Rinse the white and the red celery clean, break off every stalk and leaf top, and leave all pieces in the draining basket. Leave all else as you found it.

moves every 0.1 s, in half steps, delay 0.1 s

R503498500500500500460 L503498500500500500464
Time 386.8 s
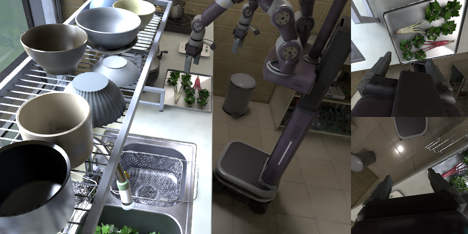C540 R610685629501600500452500412094e645567626 L540682560501600500548500588093e588576550

R477500522503488510460 L493500498501498507500
R433504558506470526460 L481504495504492520500
R409504585512458537485 L471506493504490527500
R408498599519456539500 L469506494506490529500
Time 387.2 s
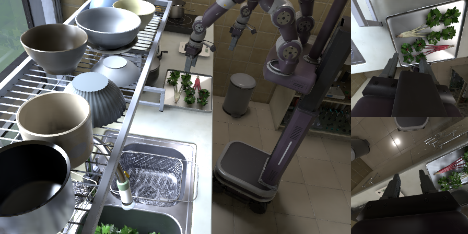C540 R599686639486599502469498405044e643569631 L536683559490599502544503590058e589575549

R417490607526458535500 L471502493506490529500
R428484614532460533500 L475498492507490528500
R436480620538462531500 L474494490507490528500
R447476624541464528500 L475492489506490529500
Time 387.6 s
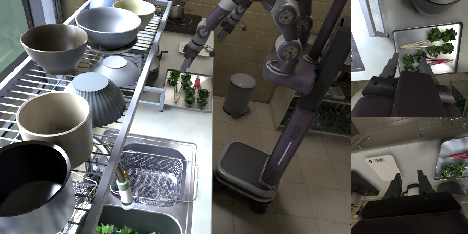C540 R582684661461591514497514401044e641572640 L529684557470595505536506593058e590575547

R458470631546466524500 L475488489506490529500
R469464635552470519500 L478486489507490528500
R480462636557474515500 L480484488507490528500
R489460634559476511500 L481482487506490526500
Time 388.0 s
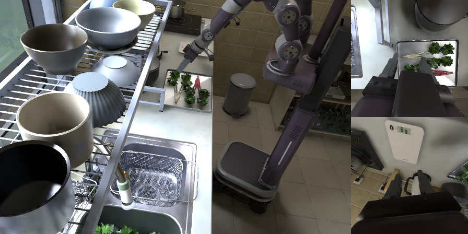C540 R575678687444577532515547413044e642577648 L524682555451587506528508596058e592574546

R490458623565466506500 L483478486507490528500
R489458603573452497500 L484476484507490528500
R489460574576440492500 L487474487507492528500
R489466546575432487500 L490470488506496529500
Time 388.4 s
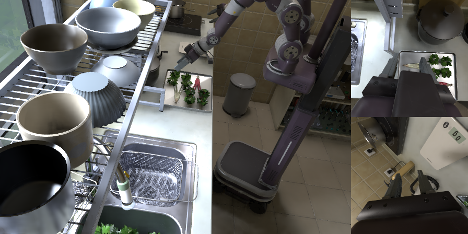C540 R572670708431558543538580454044e644580657 L520677552435575507519508598058e594574544

R488472523574430486500 L492468491504500527500
R491480508569430487500 L495468497504502527500
R496490495568428485500 L498468504506506526500
R503496485568424485500 L501464507504508527500
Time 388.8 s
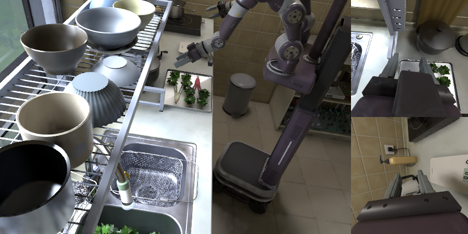C540 R569666711417547530554581522044e647583664 L519671552421561510519508598058e596573543

R514504473567422486500 L505462512507510528500
R524512467565420488500 L508458516509512529500
R535520461561420489500 L514458520509512526500
R547526456556420490500 L518458522510514525500
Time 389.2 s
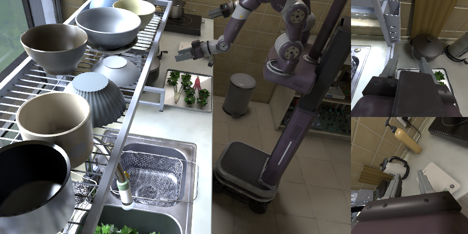C540 R574669703412548498525548584044e651586670 L520661556411542521526507596058e598573542

R563534453553418492500 L521456522513514525500
R580540452550414492500 L525456524515514524500
R600546451548410492500 L528456524515514524500
R617550453543406493500 L530456524516516523500
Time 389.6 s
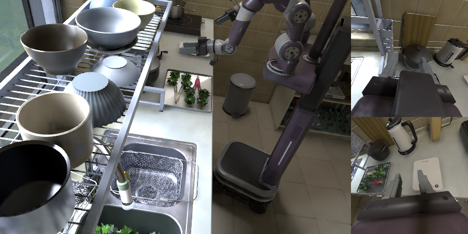C540 R589677695423557470476517596044e656589675 L525653560409526532533503594058e600573540

R626550458536408494500 L522466518513512515500
R629544468529414491500 L512484508506506508500
R629538477521422491500
R628532482515428490500
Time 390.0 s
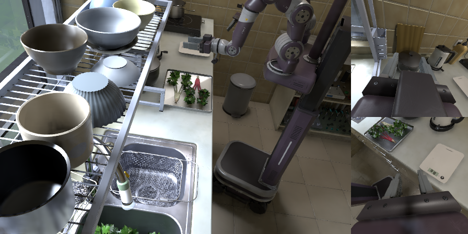C540 R615686688452569446425500566044e661592681 L528649563409517538538500592058e601573540

R599522488509446492500
R549508493
R513502497500492497500
hold
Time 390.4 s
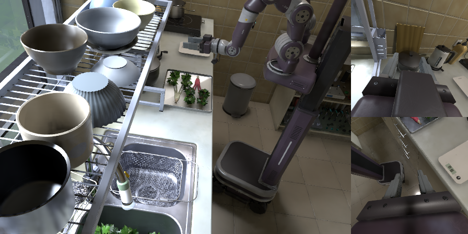C540 R628689687468572439411500546044e663593682 L528649563409517538538500592058e600574540

hold
L502498499
hold
R502496496 L503496497
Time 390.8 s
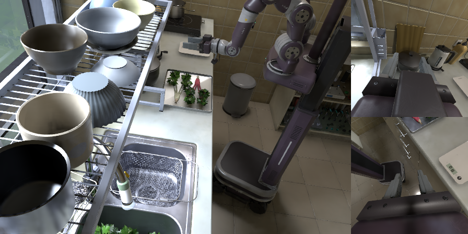C540 R628689687468572438411500546044e663593682 L528649563409517538538500592058e601574540

hold
hold
hold
R502498499 B500501501
B501507506
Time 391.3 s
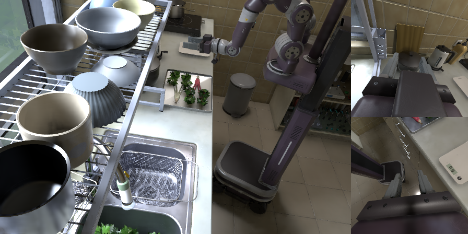C540 R628689686468572439411500546044e663593682 L528649563409517538538500592058e601573540

B503518515
B505531525
B507543534
B508552542
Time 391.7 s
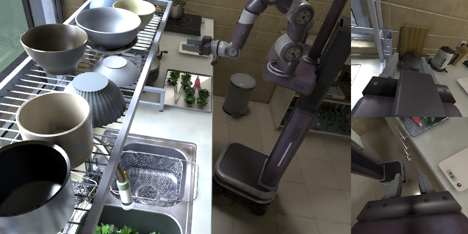C540 R617689677471572437409500541044e649593671 L524649548407517533533500594058e596574525

B509559548
B509564551
B509566553
B508565553
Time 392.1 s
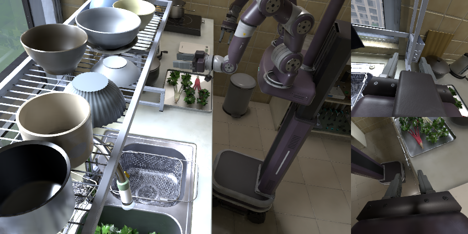C540 R588689646481572433404500528044e620593644 L513649505403517519520500598058e589573492

B508561550
B508555545
B507547538
B506537529
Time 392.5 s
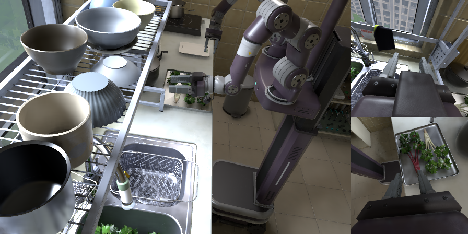C540 R565689611490572432401500514044e598593617 L511649461402517506506500600058e587573462

B504525520
B502511510
hold
hold
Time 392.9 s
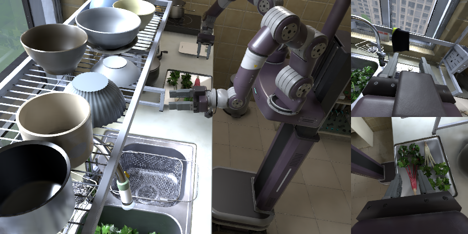C540 R557689598494573431400500509044e592593609 L511649446401517501501500600058e588573453

hold
hold
hold
hold
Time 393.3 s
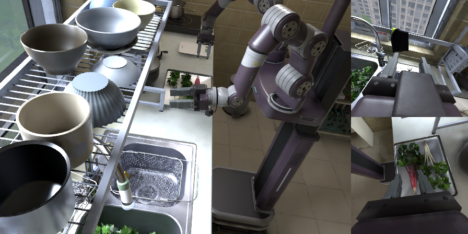C540 R558689600494572431400500510044e592593609 L511649447401517501501500600058e587573453

hold
hold
R503502500 L503500500
R502512499e500514500 L502512499e500514500
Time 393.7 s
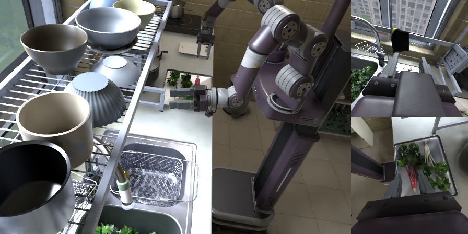C540 R558689600494572431400500510044e592593609 L511649447401517501501500600058e587573453

R502526499e500530500 L502528499e500530500
R502542499e498544501 L502544499e497544500
R502552499e497550503 L502552499e492552496
R502550499e498550501 L502550499e495550497
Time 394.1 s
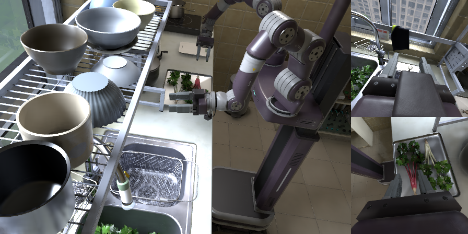C540 R558696600494572431400500509044e591601609 L511656447401517501501500600058e586582453

R502546499e500546500 L502546499e499548498
R502544499e500546500 L504544499e500546500
R502540499e500544500 L504542499e501544502
R502530499e503536497 L502532499e508536504
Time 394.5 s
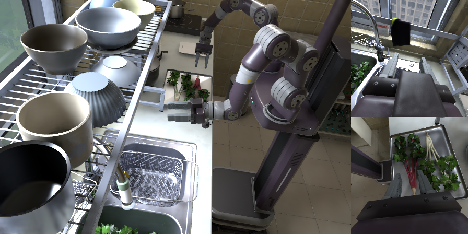C540 R558706600494572431400500510044e591611609 L511667447401517501501500600058e586592453

R502516499e503522497 L502516499e508520504
hold
hold
hold
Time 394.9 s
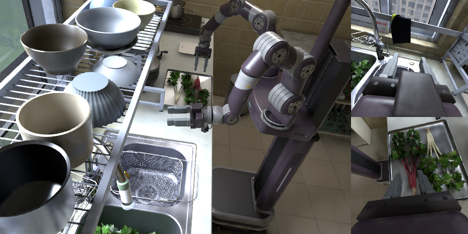C540 R558709600493572431400500510044e592614609 L511670447401517501501500600058e587594453

hold
R499528496 L502498499
R498558491 L502498499
R496570493501502502500
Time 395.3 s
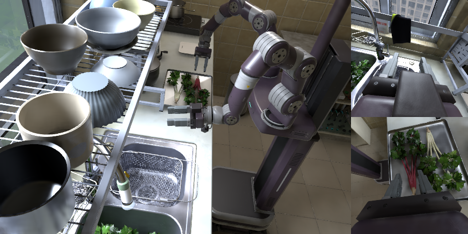C540 R557716599494572431400500509044e590618610 L511670447401517501501500600058e587594453

R498562494
R499554496
R500544497
R502530499
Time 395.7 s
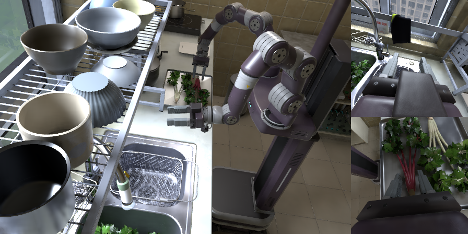C540 R557726598493572431401500510044e587627612 L511670447401517501501500600058e587594453

R503516500
hold
hold
R501502502502500499500
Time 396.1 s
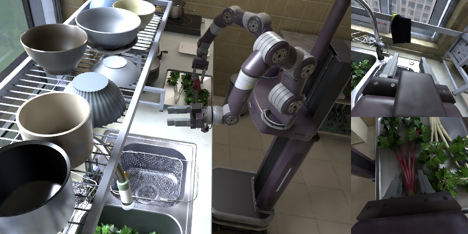C540 R557729598493572431401500510043e587629612 L511670447401517501501500600058e587594453

R501502502502500499460
R501502502501500502460
R500502500501500502464
hold
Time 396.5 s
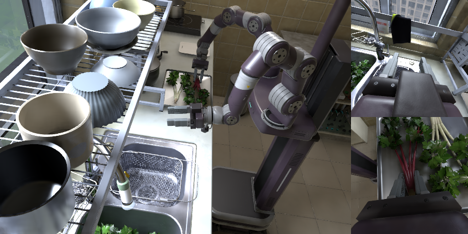C540 R557729598493572431401500511027e587629612 L511670447401517501501500600058e587594453

hold
hold
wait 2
R500480500
R502454499
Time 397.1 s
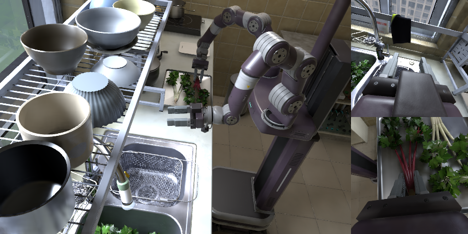C540 R557729598493572431401501510026e587627612 L511670447401517501501500600058e587594453

R502420499
R503396497
R503380497
R503386497
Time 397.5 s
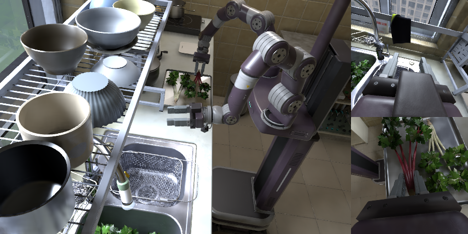C540 R557712598493573432401500511026e592612607 L511670447401517501501500600058e587594453

R502426499
R502470499
hold
hold
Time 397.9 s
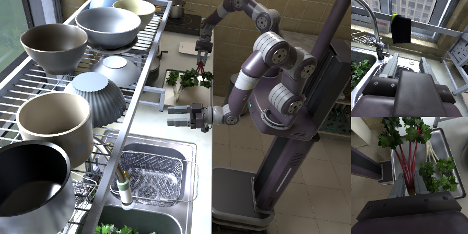C540 R557700598493573432401500510026e594606605 L511670447401517501501500600058e587594453

hold
B500506500
B500515500
B500527500
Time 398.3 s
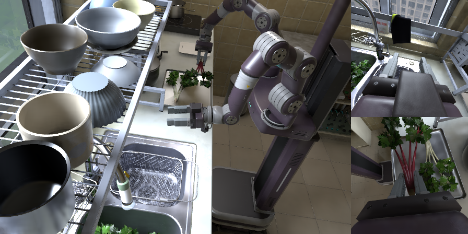C540 R557700597493572431401500510026e594606602 L511669447401517501501500600058e587594451

B499537501
B499547501
B499555501
B499561500
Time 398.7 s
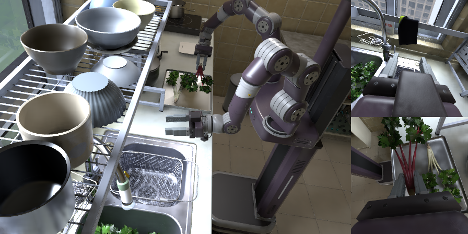C540 R555700580493573432401500510026e592606583 L509670429401517501501500600058e585594432

B499566500
B499568501
B499570501
B499569501
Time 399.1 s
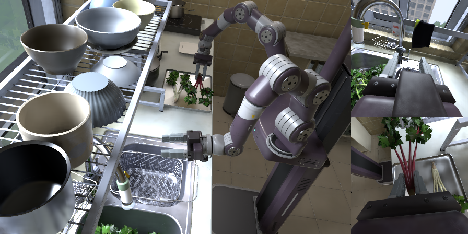C540 R552700552493573432400500510026e589606555 L507670401401517501501500600058e583594404

B499566501
B499560501
B500553500
B500545500
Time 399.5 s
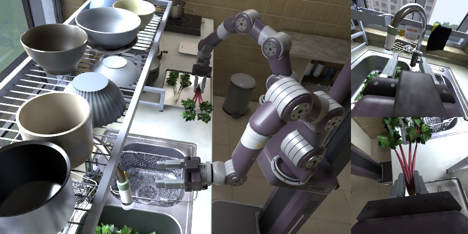C540 R549699524494573432400500510026e587606530 L505670374401517500500500600058e580594378

B499536501
B499525501
B500513500
hold
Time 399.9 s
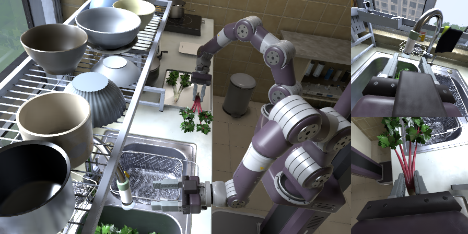C540 R548699511494573432400500510026e585606518 L503670360401517500500500600058e580594367

hold
hold
hold
hold
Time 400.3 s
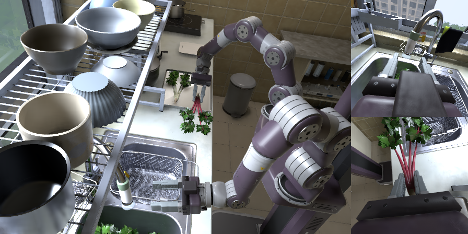C540 R548700512494573432400500510026e585606518 L503670361401517500500500600058e579594367

hold
hold
hold
R496490493488518482500 L475504492500526503500
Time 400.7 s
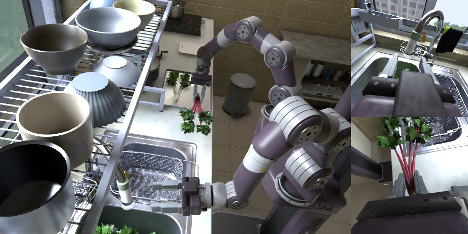C540 R548700511494573432400500510026e585606518 L503670360401517500500500600058e579594367

R492480484475536464500 L450510484501548504500
R488476476470544455500 L440516484501546502500
R485476476469544456500 L438514497500530500500
R489476480469544456500 L435510512498514501500
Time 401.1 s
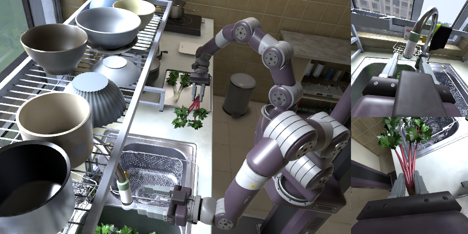C540 R546696508493563422409528531026e583609521 L493672358405515526526499596058e572601356

R489476483469544456500 L437506524
R488476482469544456500 L446506529500498500500
R486476483469544456500 L463506533500494500500
R485476481470544455500 L499502545500486500500
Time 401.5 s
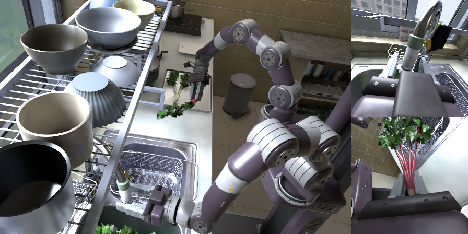C540 R542691504485548414438563546026e583611523 L480674363405515529529500596058e566606360

R485476481470542455500 L531498560500480500500
R486476483470540455500 L546496571500476500500
R487478485469538453500 L539498579501476502500
R484478484468534451500 L532500583501478502500
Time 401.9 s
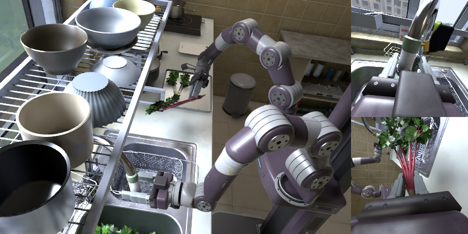C540 R539687500472537411478588543026e584610523 L486674375402515514514500599058e568601374

R483478480468532451500 L525502583500478500500
R485478479466530450500 L516500583500478500500
R485478479466528450500 L509498583500478500500
R487476477465526448500 L500496585501476502500
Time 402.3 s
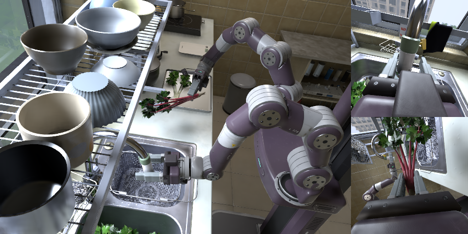C540 R535682496463526411526595517026e584609521 L490675395401515496496500600058e570601392

R487476477464524447500 L493498586501476502500
R485476476462522448500 L485500582500478500500
R484478474461518449500 L477498579500478500500
R486478473460516448500 L470498577500476500500
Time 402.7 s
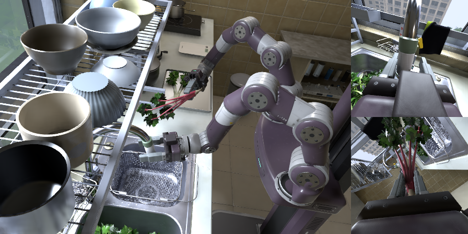C540 R532678492457519412557582490026e582607519 L488675410403515481481501598058e570604409

R486476473458516446500 L473498571502478499500
R487476472457514448500 L505496540502488499500
R487476472457514448500 L545492507
R489476471457514448500 L582486502
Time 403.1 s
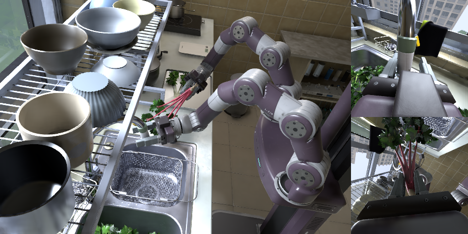C540 R528674487454510412580547463026e580607517 L486675421406515469468501595058e572606417

R489474471458514449500 L601486515501502502463
R487476475457514448500 L593500522502512499500
R485480479459512451500 L569522518499524496500
R490488485475508469500 L538552508498542491500
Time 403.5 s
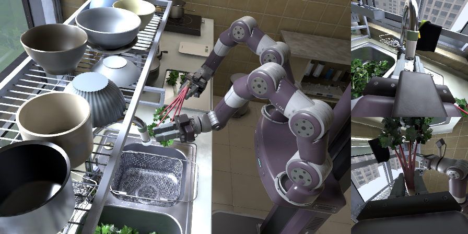C540 R525669481447502415585499447026e579605513 L504674425405516475474500597021e581602419

R495494491 L514574499501556489500
L498582491503556487500
R502498499500500500500 L484574487501548489500
L457556479501534492500
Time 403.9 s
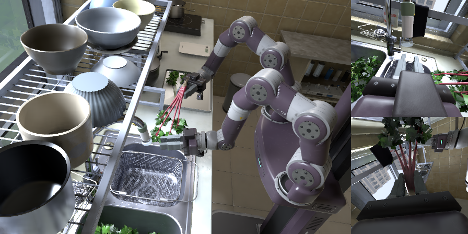C540 R524668480445501416583488445026e579605513 L505690425404524512513501599021e572609411

L429538470501522494500
L408526464
L397520460500504497500
L392516460
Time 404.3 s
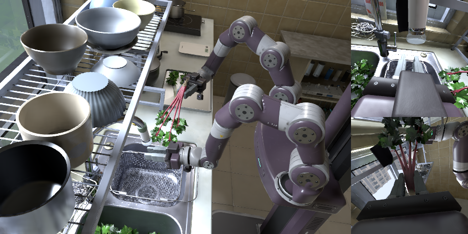C540 R524668480445501416583487445026e579605513 L490696420406526521522500598021e560616400

L392514460
L393516459
L403514461
L439508473
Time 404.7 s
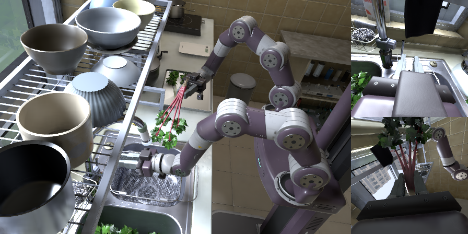C540 R524668480445501416583487445026e579605513 L466700413406526522522500597021e551625393

hold
hold
hold
hold
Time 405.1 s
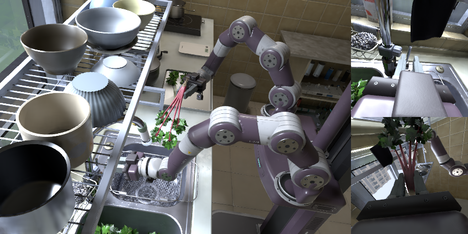C540 R524668480445500416583488446026e579605513 L461701411406527522522500597021e550626392

L500500497
L499500496
L499500496
hold
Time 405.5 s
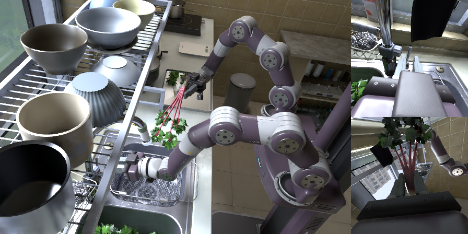C540 R524668480445500416583488446026e579605513 L461701410406527522522500597021e550626392

hold
hold
L485500504
L469502507
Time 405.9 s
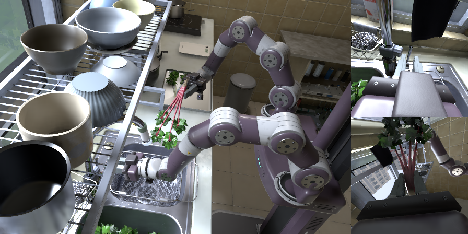C540 R524668480445500416583488446026e579605513 L459701410406527522522500597021e550627392

L461504506
L461504506
L462504508
L465502508500500500486
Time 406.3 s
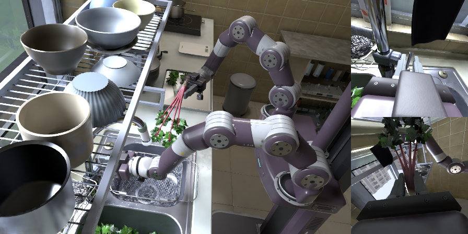C540 R524668480445501416583488446026e579605513 L451703412406527522523500597021e547632393

L480500504
hold
hold
L494498499503500500497
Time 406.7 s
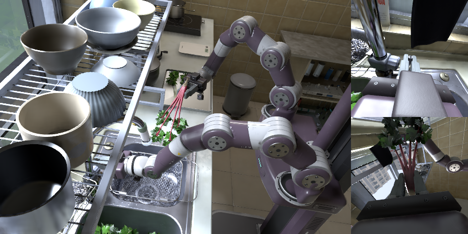C540 R524668480445500416583488446026e579605513 L449703413406527522523501597009e546634393

R500498497
L496500498
L509500498
L523504497
L535508495
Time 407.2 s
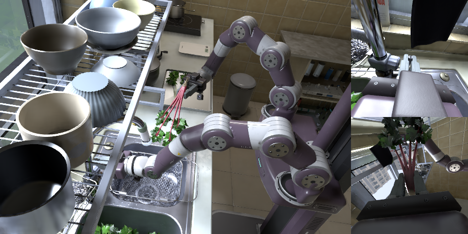C540 R523668480445501416583487446026e579605513 L450703413406526522523501597009e546633393

L542512494
L542518494503500495504
L537520495503502495514
L526518497
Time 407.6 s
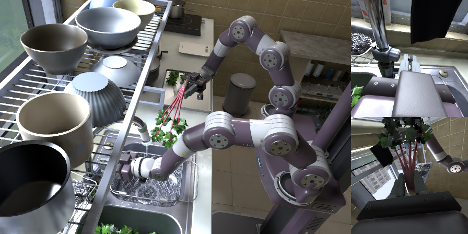C540 R524668480445500416583488446026e579605513 L456705412406526521522502598023e548632393

L513500497
L536490491
L568480482
L588472466500504497500
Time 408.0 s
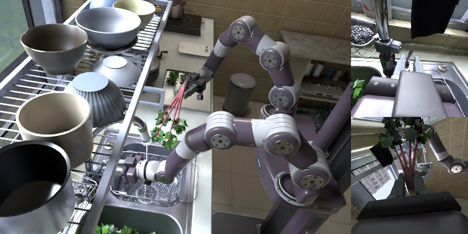C540 R524668480445500416583487446026e579605513 L463705410406527522523500597024e551627392

L593470449499506496500
L596470437499508496500
L595472432499510496500
L596472431499512496500
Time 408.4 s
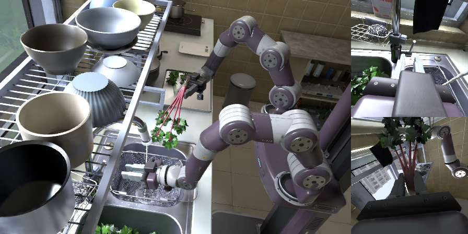C540 R524668480445500416583488446026e579605513 L483699400408530526527500596024e558615382

Re502500499 L597470433499512496500e538452430
L597470433499510496500
L597470433498510494500
L599470431498512494500
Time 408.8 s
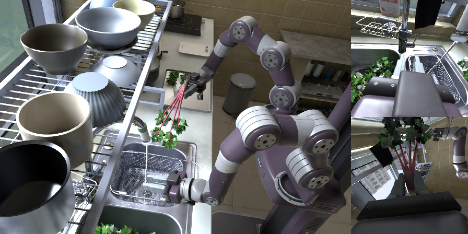C540 R524668480445500416583488446026e579605513 L503693386411533532534500594024e568605368

L593472436499512496500
L559482459
hold
hold
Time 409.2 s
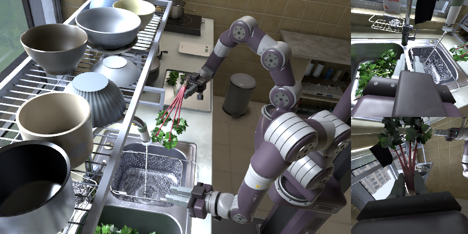C540 R524668480445500416583488446026e579605513 L518689375414536537539500592024e577600359

L501500502
R502500493
R502510452
R499520408
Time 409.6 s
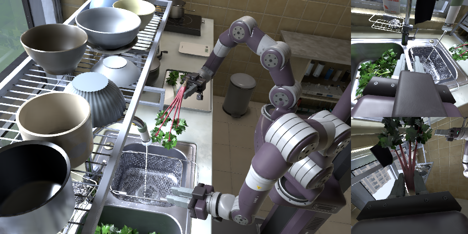C540 R524669479445500416583488445026e577605511 L518689376414536537540500592024e577600358

R497526383
R495526387
R488520429
R481512477500498500500
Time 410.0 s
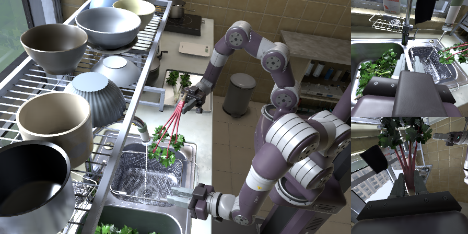C540 R521675455445501416583488445026e570608499 L518689375414536537540500592024e577600358

R476506502497496500500
R477504503497496500500
R495502491
R518502478499498498500
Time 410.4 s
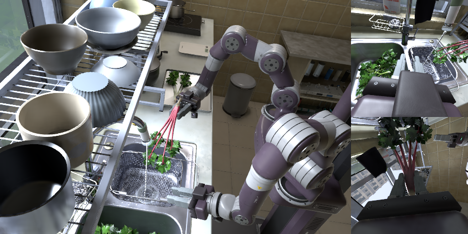C540 R517676456447500415584487448026e568610498 L518689375414536537540500592024e577600358

R530500470
R527502473
R501502489498496501500
R473502504497496500500
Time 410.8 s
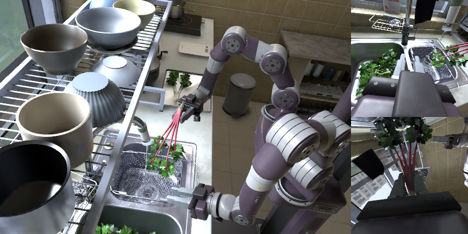C540 R522677450448500415585486449026e567610496 L518689375414536537540500592024e577600358

R457502514499496498500
R461504512499498498500
R486502496
R513502479498498501500
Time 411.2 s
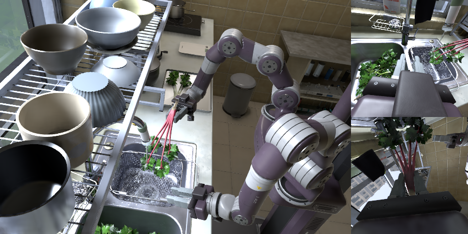C540 R514678452451499413586485452026e565613496 L518689375414536537540500592024e577600358

R528502471
R524502472497496500500
R499502486497496497500
R472502500499496498500
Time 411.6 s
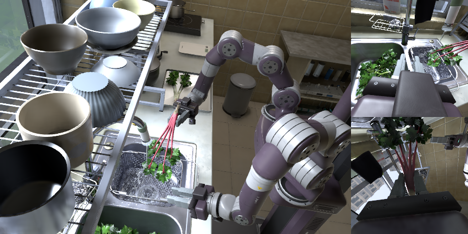C540 R517679446453498412587483454026e564614493 L518689375414536537540500592024e577600358

R458504509499496498500
R461504506497496500500
R491502492
R523500478
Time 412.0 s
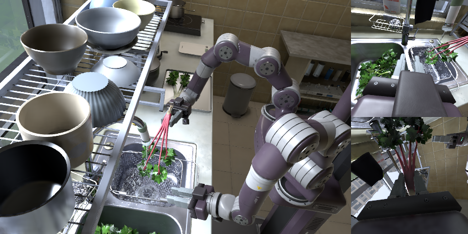C540 R509680447456497410588482457026e561617493 L518689375414536537540500592024e577600358

R540500470499498498500
R535502471
R504502486499496498500
R470502504497496500500
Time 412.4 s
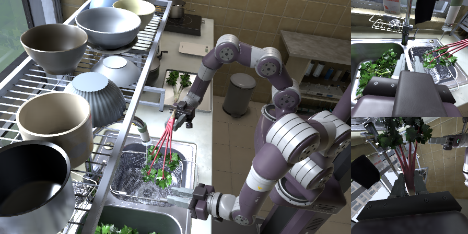C540 R516680441456497410589481457026e562617490 L518689375414536537540500592024e577600358

R451502512
R455502511497498500500
R489504496494500499500
R524506482492502499500
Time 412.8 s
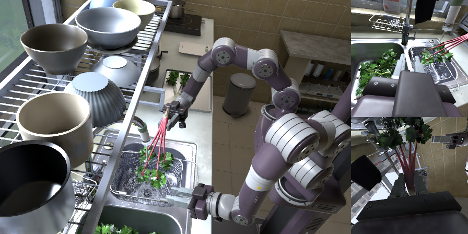C540 R507681443459496409590480461026e559621490 L518689375414536537540500592024e577600358

R542506473490502500500
R539506475490500500500
R511508485489500499500
R480508498489500499500
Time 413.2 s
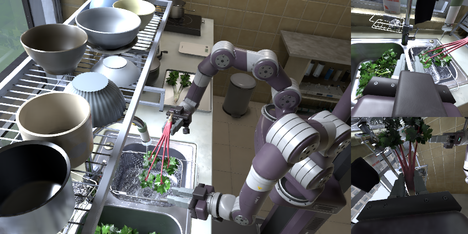C540 R514683438458490410589477461026e558624488 L518689375414536537540500592024e577600358

R465506505489500499500
R462506508490502498500
R461504509490502498500
R459502510492502499500
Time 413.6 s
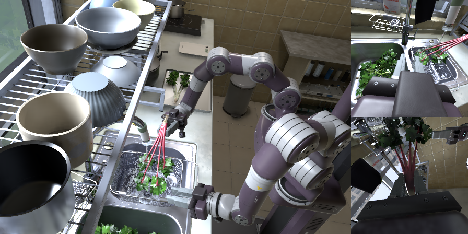C540 R506685439457483411589473463026e555631487 L518689375414536537540500592024e577600358

R458500512494502499500
R458502512494502499500
R458500512493502498500
R464500506493502498500
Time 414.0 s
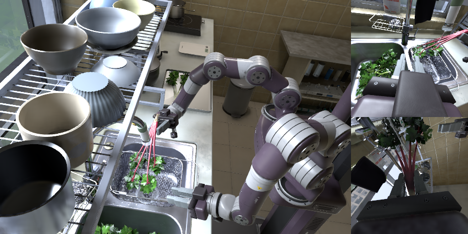C540 R496686441457479412588470464026e553637488 L518689375414536537540500592024e577600358

R493500495493502498500
R526502481492502499500
R544502472492502499500
R547502469493500498500
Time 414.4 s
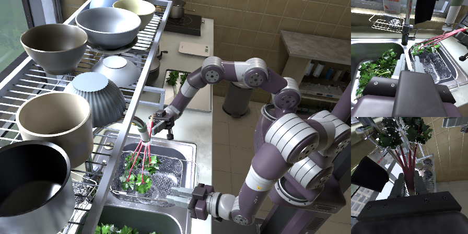C540 R497686438456475414588467464026e553638485 L518689375414536537540500592024e577600358

R545502470493500495500
R538502474495502494500
R510502484495504494500 L501498502
R481502495494504492500
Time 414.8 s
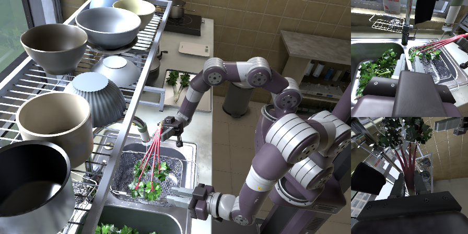C540 R505687432453474416585463464026e553637481 L518689375414536537540500592024e577600358

R464504504494504492500
R460504505494504492500
R463502505495504494500
R470502501494506492500
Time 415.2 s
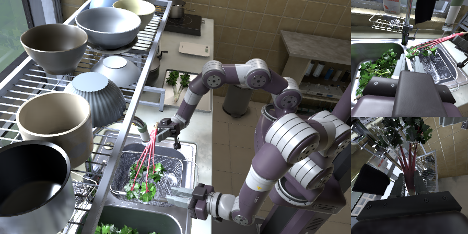C540 R497689433449472418582456464026e552641480 L518689375414536537540500592024e577600359

R495502488494506489500
R524504472494506489500
R538502464492506491500
R535502464491504489500e498492460 Le500500503
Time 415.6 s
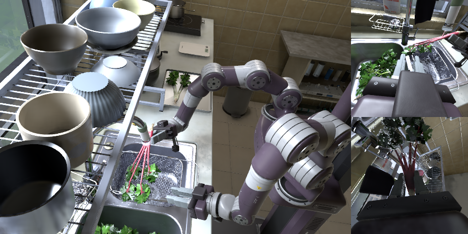C540 R499690428443473422577448462026e553640474 L518689375414536537540500592024e577600358

R512502474491504489500
R489502486492504491500
R476502493492504491500
R479500494492506491500
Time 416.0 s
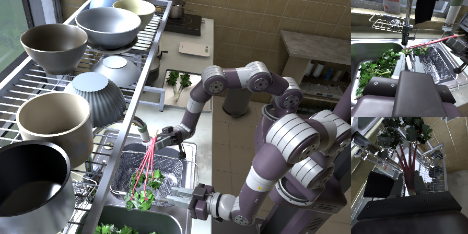C540 R499690424440473425572442463026e552640470 L518689375414536537540500592024e577600359

R491500486493506488500
R502500477491506486500
R507500474491506486500
R505500472491506489500
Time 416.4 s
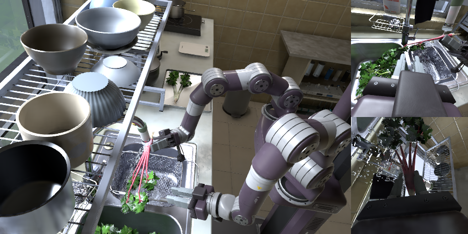C540 R497691420434474429565433464026e553639464 L518689375414536537540500592024e577600359

R500500472491504489500
R494502471493504488500
R491502471495502491500
R492502475498502494500
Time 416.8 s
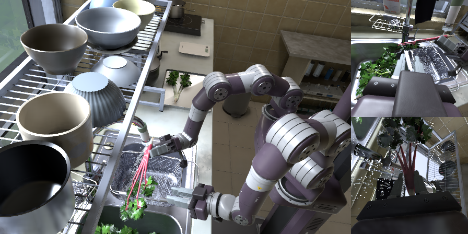C540 R496692414430476433558426466026e554639457 L518689375414536537540500592024e577600359

R499498498
R503494523500500503500
R506492536502498509500
R505494537505496512500
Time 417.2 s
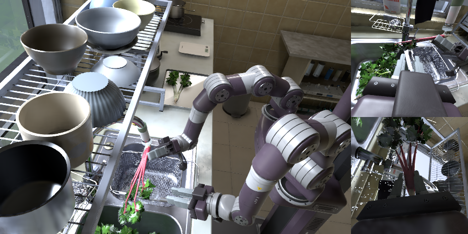C540 R495692415430476433558426466026e554639459 L518689375414536537540500592024e577600359

R503496523
hold
hold
hold
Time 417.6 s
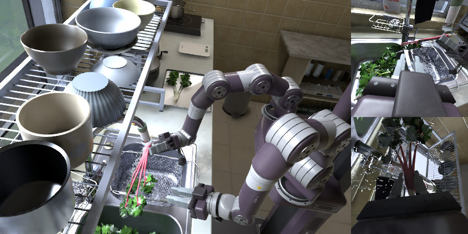C540 R496691418432475431561429465026e553639462 L518689375414536537540500592024e577600359

hold
hold
R502498506
hold
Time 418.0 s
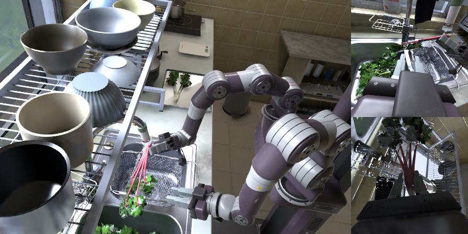C540 R496691419432475431561429465026e553639462 L518689375414536537540500592024e577600359

hold
R501496502
hold
hold
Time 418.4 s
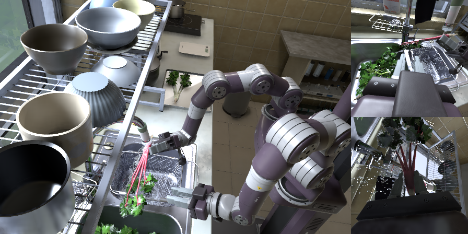C540 R495691419432475431561429465026e553639463 L518689375414536537540500592024e577600359

hold
hold
hold
R508498509505498506500
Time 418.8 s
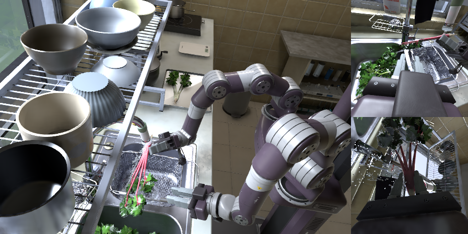C540 R495691419432475431561429465026e553639463 L518689375414536537540500592024e577600359

R514496517507496512500
R517494520509494514500
R514496520507494512500
R503496523507494512500
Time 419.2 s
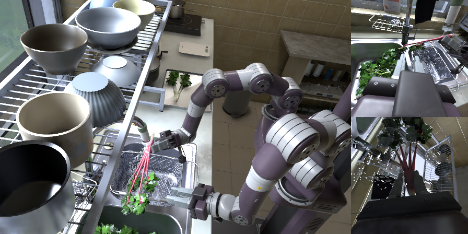C540 R498691422436474428567436463026e552639467 L518689375414536537540500592024e577600359

R492494528507494512500
R486494530507496512500
R489494530506496511500
R509494521508496509500
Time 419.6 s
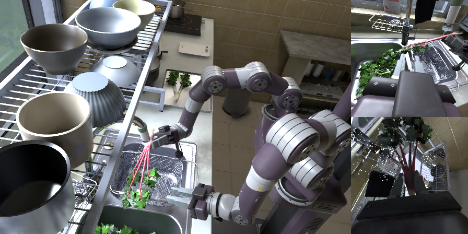C540 R496690427441473424574444463026e551641474 L518689375414536537540500592024e577600359

R530492509508494509500
R543492501507494512500
R543492501507494512500
R516494513506494511500
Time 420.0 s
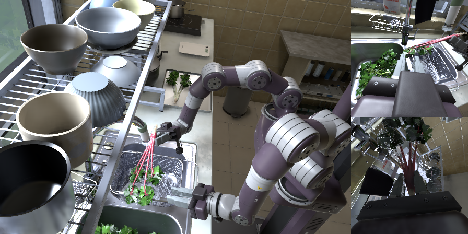C540 R501689429446473421579452462026e552638476 L518689375414536537540500592024e577600359

R486494524505494509500
R470494530505496509500
R466494531504498507500
R467492530505496506500
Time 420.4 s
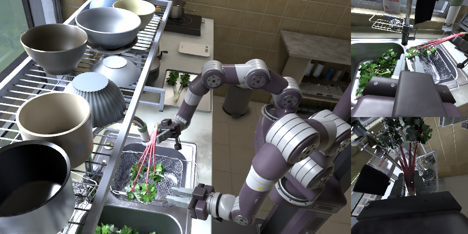C540 R498688434451473417583459464026e552640481 L518689375414536537540500592024e577600359

R473492527505496506500
R500490516506498508500
R531494503505498506500
R549492493505496506500
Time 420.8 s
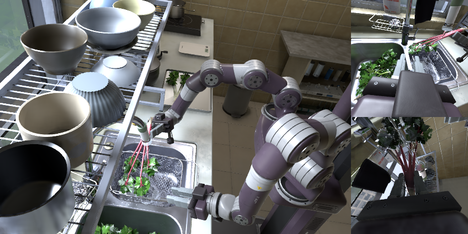C540 R495687438454474415586464464026e552639485 L518689375414536537540500592024e577600359

R550492492505496506500
R550494492505498503500
R545496494507498502500
R517496504507498502500
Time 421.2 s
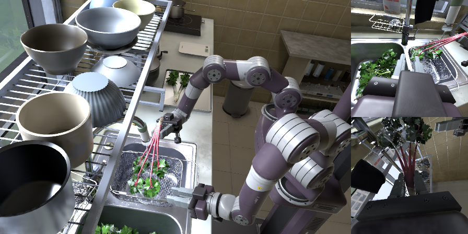C540 R505686436455477414587468464026e554634485 L518689375414536537540500592024e577600359

R483494517507498502500
R465494524507500502500
R462494526507500502500
R465494526506500501500
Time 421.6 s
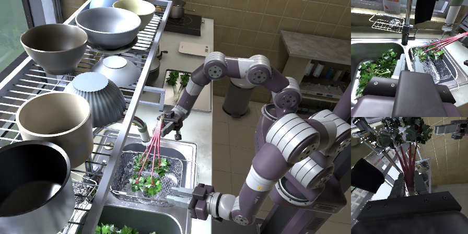C540 R502686439457481412588471463026e554634488 L518689375414536537540500592024e577600359

R465492526506502501500
R468490527508502501500
R469490528510500502500
R472490529510500502500
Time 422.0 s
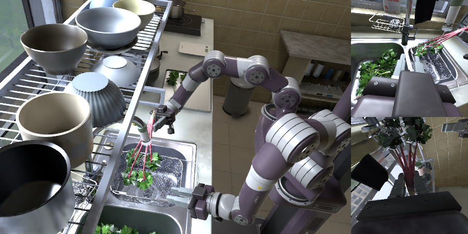C540 R494684445457485411589474462026e553633491 L518689375414536537540500592024e577600359

R476490525510500502500
R505488512511500501500
R533488499510500502500
R549488488508500501500
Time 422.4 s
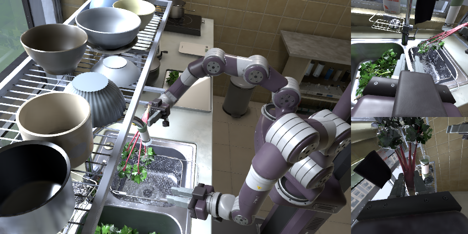C540 R492683449457492410589478460026e555629493 L517689375414536537540500592024e577600359

R547490487508498501500
R515490503507498502500
R481492524504500502500
R464494535503502500500
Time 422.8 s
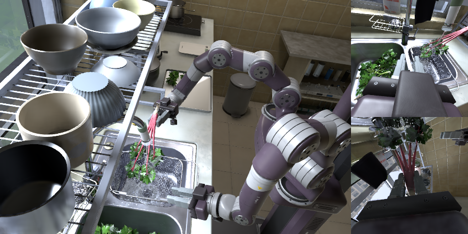C540 R497681448458496409589481459026e557625494 L518689375414536537540500592024e577600359

R470494533
R501494517501504502500
R534494498
R552494488501504502500
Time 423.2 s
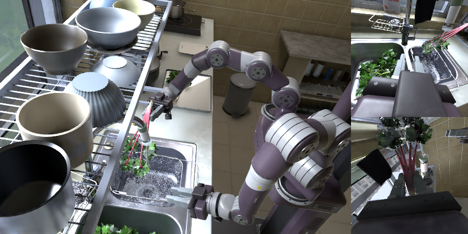C540 R494680453456497410588482457026e558623496 L517689376414536537540500592024e577600359

R551494489
R522494505501502502500
R491494523
R476494533501502502500
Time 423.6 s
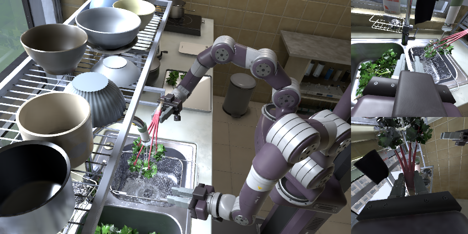C540 R501679453454498411588483455026e560620497 L518689375414536537540500592024e577600359

R480494532501504502500
R506492516501506502500
R533492502
R546492493501502502500
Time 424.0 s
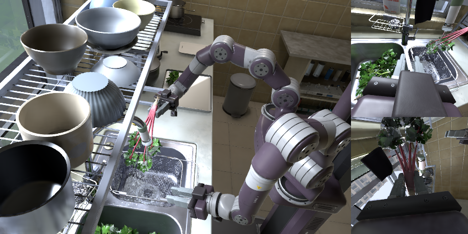C540 R500678458451499413586484452026e561619499 L518689375414536537540500592024e577600359

R543494493501502502500
R518494506
R491494523501502502500
R476494533
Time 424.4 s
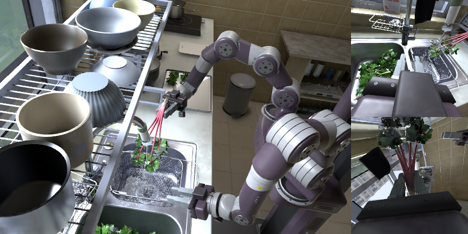C540 R504677458450499413586485451026e563616500 L518689375414536537540500592024e577600359

R479494531501504502500
R504492515
R532492495500504500500
R547494485
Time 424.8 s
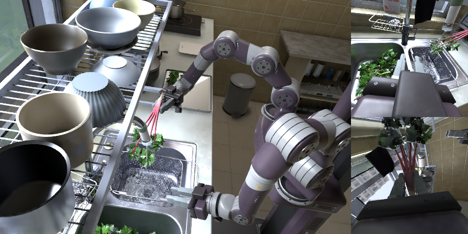C540 R503676463448500415584486448026e564615501 L518689376414536537540500592024e577600359

R545496486501502502500
R527494501
R507492515501502502500
R497492521501502502500
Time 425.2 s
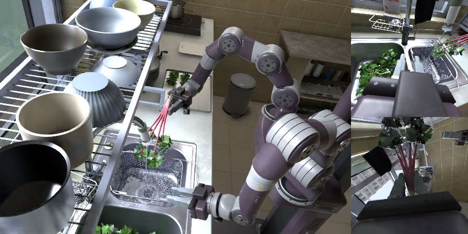C540 R509675462446500416584487447026e567612501 L518689375414536537540500592024e577600359

R498492523504502505500
R509500521518496522500
R522510518532490541500
R530516517539488551500
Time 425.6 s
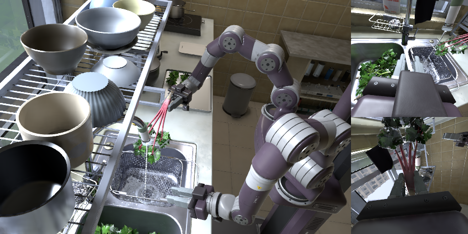C540 R510675466447502415585501447026e568612504 L518689375414536537540500592024e577600359

R530518517543486552500
R530518517543486552500
R530516517540486552500
R530516517540486552500
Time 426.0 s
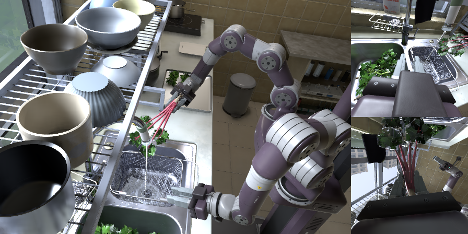C540 R516680470453509412580547463026e571612507 L518689375414536537540500592024e577600359

R528518515543486552500
R527518514543484552500
R526516512542482551500
R525514511541480549500
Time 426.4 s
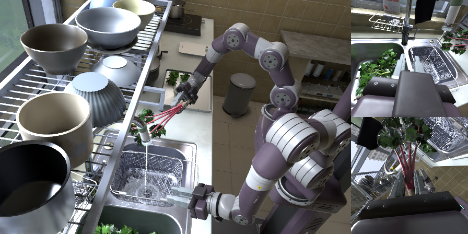C540 R521683473457519412557581490026e574610509 L518689375414536537540500592024e577600359

R522512511538482546500
R514508507524488529500
hold
R502498499501498502500
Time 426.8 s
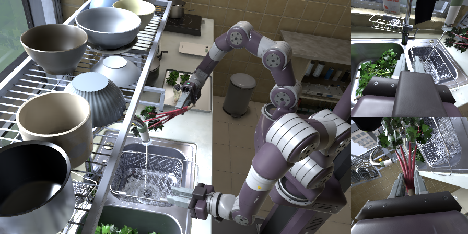C540 R525686475460528412533593514026e576609509 L518689375414536537540500592024e577600359

R502498499
R503500500501498504500
R510504502515492521500
R514508504532482539500
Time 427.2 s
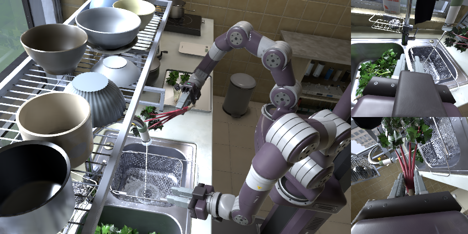C540 R525686475461528412530594516026e576609509 L518689375414536537540500592024e577600359

R517510504540476545500
R515512503541472547500
R514512501541472547500
R513510500541470544500
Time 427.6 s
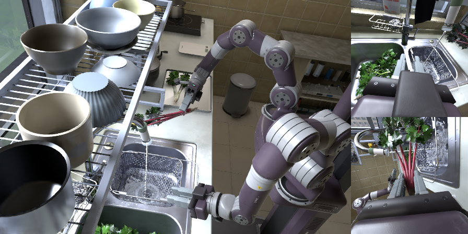C540 R528689476465540415494589545026e579606507 L518689375414536537540500592024e577600359

R510508497541468544500
R509508495543466542500
R508506494543466542500
R505506493543466540500
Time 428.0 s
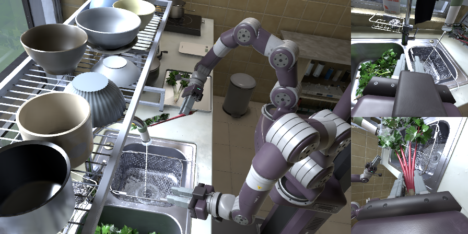C540 R529691475469555422456564563026e582601502 L518689375414536537540500592024e577600359

R505506493543466540500
R505506493543464540500
R503504495543464540500
R502504496543466540500
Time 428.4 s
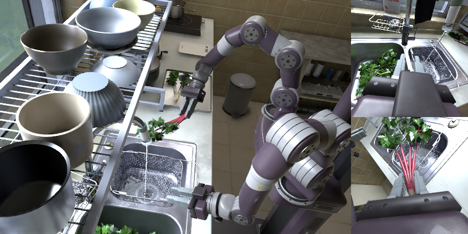C540 R530693474470568434426526561026e586597495 L518689375414536537540500592024e577600359

R502504496543466540500
R499502496539468538500
R488502495525478524500
R472502495508488509500
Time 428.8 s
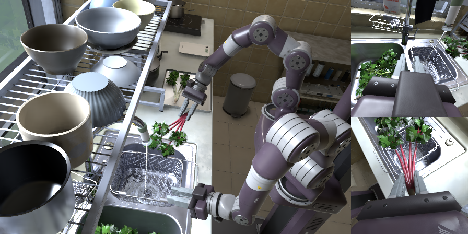C540 R530694473464577447411488544026e590595490 L518689375414536537540500592024e577600359

R462502495498494501500
R466502494496496501500
R490502488497496503500
R515500477497496503500
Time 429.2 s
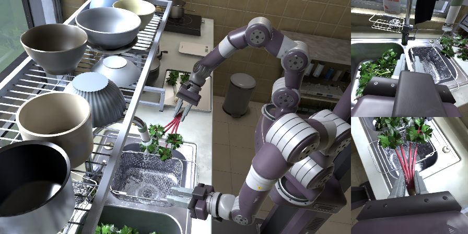C540 R523695471466576445409487539026e585597490 L517689375414536537540500592024e577600359

R530500473498496501500
R525500474498496501500
R496502485497496500500
R466502497497496500500
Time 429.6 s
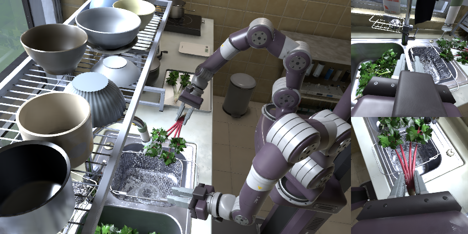C540 R527696466466575444408486537026e586597488 L518689375414536537540500592024e577600359

R447502502497494503500
R450500500497494503500
R480500491497496503500
R511498478497496503500
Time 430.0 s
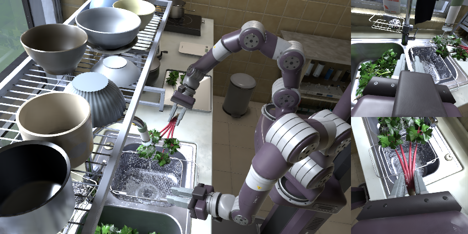C540 R517697466469574441406487533026e579601489 L517689375414536537540500592024e577600359

R527498473
R522500474498496501500
R495502481497494500500
R463502489496494501500
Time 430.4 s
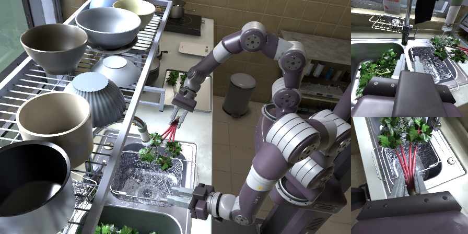C540 R520697460470573439406486530026e580601487 L518689375414536537540500592024e577600359

R449502495496494501500
R454500494497494503500
R486498486
R521496478498496501500
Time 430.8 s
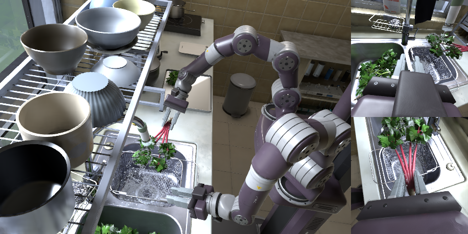C540 R511698458472572436404487526026e574605487 L517689375414536537540500592024e577600359

R541496474498496501500
R536500475498494501500
R502500483497494500500
R464500491497494500500
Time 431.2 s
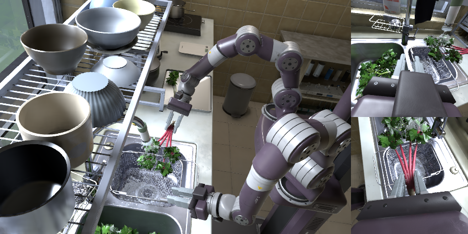C540 R517698453474571435404486523026e576604485 L518689375414536537540500592024e577600359

R442500496497496500500
R448502494496498501500
R484506487495498504500
R525508477495500504500
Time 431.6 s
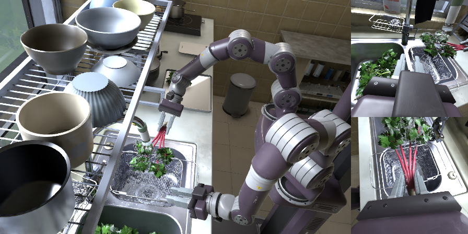C540 R507699451476569432403487520026e570609484 L517689375414536537540500592024e577600359

R545510473494500502500
R542510473493498501500
R511514478493496501500
R477514485493498501500
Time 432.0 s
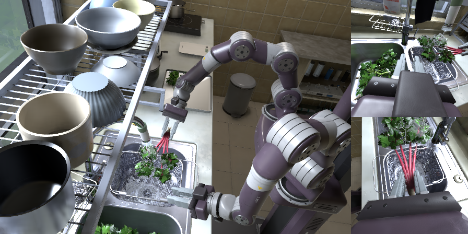C540 R514701446475566429403486521026e571610483 L518689375414536537540500592024e577600359

R461514488493498501500
R460512489494498502500
R460508492494500502500
R458506496494500502500
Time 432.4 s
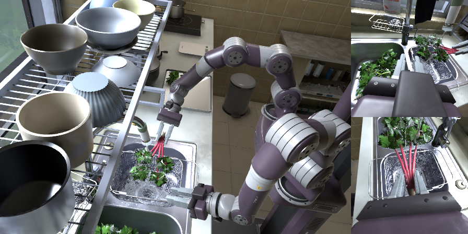C540 R506705443477563426403487519026e565617482 L517689375414536537540500592024e577600359

R456504500
R454504501497500503500
R453504500496500501500
R462506498494500502500
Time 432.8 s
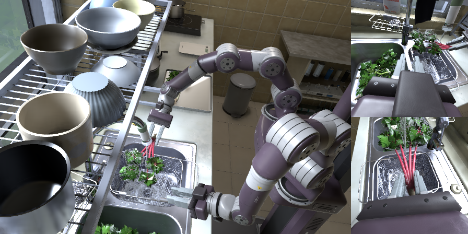C540 R495706443477561424403487519026e560625483 L518689375414536537540500592024e577600359

R494508489494502502500
R529510481494502502500
R549510478494500502500
R552510478493500501500
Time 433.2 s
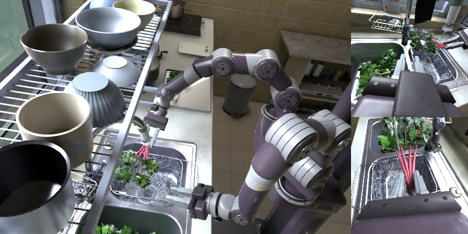C540 R497708440476558422403486520026e561626482 L518689375414536537540500592024e577600359

R551510476493500501500
R543510477493498501500
R512510483491498502500
R477510491491498502500
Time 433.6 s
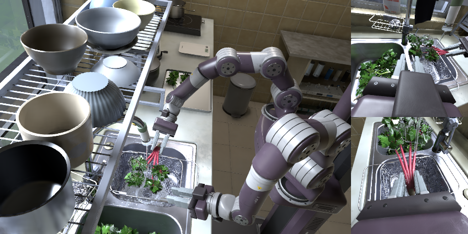C540 R505711434475553419403486520026e562626480 L518689375414536537540500592024e577600359

R459510495493500501500
R455510496493502501500
R455508496491502502500
R462506495491500502500
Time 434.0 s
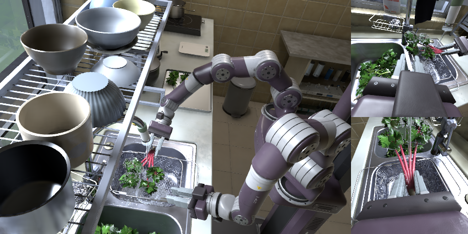C540 R497714433476549416403487521026e557635480 L517689375414536537540500592024e577600359

R493508488493502504500
R525510477490502503500
R545510470491502502500
R544506469491500502500
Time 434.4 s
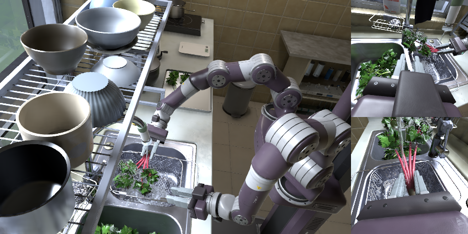C540 R497716430474543413403487522026e558638478 L518689375414536537540500592024e577600359

R516504476493500501500
R487504485493500501500
R473504489493500501500
R471502490494502502500
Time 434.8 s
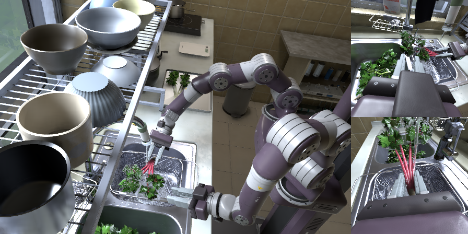C540 R498717424474538411404488523026e557642477 L518689375414536537540500592024e577600359

R483498496
hold
R501496502
hold
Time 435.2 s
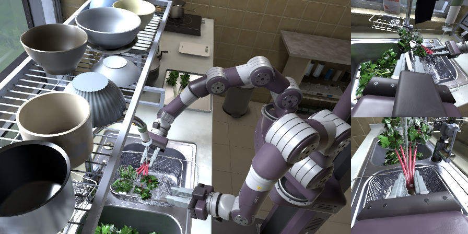C540 R495718424473537411404487524026e556644476 L518689375414536537540500592024e577600359

hold
hold
hold
hold
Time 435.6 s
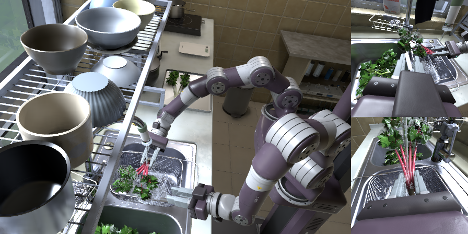C540 R495718424473537411404487524026e556644476 L518689375414536537540500592024e577600359

hold
R505498491496500501500
R509500482493502501500
R512502477493502501500
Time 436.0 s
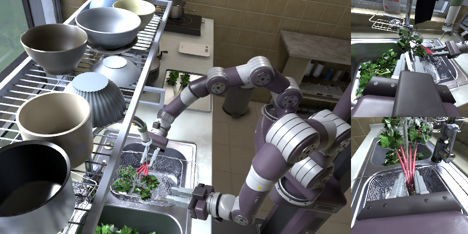C540 R496718422472535411404487525026e557644475 L518689375414536537540500592024e577600359

R511500475494502502500
R502498475494502502500
R494498474494502502500
R490498472
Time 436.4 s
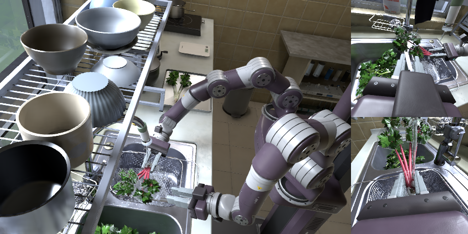C540 R496718417471531410404488527026e557647472 L518689375414536537540500592024e577600359

R491498476
R496498498
R501498520
R504496533502500499500
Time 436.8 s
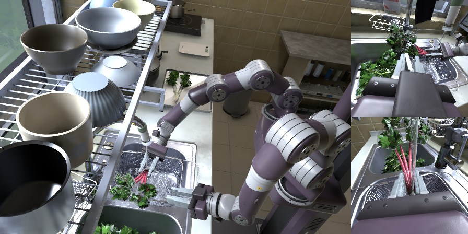C540 R495718415470530410405487527026e557648472 L518689375414536537540500592024e577600359

R504496533504498499500
R510496528504498499500
R517496520506498498500
R520496517506498498500
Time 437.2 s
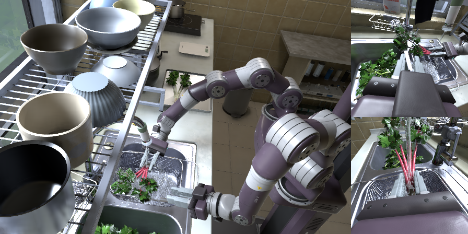C540 R496718420471533410404488526026e557645475 L518689375414536537540500592024e577600359

R517494520507498499500
R503496523507498499500
R486494524504498499500
R478494526504498499500
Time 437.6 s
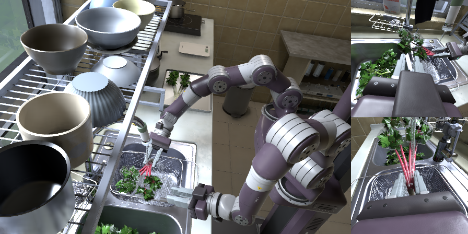C540 R497717424473538412404487524026e557642477 L518689375414536537540500592024e577600359

R479492525506498501500
R508492519507498499500
R537490513507500499500
R555486509509500498500
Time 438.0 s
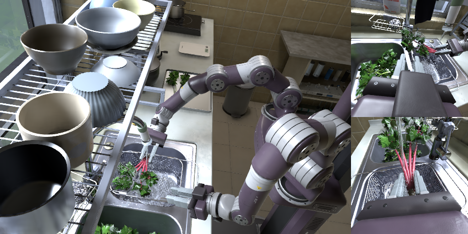C540 R496716429474542413403487522026e558639479 L517689375414536537540500592024e577600359

R553486511509498498500
R518486516509498498500
R482488522507500499500
R464488525507500499500
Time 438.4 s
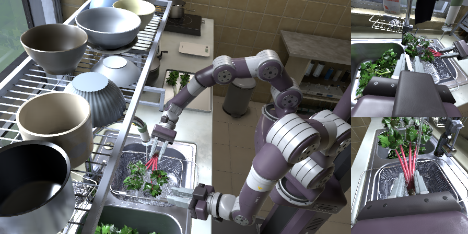C540 R502714432475548416403486521026e560632480 L518689375414536537540500592024e577600359

R461486525507500499500
R461484525507500499500
R468484524507502499500
R501486517507502499500
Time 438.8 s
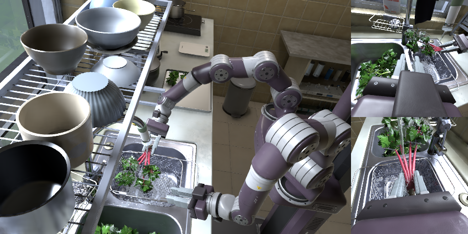C540 R494712437476553418403487520026e558633482 L518689375414536537540500592024e577600359

R533486509507500499500
R553486505
R558484504506498498500
R558484504506500498500
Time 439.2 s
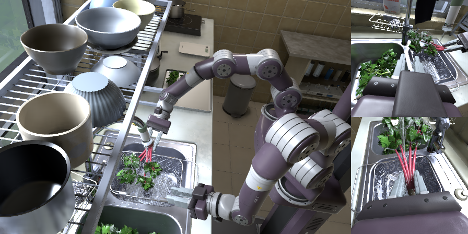C540 R500709439475556421403486520026e562624482 L518689375414536537540500592024e577600359

R549486503506500498500
R518488509506498498500
R481490515504498499500
R460490520504500499500
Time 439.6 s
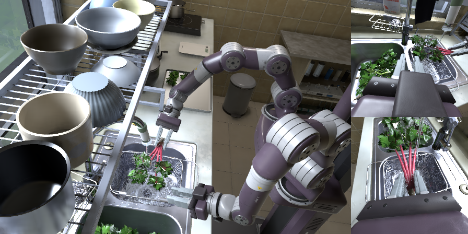C540 R505706441476561424403486519026e565619482 L518689375414536537540500592024e577600359

R455490521503502500500
R457488523503502500500
R459488523503502500500
R461486525506502501500
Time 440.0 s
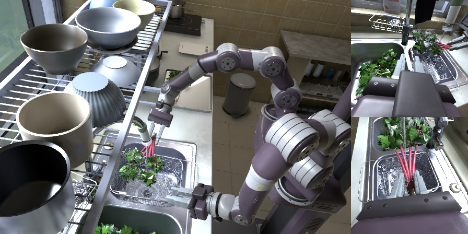C540 R497705445477562426403487519026e561622484 L518689375414536537540500592024e577600359

R465484526506502501500
R467482530506504501500
R475484529506504501500
R505484522506502501500
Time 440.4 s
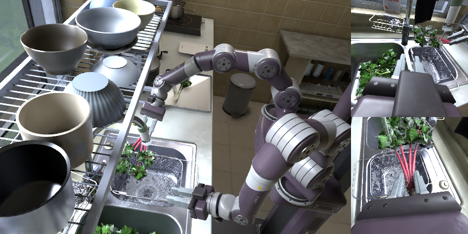C540 R488702451476566429403486521026e559623486 L518689375414536537540500592024e577600359

R539484512507502499500
R556482508
R553484508506500498500
R520488517503500497500
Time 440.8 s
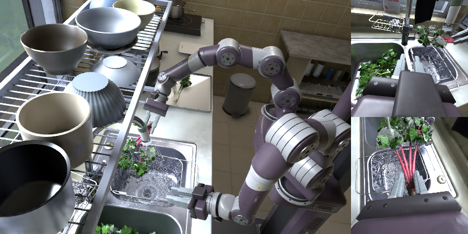C540 R496699453474569432403485521026e565615486 L518689375414536537540500592024e577600359

R483492527503502497500
R463496531502504499500
R467496530503506500500
R502496522
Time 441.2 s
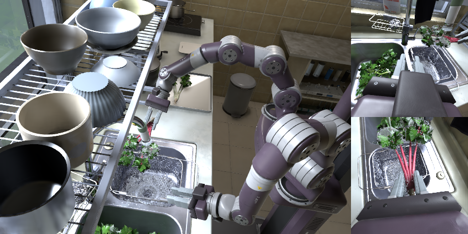C540 R492698458475571434404487523026e563617488 L517689375414536537540500592024e577600359

R540496511501506502500
R561496504
R558496504502504499500
R527496514503504497500
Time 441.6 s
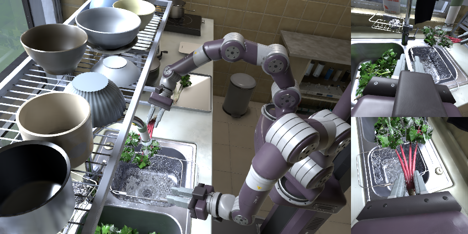C540 R500698461471571436405485526026e569610488 L518689375414536537540500592024e577600359

R493498526503504497500
R476498533502504499500
R481498534502506499500
R511494522503506500500
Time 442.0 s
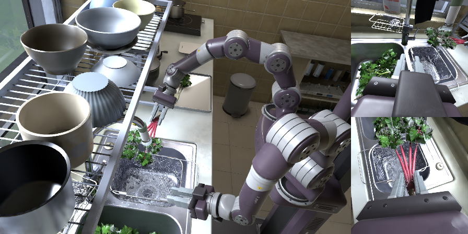C540 R498697466470573438405486529026e568611491 L517689375414536537540500592024e577600359

R540494511503506500500
R556494505
R552494506502504499500
R523496515502504499500
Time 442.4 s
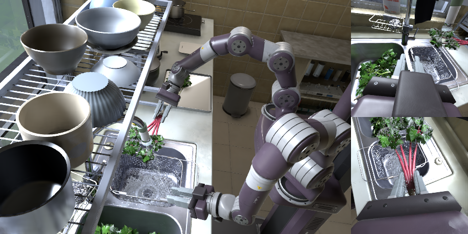C540 R507696469467574441407486534026e574605491 L518689375414536537540500592024e577600359

R495496525502504499500
R479496531502504499500
R481496531502506499500
R510496518
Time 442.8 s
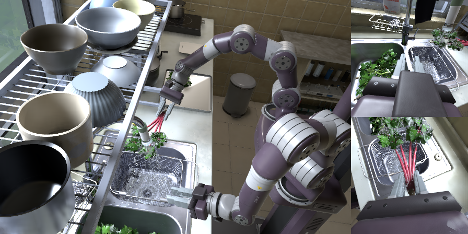C540 R504696474467575443408486536026e573606493 L517689375414536537540500592024e577600359

R539494504501504502500
R554492497501504502500
R553494498502504499500
R534494506500504497500
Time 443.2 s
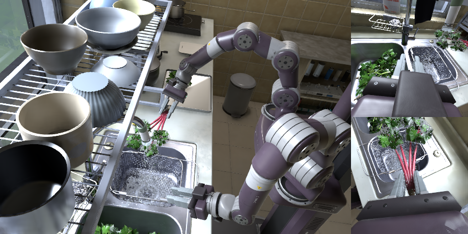C540 R512695475464575445409485539026e580601492 L518689375414536537540500592024e577600359

R512496518502504499500
R500494526502504499500
R500494526502504499500
R501496517502504499500
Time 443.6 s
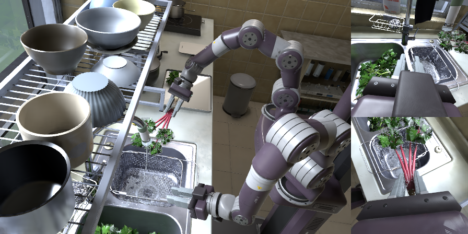C540 R514694479464577447410486541026e581600494 L517689375414536537540500592024e577600359

R502498506
hold
hold
hold
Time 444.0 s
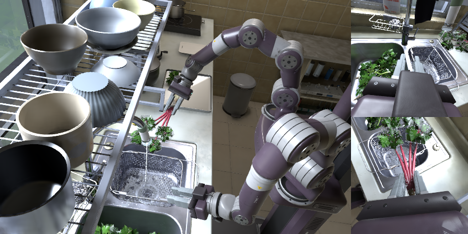C540 R514694480463577448411486543026e581600494 L518689375414536537540500592024e577600359

hold
hold
R503498497
hold
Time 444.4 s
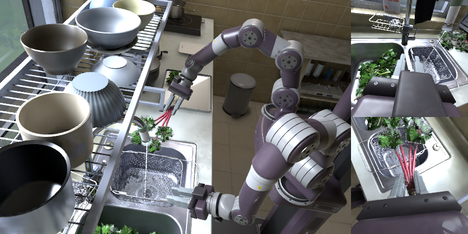C540 R514694480463577448411486543026e581600494 L518689375414536537540500592024e577600359

R502498499
hold
hold
hold
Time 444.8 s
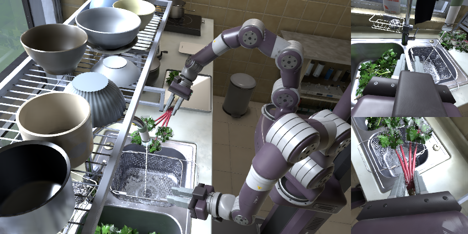C540 R514694480463577448411486543026e581600494 L518689375414536537540500592024e577600359

hold
hold
R535518530495488497500
R569540562489476493500
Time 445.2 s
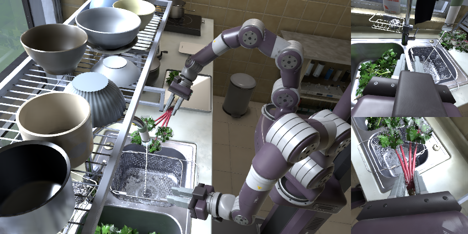C540 R515695480464577447410487542026e581601496 L518689375414536537540500592024e577600359

R585552581486472493500
R585552581488472492500
R584552576487472490500
R583554572488474492500
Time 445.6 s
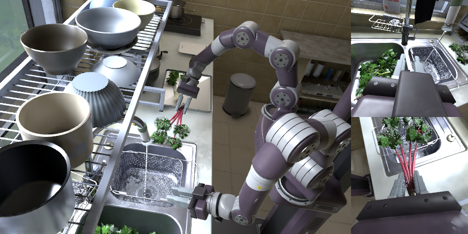C540 R532705496480573434403494524026e580611511 L518689376414536537540500592024e577600359

R572560559492480494500
R558568545495486494500
R543574530497492497500
R530574517
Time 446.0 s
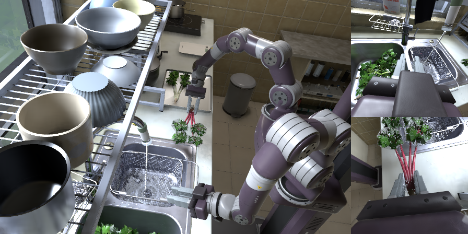C540 R546720508492568427401500511026e580625522 L518689376414536537540500592024e577600359

R515558506
R508542501
R503520500
R502506499502500499517
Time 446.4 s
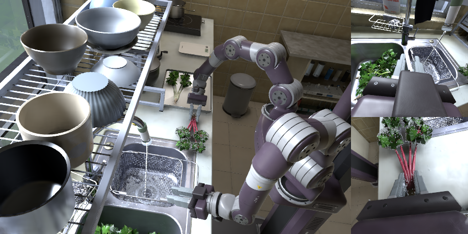C540 R548730509492568428401500511026e579632525 L518689376414536537540500592024e577600359

hold
hold
hold
hold
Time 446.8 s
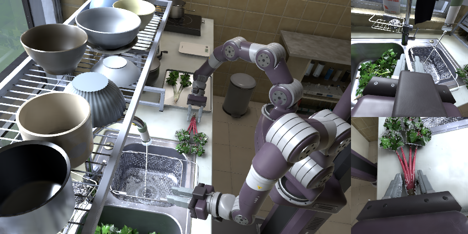C540 R548730509493569428401501511043e579632524 L518689376414536537540500592024e577600359

hold
hold
hold
hold
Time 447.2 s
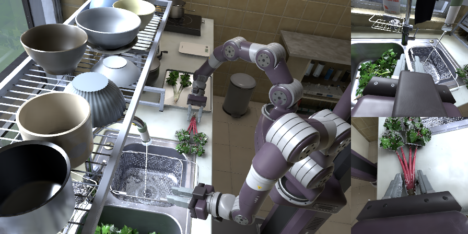C540 R548730509493569428401501511043e579632524 L518689376414536537540500592024e577600359

R502490499
R502448499
R503404500
R501386502500506500500
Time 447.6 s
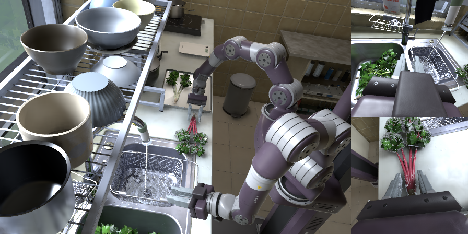C540 R547723509492569428401500511043e581624523 L518689376414536537540500592024e577600359

R498394504502514499500
R493420514506532495500
R488450523510552490500
R486478533513570487500
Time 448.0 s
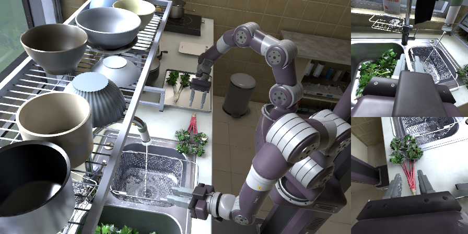C540 R546704511482572433404502528043e589608518 L518689375414536537540500592024e577600359

R483494540515580487500
R483500542514586486500
R483500545513586487500
R486500546511584488500
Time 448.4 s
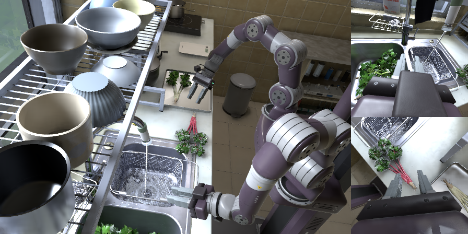C540 R542703519458581459436506576043e595600512 L518689376414536537540500592024e577600359

R486500546510582490500
R484502544508582491500
R483502545509580492500
R486504546509578495500
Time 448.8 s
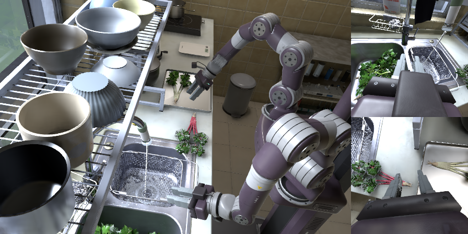C540 R539704529450586492490503599043e596597506 L518689375414536537540500592024e577600359

R484502544509576498500
R484504544507574499500
R482504544508574501500
R482504544511574504500
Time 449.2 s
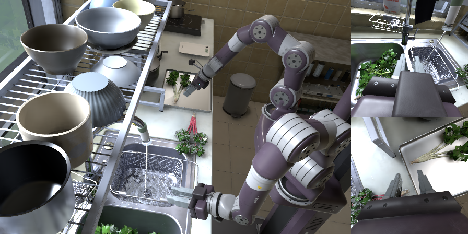C540 R535706539457587523543498590043e593600501 L518689375414536537540500592024e577600359

R480504542512572505500
R480504542512572508500
R480506542513572510500
R480506542516574510500
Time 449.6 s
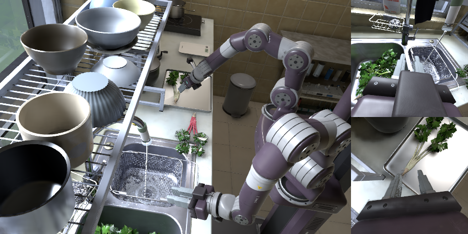C540 R531708549475582551586495550043e587609498 L518689375414536537540500592024e577600359

R479506541516576510500
R479508538517576512500
R481508534519572510500
R491504520514546507500
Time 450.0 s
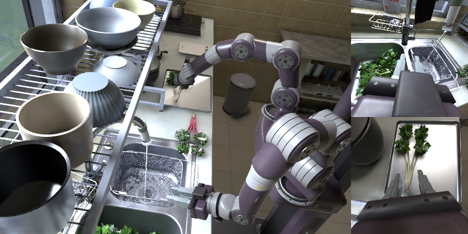C540 R527709557499576565600498504043e574621498 L518689375414536537540500592024e577600359

hold
hold
R500498500
hold
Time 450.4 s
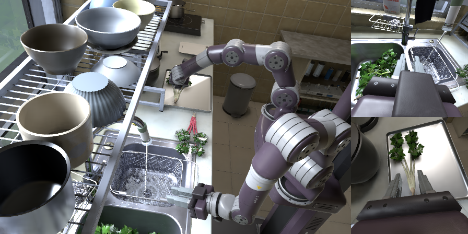C540 R527710558507573568599500490043e572624499 L518689375414536537540500592024e577600359

hold
hold
hold
hold
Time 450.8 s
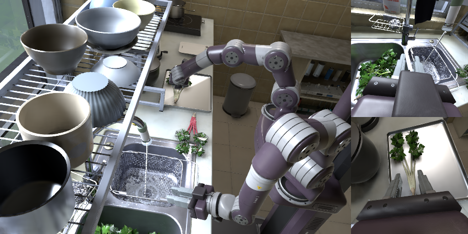C540 R526710558507573568600500490043e572624499 L518689375414536537540500592024e577600359

hold
hold
hold
hold
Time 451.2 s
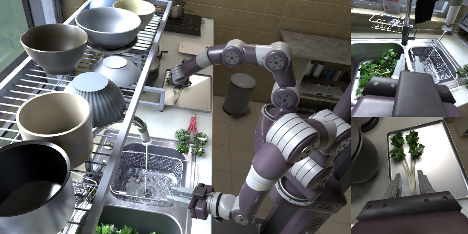C540 R526710558507573568600500490043e572624499 L518689375414536537540500592024e577600359

hold
hold
hold
hold
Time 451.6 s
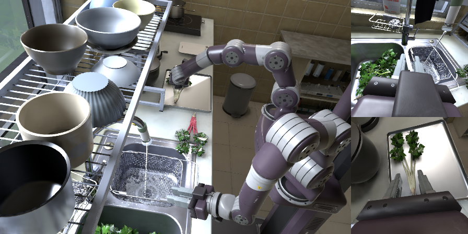C540 R526710558507573568600500490043e572624499 L518689375414536537540500592024e577600359

hold
hold
hold
hold
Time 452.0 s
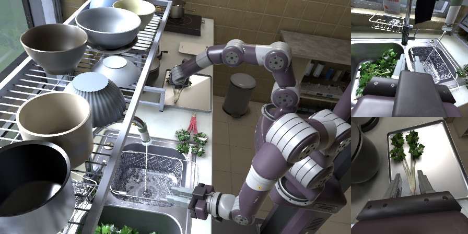C540 R526710558507573568600500490043e572624499 L518689375414536537540500592024e577600359

R500528503
R498558507
R496572508
R497566505
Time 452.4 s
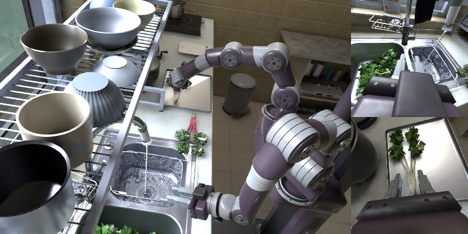C540 R526718559507573568600500490043e569631500 L518689375414536537540500592024e577600359

R500556503
R500546500
R502530499
R502516499
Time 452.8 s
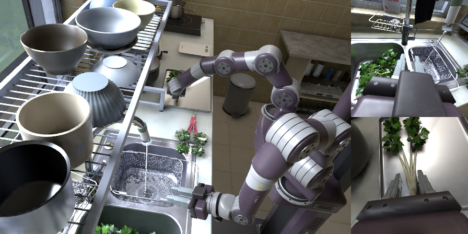C540 R525730560507573568600499490043e567639501 L518689375414536537540500592024e577600359

hold
hold
hold
R502502499500500500460
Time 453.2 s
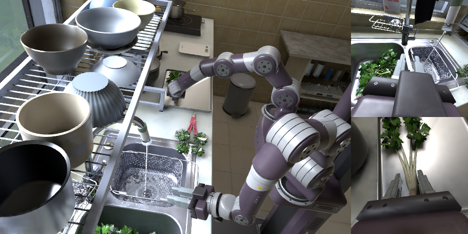C540 R525730560507572569600500490043e567640501 L518689375414536537540500592024e577600359

R503502500500500500460
R503502500498500501461
hold
hold
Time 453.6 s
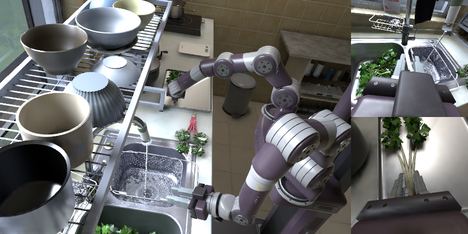C540 R525730560507572569600500490027e567640501 L518689375414536537540500592024e577600359

R503502500
hold
hold
hold
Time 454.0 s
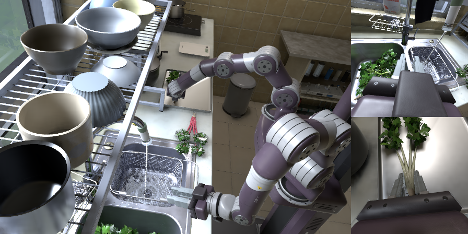C540 R525730560507572569600500491026e567640501 L518689375414536537540500592024e577600359

hold
hold
hold
R503480500
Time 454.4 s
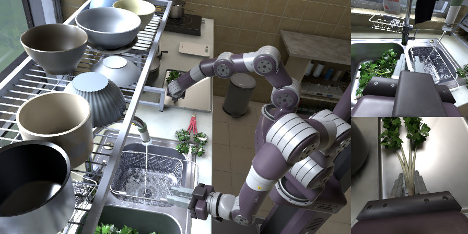C540 R525730560507572569600500491026e567640501 L518689375414536537540500592024e577600359

R503454500
R503420500500500500500
R504396499
R504382499
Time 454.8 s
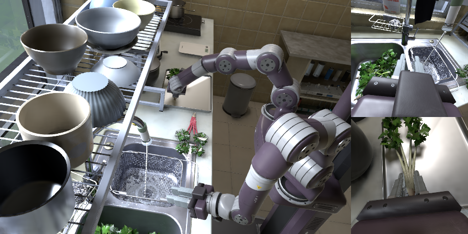C540 R525719560506573568600500491026e570628500 L518689376414536537540500592024e577600359

R503384500
R503426500
R503470500
hold
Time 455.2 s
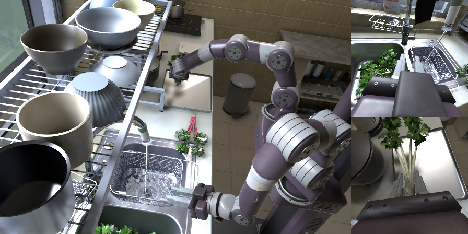C540 R525701560506573568600500491026e574618499 L518689375414536537540500592024e577600359

hold
R523474481493498516500
R547450459487496534500
R560438448480496542500
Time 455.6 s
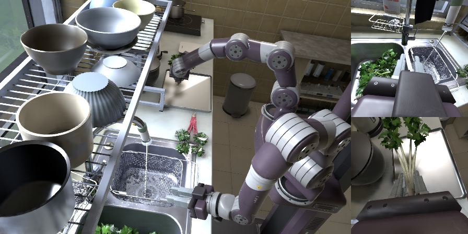C540 R527697558500575566599508492026e582609496 L517689376414536537540500592024e577600359

R560440448479498541500
R553444448475500539500e598426468 Le500500503
R549448449474504537500
R545450447471508537500
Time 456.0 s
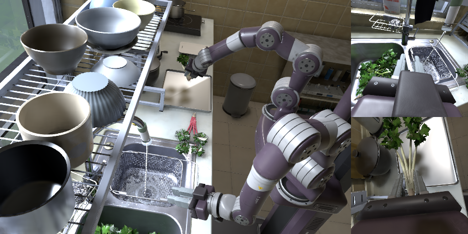C540 R539685546475580554593536490026e604594489 L518689375414536537540500592024e577600359

R542454447468510537500
R533460449468510534500
R526466453470508530500
R519470461472508526500
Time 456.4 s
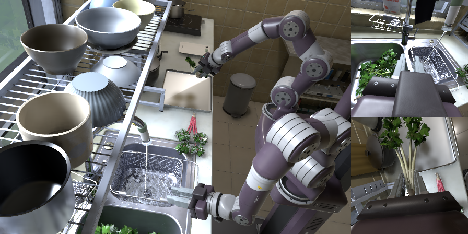C540 R547676535457582539580554474026e615580485 L518689375414536537540500592024e577600359

R512478467475508523500
R509486470477506522500
R507486468477506522500e518488493
R504482458468504524500e527498486
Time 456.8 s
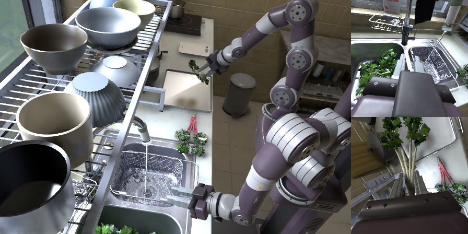C540 R549671528446579527569561460026e616571486 L517689376414536537540500592024e578600359

R502478446459504529500
R497480437453500531500
R487484438452496529500
R479490437448490528500e485510526
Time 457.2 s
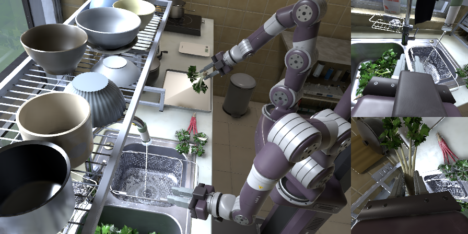C540 R548667516429570503554558439026e619571485 L518689375414536537540500592024e578600359

R473492436444486526500e475520536 Le494496499
R468496433441482523500
R465498433441478520500
R460500432439472517500
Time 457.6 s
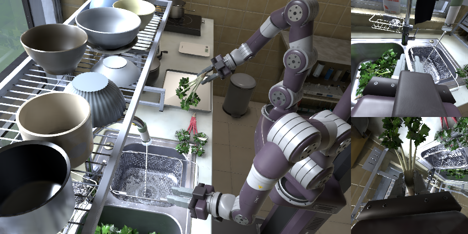C540 R542666504421555474553541426026e611576495 L518689375414536537540500592024e578600359

R458502433436468514500
R455506433435466509500
R455508433434464505500
R455506433434460502500
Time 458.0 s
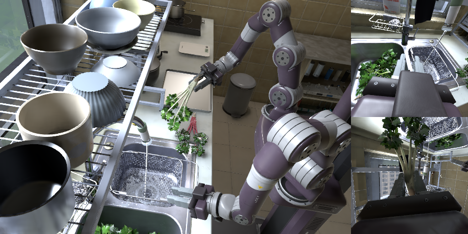C540 R531667488430525433571508430026e592589509 L518689376414536537540500592024e578600359

R456506438436460501500
R471504459456474500500
R492502484480490501500
hold
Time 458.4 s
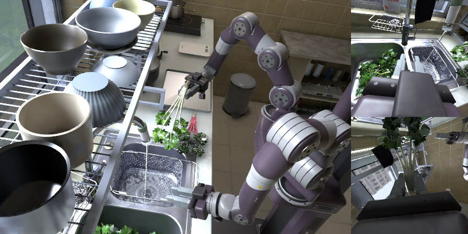C540 R525668479445502416583488445026e578603514 L517689376414536537540500592024e578600359

R504498499500500500500
R502498499
hold
hold
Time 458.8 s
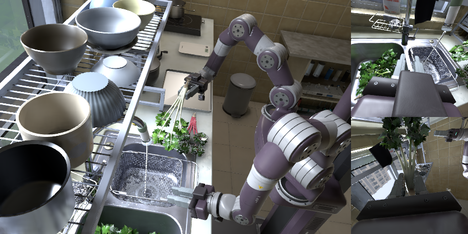C540 R525668479445501416583488446026e577603514 L518689375414536537540500592024e578600359

hold
R499510454498500501500
R492522408
R488528385
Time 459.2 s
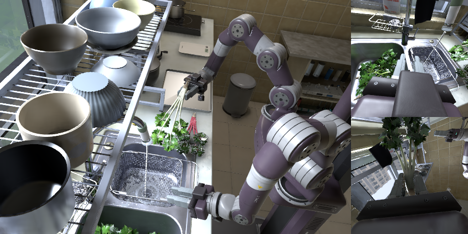C540 R524671470445500416583488446026e574605509 L518689376414536537540500592024e578600359

R489526392
R485518432
R478510477499498498500
R473506502499496498500
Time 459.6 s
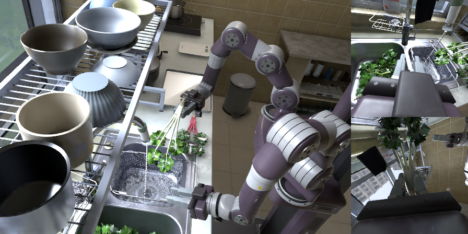C540 R521675455445501416583488446026e567608499 L518689375414536537540500592024e578600359

R476506502
R497504490498498501500
R519502476497498500500
R531500472
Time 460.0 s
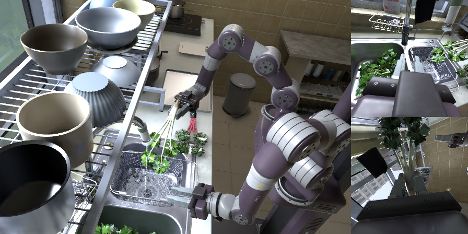C540 R518676454447500415584487448026e565609498 L518689375414536537540500592024e578600359

R528500474499496498500
R501502489
R471504506497496500500
R456504513
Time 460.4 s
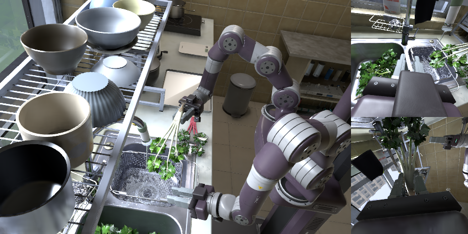C540 R519677451450499413586485451026e564611497 L518689375414536537540500592024e578600359

R459502510498498501500
R486502496500498500500
R513502481499498498500
R528502471499498498500
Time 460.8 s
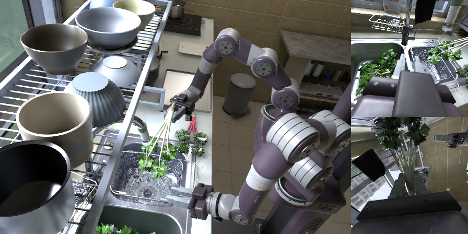C540 R515678450451499413586484452026e562613496 L518689375414536537540500592024e578600359

R525502471497496500500
R499502486
R472502500497496500500
R457502507499496498500
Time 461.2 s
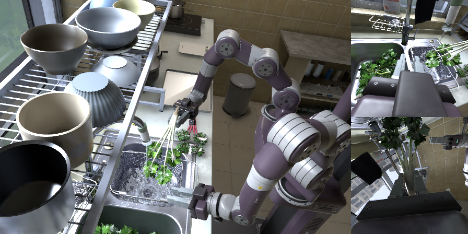C540 R516679446453498412587484454026e561614494 L518689375414536537540500592024e578600359

R461504506499496498500
R489502493
R522502479
R540500470497498500500
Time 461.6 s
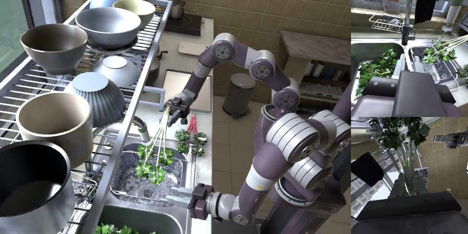C540 R510680446455498411588482456026e560616493 L517689375414536537540500592024e578600359

R538500471
R504502486499496498500
R468502503499496498500
R451502512497496500500
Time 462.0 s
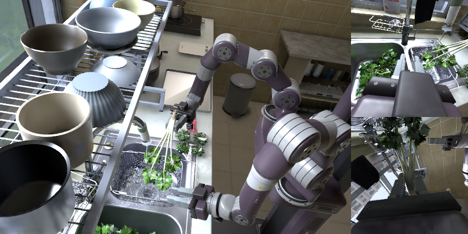C540 R514680442457497410589481458026e559617491 L518689375414536537540500592024e578600359

R455504511
R487504497494502499500
R523504481492502499500
R544506474489502499500
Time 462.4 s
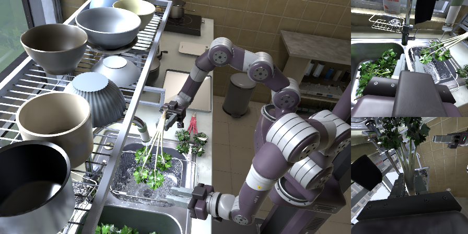C540 R508682442458494409589479460026e557621490 L517689375414536537540500592024e578600359

R539508475489500499500
R511508485489500499500
R480506498489500499500
R465506505489500499500
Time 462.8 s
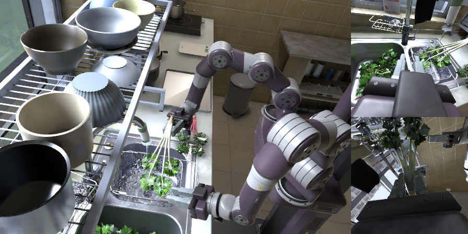C540 R512684438457488410589475461026e555625488 L518689375414536537540500592024e578600359

R462506508490500500500
R461504509492502499500
R459502510493502498500
R459502510493502498500
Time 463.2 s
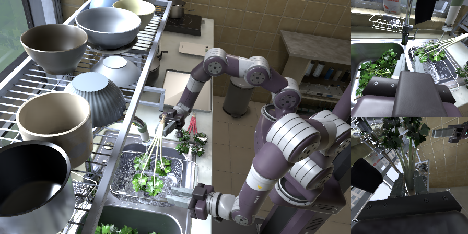C540 R504685439457482411589472463026e553632488 L518689375414536537540500592024e578600359

R458502512493502498500
R458500512494502499500
R464500509494502499500
R493502495492502499500
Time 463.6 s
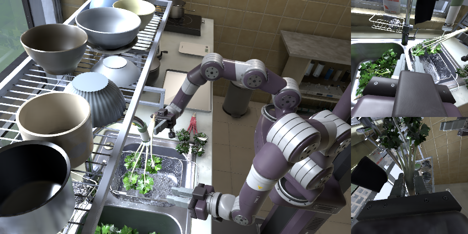C540 R495686441457478412588470464026e551638488 L518689375414536537540500592024e578600359

R525502480490502498500
R544500472493502498500
R547500469495500497500
R545502470493500495500
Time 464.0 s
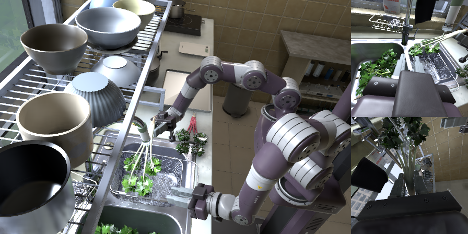C540 R501686436455474414587466464026e551637484 L518689375414536537540500592024e578600359

R540504473493502495500
R510504484493504495500
R481504495495504494500
R464502504494504492500
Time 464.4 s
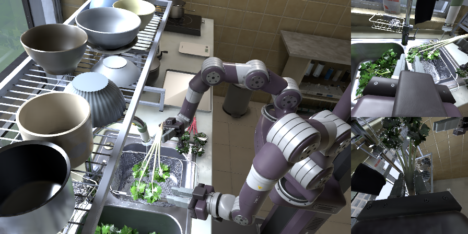C540 R504688432452473416585461464026e551638480 L518689375414536537540500592024e578600359

R461502506494504492500
R463502505495504491500
R468502503495506491500
R495504488495506491500
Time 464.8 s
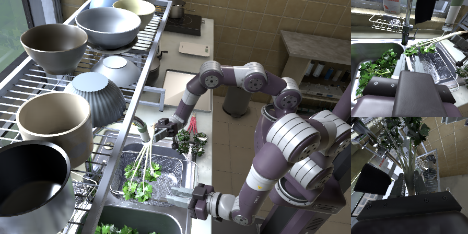C540 R495689433449473419582455464026e550640480 L518689375414536537540500592024e578600359

R524502472492506491500
R538502464491506489500
R535504464491506489500
R512502474492504491500
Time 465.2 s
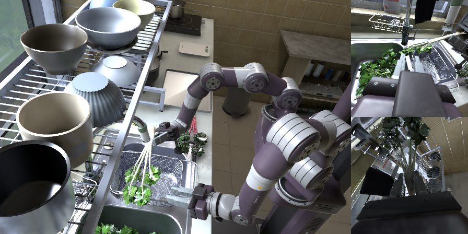C540 R499690427443473423576447462026e551639473 L518689375414536537540500592024e578600359

R489502486492504491500
R476500493491504489500
R478500492493504488500
R490500485493506488500
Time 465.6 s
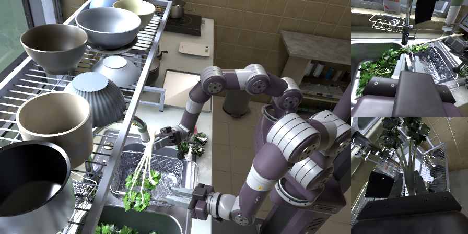C540 R496691424438473426570438464026e551640469 L518689375414536537540500592024e578600359

R503500479491506489500
R507500474491506489500
R505500472491506486500
R500502472491504486500
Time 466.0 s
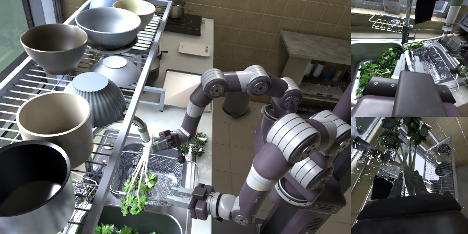C540 R496691419433474430564432464026e552639462 L518689375414536537540500592024e578600359

R497502471493504488500
R493502469495504491500
R492502475
R497498497
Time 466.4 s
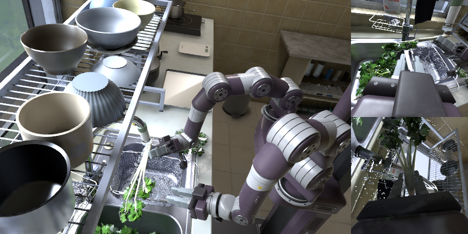C540 R495692412429477433557425466026e553639456 L518689375414536537540500592024e578600359

R503494523500498503500
R505492537502496509500
R506494539505496512500
R510496531509496514500
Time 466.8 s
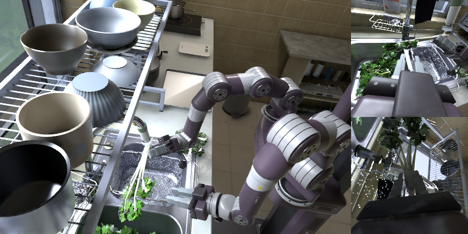C540 R495691417431476432560428466026e552639461 L518689375414536537540500592024e578600359

R513496523507496512500
R510496512504496507500
hold
hold
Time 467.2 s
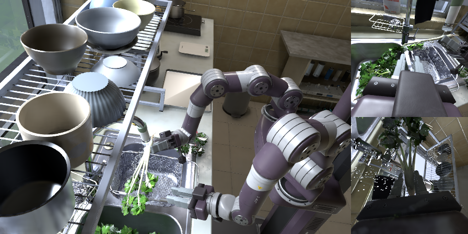C540 R497691420435474429565433464026e552639465 L518689375414536537540500592024e578600359

hold
hold
hold
hold
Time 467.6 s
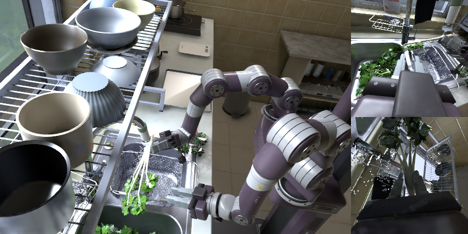C540 R497691420435474429565433464026e552639465 L518689375414536537540500592024e578600359

R508496509505500506500
R511496517507496512500
R503494523507494512500
R491494530506494511500
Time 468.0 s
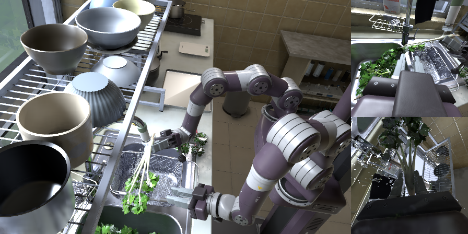C540 R498691422437473427569438463026e551639468 L518689375414536537540500592024e578600359

R484494531507496512500
R487496529507496512500
R508494519508496509500
R532492507508496509500
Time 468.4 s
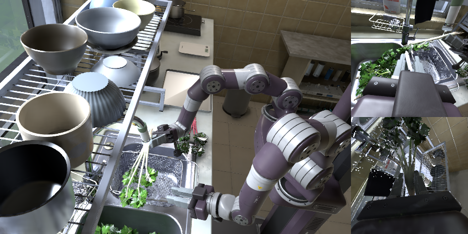C540 R495690428442472423575446463026e551640474 L518689375414536537540500592024e578600359

R545492501507494512500
R543492501506494513500
R516492513506494511500
R486494524505494509500
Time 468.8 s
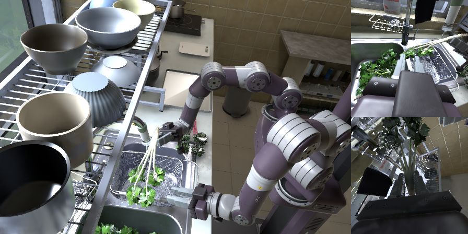C540 R503689429447473420581454462026e551638477 L518689375414536537540500592024e578600359

R469494531505494509500
R466494531505496506500
R467492530505498506500
R473492527505498506500
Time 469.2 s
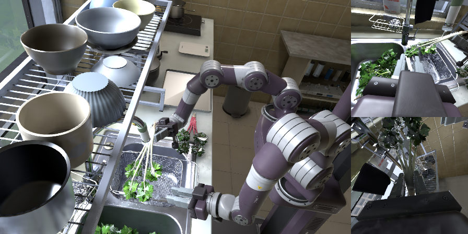C540 R496688435452473417584459464026e551640483 L518689375414536537540500592024e578600359

R500492516505496509500
R531492503505496506500
R547492495505498506500
R550492492507498505500
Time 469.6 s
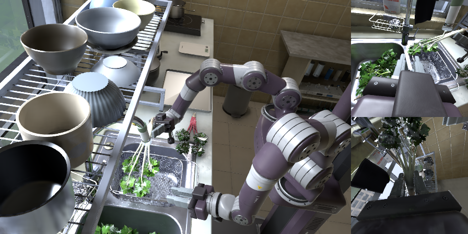C540 R498687437455474415587465464026e551638485 L518689375414536537540500592024e578600359

R552494491505498503500
R546496493507498502500
R517496504507498502500
R483494517507498502500
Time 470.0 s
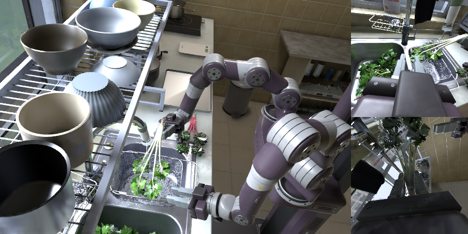C540 R507686436456478413588469463026e553633485 L518689375414536537540500592024e578600359

R466494525507498502500
R463494528506500501500
R462494526506502501500
R464492525507502502500
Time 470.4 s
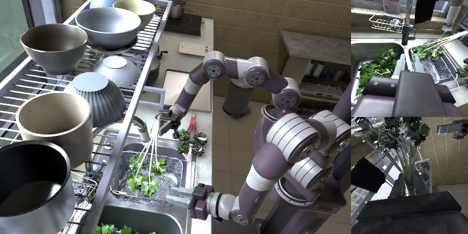C540 R499685441457481412588471463026e553633489 L518689375414536537540500592024e578600359

R468492527508500501500
R469490528510500502500
R472490529510500502500
R476490525511502501500
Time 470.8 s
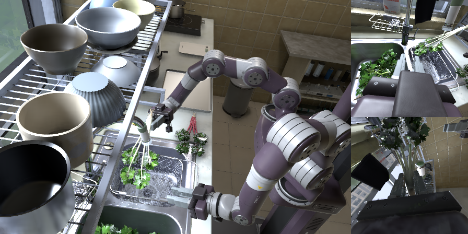C540 R491684447458487410589476462026e553633492 L518689375414536537540500592024e578600359

R505490512511500501500
R533488496510500502500
R549488488508498501500
R545488489508498501500
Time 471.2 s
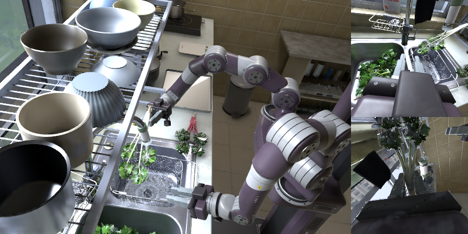C540 R494682448457493410589479459026e555626493 L518689375414536537540500592024e578600359

R515490506
R482492522504500502500
R466494534
R468494534501504502500
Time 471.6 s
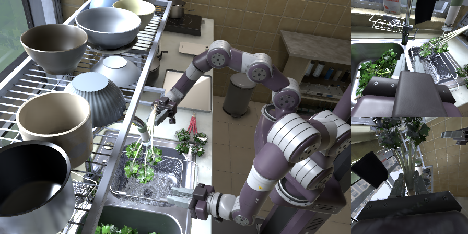C540 R495681450458497409589481459026e556625495 L518689375414536537540500592024e578600359

R501494517
R534494498501504502500
R552494488501504502500
R551494489
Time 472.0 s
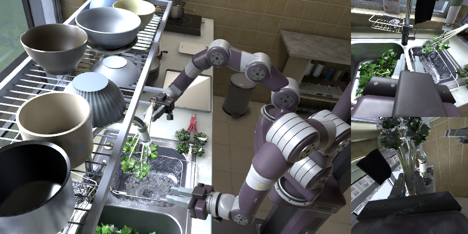C540 R496680452455497411588482456026e558622496 L518689375414536537540500592024e578600359

R522494505501502502500
R491494523
R476492533501502502500
R480494532501504502500
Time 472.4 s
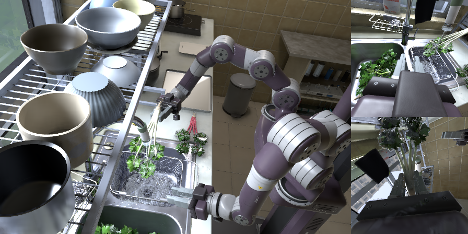C540 R498679456454498411588483455026e559621498 L518689375414536537540500592024e578600359

R507492518501504502500
R533492502501504502500
R546492493501504502500
R543494493
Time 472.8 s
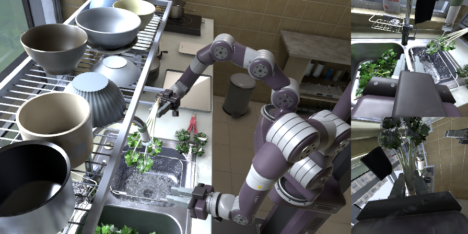C540 R501678457451499413586484452026e561617499 L518689375414536537540500592024e578600359

R518494506500502500500
R489494522501502502500
R476494533501502502500
R479494531501504502500
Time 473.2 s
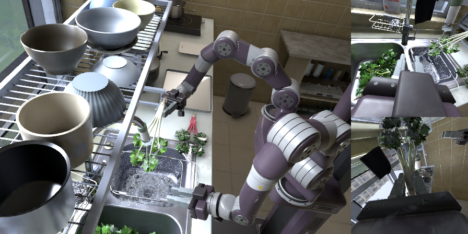C540 R502677460450499413586486451026e562617501 L518689375414536537540500592024e578600359

R506494513
R532492495501504502500
R547492485
R545494486
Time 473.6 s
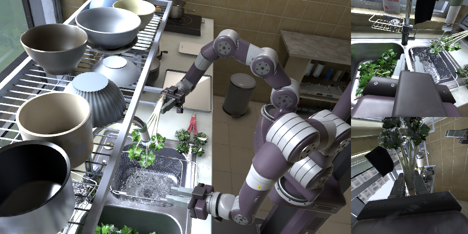C540 R505676462447500415584486448026e564614501 L518689375414536537540500592024e578600359

R527494501501502502500
R507494515
R495492522501502502500
R496492524504502505500
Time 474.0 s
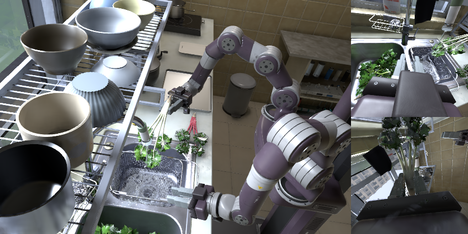C540 R509675463446500416584487447026e566612502 L518689375414536537540500592024e578600359

R509500521518496522500
R524510516533490540500
R531516516539488551500
R530516517542486554500
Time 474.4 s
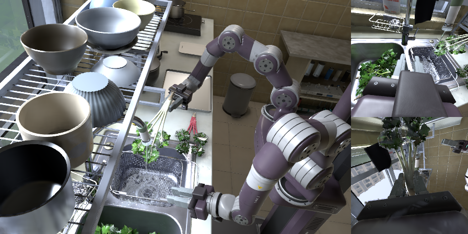C540 R511676467449504414586513450026e568612505 L518689375414536537540500592024e578600359

R530518517543486552500
R530518517543486552500
R530518517540486552500
R528516515540486552500e509492511
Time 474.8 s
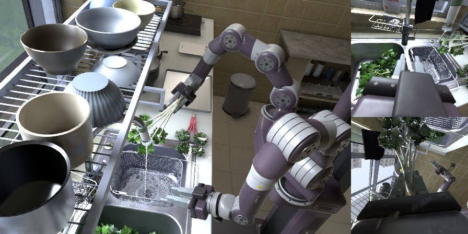C540 R517681470455512412576557469026e571611508 L518689375414536537540500592024e578600359

R527516514542484551500e509488508
R526516512542482551500e509488505
R523516512542482551500e511490504
R522514511539480551500
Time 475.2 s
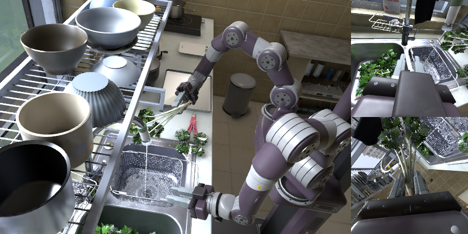C540 R522684473458522412549587498026e573609510 L518689375414536537540500592024e577600359

R522514508541478549500
R521514506541476549500
R517510504541474547500
R515510503538474543500
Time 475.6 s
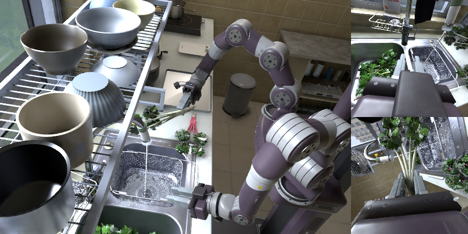C540 R526688475463533413513594531026e575606509 L518689375414536537540500592024e577600359

R508506501524484526500
R504500499509494511500
R503498500
hold
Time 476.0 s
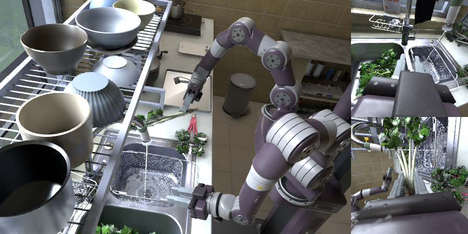C540 R528689475465540415494589545026e576605508 L518689375414536537540500592024e577600359

R503500500501498502500
R506502498515488519500
R509506498532476536500
R510508497540470542500
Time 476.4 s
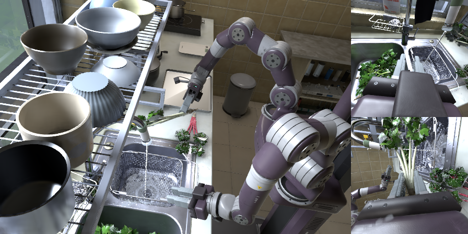C540 R528690475466543416484585550026e577603507 L518689376414536537540500592024e577600359

R510508497543468542500
R506508495542466541500
R503506495543466540500
R503506495543466540500
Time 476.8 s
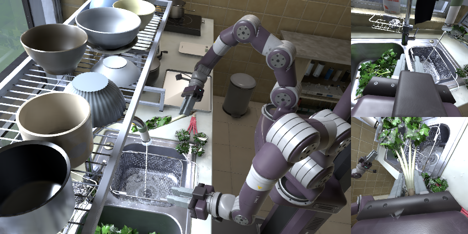C540 R529692474470560426443552564026e580598501 L518689375414536537540500592024e577600359

R505504493543466540500
R503504495543464540500
R503504495543464540500
R502504496543466540500
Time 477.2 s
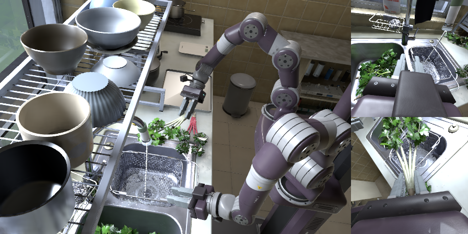C540 R530693473469571437420517558026e584594494 L518689375414536537540500592024e577600359

R499504496539468538500
R486502496523478525500
R472502495509488511500
R464502494500494503500
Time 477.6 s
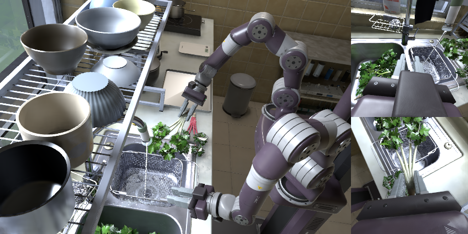C540 R527695472464577447410486541026e585593491 L518689375414536537540500592024e577600359

R465502492497494503500
R489502486
R516502479498496501500
R531500475498496501500
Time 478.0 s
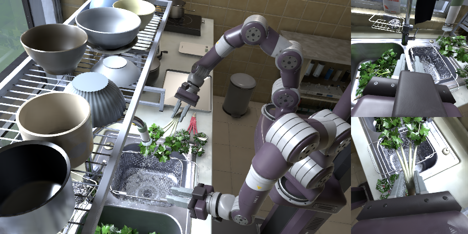C540 R524696469465576445409486538026e583595490 L517689375414536537540500592024e577600359

R528500474497496500500
R497500484497496500500
R463500497496496501500
R447502502496494501500
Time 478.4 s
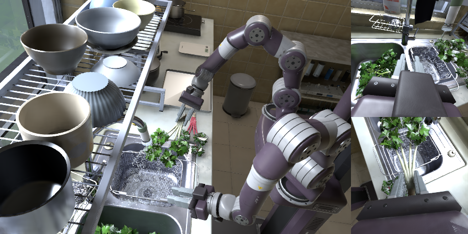C540 R525696465467575443408486536026e581596489 L518689375414536537540500592024e577600359

R452502501
R478500489498496501500
R509500480498496504500
R527500473497494503500
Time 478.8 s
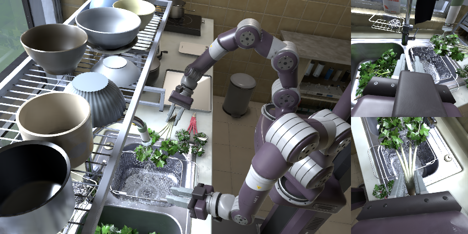C540 R517697464469574441406487533026e577599489 L517689375414536537540500592024e578600359

R524500472
R495500481497494500500
R464500491498494501500
R447502495498494501500
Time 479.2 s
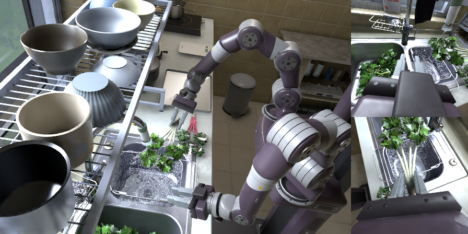C540 R517697459471573438405487528026e575600487 L518689375414536537540500592024e577600359

R452500493497494503500
R486498486497496503500
R522496479497496503500
R541498474
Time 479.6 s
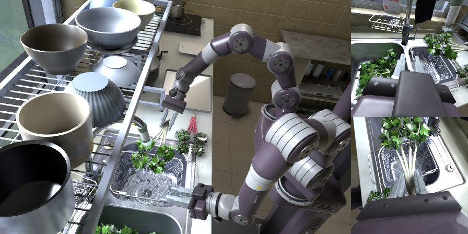C540 R512698457472572436404486526026e573602486 L517689375414536537540500592024e578600359

R536500475497496500500
R502500483497494500500
R462498492497494500500
R444500495497496500500
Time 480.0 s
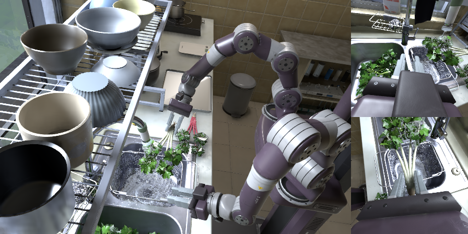C540 R513698452475571434403486522026e572603485 L518689375414536537540500592024e577600359

R448502494497498503500
R486506486495498504500
R523510478494498502500
R545510473494498502500
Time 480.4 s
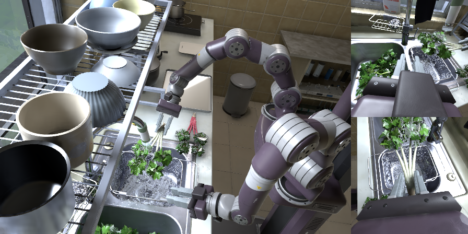C540 R509700449476569431403486521026e568607484 L517689375414536537540500592024e578600359

R542510473494498502500
R511512478493498501500
R476514484493498501500
R461514488493498501500
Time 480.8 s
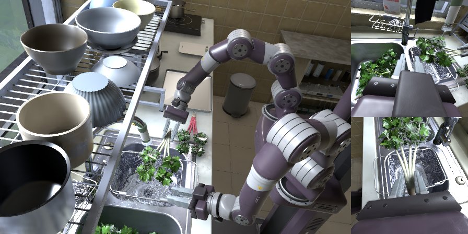C540 R511703444476565428403486520026e567610483 L518689375414536537540500592024e577600359

R458512490494500502500
R459508495494500502500
R456504497494500502500
R455504499
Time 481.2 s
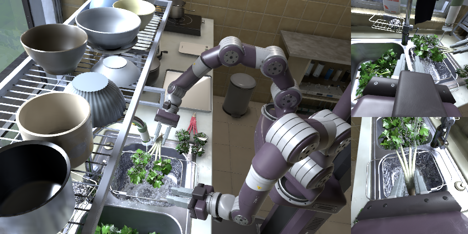C540 R504705443477562425403487519026e562617483 L518689375414536537540500592024e578600359

R455506499496500501500
R456506500
R462506501495500504500
R492506491494502502500
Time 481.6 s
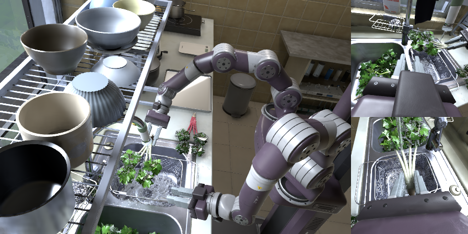C540 R494707442477561424403487519026e557625483 L518689375414536537540500592024e578600359

R529508481494502502500
R549510478494500502500
R552510475493498501500
R549512475492498499500
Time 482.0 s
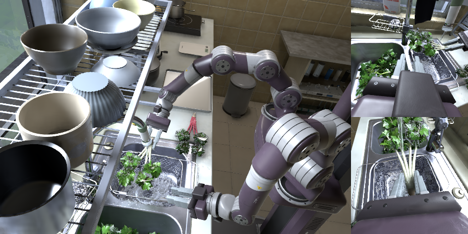C540 R499709438476557421403486520026e559623481 L518689375414536537540500592024e578600359

R543512477493500501500
R511510485491500502500
R478510492491498502500
R458510496493500501500
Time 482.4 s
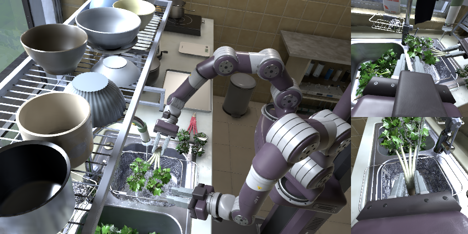C540 R503712434476552418403487520026e559627480 L518689375414536537540500592024e578600359

R455508496493502501500
R455506496493502504500
R464508494493500504500
R493508485491500502500
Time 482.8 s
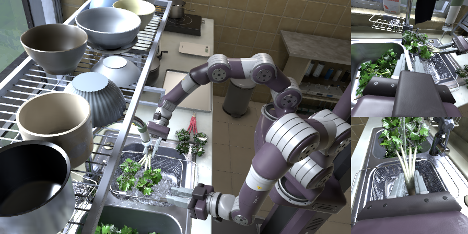C540 R495714433475548416403487521026e555636480 L518689375414536537540500592024e578600359

R526510476490502503500
R545508470490502503500
R543506470491500502500
R516504476493500501500
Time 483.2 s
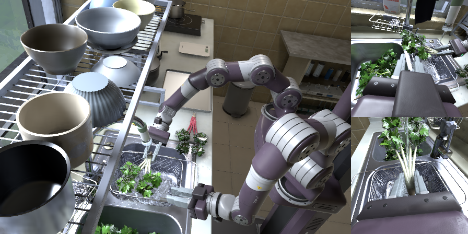C540 R499716428474542413404487523026e556636478 L518689375414536537540500592024e578600359

R487504485493500501500
R471504490493502501500
R471502490494502502500
R487500485494502502500
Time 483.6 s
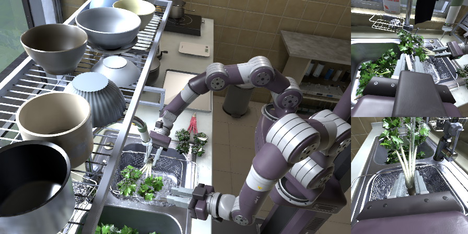C540 R497718424473537411404488524026e554642476 L517689375414536537540500592024e578600359

R503498479494502502500
R511500478493504501500
R509500477493502501500
R502500475494502502500
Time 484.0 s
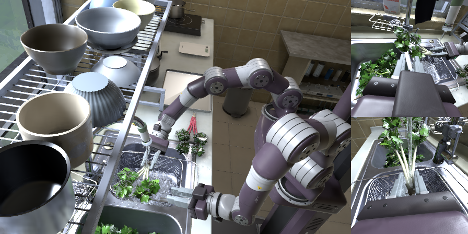C540 R497718419471533410404488526026e555644474 L518689375414536537540500592024e578600359

R495498475494502502500
R497498484
hold
hold
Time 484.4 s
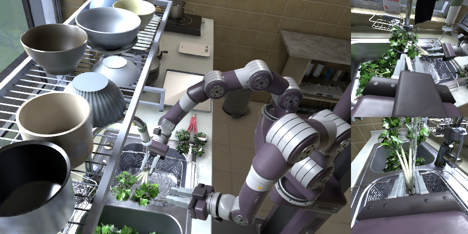C540 R496718415470530409405488527026e555645471 L518689375414536537540500592024e578600359

hold
R501498502
hold
hold
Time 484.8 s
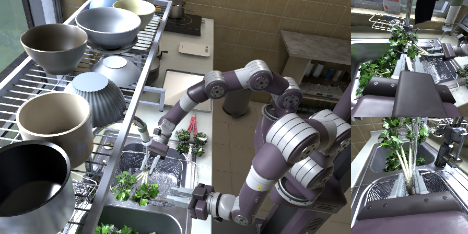C540 R496718415470530409405488527026e554645471 L518689375414536537540500592024e578600359

hold
R497496490
R492496481
R495498497
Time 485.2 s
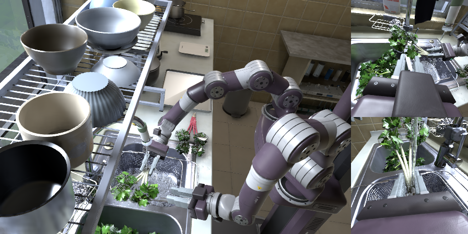C540 R495718414471530409404488527026e554646470 L518689375414536537540500592024e578600359

R501498520
R504498533502500499500
R504496533504498499500
R510496528506498501500
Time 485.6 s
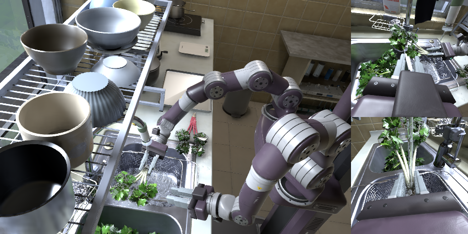C540 R495718417471532410404488527026e554645473 L518689375414536537540500592024e578600359

R517496520506498501500
R520496517506498498500
R517494520506498498500
R502494522506498498500
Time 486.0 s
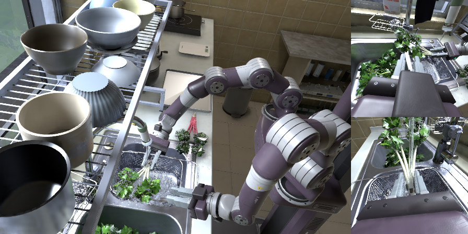C540 R498718422472536411404487525026e555641475 L518689375414536537540500592024e578600359

R486494524506498501500
R478494526506498501500
R480494527504498499500
R508492519506498498500
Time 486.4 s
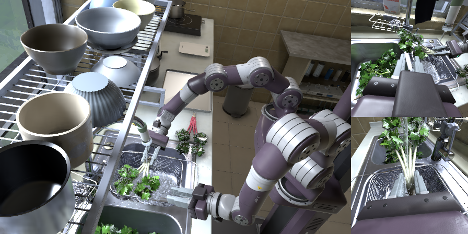C540 R494717427474540412403487523026e554641478 L518689375414536537540500592024e578600359

R539490512507500499500e507458505 Le501500502
R555486509510500500500
R551484512509500498500
R517486517509500498500
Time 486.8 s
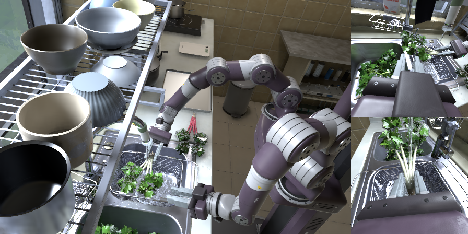C540 R501715429474545415403486522026e557631479 L518689375414536537540500592024e578600359

R481488521507498499500
R464488525507498499500
R462488526506500498500
R462484526507502499500
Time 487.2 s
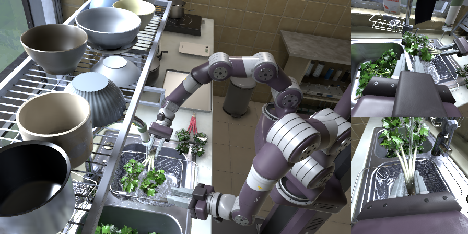C540 R498713434475550417403486521026e556630481 L517689375414536537540500592024e578600359

R468484524507502499500
R500484516507502499500
R535486508507500499500
R555486504507498499500
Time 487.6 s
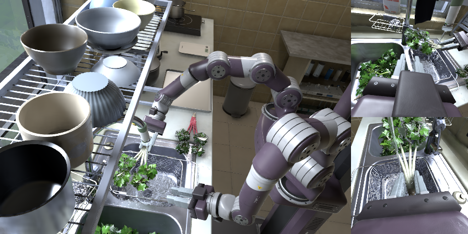C540 R494710438475555420403486521026e557626482 L517689375414536537540500592024e578600359

R557486503506498498500
R555486504506500498500
R549486506506500498500
R517486512504498499500
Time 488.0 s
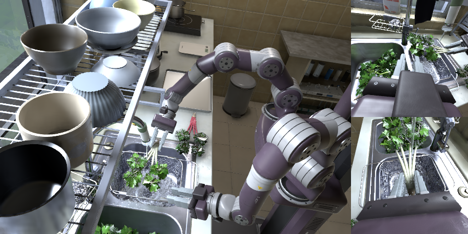C540 R505708439475559423403486521026e562617481 L518689375414536537540500592024e578600359

R480488517504498499500
R460492520504500499500
R455490521
R458488522503502500500
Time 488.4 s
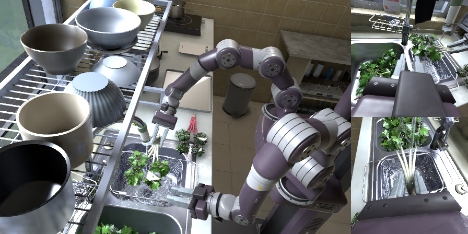C540 R501706442477562425403487519026e560618483 L518689375414536537540500592024e578600359

R459488523503502500500
R461486525506502501500
R465486526506504501500
R467484530506504501500
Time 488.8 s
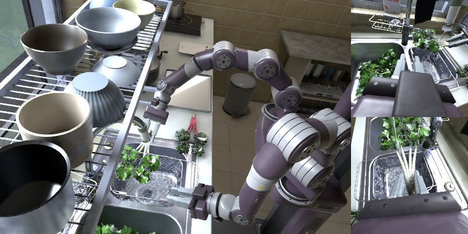C540 R492704447476564427403486520026e558621485 L518689375414536537540500592024e578600359

R475482529506502501500
R505482522507502499500
R539484512507502499500
R556484508
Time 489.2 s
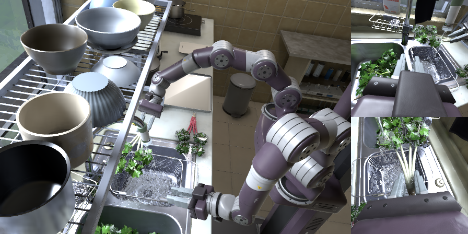C540 R490701452475568431403486521026e559617486 L517689375414536537540500592024e578600359

R555484509504500499500
R520488517505502496500
R482492525503502497500
R463496531502502499500
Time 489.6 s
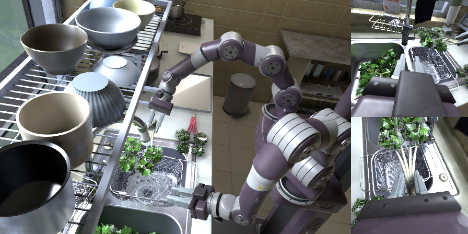C540 R496698455475570433403486522026e562613487 L518689375414536537540500592024e578600359

R467496530503506500500
R502496522
R540494511501504502500
R561494504500504500500
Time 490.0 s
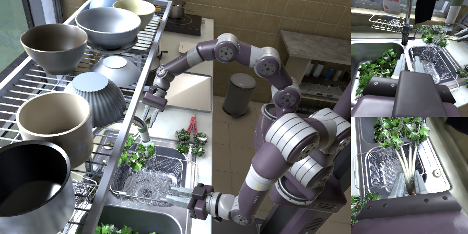C540 R493698460473571435404486524026e563612489 L517689375414536537540500592024e578600359

R558496504502504499500
R527498514502504499500
R495498525502504499500
R478498533502506499500
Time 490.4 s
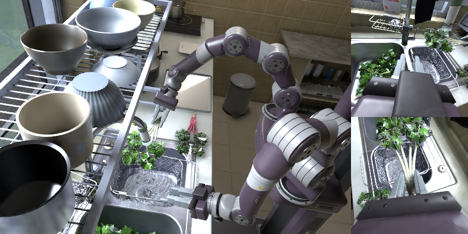C540 R501697462471572437405486527026e567608490 L518689375414536537540500592024e578600359

R481498534502506499500
R509494524503506500500
R540494511503506500500
R556494505503506500500
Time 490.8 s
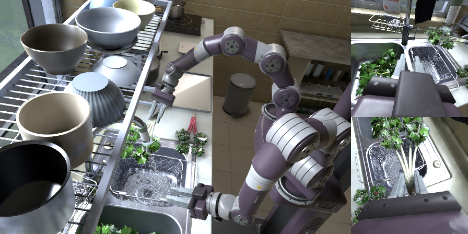C540 R500697468469573439406486531026e569606491 L517689376414536537540500592024e578600359

R553496505502504499500
R523496515502504499500
R492496525502504499500
R477496532502504499500
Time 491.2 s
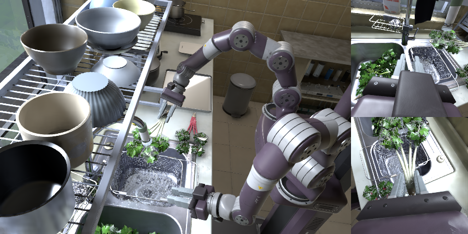C540 R507696470467574442407486535026e572603492 L518689375414536537540500592024e578600359

R481496531502504499500
R510494518502506499500
R539494504
R556494495503504500500
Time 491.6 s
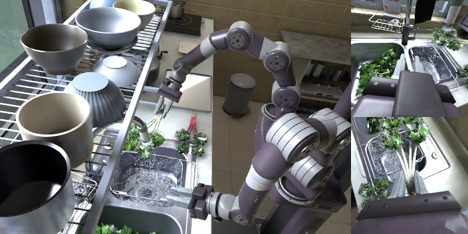C540 R506696475465575444408486538026e574602494 L517689376414536537540500592024e578600359

R553494495
R534494506502504499500
R512494521500504497500
R502494527500504497500
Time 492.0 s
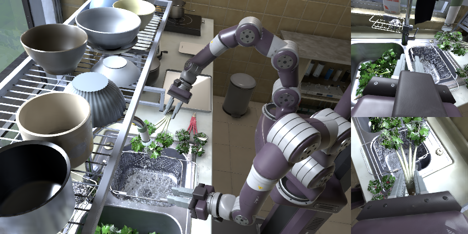C540 R514695476464576446410486540026e578598493 L518689375414536537540500592024e578600359

R502494534502504499500
R519496564
R536498600
R545498621
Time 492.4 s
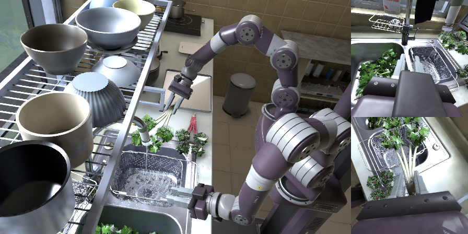C540 R516694486464577447410486542026e581598500 L518689375414536537540500592024e578600359

R543500615
R527500574
R512500527
hold
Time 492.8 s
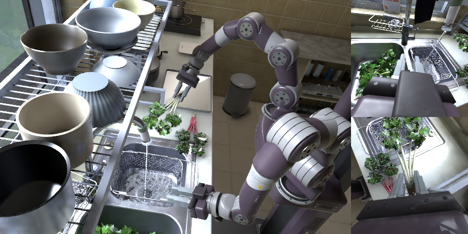C540 R523694506464577447410487542026e583599509 L518689376414536537540500592024e578600359

hold
hold
hold
hold
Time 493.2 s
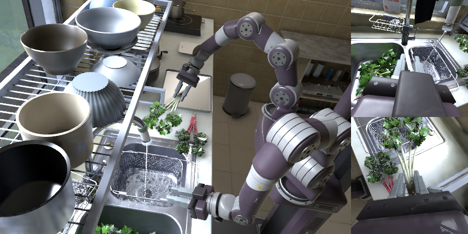C540 R523694505464577447410486542026e583599509 L518689375414536537540500592024e578600359

hold
R502498499 L495502504500500500476
L463514528500494503500
L429528556502488506500
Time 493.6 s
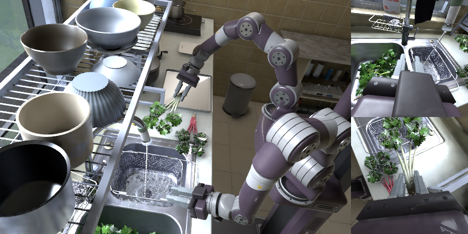C540 R523694505464577448410486542026e583599508 L516689376414536537539500592000e575602361

L411536571501486507500
L411538574501486507500
L412538573502486509500
L415536570504486507500
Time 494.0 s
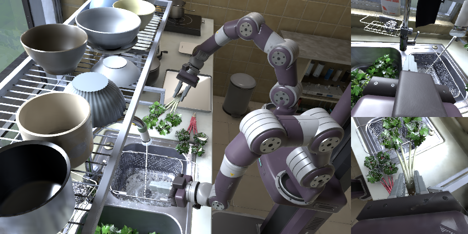C540 R523694505464577448410486542026e583599508 L497697391409531529531501595000e562613377

L416528564502488506500
L416520559501490504500
L416510549
L419502541
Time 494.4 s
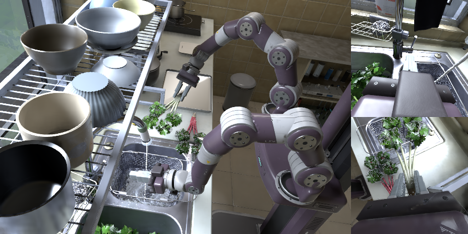C540 R523694505464577448410486542026e583599508 L479704404406527522523500597000e554623389

L423498532
L431496526
L446496516
L460496508
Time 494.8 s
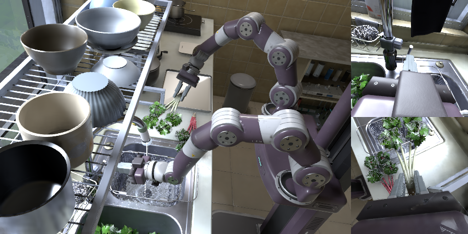C540 R523694506464577447410486542026e584599508 L462704411406527522523500597000e550628393

L466496502
L466496500
L466498500
L474498500
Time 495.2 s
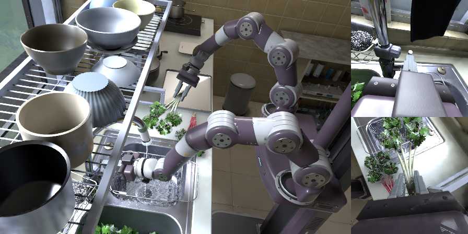C540 R523694506464577447410486542026e584599508 L455704412406527522523500597000e548632393

L523498497
L575498490
L604498487
L604498487
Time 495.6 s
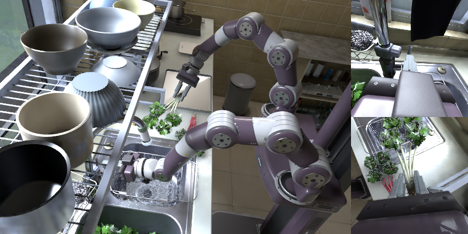C540 R523694505464577447410487542026e583599509 L463704411406527522523501597000e552626392

L566498492501500502500
L526500497
hold
hold
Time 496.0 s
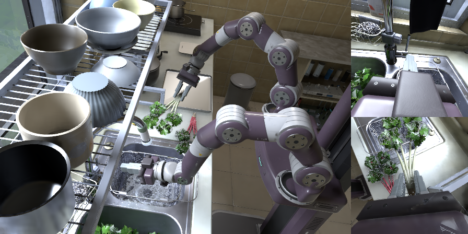C540 R523694506464577447410486542026e583599509 L474704410406527522523500597000e554624392

hold
hold
L504496499
L504496499
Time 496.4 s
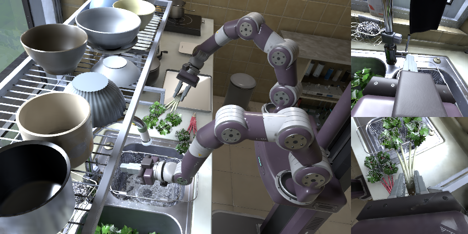C540 R523694505464577447410486542026e583599508 L474704410406527522523500597000e554624392

L503496500
hold
hold
L548480515500500500540
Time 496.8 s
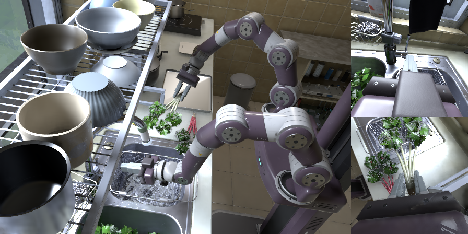C540 R523694505464577447410486542026e583599508 L474703410406527522523500597000e554624392

L592462530500500500540
L617452538500498500540
L611452538501498502518
L592448536501490504500
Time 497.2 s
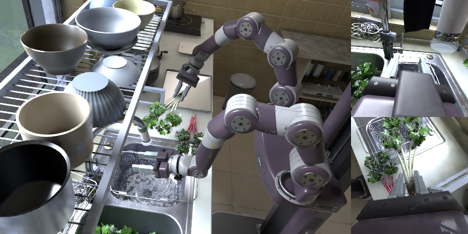C540 R523694506464577447410487542026e583599509 L493696416406527521522500598058e565612399

L567442531499478506500
L537430526499460508500
L512420521500446513500
L491426515501444514500
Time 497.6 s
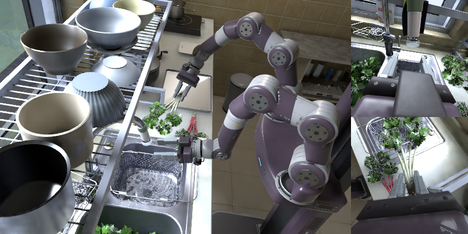C540 R523694505464577447410486542026e583599508 L504683422403522502502501600058e578603412

L478442505500450513500
L458466493501466507500
L442488483500484503500
L434502477
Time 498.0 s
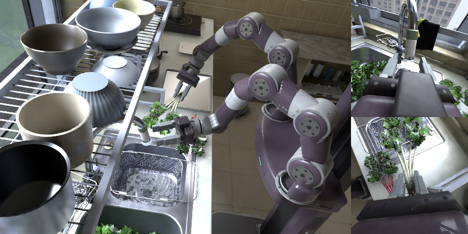C540 R523694506464577447410486542026e583599508 L497673423405515473473500596058e576604417

L436508470
L463504455501508502500
L497502437501516502500
L519498422500522500500
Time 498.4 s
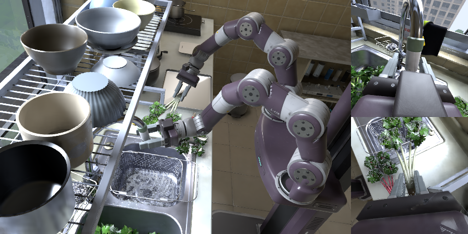C540 R523694506464577447410487542026e583599508 L487674416404515476475500597058e571605410

L524498413500524500500
L517500411500524500500
L507502408500524500500
L497500409498524501500
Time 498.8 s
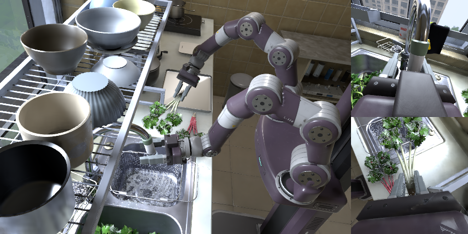C540 R523694505464577447410486542026e583599509 L491674396401515495495500600058e572601393

L491500411498524501500
L483498413500524500500
L476498414500524500500
Re500502500 L465498417500524500500e480512416
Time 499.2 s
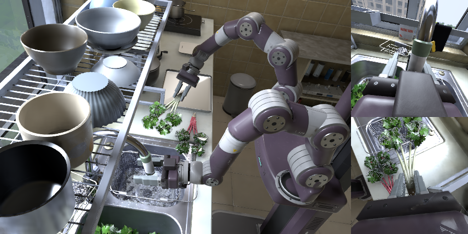C540 R523694506464577447410486542026e583599509 L488674381402515510511500599058e570602375

L458498421500524500500
L449498426500524500500
L454498434500522500500
L494496464500514500500
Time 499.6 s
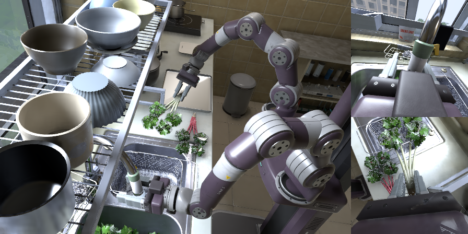C540 R523694505464577447410486542026e584599508 L478675365405515528528500596058e565607360

R501498492 L539492491
R493502454497504500500 L580484493
R484508412494508499500 L598482484500500500481
R478512386493508498500 L598490489509500498500
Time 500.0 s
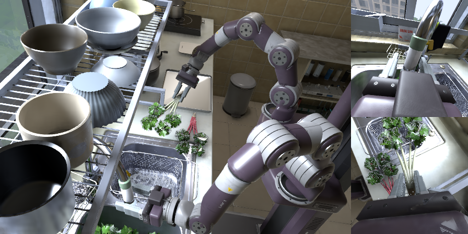C540 R522695499463577447411487544026e582599504 L488673361406515531532500595058e572602356

R476512380492508496500 L586502510522502495500
R474512381490508498500 L564518549541502490500
R476512383490508498500 L546532584558504486500
R477510384492508499500 L537538602567504484500
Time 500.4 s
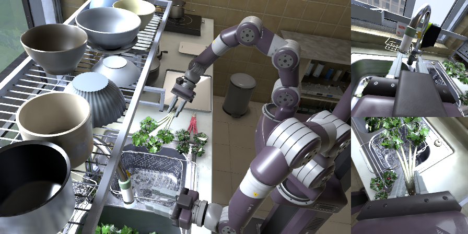C540 R516698475462575446414492550026e578600492 L503675366407514535532479592039e575602357

R477510381492508499500 L538540603568504482500
R477508381492508499500 L540538602568504482500
R477510381490508498500 L539538600568504482500
R477510384490508498500 L533540600567502481500
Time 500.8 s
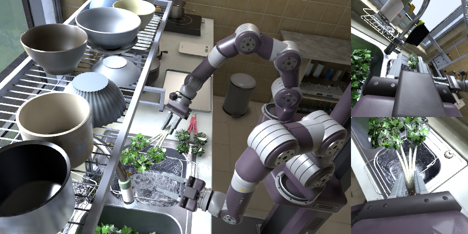C540 R511701450460573445417496555026e574602478 L511683387409507542527434570039e565612364

R481510392490508498500 L526544598564502481500
R487504431 L514550592563502479500
R497498474 L503556588562502477500
L492562584559502474500
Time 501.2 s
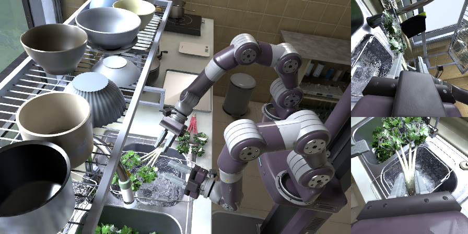C540 R507703432459571443419500559026e572606470 L515693406410501544514406531039e556627383

R503496500498500501500 L487560575554500474500
R503498500 L493538548533500483500
L498514517
L500500500502500499500
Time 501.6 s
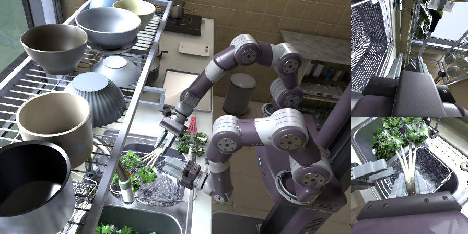C540 R507703432459571443419500559026e573606470 L512703419410500544500400500039e554636395

L502498499
hold
hold
hold
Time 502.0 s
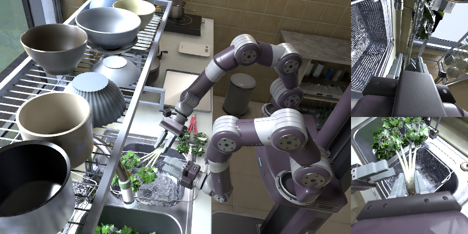C540 R507703432459571443419500559026e572606470 L512703419410500544500400500039e554636395

L500498500
L498498501
hold
hold
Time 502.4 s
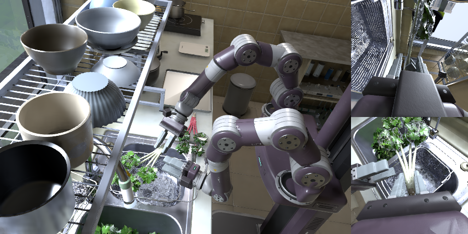C540 R507703432459571443419500559026e572606470 L512703419410500544500400500039e554636395

L503500500
hold
L486498509
L457494523
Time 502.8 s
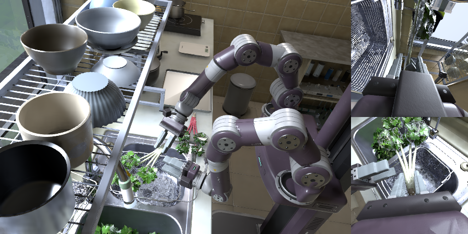C540 R507703432459571443419500559026e572606470 L512704419410500544500400500039e554636395

L436494532
L436496532
L442496530
L445496527
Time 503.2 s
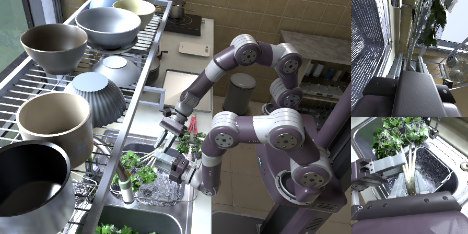C540 R507703432459571443419500559026e573606470 L499703425410499544501400500039e553635399

L455496524
L472498516
L487498506
hold
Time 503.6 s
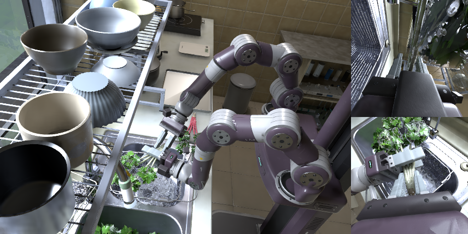C540 R507703432459571443419500559026e573606470 L490703430410500544500400500039e552635401

hold
L503498500500500500461
hold
hold
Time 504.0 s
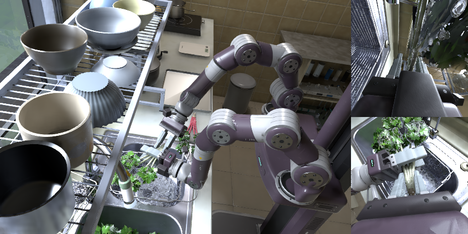C540 R507703432459571443419500559026e573606470 L490703430410500544500400500010e552635401

hold
hold
hold
hold
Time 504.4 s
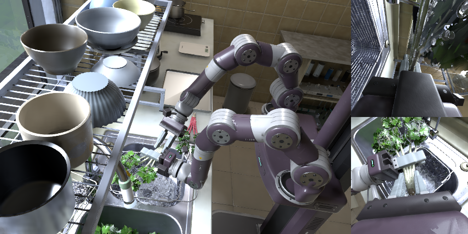C540 R507703432458571443419500559026e573606470 L490703430410500544500400500010e552635401

hold
hold
hold
hold
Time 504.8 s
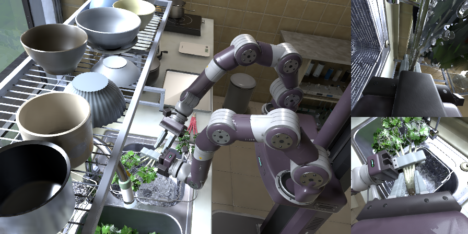C540 R507703432458571443419500559026e573606470 L490703430410500544500400500010e552635401

hold
hold
hold
hold
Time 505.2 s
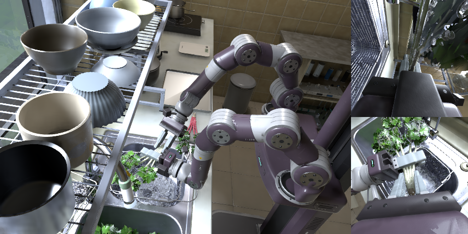C540 R507703432458571443419500559026e573606470 L490703430410500544500400500010e552635401

hold
hold
hold
hold
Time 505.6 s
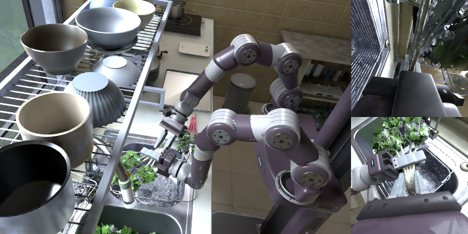C540 R507703432458571443419500559026e573606470 L490703430410500544500400500010e552635401

hold
hold
hold
hold
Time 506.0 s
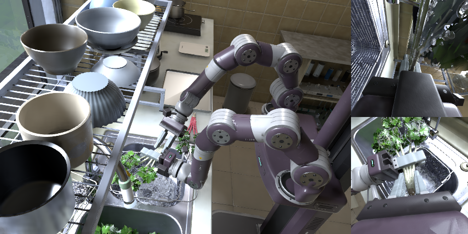C540 R507703432458571443419500559026e573606470 L490703430410500544500400500010e552635401

R505500503492500506500
R506502508485500510500
R511502514483500511500 L502498499
R516500523489500509500
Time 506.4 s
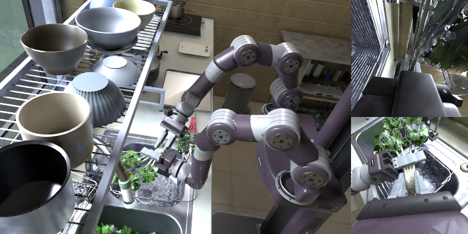C540 R508703433455565438419501559026e573608473 L490703430410500544500400501010e552635401

R525494534501500502500
R534494542514500491500 L503494497494500502500
R529498538517500486500 L505476488472500513500
R519510523515500487500 L507460476448500525500
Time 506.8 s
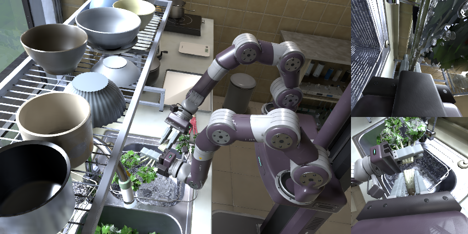C540 R513703440456567440419500559026e576604476 L490702429410500544502400504010e552633400

R505524506512500490500 L505460465430500535500
R495532494511500494500 L504468458422500538500
R491536489509500495500 L503478451417500540500
R493536488509502495500 L502484446412498544500
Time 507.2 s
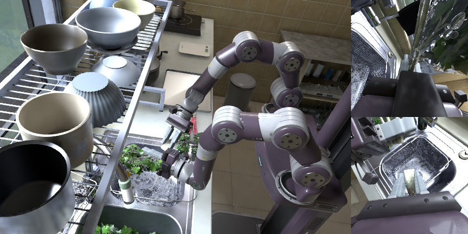C540 R513708441461574446419500559026e573607474 L491695422410501544525418552010e553626393

R493534488507502496500 L502488446410500545500
R491534486507500496500 L501490445412500544500
R493536488508500494500 L497494440412498544500
R491538486508500494500 L491502432411498543500
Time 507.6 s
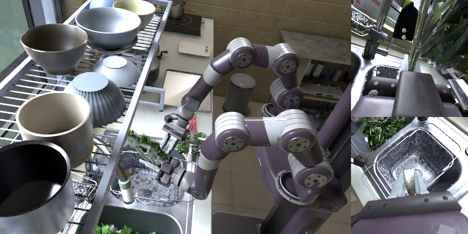C540 R511717438465579451419500559026e568612471 L491693408410500544544486589010e554625382

R488542482 L484510425411498543500
R485550476504500499500 L478518417411498543500
R480560470 L473526408411500543500
R475568464 L469530403411498543500
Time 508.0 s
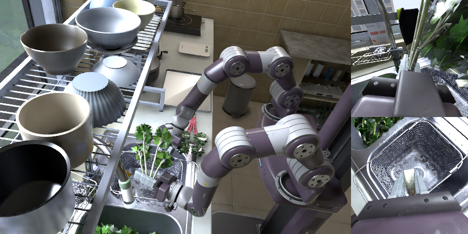C540 R508726434466582453419500559026e563621466 L487696394410500544539547579010e554630368

R474572459 L467532400411498543500
R471572459 L467532400411498543500
R471572459 L468532402411498543500
R474568462500502500526 L470530408417498540500
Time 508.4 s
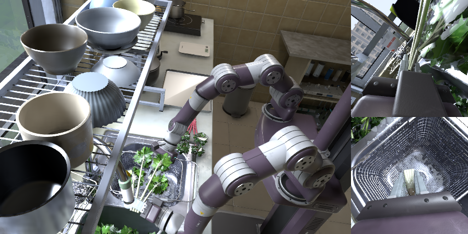C540 R502744424467582454419500558026e558638460 L479704370411500545512597523010e556641354

R487542477 L481516443446498526500
R496512493
L503496503
hold
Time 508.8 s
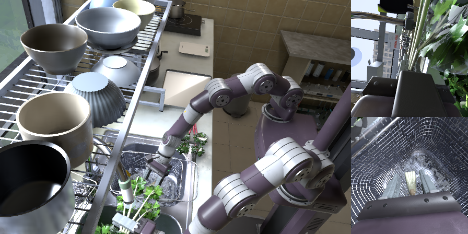C540 R500750421467582454419500559052e557644458 L476707363410500544500600500010e556645351

R501498502 L501498502500500500500
R504492505
R517456527
R532418551
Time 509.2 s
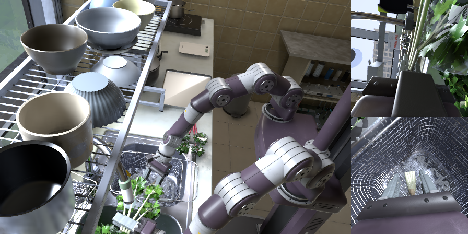C540 R500749422466582454419500559052e557640459 L476707362410500544500600500010e556645351

R539398563497500500500
R541404559493502495506
R536422540480508485500
R529444520465514477500
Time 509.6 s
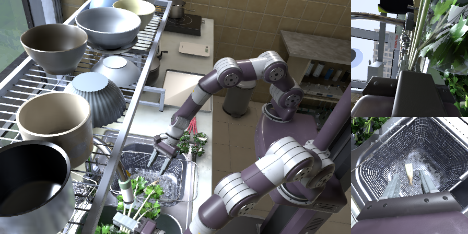C540 R507729434466581451421504561059e563621468 L476707363410500544500600500010e556645351

R525464502449520470500
R521474491438526463500
R518476488433528460500 L503496503
R517476486432528458500 L504496507
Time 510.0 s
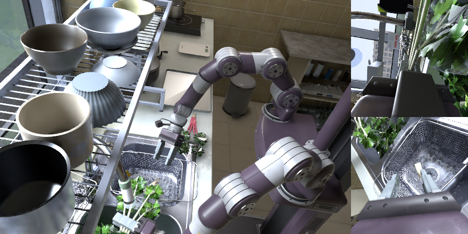C540 R512721433473565429437544564058e560623477 L476707363410500544500600500010e556645351

R515474487430528459500 L505496532
R514474489431528461500 L508498560
R514474491431528461500 L508496576
R512474495431530461500 L510498578
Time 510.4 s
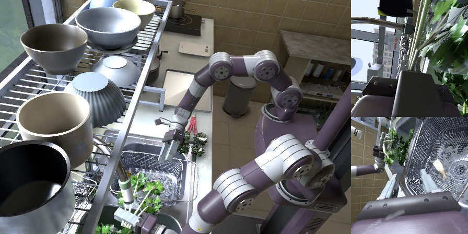C540 R514716430471534411468584543058e557634482 L477707371410500544500600500010e555643357

R511474494430530459500 L511498576
R507476489435528463500 L509496570
R492484465458518478500 L507498546
R476492439482506491500
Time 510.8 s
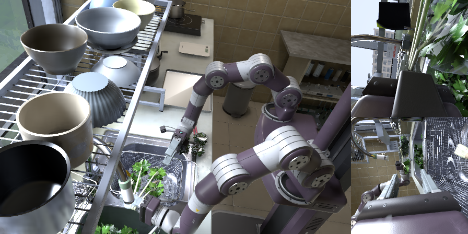C540 R514711427456501410499600502058e556644479 L478706387410500544500600500010e554642366

R471496433
R473498439
R478498448500502500500
R480498454500502500469
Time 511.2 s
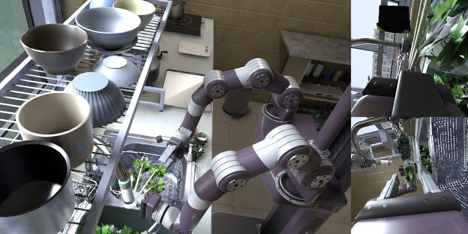C540 R508711414456500410500600500058e555646469 L478707386410500544500600500010e554642366

R487498472
hold
hold
hold
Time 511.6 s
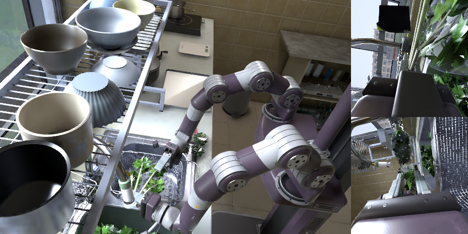C540 R506711410456499410500600499032e555647466 L478707386410500544500600500010e554642366

hold
R502500499502500499495
hold
hold
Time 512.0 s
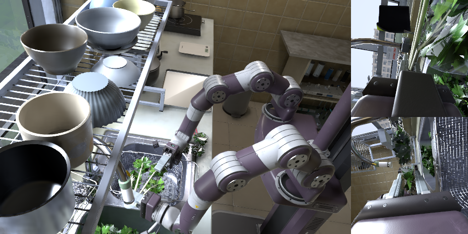C540 R506711410456499410500600499031e555647466 L478707386410500544500600500010e554642366

hold
hold
hold
hold
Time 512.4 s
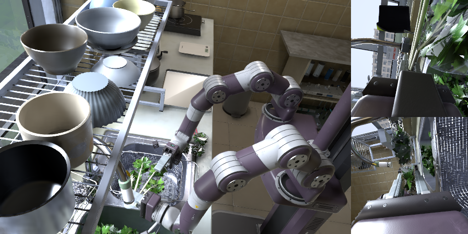C540 R506711410456499410500600499031e555647466 L478707386410500544500600500010e554642366

hold
hold
hold
hold
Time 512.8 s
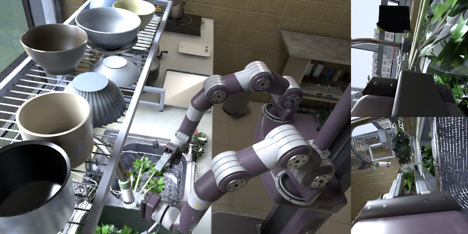C540 R506711410456499410500600499031e555647466 L478707386410500544500600500010e554642366

hold
hold
hold
R504498507517500496500
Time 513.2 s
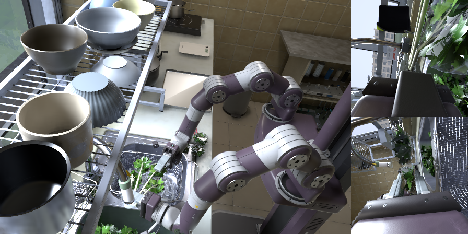C540 R506711410456499410500600499031e555647466 L478707386410500544500600500010e554642366

R507500515532500492500
R516508526540498485500
R525520536544496482500 L501494494
R533528543545490479500 L499496477
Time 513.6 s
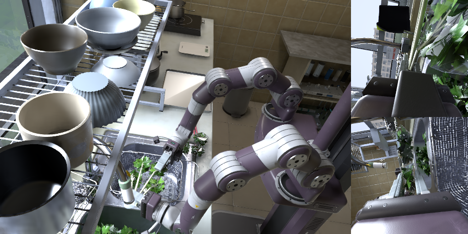C540 R508712414457519412506598518030e557634469 L478707386410500544500600500010e554642366

R539540541545488476500 L497498456
R530556527543492477500 L497498443
R516572507543496480500 L496498439
R503586487540502483500 L496498439
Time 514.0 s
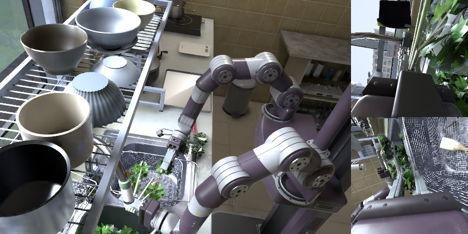C540 R514722420469551420519586548030e558628469 L478707377410500544500600500010e555643358

R491594476538506484500 L497498446
R487598472537508485500 L499498467
R490590472535508486527
R494556484523506494500 L501496502
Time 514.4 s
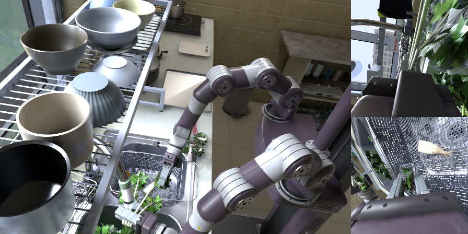C540 R513743415475574438530567568033e556638457 L477707368410500544500600500010e556644354

R499516496510504500500 L503496503
R501498502
hold
hold
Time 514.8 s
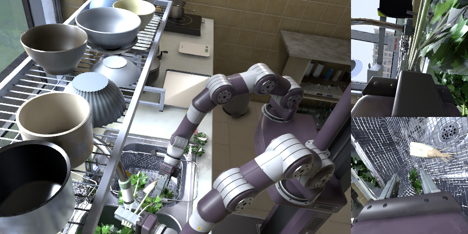C540 R512747414475579444532562572057e556639455 L477707368410500544500600500010e556644354

R504492505498500501500
R512456527487496506500
R521418553475492510496
R518400563465490514500
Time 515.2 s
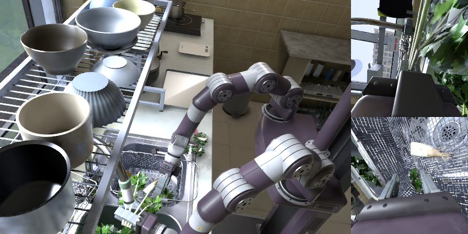C540 R513741417473575439529566569056e557633462 L476707368410500544500600500010e556644354

R507404559459488513500 L504496507
R475418549449488516500 L503498526
R445430540438490520500 L504498546
R428438539433492522500 L507498559
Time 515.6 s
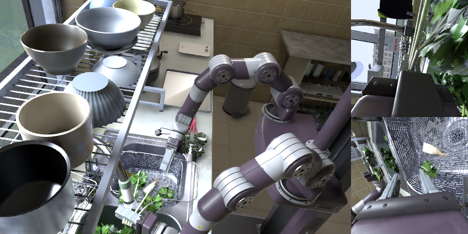C540 R511723428471548417516587546053e555634479 L477707371410500544500600500010e555643357

R424440534431492523500 L508498560
R435452507443494519500 L508498560
R451468475462496513500 L509498558
R465482446479498507500 L506496536
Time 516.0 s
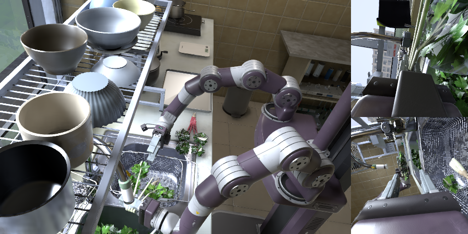C540 R496713431472506404502600506053e551654483 L478707384410500544500600500010e554642365

R476492434
R481496430 L503498500
R486496439498502501474
R492498462
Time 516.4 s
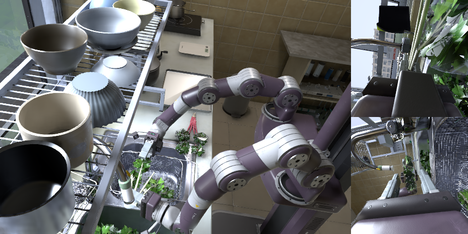C540 R490711418473500404500600500053e551659475 L479707386410500544500600500010e554642366

hold
R502498499
hold
hold
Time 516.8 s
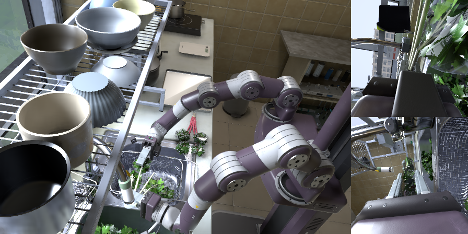C540 R489711415472499404500600499031e551660474 L478707386410500544500600500010e554642366

hold
hold
hold
hold
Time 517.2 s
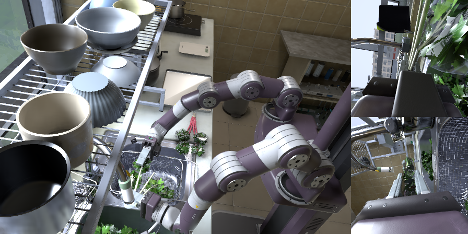C540 R489711415472499404500600499031e551660474 L478707386410500544500600500010e554642366

hold
hold
hold
hold
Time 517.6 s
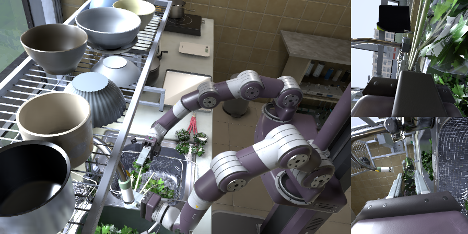C540 R489711415472499404500600499031e551660474 L478707386410500544500600500010e554642366

hold
hold
hold
R504498505515500496500
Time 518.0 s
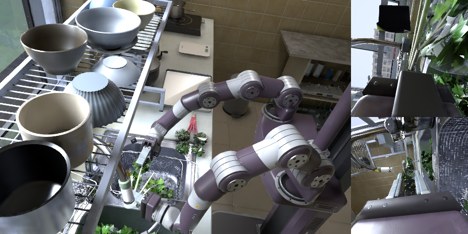C540 R489711415472499404500600499031e551660474 L478707386410500544500600500010e554642366

R506500513529500491500
R506504523539502488500
R504514530544504487500 L502496496
R501526533550508485500 L501496476
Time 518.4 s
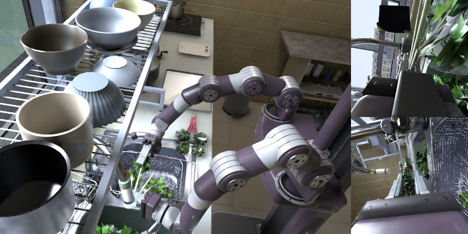C540 R490712419472523407507597522030e551646475 L478707386410500544500600500010e554642366

R500544534554510481500 L497498456
R496562517551510484500 L496498441
R490574498544510484500 L496498439
R490586482540508485500 L496498441
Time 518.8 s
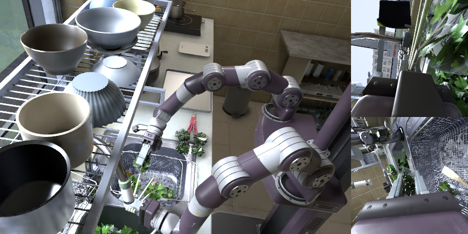C540 R489725423471556423521583552030e551640471 L477707375410500544500600500010e555643358

R490588475537508485500 L497498446
R490590472535508486500 L499496467
R490582475532508489527 L501498489
R493550485521506493500
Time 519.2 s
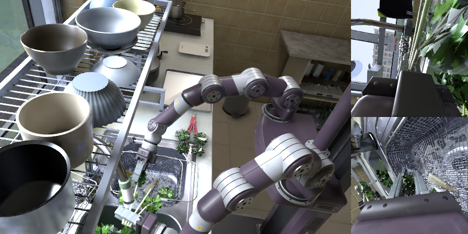C540 R486744417475576441531565570030e550651462 L476707368410500544500600500010e556644354

R499518496
hold
hold
hold
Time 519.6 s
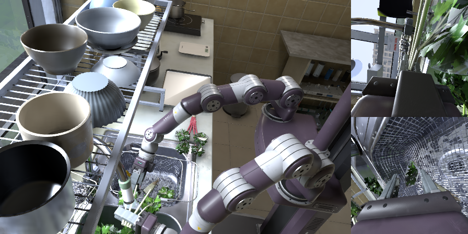C540 R486746417475579444533562572057e550653460 L476707368410500544500600500010e556644354

R505492503498498501500
R514456527487496506500
R525418552475492510496 L504496507
R535398562466492515500 L511496538
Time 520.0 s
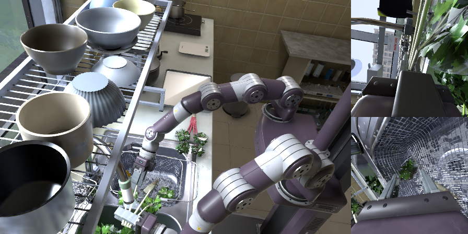C540 R488738421473573437528569567057e550645466 L476707368410500544500600500010e556644354

R547402554460494517500 L516496570
R571418532450500521500 L520498587
R591434513441508526500 L519498588
R605442501436514529500 L517498587
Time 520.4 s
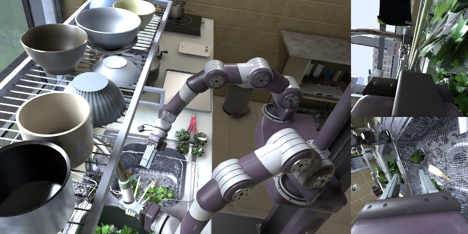C540 R499722429466548419518588544053e555634477 L479707382410500544500600500010e554642364

R604446497436516529500 L517498587
R574456480446514526500 L519498588
R538470461461510519500 L518498581
R501484445479504509500e489532452 L511498551
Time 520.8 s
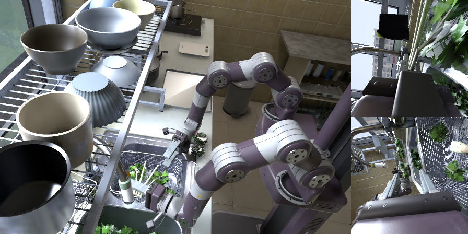C540 R517712425450504414502600504053e558642476 L483707402410500544500600500010e554640377

R476494437e484518449 L505498519
R468496436
R471496443498500501475
R483496467
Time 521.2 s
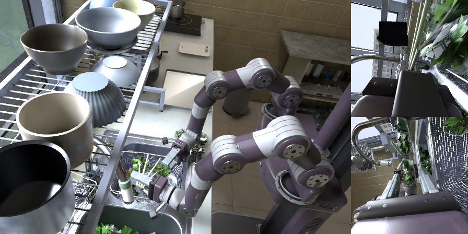C540 R511711413450500414500600500052e556644465 L483707404410500544500600500010e554640379

R495498488
hold
hold
R497496497500500500497
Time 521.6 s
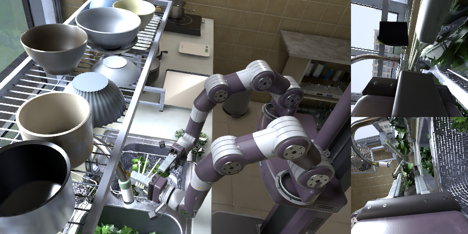C540 R510712411449500414500600500030e556645465 L483706404411500545500600500010e554640378

hold
hold
hold
hold
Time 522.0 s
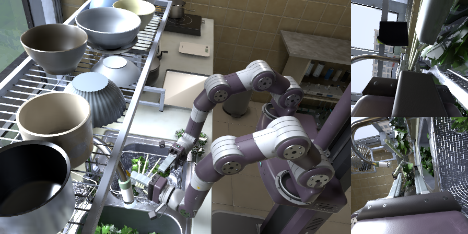C540 R510712411450500414500600500030e556644465 L483706404411500545500600500010e554640378

hold
hold
hold
hold
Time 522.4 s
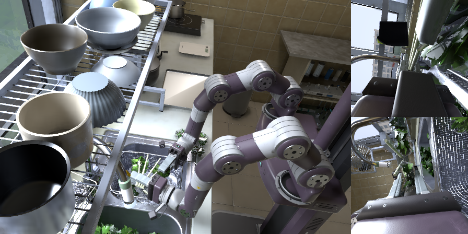C540 R510712411450500414500600500030e556644465 L483706404411500545500600500010e554640378

hold
hold
R501496504513500497500
R502496512528500493500
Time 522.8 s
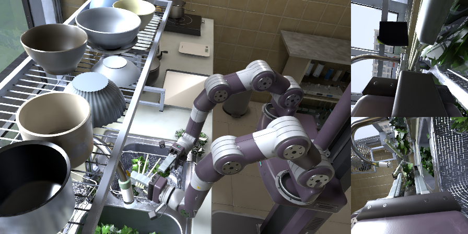C540 R510712411450503414501600503030e556643465 L483707404410500545500600500010e554640379

R499498521532498489500
R496504529533494486500 L503498497
R483512540533488483500 L499498470
R474520547532484482500 L496498441
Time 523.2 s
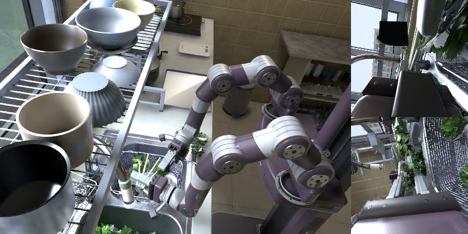C540 R509713417455528415509596526030e557631469 L483707402410500544500600500010e554640377

R469528547532484482500 L493498425
R469534541532488482500 L494498424
R477550522533494480500 L494498424
R483566501534498482500 L495498429
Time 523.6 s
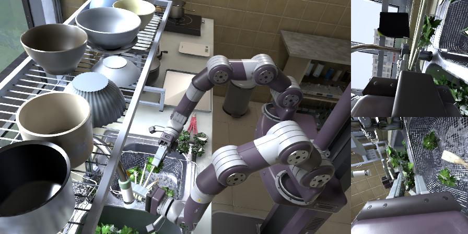C540 R503719424467548419517588545029e554630473 L482707388410500544500600500010e555641365

R486580483534502485500 L497498453
R487586475534506488500
R490590472534508488500
R491584474532508489527
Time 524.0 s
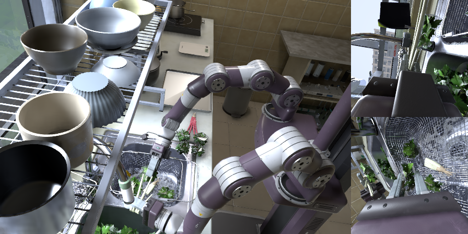C540 R500737421473570434527572564029e552639464 L481707380410500544500600500010e555642361

R496552483521506493500
R501518492509504498500
R504500499
hold
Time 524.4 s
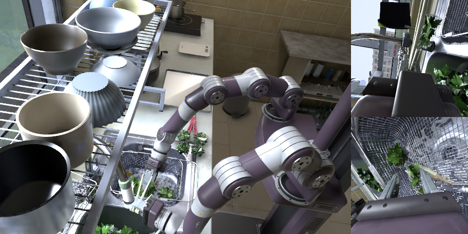C540 R498746418475579444532562572056e552643459 L481707380410500544500600500010e555642361

hold
R504492505498500501500
R513456528487496506500
R522418552475490510497
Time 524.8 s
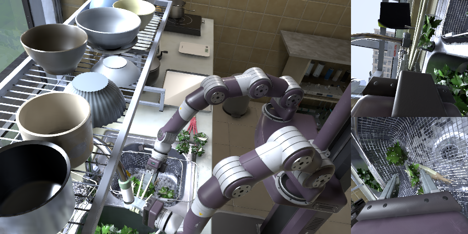C540 R499745418474578443532563571056e552640462 L481707380410500544500600500010e555642361

R523400562465488514500
R513404559459488513500 L504496507
R490418547447484515500 L505498532
R470432535439482517500 L507498559
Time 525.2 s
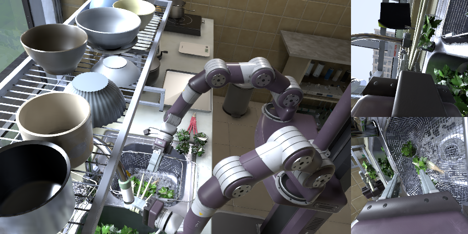C540 R501725430472558423520582554053e553634478 L481707381410500544500600500010e555641363

R457444533432480518500 L508498576
R453446528430480519500 L508498579
R463458505443484516500 L510498578
R473470473461490512500 L512498571
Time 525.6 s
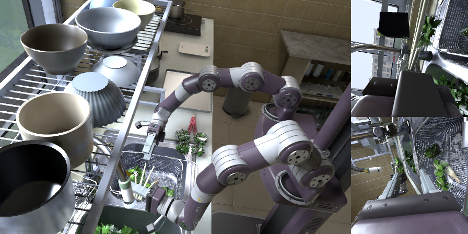C540 R492714436480514403504599513053e550658487 L482707396410500544500600500010e554640374

R483482442477496506500 L510498544e488500533
R487490428 Le489500512
R489496426
R492498437498502501474
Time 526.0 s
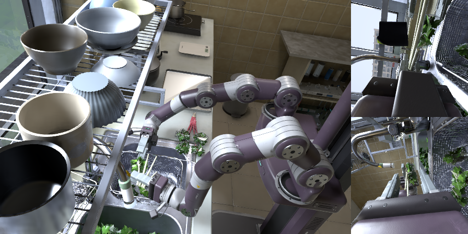C540 R487711424483500401500600500053e551668479 L484707404410500544500600500010e553640379

R497498461
R501498486
R503496497500500500500
hold
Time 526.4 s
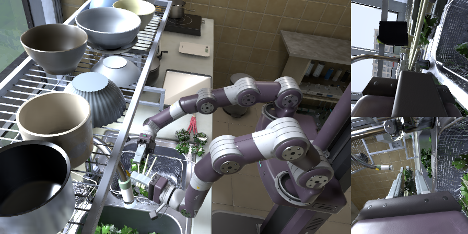C540 R486711418482499402500600499031e551669476 L484707404410500544500600500010e553640379

R503498497500500500496
hold
hold
hold
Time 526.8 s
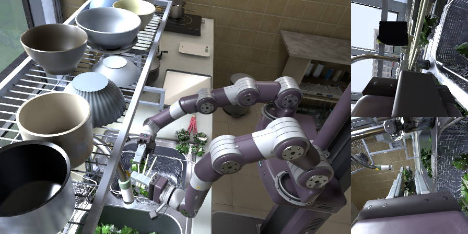C540 R486711418482499402500600499030e551669476 L484707404410500544500600500010e553640379

hold
R504496505515500496500
R507496515531502493500
R509502529541506490500
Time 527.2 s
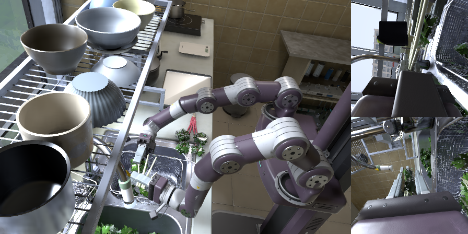C540 R486711418482505402502600505031e550661476 L484707404410500544500600500010e553640379

R512508542544510487500 L501496494
R512514555545514489500 L499498470
R513524559548518489500 L496498441
R509542545545518489500 L494498427
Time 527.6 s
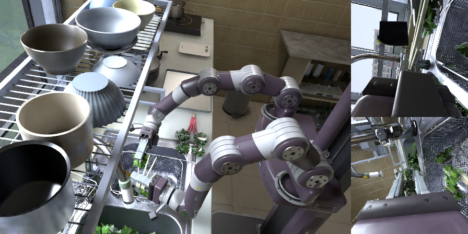C540 R488714428475536410511593534030e551640479 L483707400410500544500600500010e553640374

R501562520544516487500 L494498424
R494582492541512487500 L493498423
R488594476540508485500 L494498430
R487598469540508485500 L497498456
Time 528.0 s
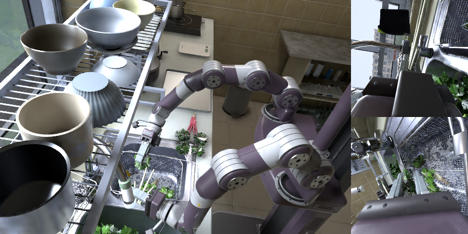C540 R488728430472563428524577559030e550641473 L481707384410500544500600500010e554641362

R489592471535510486526 L500498484
R493556482523508494500
R498520494
R500500500
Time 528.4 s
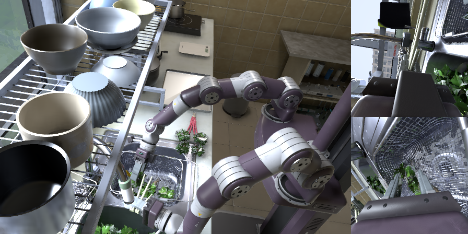C540 R485744425475579444532561572056e550649466 L481707380410500544500600500010e555641361

hold
hold
R504492505497498500500
R513458525487496506500
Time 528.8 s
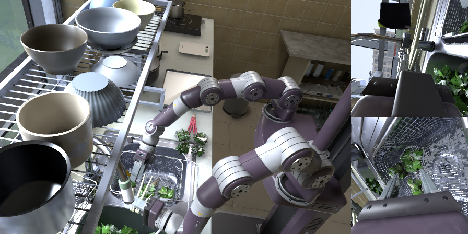C540 R486744425475579444532562572056e550649466 L481707380410500544500600500010e555641361

R524420551475492510500
R528398565471490511500
R527402564471490511500
R517436540479494507500
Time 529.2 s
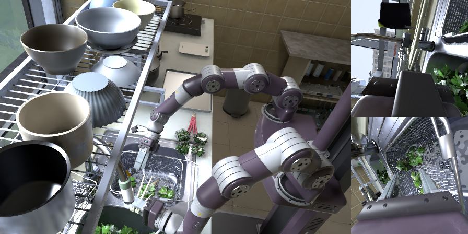C540 R490728435472567431524575562056e552635478 L481707380410500544500600500010e555641361

R509474514491496502500
R503496500
L502498499
hold
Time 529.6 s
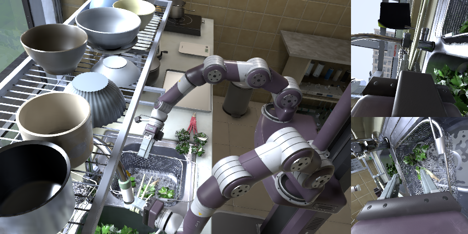C540 R491723439473562426521579558056e552634480 L481707380410500544500600500010e555641361

hold
hold
hold
R542476520504484515487
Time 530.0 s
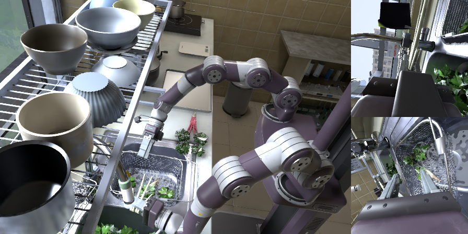C540 R491723439473562426521579558056e552634480 L481707380410500544500600500010e555641361

R583452538509470526500 L505500509497500497500
R603440550511464532500 L527510545490496475500
R605442548511462532500 L550522583479490450500
R605446551511460532500 L565530604475490438500
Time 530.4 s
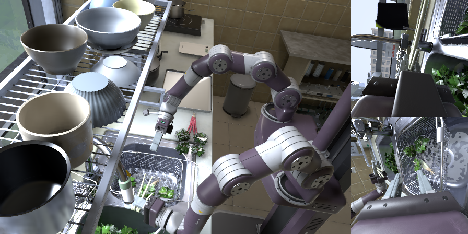C540 R509712447476562425490575565043e560618486 L486709388410519540517598493010e556632368

R601450554512458534500 L571534608474490434500
R591458560512456534500 L574536605474490434500
R581470570514456535500 L572536599475490435500
R570488585515454537500e525476555 L556542583479492447500e521462560
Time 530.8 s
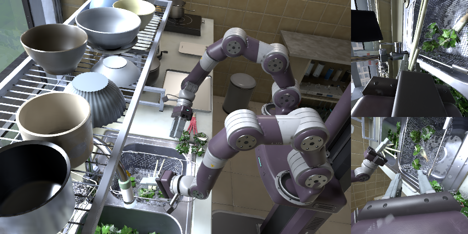C540 R528703460482563424453562563043e571606494 L500717409427563526559578479010e562614391

R559502597516452538500e507490533 L534552566487496462500e498502567
R548514605516450541500e517508564 L507568543492498478500
R543522615516448541500 L488580526
R543524618516448541500 L477580516
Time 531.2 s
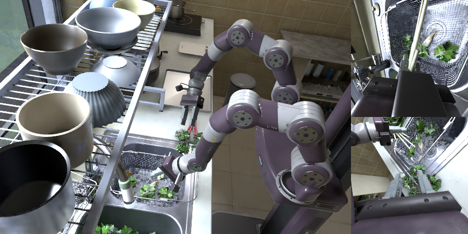C540 R537705479487566426423540549043e575607508 L503729419439577520573564476010e559621401

R544522616517450543500 L477572513501500502530
R543522615517450543500 L488546507
R541520609517452540500
R526512569512468527500
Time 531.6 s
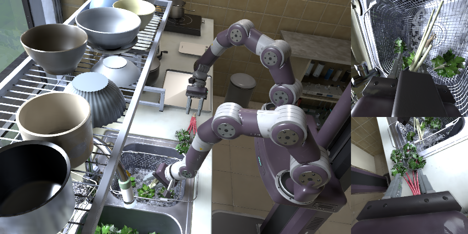C540 R545709503492570430402508520043e580611520 L499742422439577520573564476040e555631403

R512506524 L505490496
R503500500 L528458490
L553420485
L567398484
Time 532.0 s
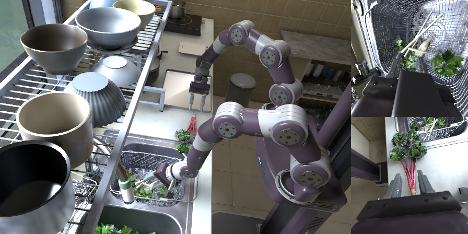C540 R547711509493572431401500511043e581612521 L505733420439577520573564476040e559622402

L567400484506498501500
L552414481520492502500
L535430479538486502500
L519444476557480503500
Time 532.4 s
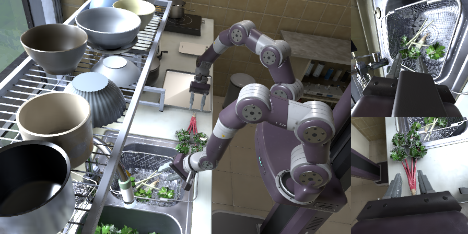C540 R548711509493572431401500511043e581612522 L515716417437574525573567485040e569606396

L511454475573476504500
R502498499 L505458475580474506500
L505458472582474505500
L504458471583474504500
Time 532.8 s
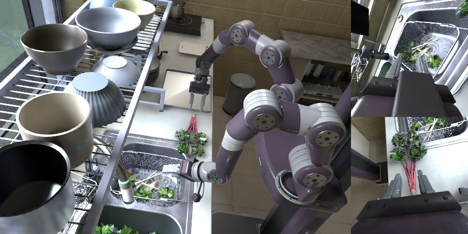C540 R547711509493572431401500511043e581612522 L517707412429553545569565532040e568608383

L504460471582474502500
L503462469581474501500
L503466469581474498500
L504474471580476491500
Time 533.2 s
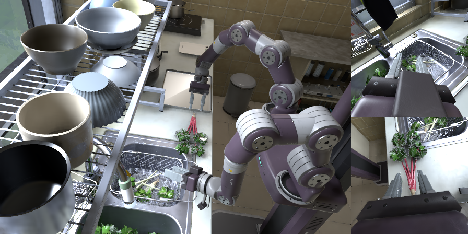C540 R547711509492572431401500511043e581612522 L517699406419525553558533574040e564617374

L504480473579478486500
L504486476578482482500
L505492478579484479500
L506498479578488475500
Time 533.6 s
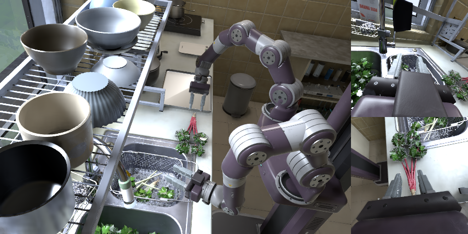C540 R547711509492572431401500511043e581612521 L518695401413506548546480586040e561625371

L506502482576492473500
L506508485575496469500
L505512488576498466500
L504514489576498463500
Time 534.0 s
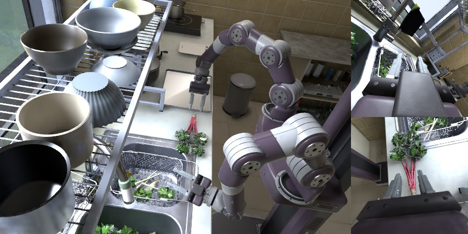C540 R547711509492572431401500511043e581612521 L519697398411500545531428562040e559630368

L504514489576500463500
L507514489576500463500
L507514489573500466500
L504508492545500479500
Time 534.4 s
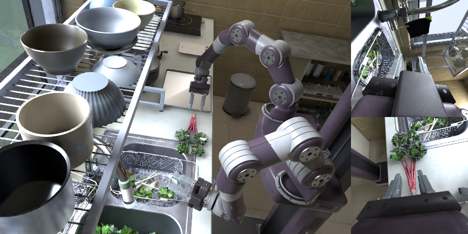C540 R547711509492572431401500511043e581612521 L520700396410500544504400507040e557634365

L502502496516500492500
hold
hold
R502544499
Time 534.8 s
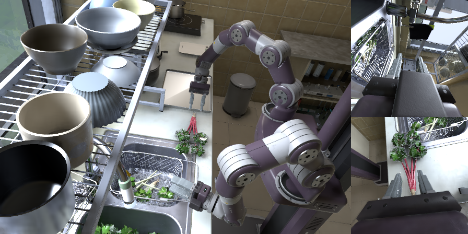C540 R547711509492572431401500511043e581612521 L520701395410500544500400500040e557634365

R502586499
R502596499500502500500
R500576500 L501498502
R502546499
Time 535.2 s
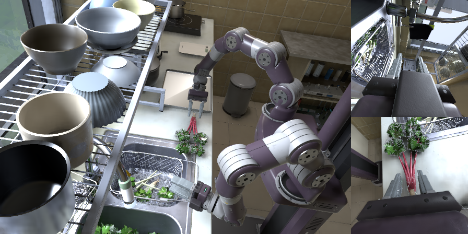C540 R547728509493572431401500511043e577626525 L519701396410501544500400500040e557634365

R502522499
hold
hold
hold
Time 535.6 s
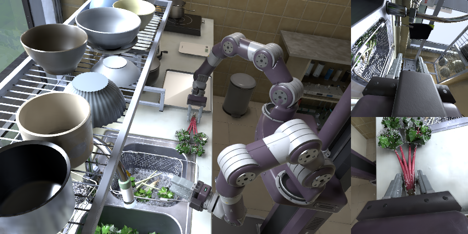C540 R547730509492572431401500511043e577628526 L520701395410500544500400500040e557634365

R502504499501500502460
R502504499501500502460
R496504501501500502473
hold
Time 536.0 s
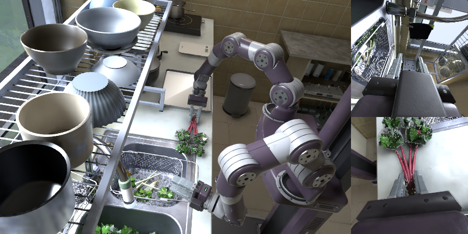C540 R548730509492572431401500511027e577628526 L520701396410500544500400500040e557634365

hold
hold
hold
R499482498
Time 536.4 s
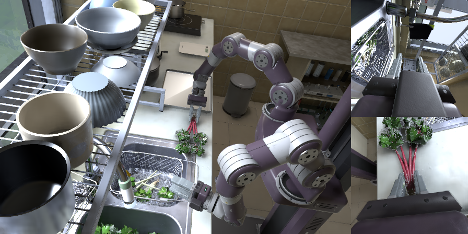C540 R548730509493572431401501511027e577628526 L520701396410500544500400500040e557634365

R499456498
R502422499
R503400497
R500394490499500498500
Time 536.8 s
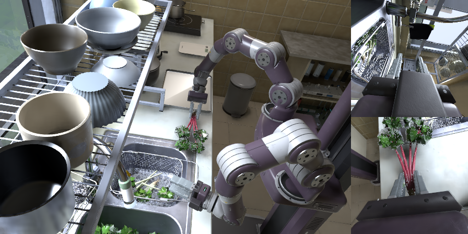C540 R547719509492573432401499512026e580616523 L519701396410500544500400500040e557634365

R493402479499502498500
R479428455497508500500e516454453
R465458430497514500500e504470448
R455482408496516501500e490480444
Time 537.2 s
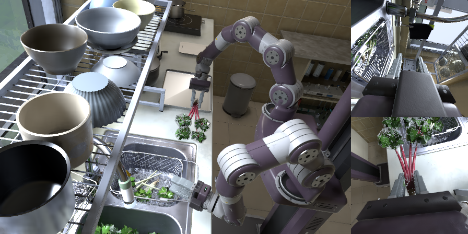C540 R544703503489573432401500516026e583605513 L520701396410501544500400500040e557634365

R449492397497518503500e480484444
R448500393497520503500e479492440
R448500393497522500500e479494437
R446500394496522501500e479496437
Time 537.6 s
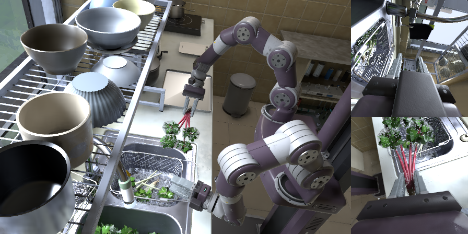C540 R533702481480572434404500529026e579602500 L519701396410500544500400500040e557634365

R446498394497522503500
R446500394497522503500
R446500394497520503500
R448500393497520503500
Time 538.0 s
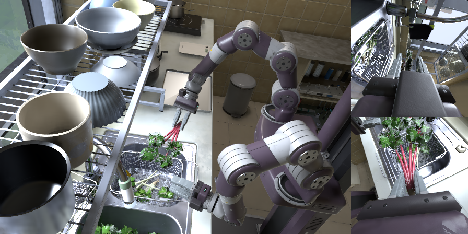C540 R520702457469572437411500545026e575602487 L520701396410500544500400500040e557634365

R449500394498520501500 L499498506
R447498396498522501500 L491502530
R450498401497520503500 L483504558
R469498437497512503500 L479506575
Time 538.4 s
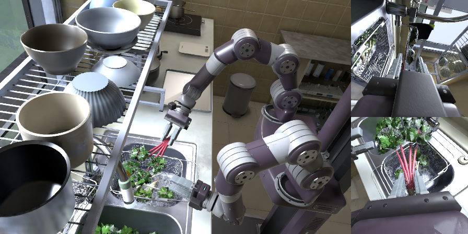C540 R510703437461572442417500556026e572605472 L518701399410500544500400500040e555635373

L478506577
R502496499498502501500 L481504578
L482504572
L489502546
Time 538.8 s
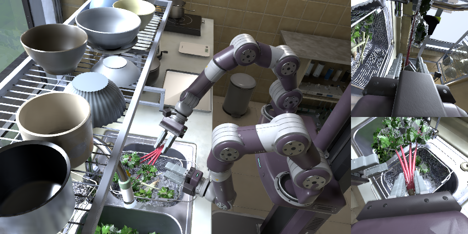C540 R507703432458571443419500559026e572605470 L513703415410500544500400500040e554636393

hold
L501498502500500500500
hold
L497498503
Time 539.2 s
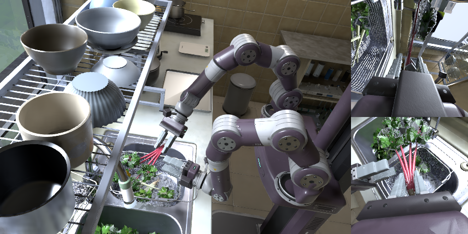C540 R507703432458571443419500559026e572605470 L512703419410500544500400500040e554636395

L472498516
L446496532
L436496535
L440496531
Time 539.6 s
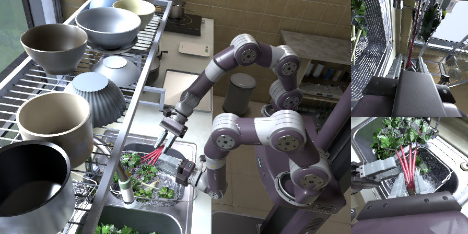C540 R508703432458571443419500559026e572605470 L504703423410500544500400500040e553635399

L443496529
L448496528
L464498519
L482498510
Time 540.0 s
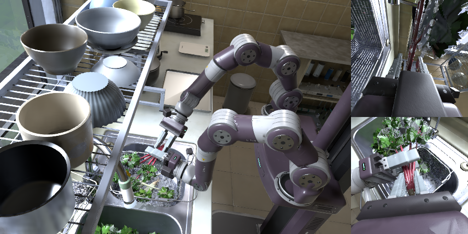C540 R507703432458571443419500559026e572605470 L492703429410500544501400500040e552635401

L494498502
hold
hold
L503498500500500500460
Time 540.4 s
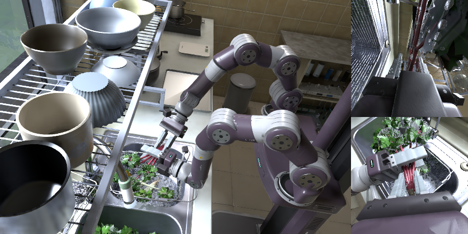C540 R508703432458571443419500559026e572605470 L490703430410500544500400500040e552635401

hold
hold
hold
hold
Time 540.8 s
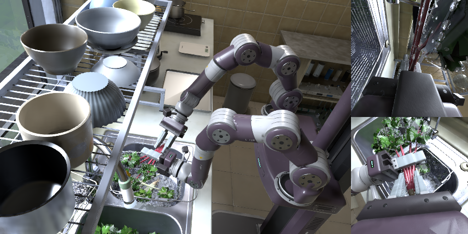C540 R507703432458571443419500559026e572605470 L491703430410500544500400500010e552635401

hold
hold
hold
hold
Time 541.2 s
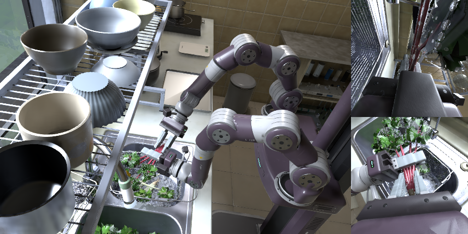C540 R507703432458571443419500559026e572605470 L491703430410500544500400500010e552635401

hold
hold
hold
hold
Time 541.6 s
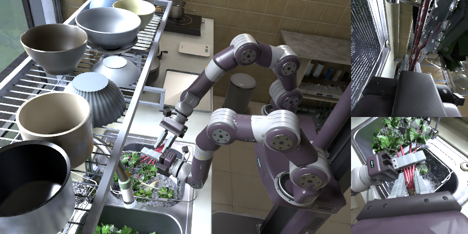C540 R507703432458571443419500559026e572605470 L491703430410500544500400500010e552635401

hold
hold
hold
hold
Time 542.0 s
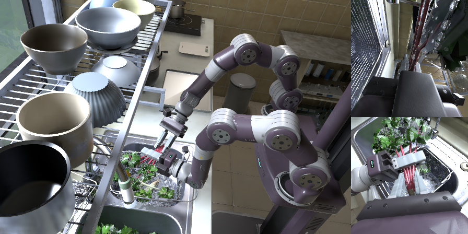C540 R507703432458571443419500559026e572605470 L491703430410500544500400500010e552635401

hold
hold
hold
R504502505492500506500
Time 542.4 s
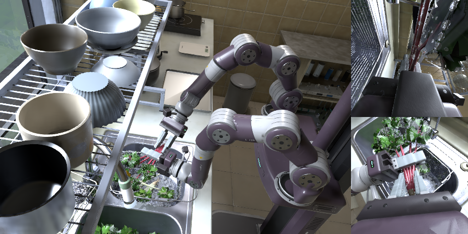C540 R507703432458571443419500559026e572605470 L491703430410500544500400500010e552635401

R508502509485500510500
R512502518486500511500
R519500526491500508500
R526494535502500499500
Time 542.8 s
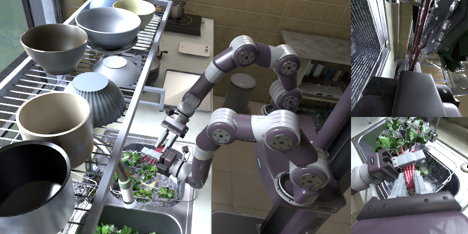C540 R510704435454562437419500559026e573608474 L490703430410500544500400500010e552635401

R533492543514500489500 L503496497497500503500
R522498536518500488500 L505478488473500514500
R505510522517500489500 L507460476446500526500
R488522505514500491500 L505458465429500533500
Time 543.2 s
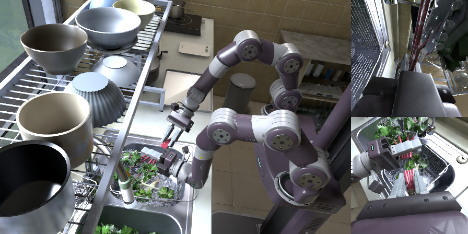C540 R514703442458570442419500559026e575604476 L491700429410500544507401513010e553631399

R478526495511500494500 L504468458422500538500
R474530490511500494500 L502478449417500540500
R474530490509500495500 L502484446414498543500
R474530493509500495500 L502488446410498545500
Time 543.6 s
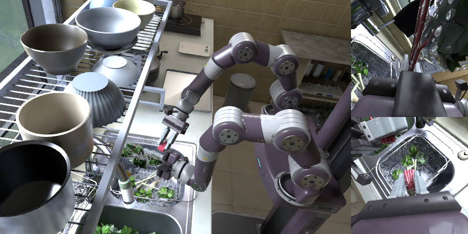C540 R509710441463577448419500559026e569608473 L491694419410500544531430564010e554626390

R475530492509502495500 L501488445410500545500
R474536488507502496500 L496494439411500543500
R473544480505500496500 L491502432411498543500
R473556470503500497500 L483510423409498544500
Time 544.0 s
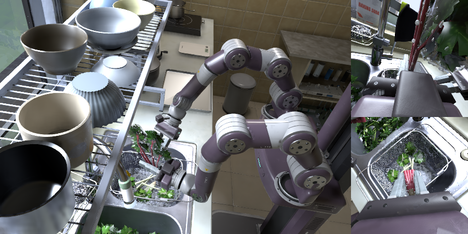C540 R503719438466581453419501559026e563615470 L491693405410500544544503590010e554626379

R471568462 L477518415409498544500
R470574457 L473526408411500543500
R472576456 L468530402411498543500
R472576456 L467532400412498544500
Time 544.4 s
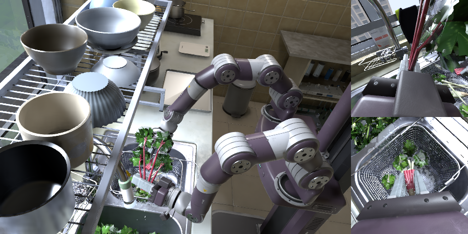C540 R497732431467582453419501559026e556631464 L485698389411500545535563570010e554632365

R474570459500500503526 L467532400411498543500
R484544474 L467530400411498543500
L470528408417498540500
L483516444446498526500
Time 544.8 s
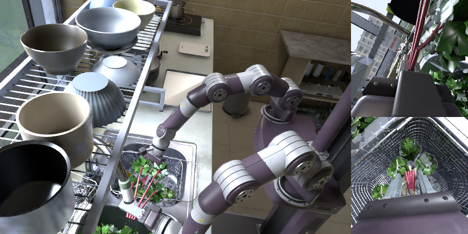C540 R492745424467582454419500559052e554642460 L478705368411500545508598516010e556643352

R505490506 L495504481
R517456530
R530418553
R540398561499502498500
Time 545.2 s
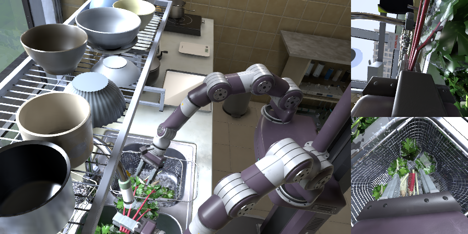C540 R494739428466582453419500559052e556632464 L476707363410500544500600500010e556645350

R544404557495502494506
R540424539480508485500
R537448519464514475500
R533470499449520467500
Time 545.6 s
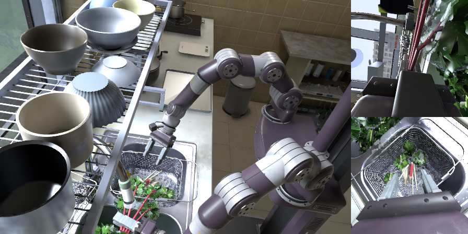C540 R502721437468579447423510563058e561618472 L476706363410500544500600500010e556645350

R531482487438526463500
R532486482433528460500
R532486482432528458500 L504496505
R527484483431528461500 L505496532
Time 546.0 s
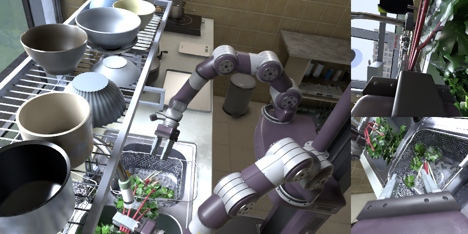C540 R508717434474558423444556561058e558624479 L476707363410500544500600500010e556645351

R526484484431530461500 L508498560
R524484488431530461500 L510498575
R524482488430528459500 L510498578
R524482488430528459500 L510496578
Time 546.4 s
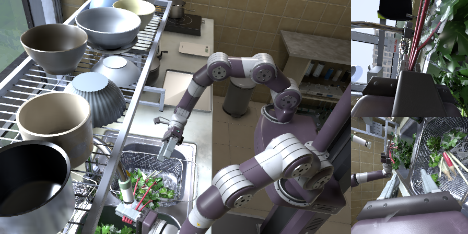C540 R513714431468525409476591534058e556636483 L477707375410500544500600500010e554643359

R519484485435528463500 L510498572
R499490464458518478500 L509498545
R479496440482508491500 L504498517
R470498432
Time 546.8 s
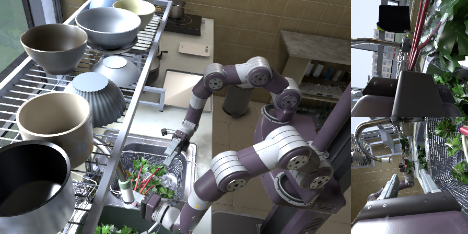C540 R514711425456500410500600500058e554644476 L479707387410500544500600500010e553642366

R473498439
R478498448500500500500 L503498500
R480496454500500500469
R489496471
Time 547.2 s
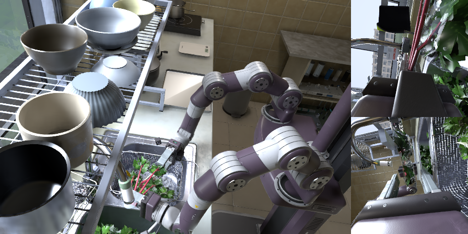C540 R508711413456500410500600500058e554646467 L478707386410500544500600500010e553642366

hold
hold
hold
hold
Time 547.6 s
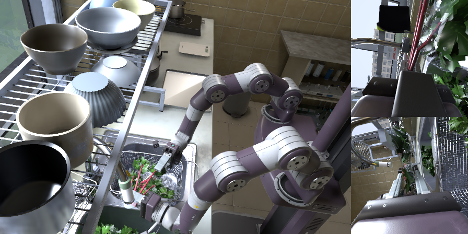C540 R506711410456499410499600499031e554646466 L478707386410500544500600500010e553642366

R502500499502500499495
hold
hold
hold
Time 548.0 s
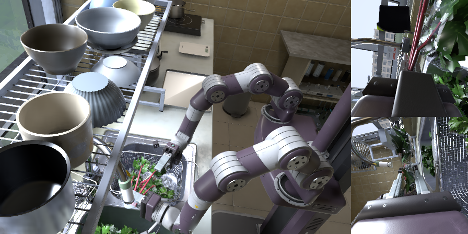C540 R506711410456499410499600499031e554646466 L478707386410500544500600500010e553642366

hold
hold
hold
hold
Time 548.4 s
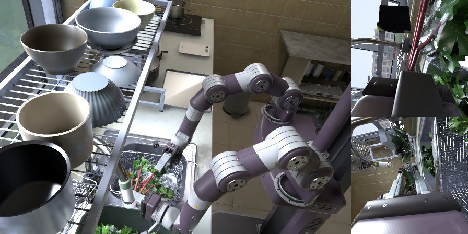C540 R506711410456499410499600499031e554646466 L478707386410500544500600500010e553642366

hold
hold
hold
R504500507516500494500
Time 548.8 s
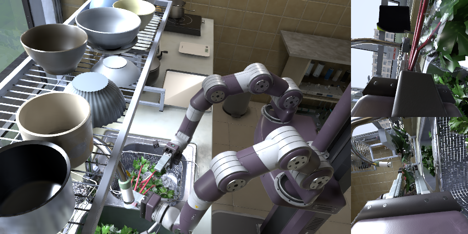C540 R506711410456499410499600499031e554646466 L478707386410500544500600500010e553642366

R507500515531500490500
R513504525537498488500
R521508537538496484500 L501494494
R528506547536494484500 L499496477
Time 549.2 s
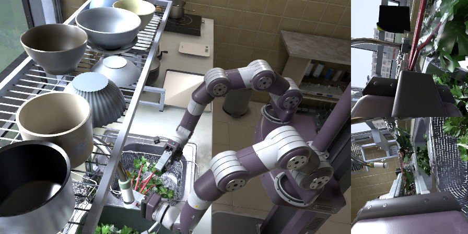C540 R509712415458520412506598520030e556634469 L478707386410500544500600500010e553642366

R536510553534492482500 L497498456
R539516553534490482500 L497498443
R534522547533490483500 L497498440
R523540528533494483500 L496498441
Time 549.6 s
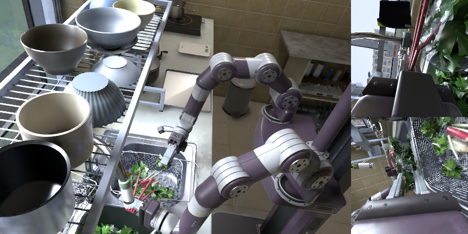C540 R515714424465542416515591540030e559624475 L478707377410500545500600500010e555643358

R509560508533500483500 L497498446
R497580487534504485500 L498498466
R491588476535506486500 L500498487
R490590472535508486500 L503498500500498500500
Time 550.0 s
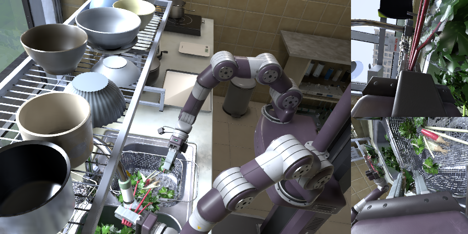C540 R516728424472564428524577559030e557627468 L476707368410500545500600500010e556644353

R491584474534508488527 L503496503
R494552484523506494500
R499518496
hold
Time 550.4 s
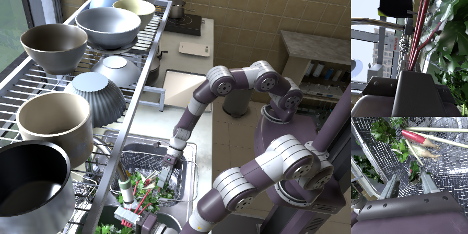C540 R514743420475579444532562572057e556633459 L476707368410500544500600500010e556644354

R503498503500500500500
hold
R504492505498500501500
R512456527487496506500
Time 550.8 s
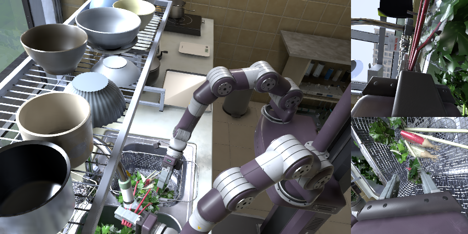C540 R514743420475579444532562572057e556633460 L476706368410500544500600500010e556644354

R521418553475492510496
R518402563466490512500
R505408556460490515500 L504496507
R474428537449490516500 L505498525
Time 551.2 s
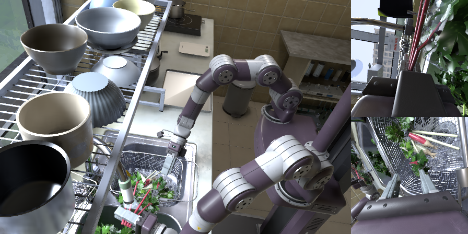C540 R517727430472565429524576561053e558624475 L477706368410500544500600500010e556644354

R441442523438490520500e467572566 L505500547
R420452517431490523500e458608553 L506500560
R416458512431492523500 L507496562
R430468490444494517500 L508498560
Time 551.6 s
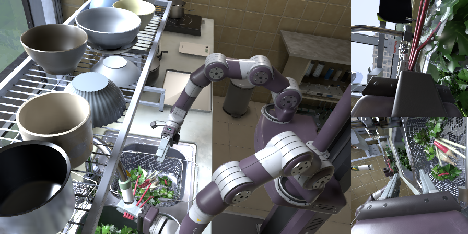C540 R503715434471525408508597523053e551643485 L477707377410501543501600500010e554642361

R447474464462496513500 L509494555
R463486440478500508500 L508498535
R475494429
R481496430
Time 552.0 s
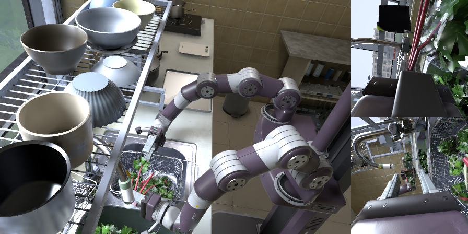C540 R492712425473500404500600500053e550656479 L479707387410500544500600500010e554642366

R486498439498502501475
R492498462
R497498487500500500500
hold
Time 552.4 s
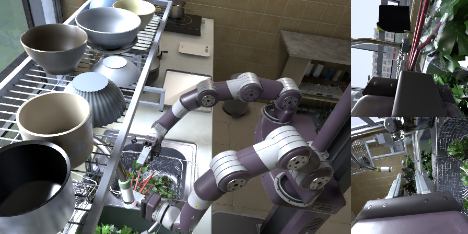C540 R489711415472499404500600499031e549658474 L478707386410500544500600500010e554642366

hold
R503500497503502500496
hold
R503500497502500499500 L503496503
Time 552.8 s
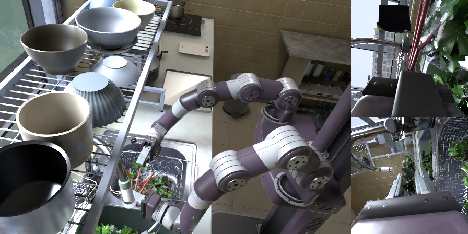C540 R489711416472499404500600499030e549658474 L478707386410500544500600500010e554642366

hold
hold
R502500499503500500500
hold
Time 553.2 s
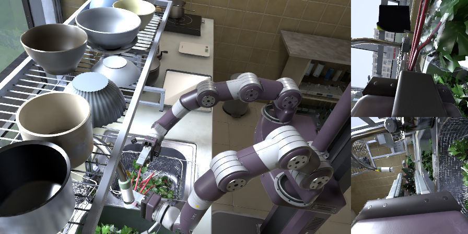C540 R489711415472499404500600499030e549658474 L478707386410500544500600500010e554642366

hold
hold
hold
hold
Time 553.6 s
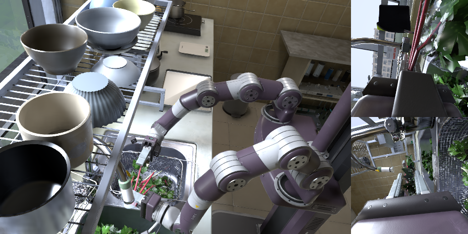C540 R489711415472499404500600499030e549658474 L478707386410500544500600500010e554642366

hold
R502500499504500499500
R504498505516500497500
R506500513529500491500
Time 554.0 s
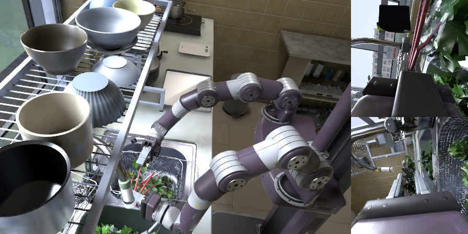C540 R489711416472500404500600500030e549656474 L478707386410500544500600500010e553642366

R505502522539502488500
R501504530544504487500 L503496497
R492508535550508485500 L499498477
R485520536553510482500 L496498454
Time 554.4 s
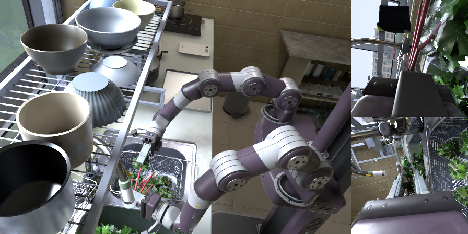C540 R489712420471527408509596526030e550640475 L479707386410500544500600500010e554642365

R484542518550510482500 L496498441
R485562497544508484500 L497498440
R488580482540508485500 L497498440
R488586473535508486500 L495496444
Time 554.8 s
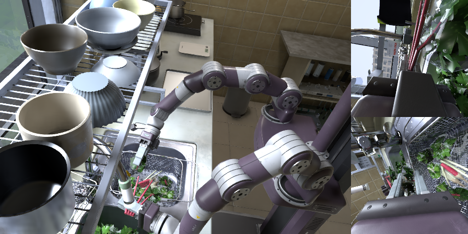C540 R486722423472559425522581555030e550639469 L477707374410500544500600500010e555643356

R489590471534508488500 L499498467
R490582475532508489527 L501496489
R494552484522506495500
hold
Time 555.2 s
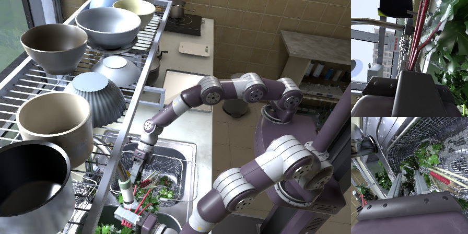C540 R484740417475578442532563571057e550650461 L476707368410500544500600500010e556644354

hold
hold
hold
R504492505497500500500 L501498502
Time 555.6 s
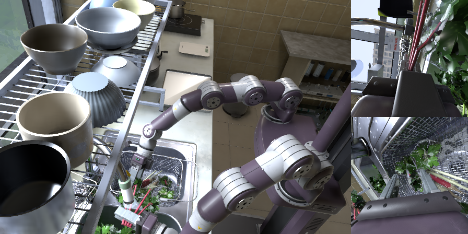C540 R483741417474579444532562572057e550650460 L477706368410500544500600500010e556644354

R513456528487496503500
R525418552475492510496 L504498507
R537400560466492515500 L509496539
R552406553460494517500 L516496570
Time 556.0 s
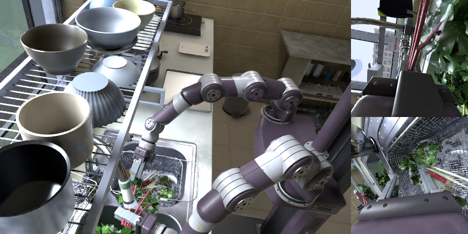C540 R488728425472568432525574563053e550637469 L477707371410500544500600500010e555644355

R576428533450500521500 L517496587
R598450512441508526500 L519498588
R612460501436514529500 L519500588
R611464496436516529500 L519498586e489492559
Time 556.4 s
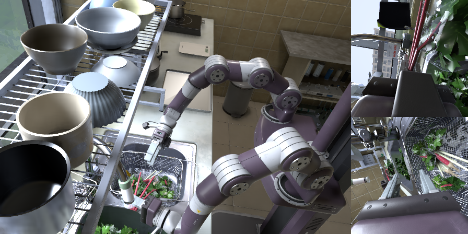C540 R503717429461537416515593534053e555633479 L480707386410500544500600500010e554641367

R583470481448514525500 L517496587e490494560
R543478462461510519500 L518498581e496496561
R504490445478504511500 L511498551e498500538
R478496435 L505498519e495502512
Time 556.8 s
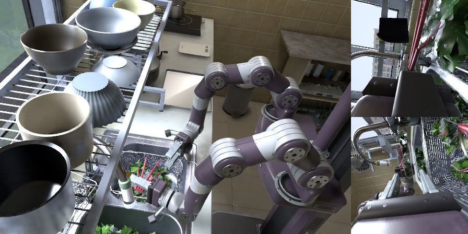C540 R517712424449502414501600502053e555643473 L484707403410500544500600500010e553640379

R468496436 Le494502499
R471496443498500501475
R484496464
hold
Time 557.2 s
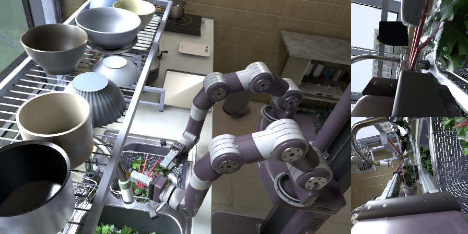C540 R510711411450500414500600500034e555644464 L483706404410500544500600500010e552640379

hold
hold
R500498497502500499496
hold
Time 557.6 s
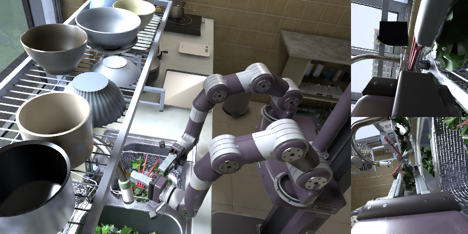C540 R510711411449499414499600499031e555644464 L483706404410500544500600500010e552640379

hold
hold
hold
hold
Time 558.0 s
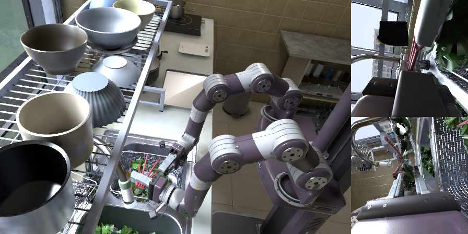C540 R510711411449499414500600499030e555644464 L483706404410500544500600500010e552640379

R502498506515498496500
R504498515529498491500
R500498526538496487500 L504498502498500501500
R496500532540490483500 L503498495
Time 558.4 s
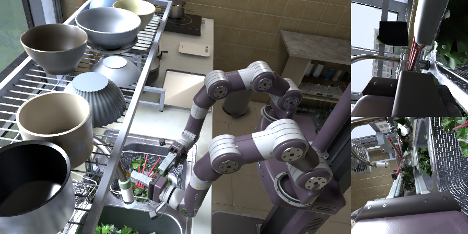C540 R510711413450513414504599513030e556635466 L484706404410500544500600500010e552640379

R485504541541482477500 L499500470
R479512546544480474500 L496500441
R477534532544486474500 L494500427
R480558511542494478500 L494498424
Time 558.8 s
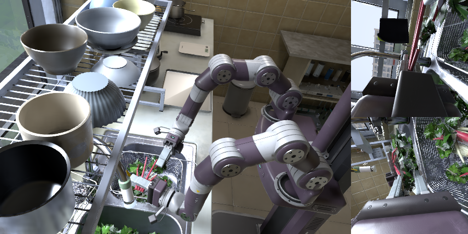C540 R507714421465545417516590542030e556625471 L483707396410500544500600500010e553640371

R484578490539500481500 L493496423
R485588476537506485500 L495496429
R489594471535508486500 L497498456
R491588471534508488527 L500498484
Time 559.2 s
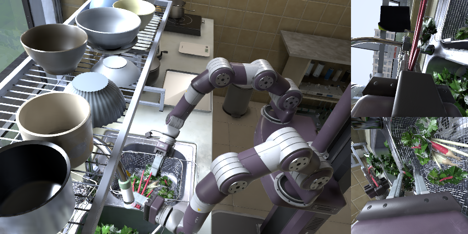C540 R503733417474572436529570566029e554632462 L481707381410500544500600500010e554641361

R494554484522506492500
R499518496
L503496503
hold
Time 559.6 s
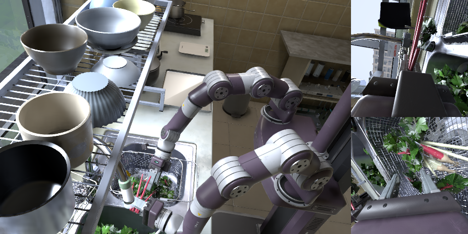C540 R502741415475579443533562571056e553636458 L481707380410500544500600500010e554641361

hold
R504492505498498501500
R513456528487496506500
R522418552475492510497
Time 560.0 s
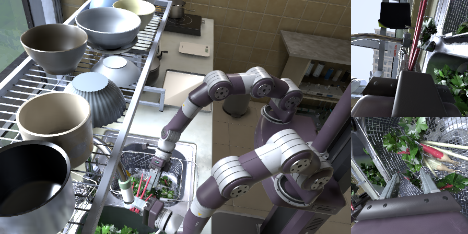C540 R503739415475578442531563571056e554634460 L481707380410500544500600500010e554641361

R521402563465488514507
R511408561459486513500 L504496507
R484430552447484515500 L505498532
R459448544439482517500 L507498559
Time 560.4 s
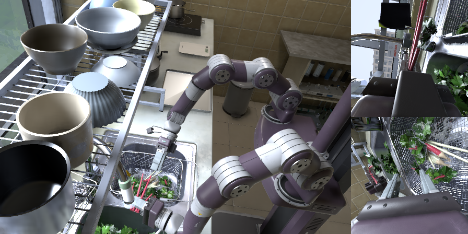C540 R505721428473558423520582554053e554628476 L481706381410500544500600500010e554641363

R445462543432480518500 L507498577
R442466540432482518500 L508498579
R453474513443486516500 L511498576
R465480480459490513500 L510498569
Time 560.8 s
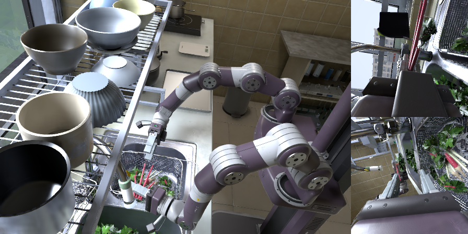C540 R493713435480514403505599514053e550656486 L482707397410500544500600500010e553640374

R477488447477496506500 L509498542
R485494429 L506498516
R490496425
R493496435498502501474
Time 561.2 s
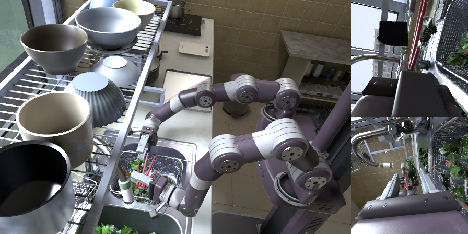C540 R487711422483500401500600500053e550666479 L484707404410500544500600500010e553640379

R497498461
hold
hold
hold
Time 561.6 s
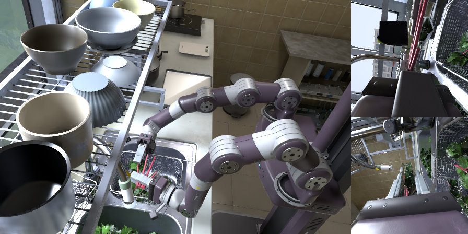C540 R487712418482500402500600500031e550667476 L484707404410500544500600500010e553640379

R502496496500500500496
hold
hold
hold
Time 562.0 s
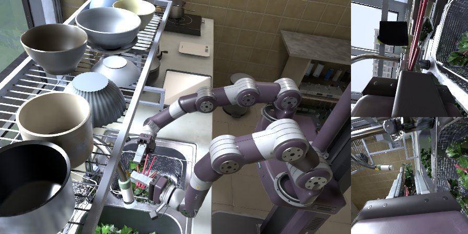C540 R487712418482500402500600500030e550667476 L484707404410500544500600500010e553640379

hold
hold
hold
hold
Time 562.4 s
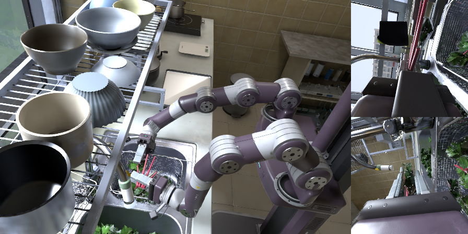C540 R486712418482500402500600500030e550667476 L484707404410500544500600500010e553640379

hold
hold
R504496505513500497500
R506496513528500493500
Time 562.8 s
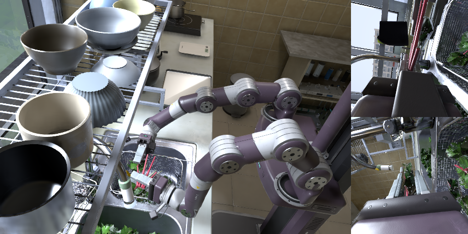C540 R487711418482503402501600502030e550665476 L484707404410500544500600500010e553640379

R512496524536502491500 L501496502
R520500533536506491500 L501496494
R528502547536510491500 L498496466
R536504556539514491500 L496496436
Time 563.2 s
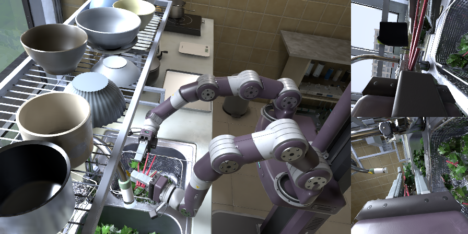C540 R489712423479523405507597522029e550645478 L483707404410500544500600500010e552640377

R539506551539516491500 L494498424
R534514542536516491500 L493498423
R522538523536512491500 L494498424
R508560504537508488500 L495498431
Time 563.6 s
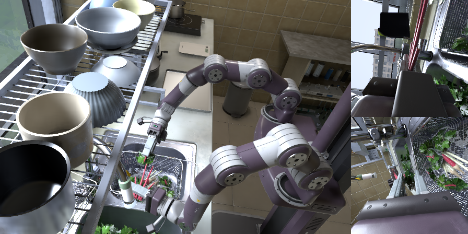C540 R496714432471548417517588545029e554630479 L482706388410500544500600500010e554641365

R497578484535508486500 L497500456
R491588474535508486500
R490590472535508486500
R490584475534506488528 L501496502
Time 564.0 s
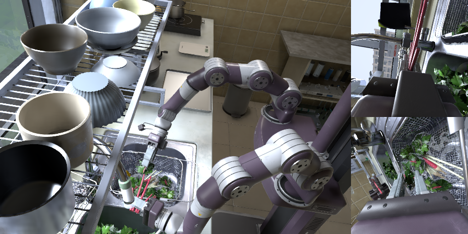C540 R495731429473570434527572564029e552636470 L481707380410500544500600500010e554641361

R494552484521504493500 L501496502
hold
R501500502503502500500
hold
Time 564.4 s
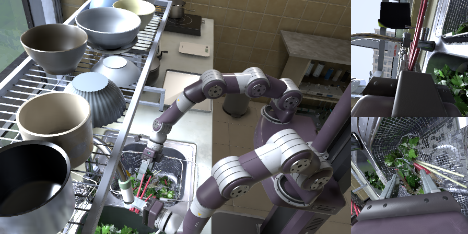C540 R493741426475578443532562572057e551641465 L481707380410500544500600500010e554641361

hold
R504490505498500501500
R513458525487496506500
R524420551475492510500
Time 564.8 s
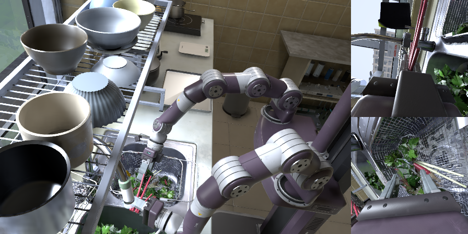C540 R494739426475578443532563571057e551638468 L481707380410500544500600500010e554641361

R528400565469490513500
R527402561471490511500
R516438538479492507500
R507476515
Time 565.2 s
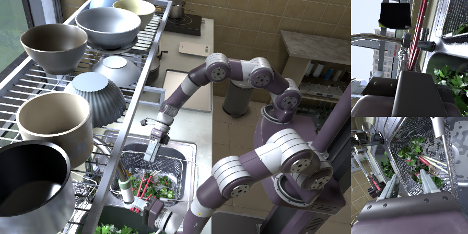C540 R498721438472563427522578559057e555627480 L481706381410500544500600500010e554641361

hold
hold
R503498500500500500500
hold
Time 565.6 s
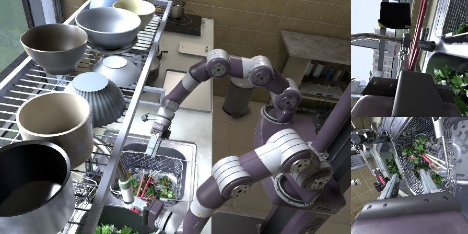C540 R498720439473561426521579558057e554627481 L481707380410500544500600500010e554641361

hold
hold
R532474536498506501509
R563450567498512501500 L506498508499500496500
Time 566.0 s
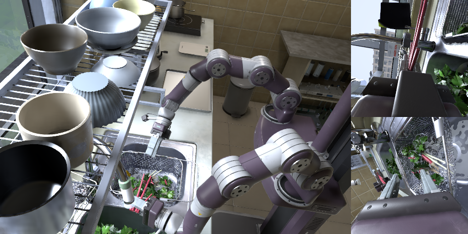C540 R501718441472561426522579557066e556624482 L481707380410500544500600500010e554641361

R579436583498516501500 L527504545490496475500
R580438582497514500500 L552512584479492450500
R580440584496514501500 L567516606473490436500
R578440586497514500500 L572518609474490434500
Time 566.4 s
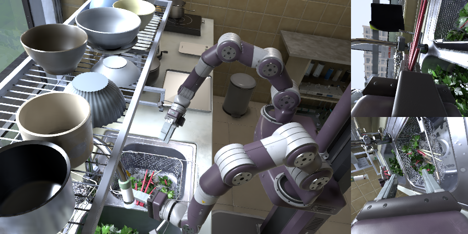C540 R514707456463560429527580554066e568608493 L488709391411525539523597491010e558625374

R576440583497514500500 L573518604474490434500
R576440580497514500500 L570520598475490435500
R578440578497514500500 L556532583479492447500
R574444574497512500500 L535546564487496462500
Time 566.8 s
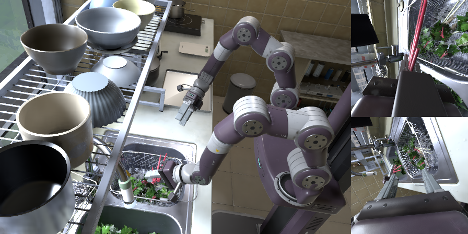C540 R532692476454558433532582548066e584596501 L503714414432570523566572478010e566609394

R545464546e534466526 L509564542492498478500e496508527
R517486514 L486576524
R502500499e495496504 L476582515e451574522
R500502497500500500500e501502502 L478580511501500502530
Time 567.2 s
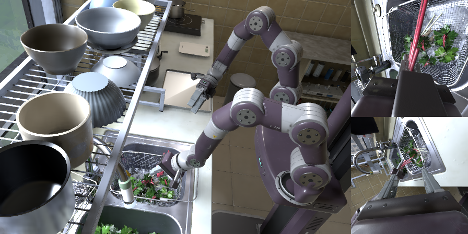C540 R538688482452557434533582546066e589592505 L502727420439577519573564476010e559620401

Re500500500 L488546507
L500514503
hold
hold
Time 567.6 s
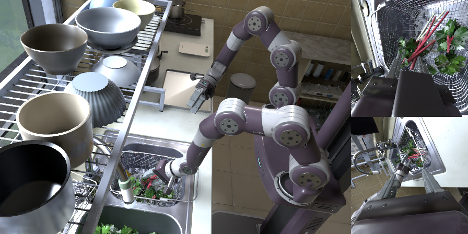C540 R538688482452557434533582546066e589591505 L500736422439577520573564476040e557626403

R502498499
hold
hold
hold
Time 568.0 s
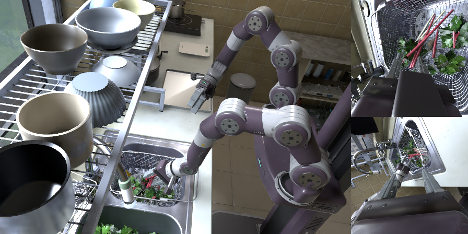C540 R538688482452557434533582546066e589591505 L499736422439577520573564476040e556626403

hold
hold
hold
L500498497
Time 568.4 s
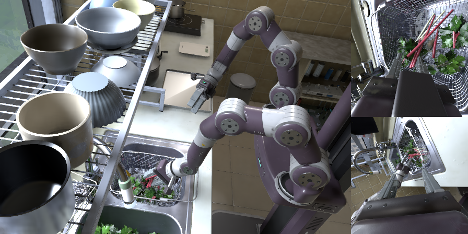C540 R538688482452557434533582546066e589591505 L499736422439577520573564476040e556626403

hold
hold
hold
hold
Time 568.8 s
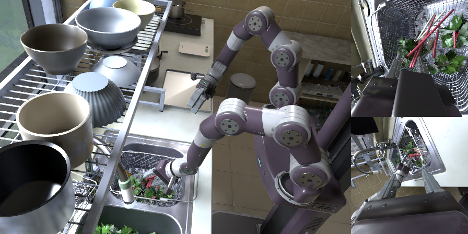C540 R538688482452557434533582546066e589591505 L499736421439577520573564476040e556626402

hold
hold
L526462494
L549426488
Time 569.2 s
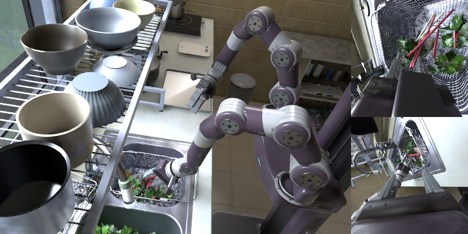C540 R538688482452557434534582546066e589591505 L501733421439577520573564476040e558623402

L563408485
L560412484
L559418477
L557422468
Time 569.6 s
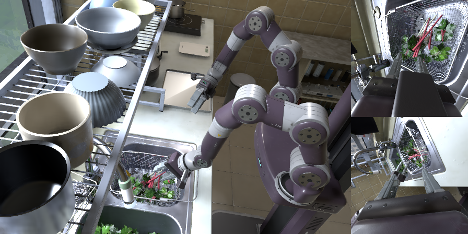C540 R538688482452557433533582546066e589592505 L512717418438576520572565476040e570605399

L558430454
L560436440
L560442432
L556448433
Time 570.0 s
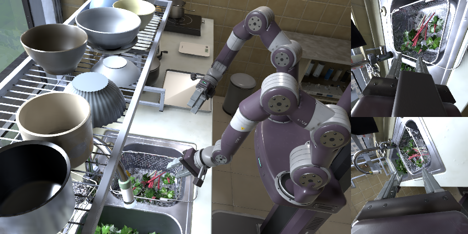C540 R538688482452557433533582546066e589592505 L524702408438576520572565476040e584591390

L536468455
hold
hold
hold
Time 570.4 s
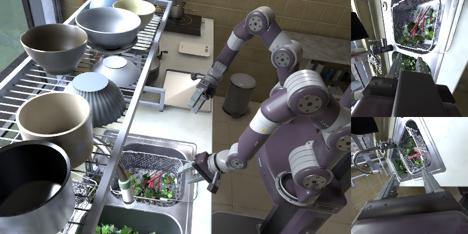C540 R538688482452557434533582546066e589592505 L530697401439576520573565476040e589588386

hold
hold
hold
hold
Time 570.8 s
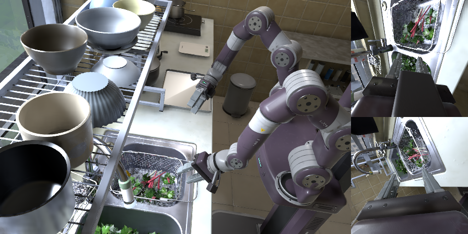C540 R538688482452557434533582546066e589592505 L530697401439577520573564476040e589588386

hold
hold
hold
hold
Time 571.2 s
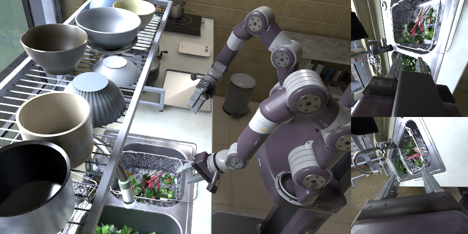C540 R538688482452557434533582546066e589592505 L530697401439577520573564476040e589588386

hold
hold
hold
hold
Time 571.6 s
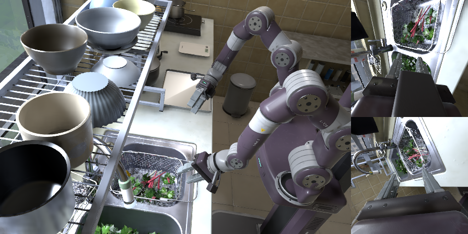C540 R538688482452557434533582546066e589592505 L530697401439577520573564476040e589588386

hold
hold
hold
hold
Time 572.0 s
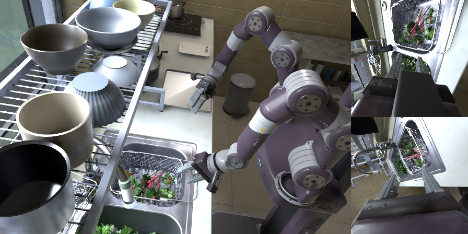C540 R538688482452557434533582546066e589592505 L530697401439577520573564476040e589588386

done
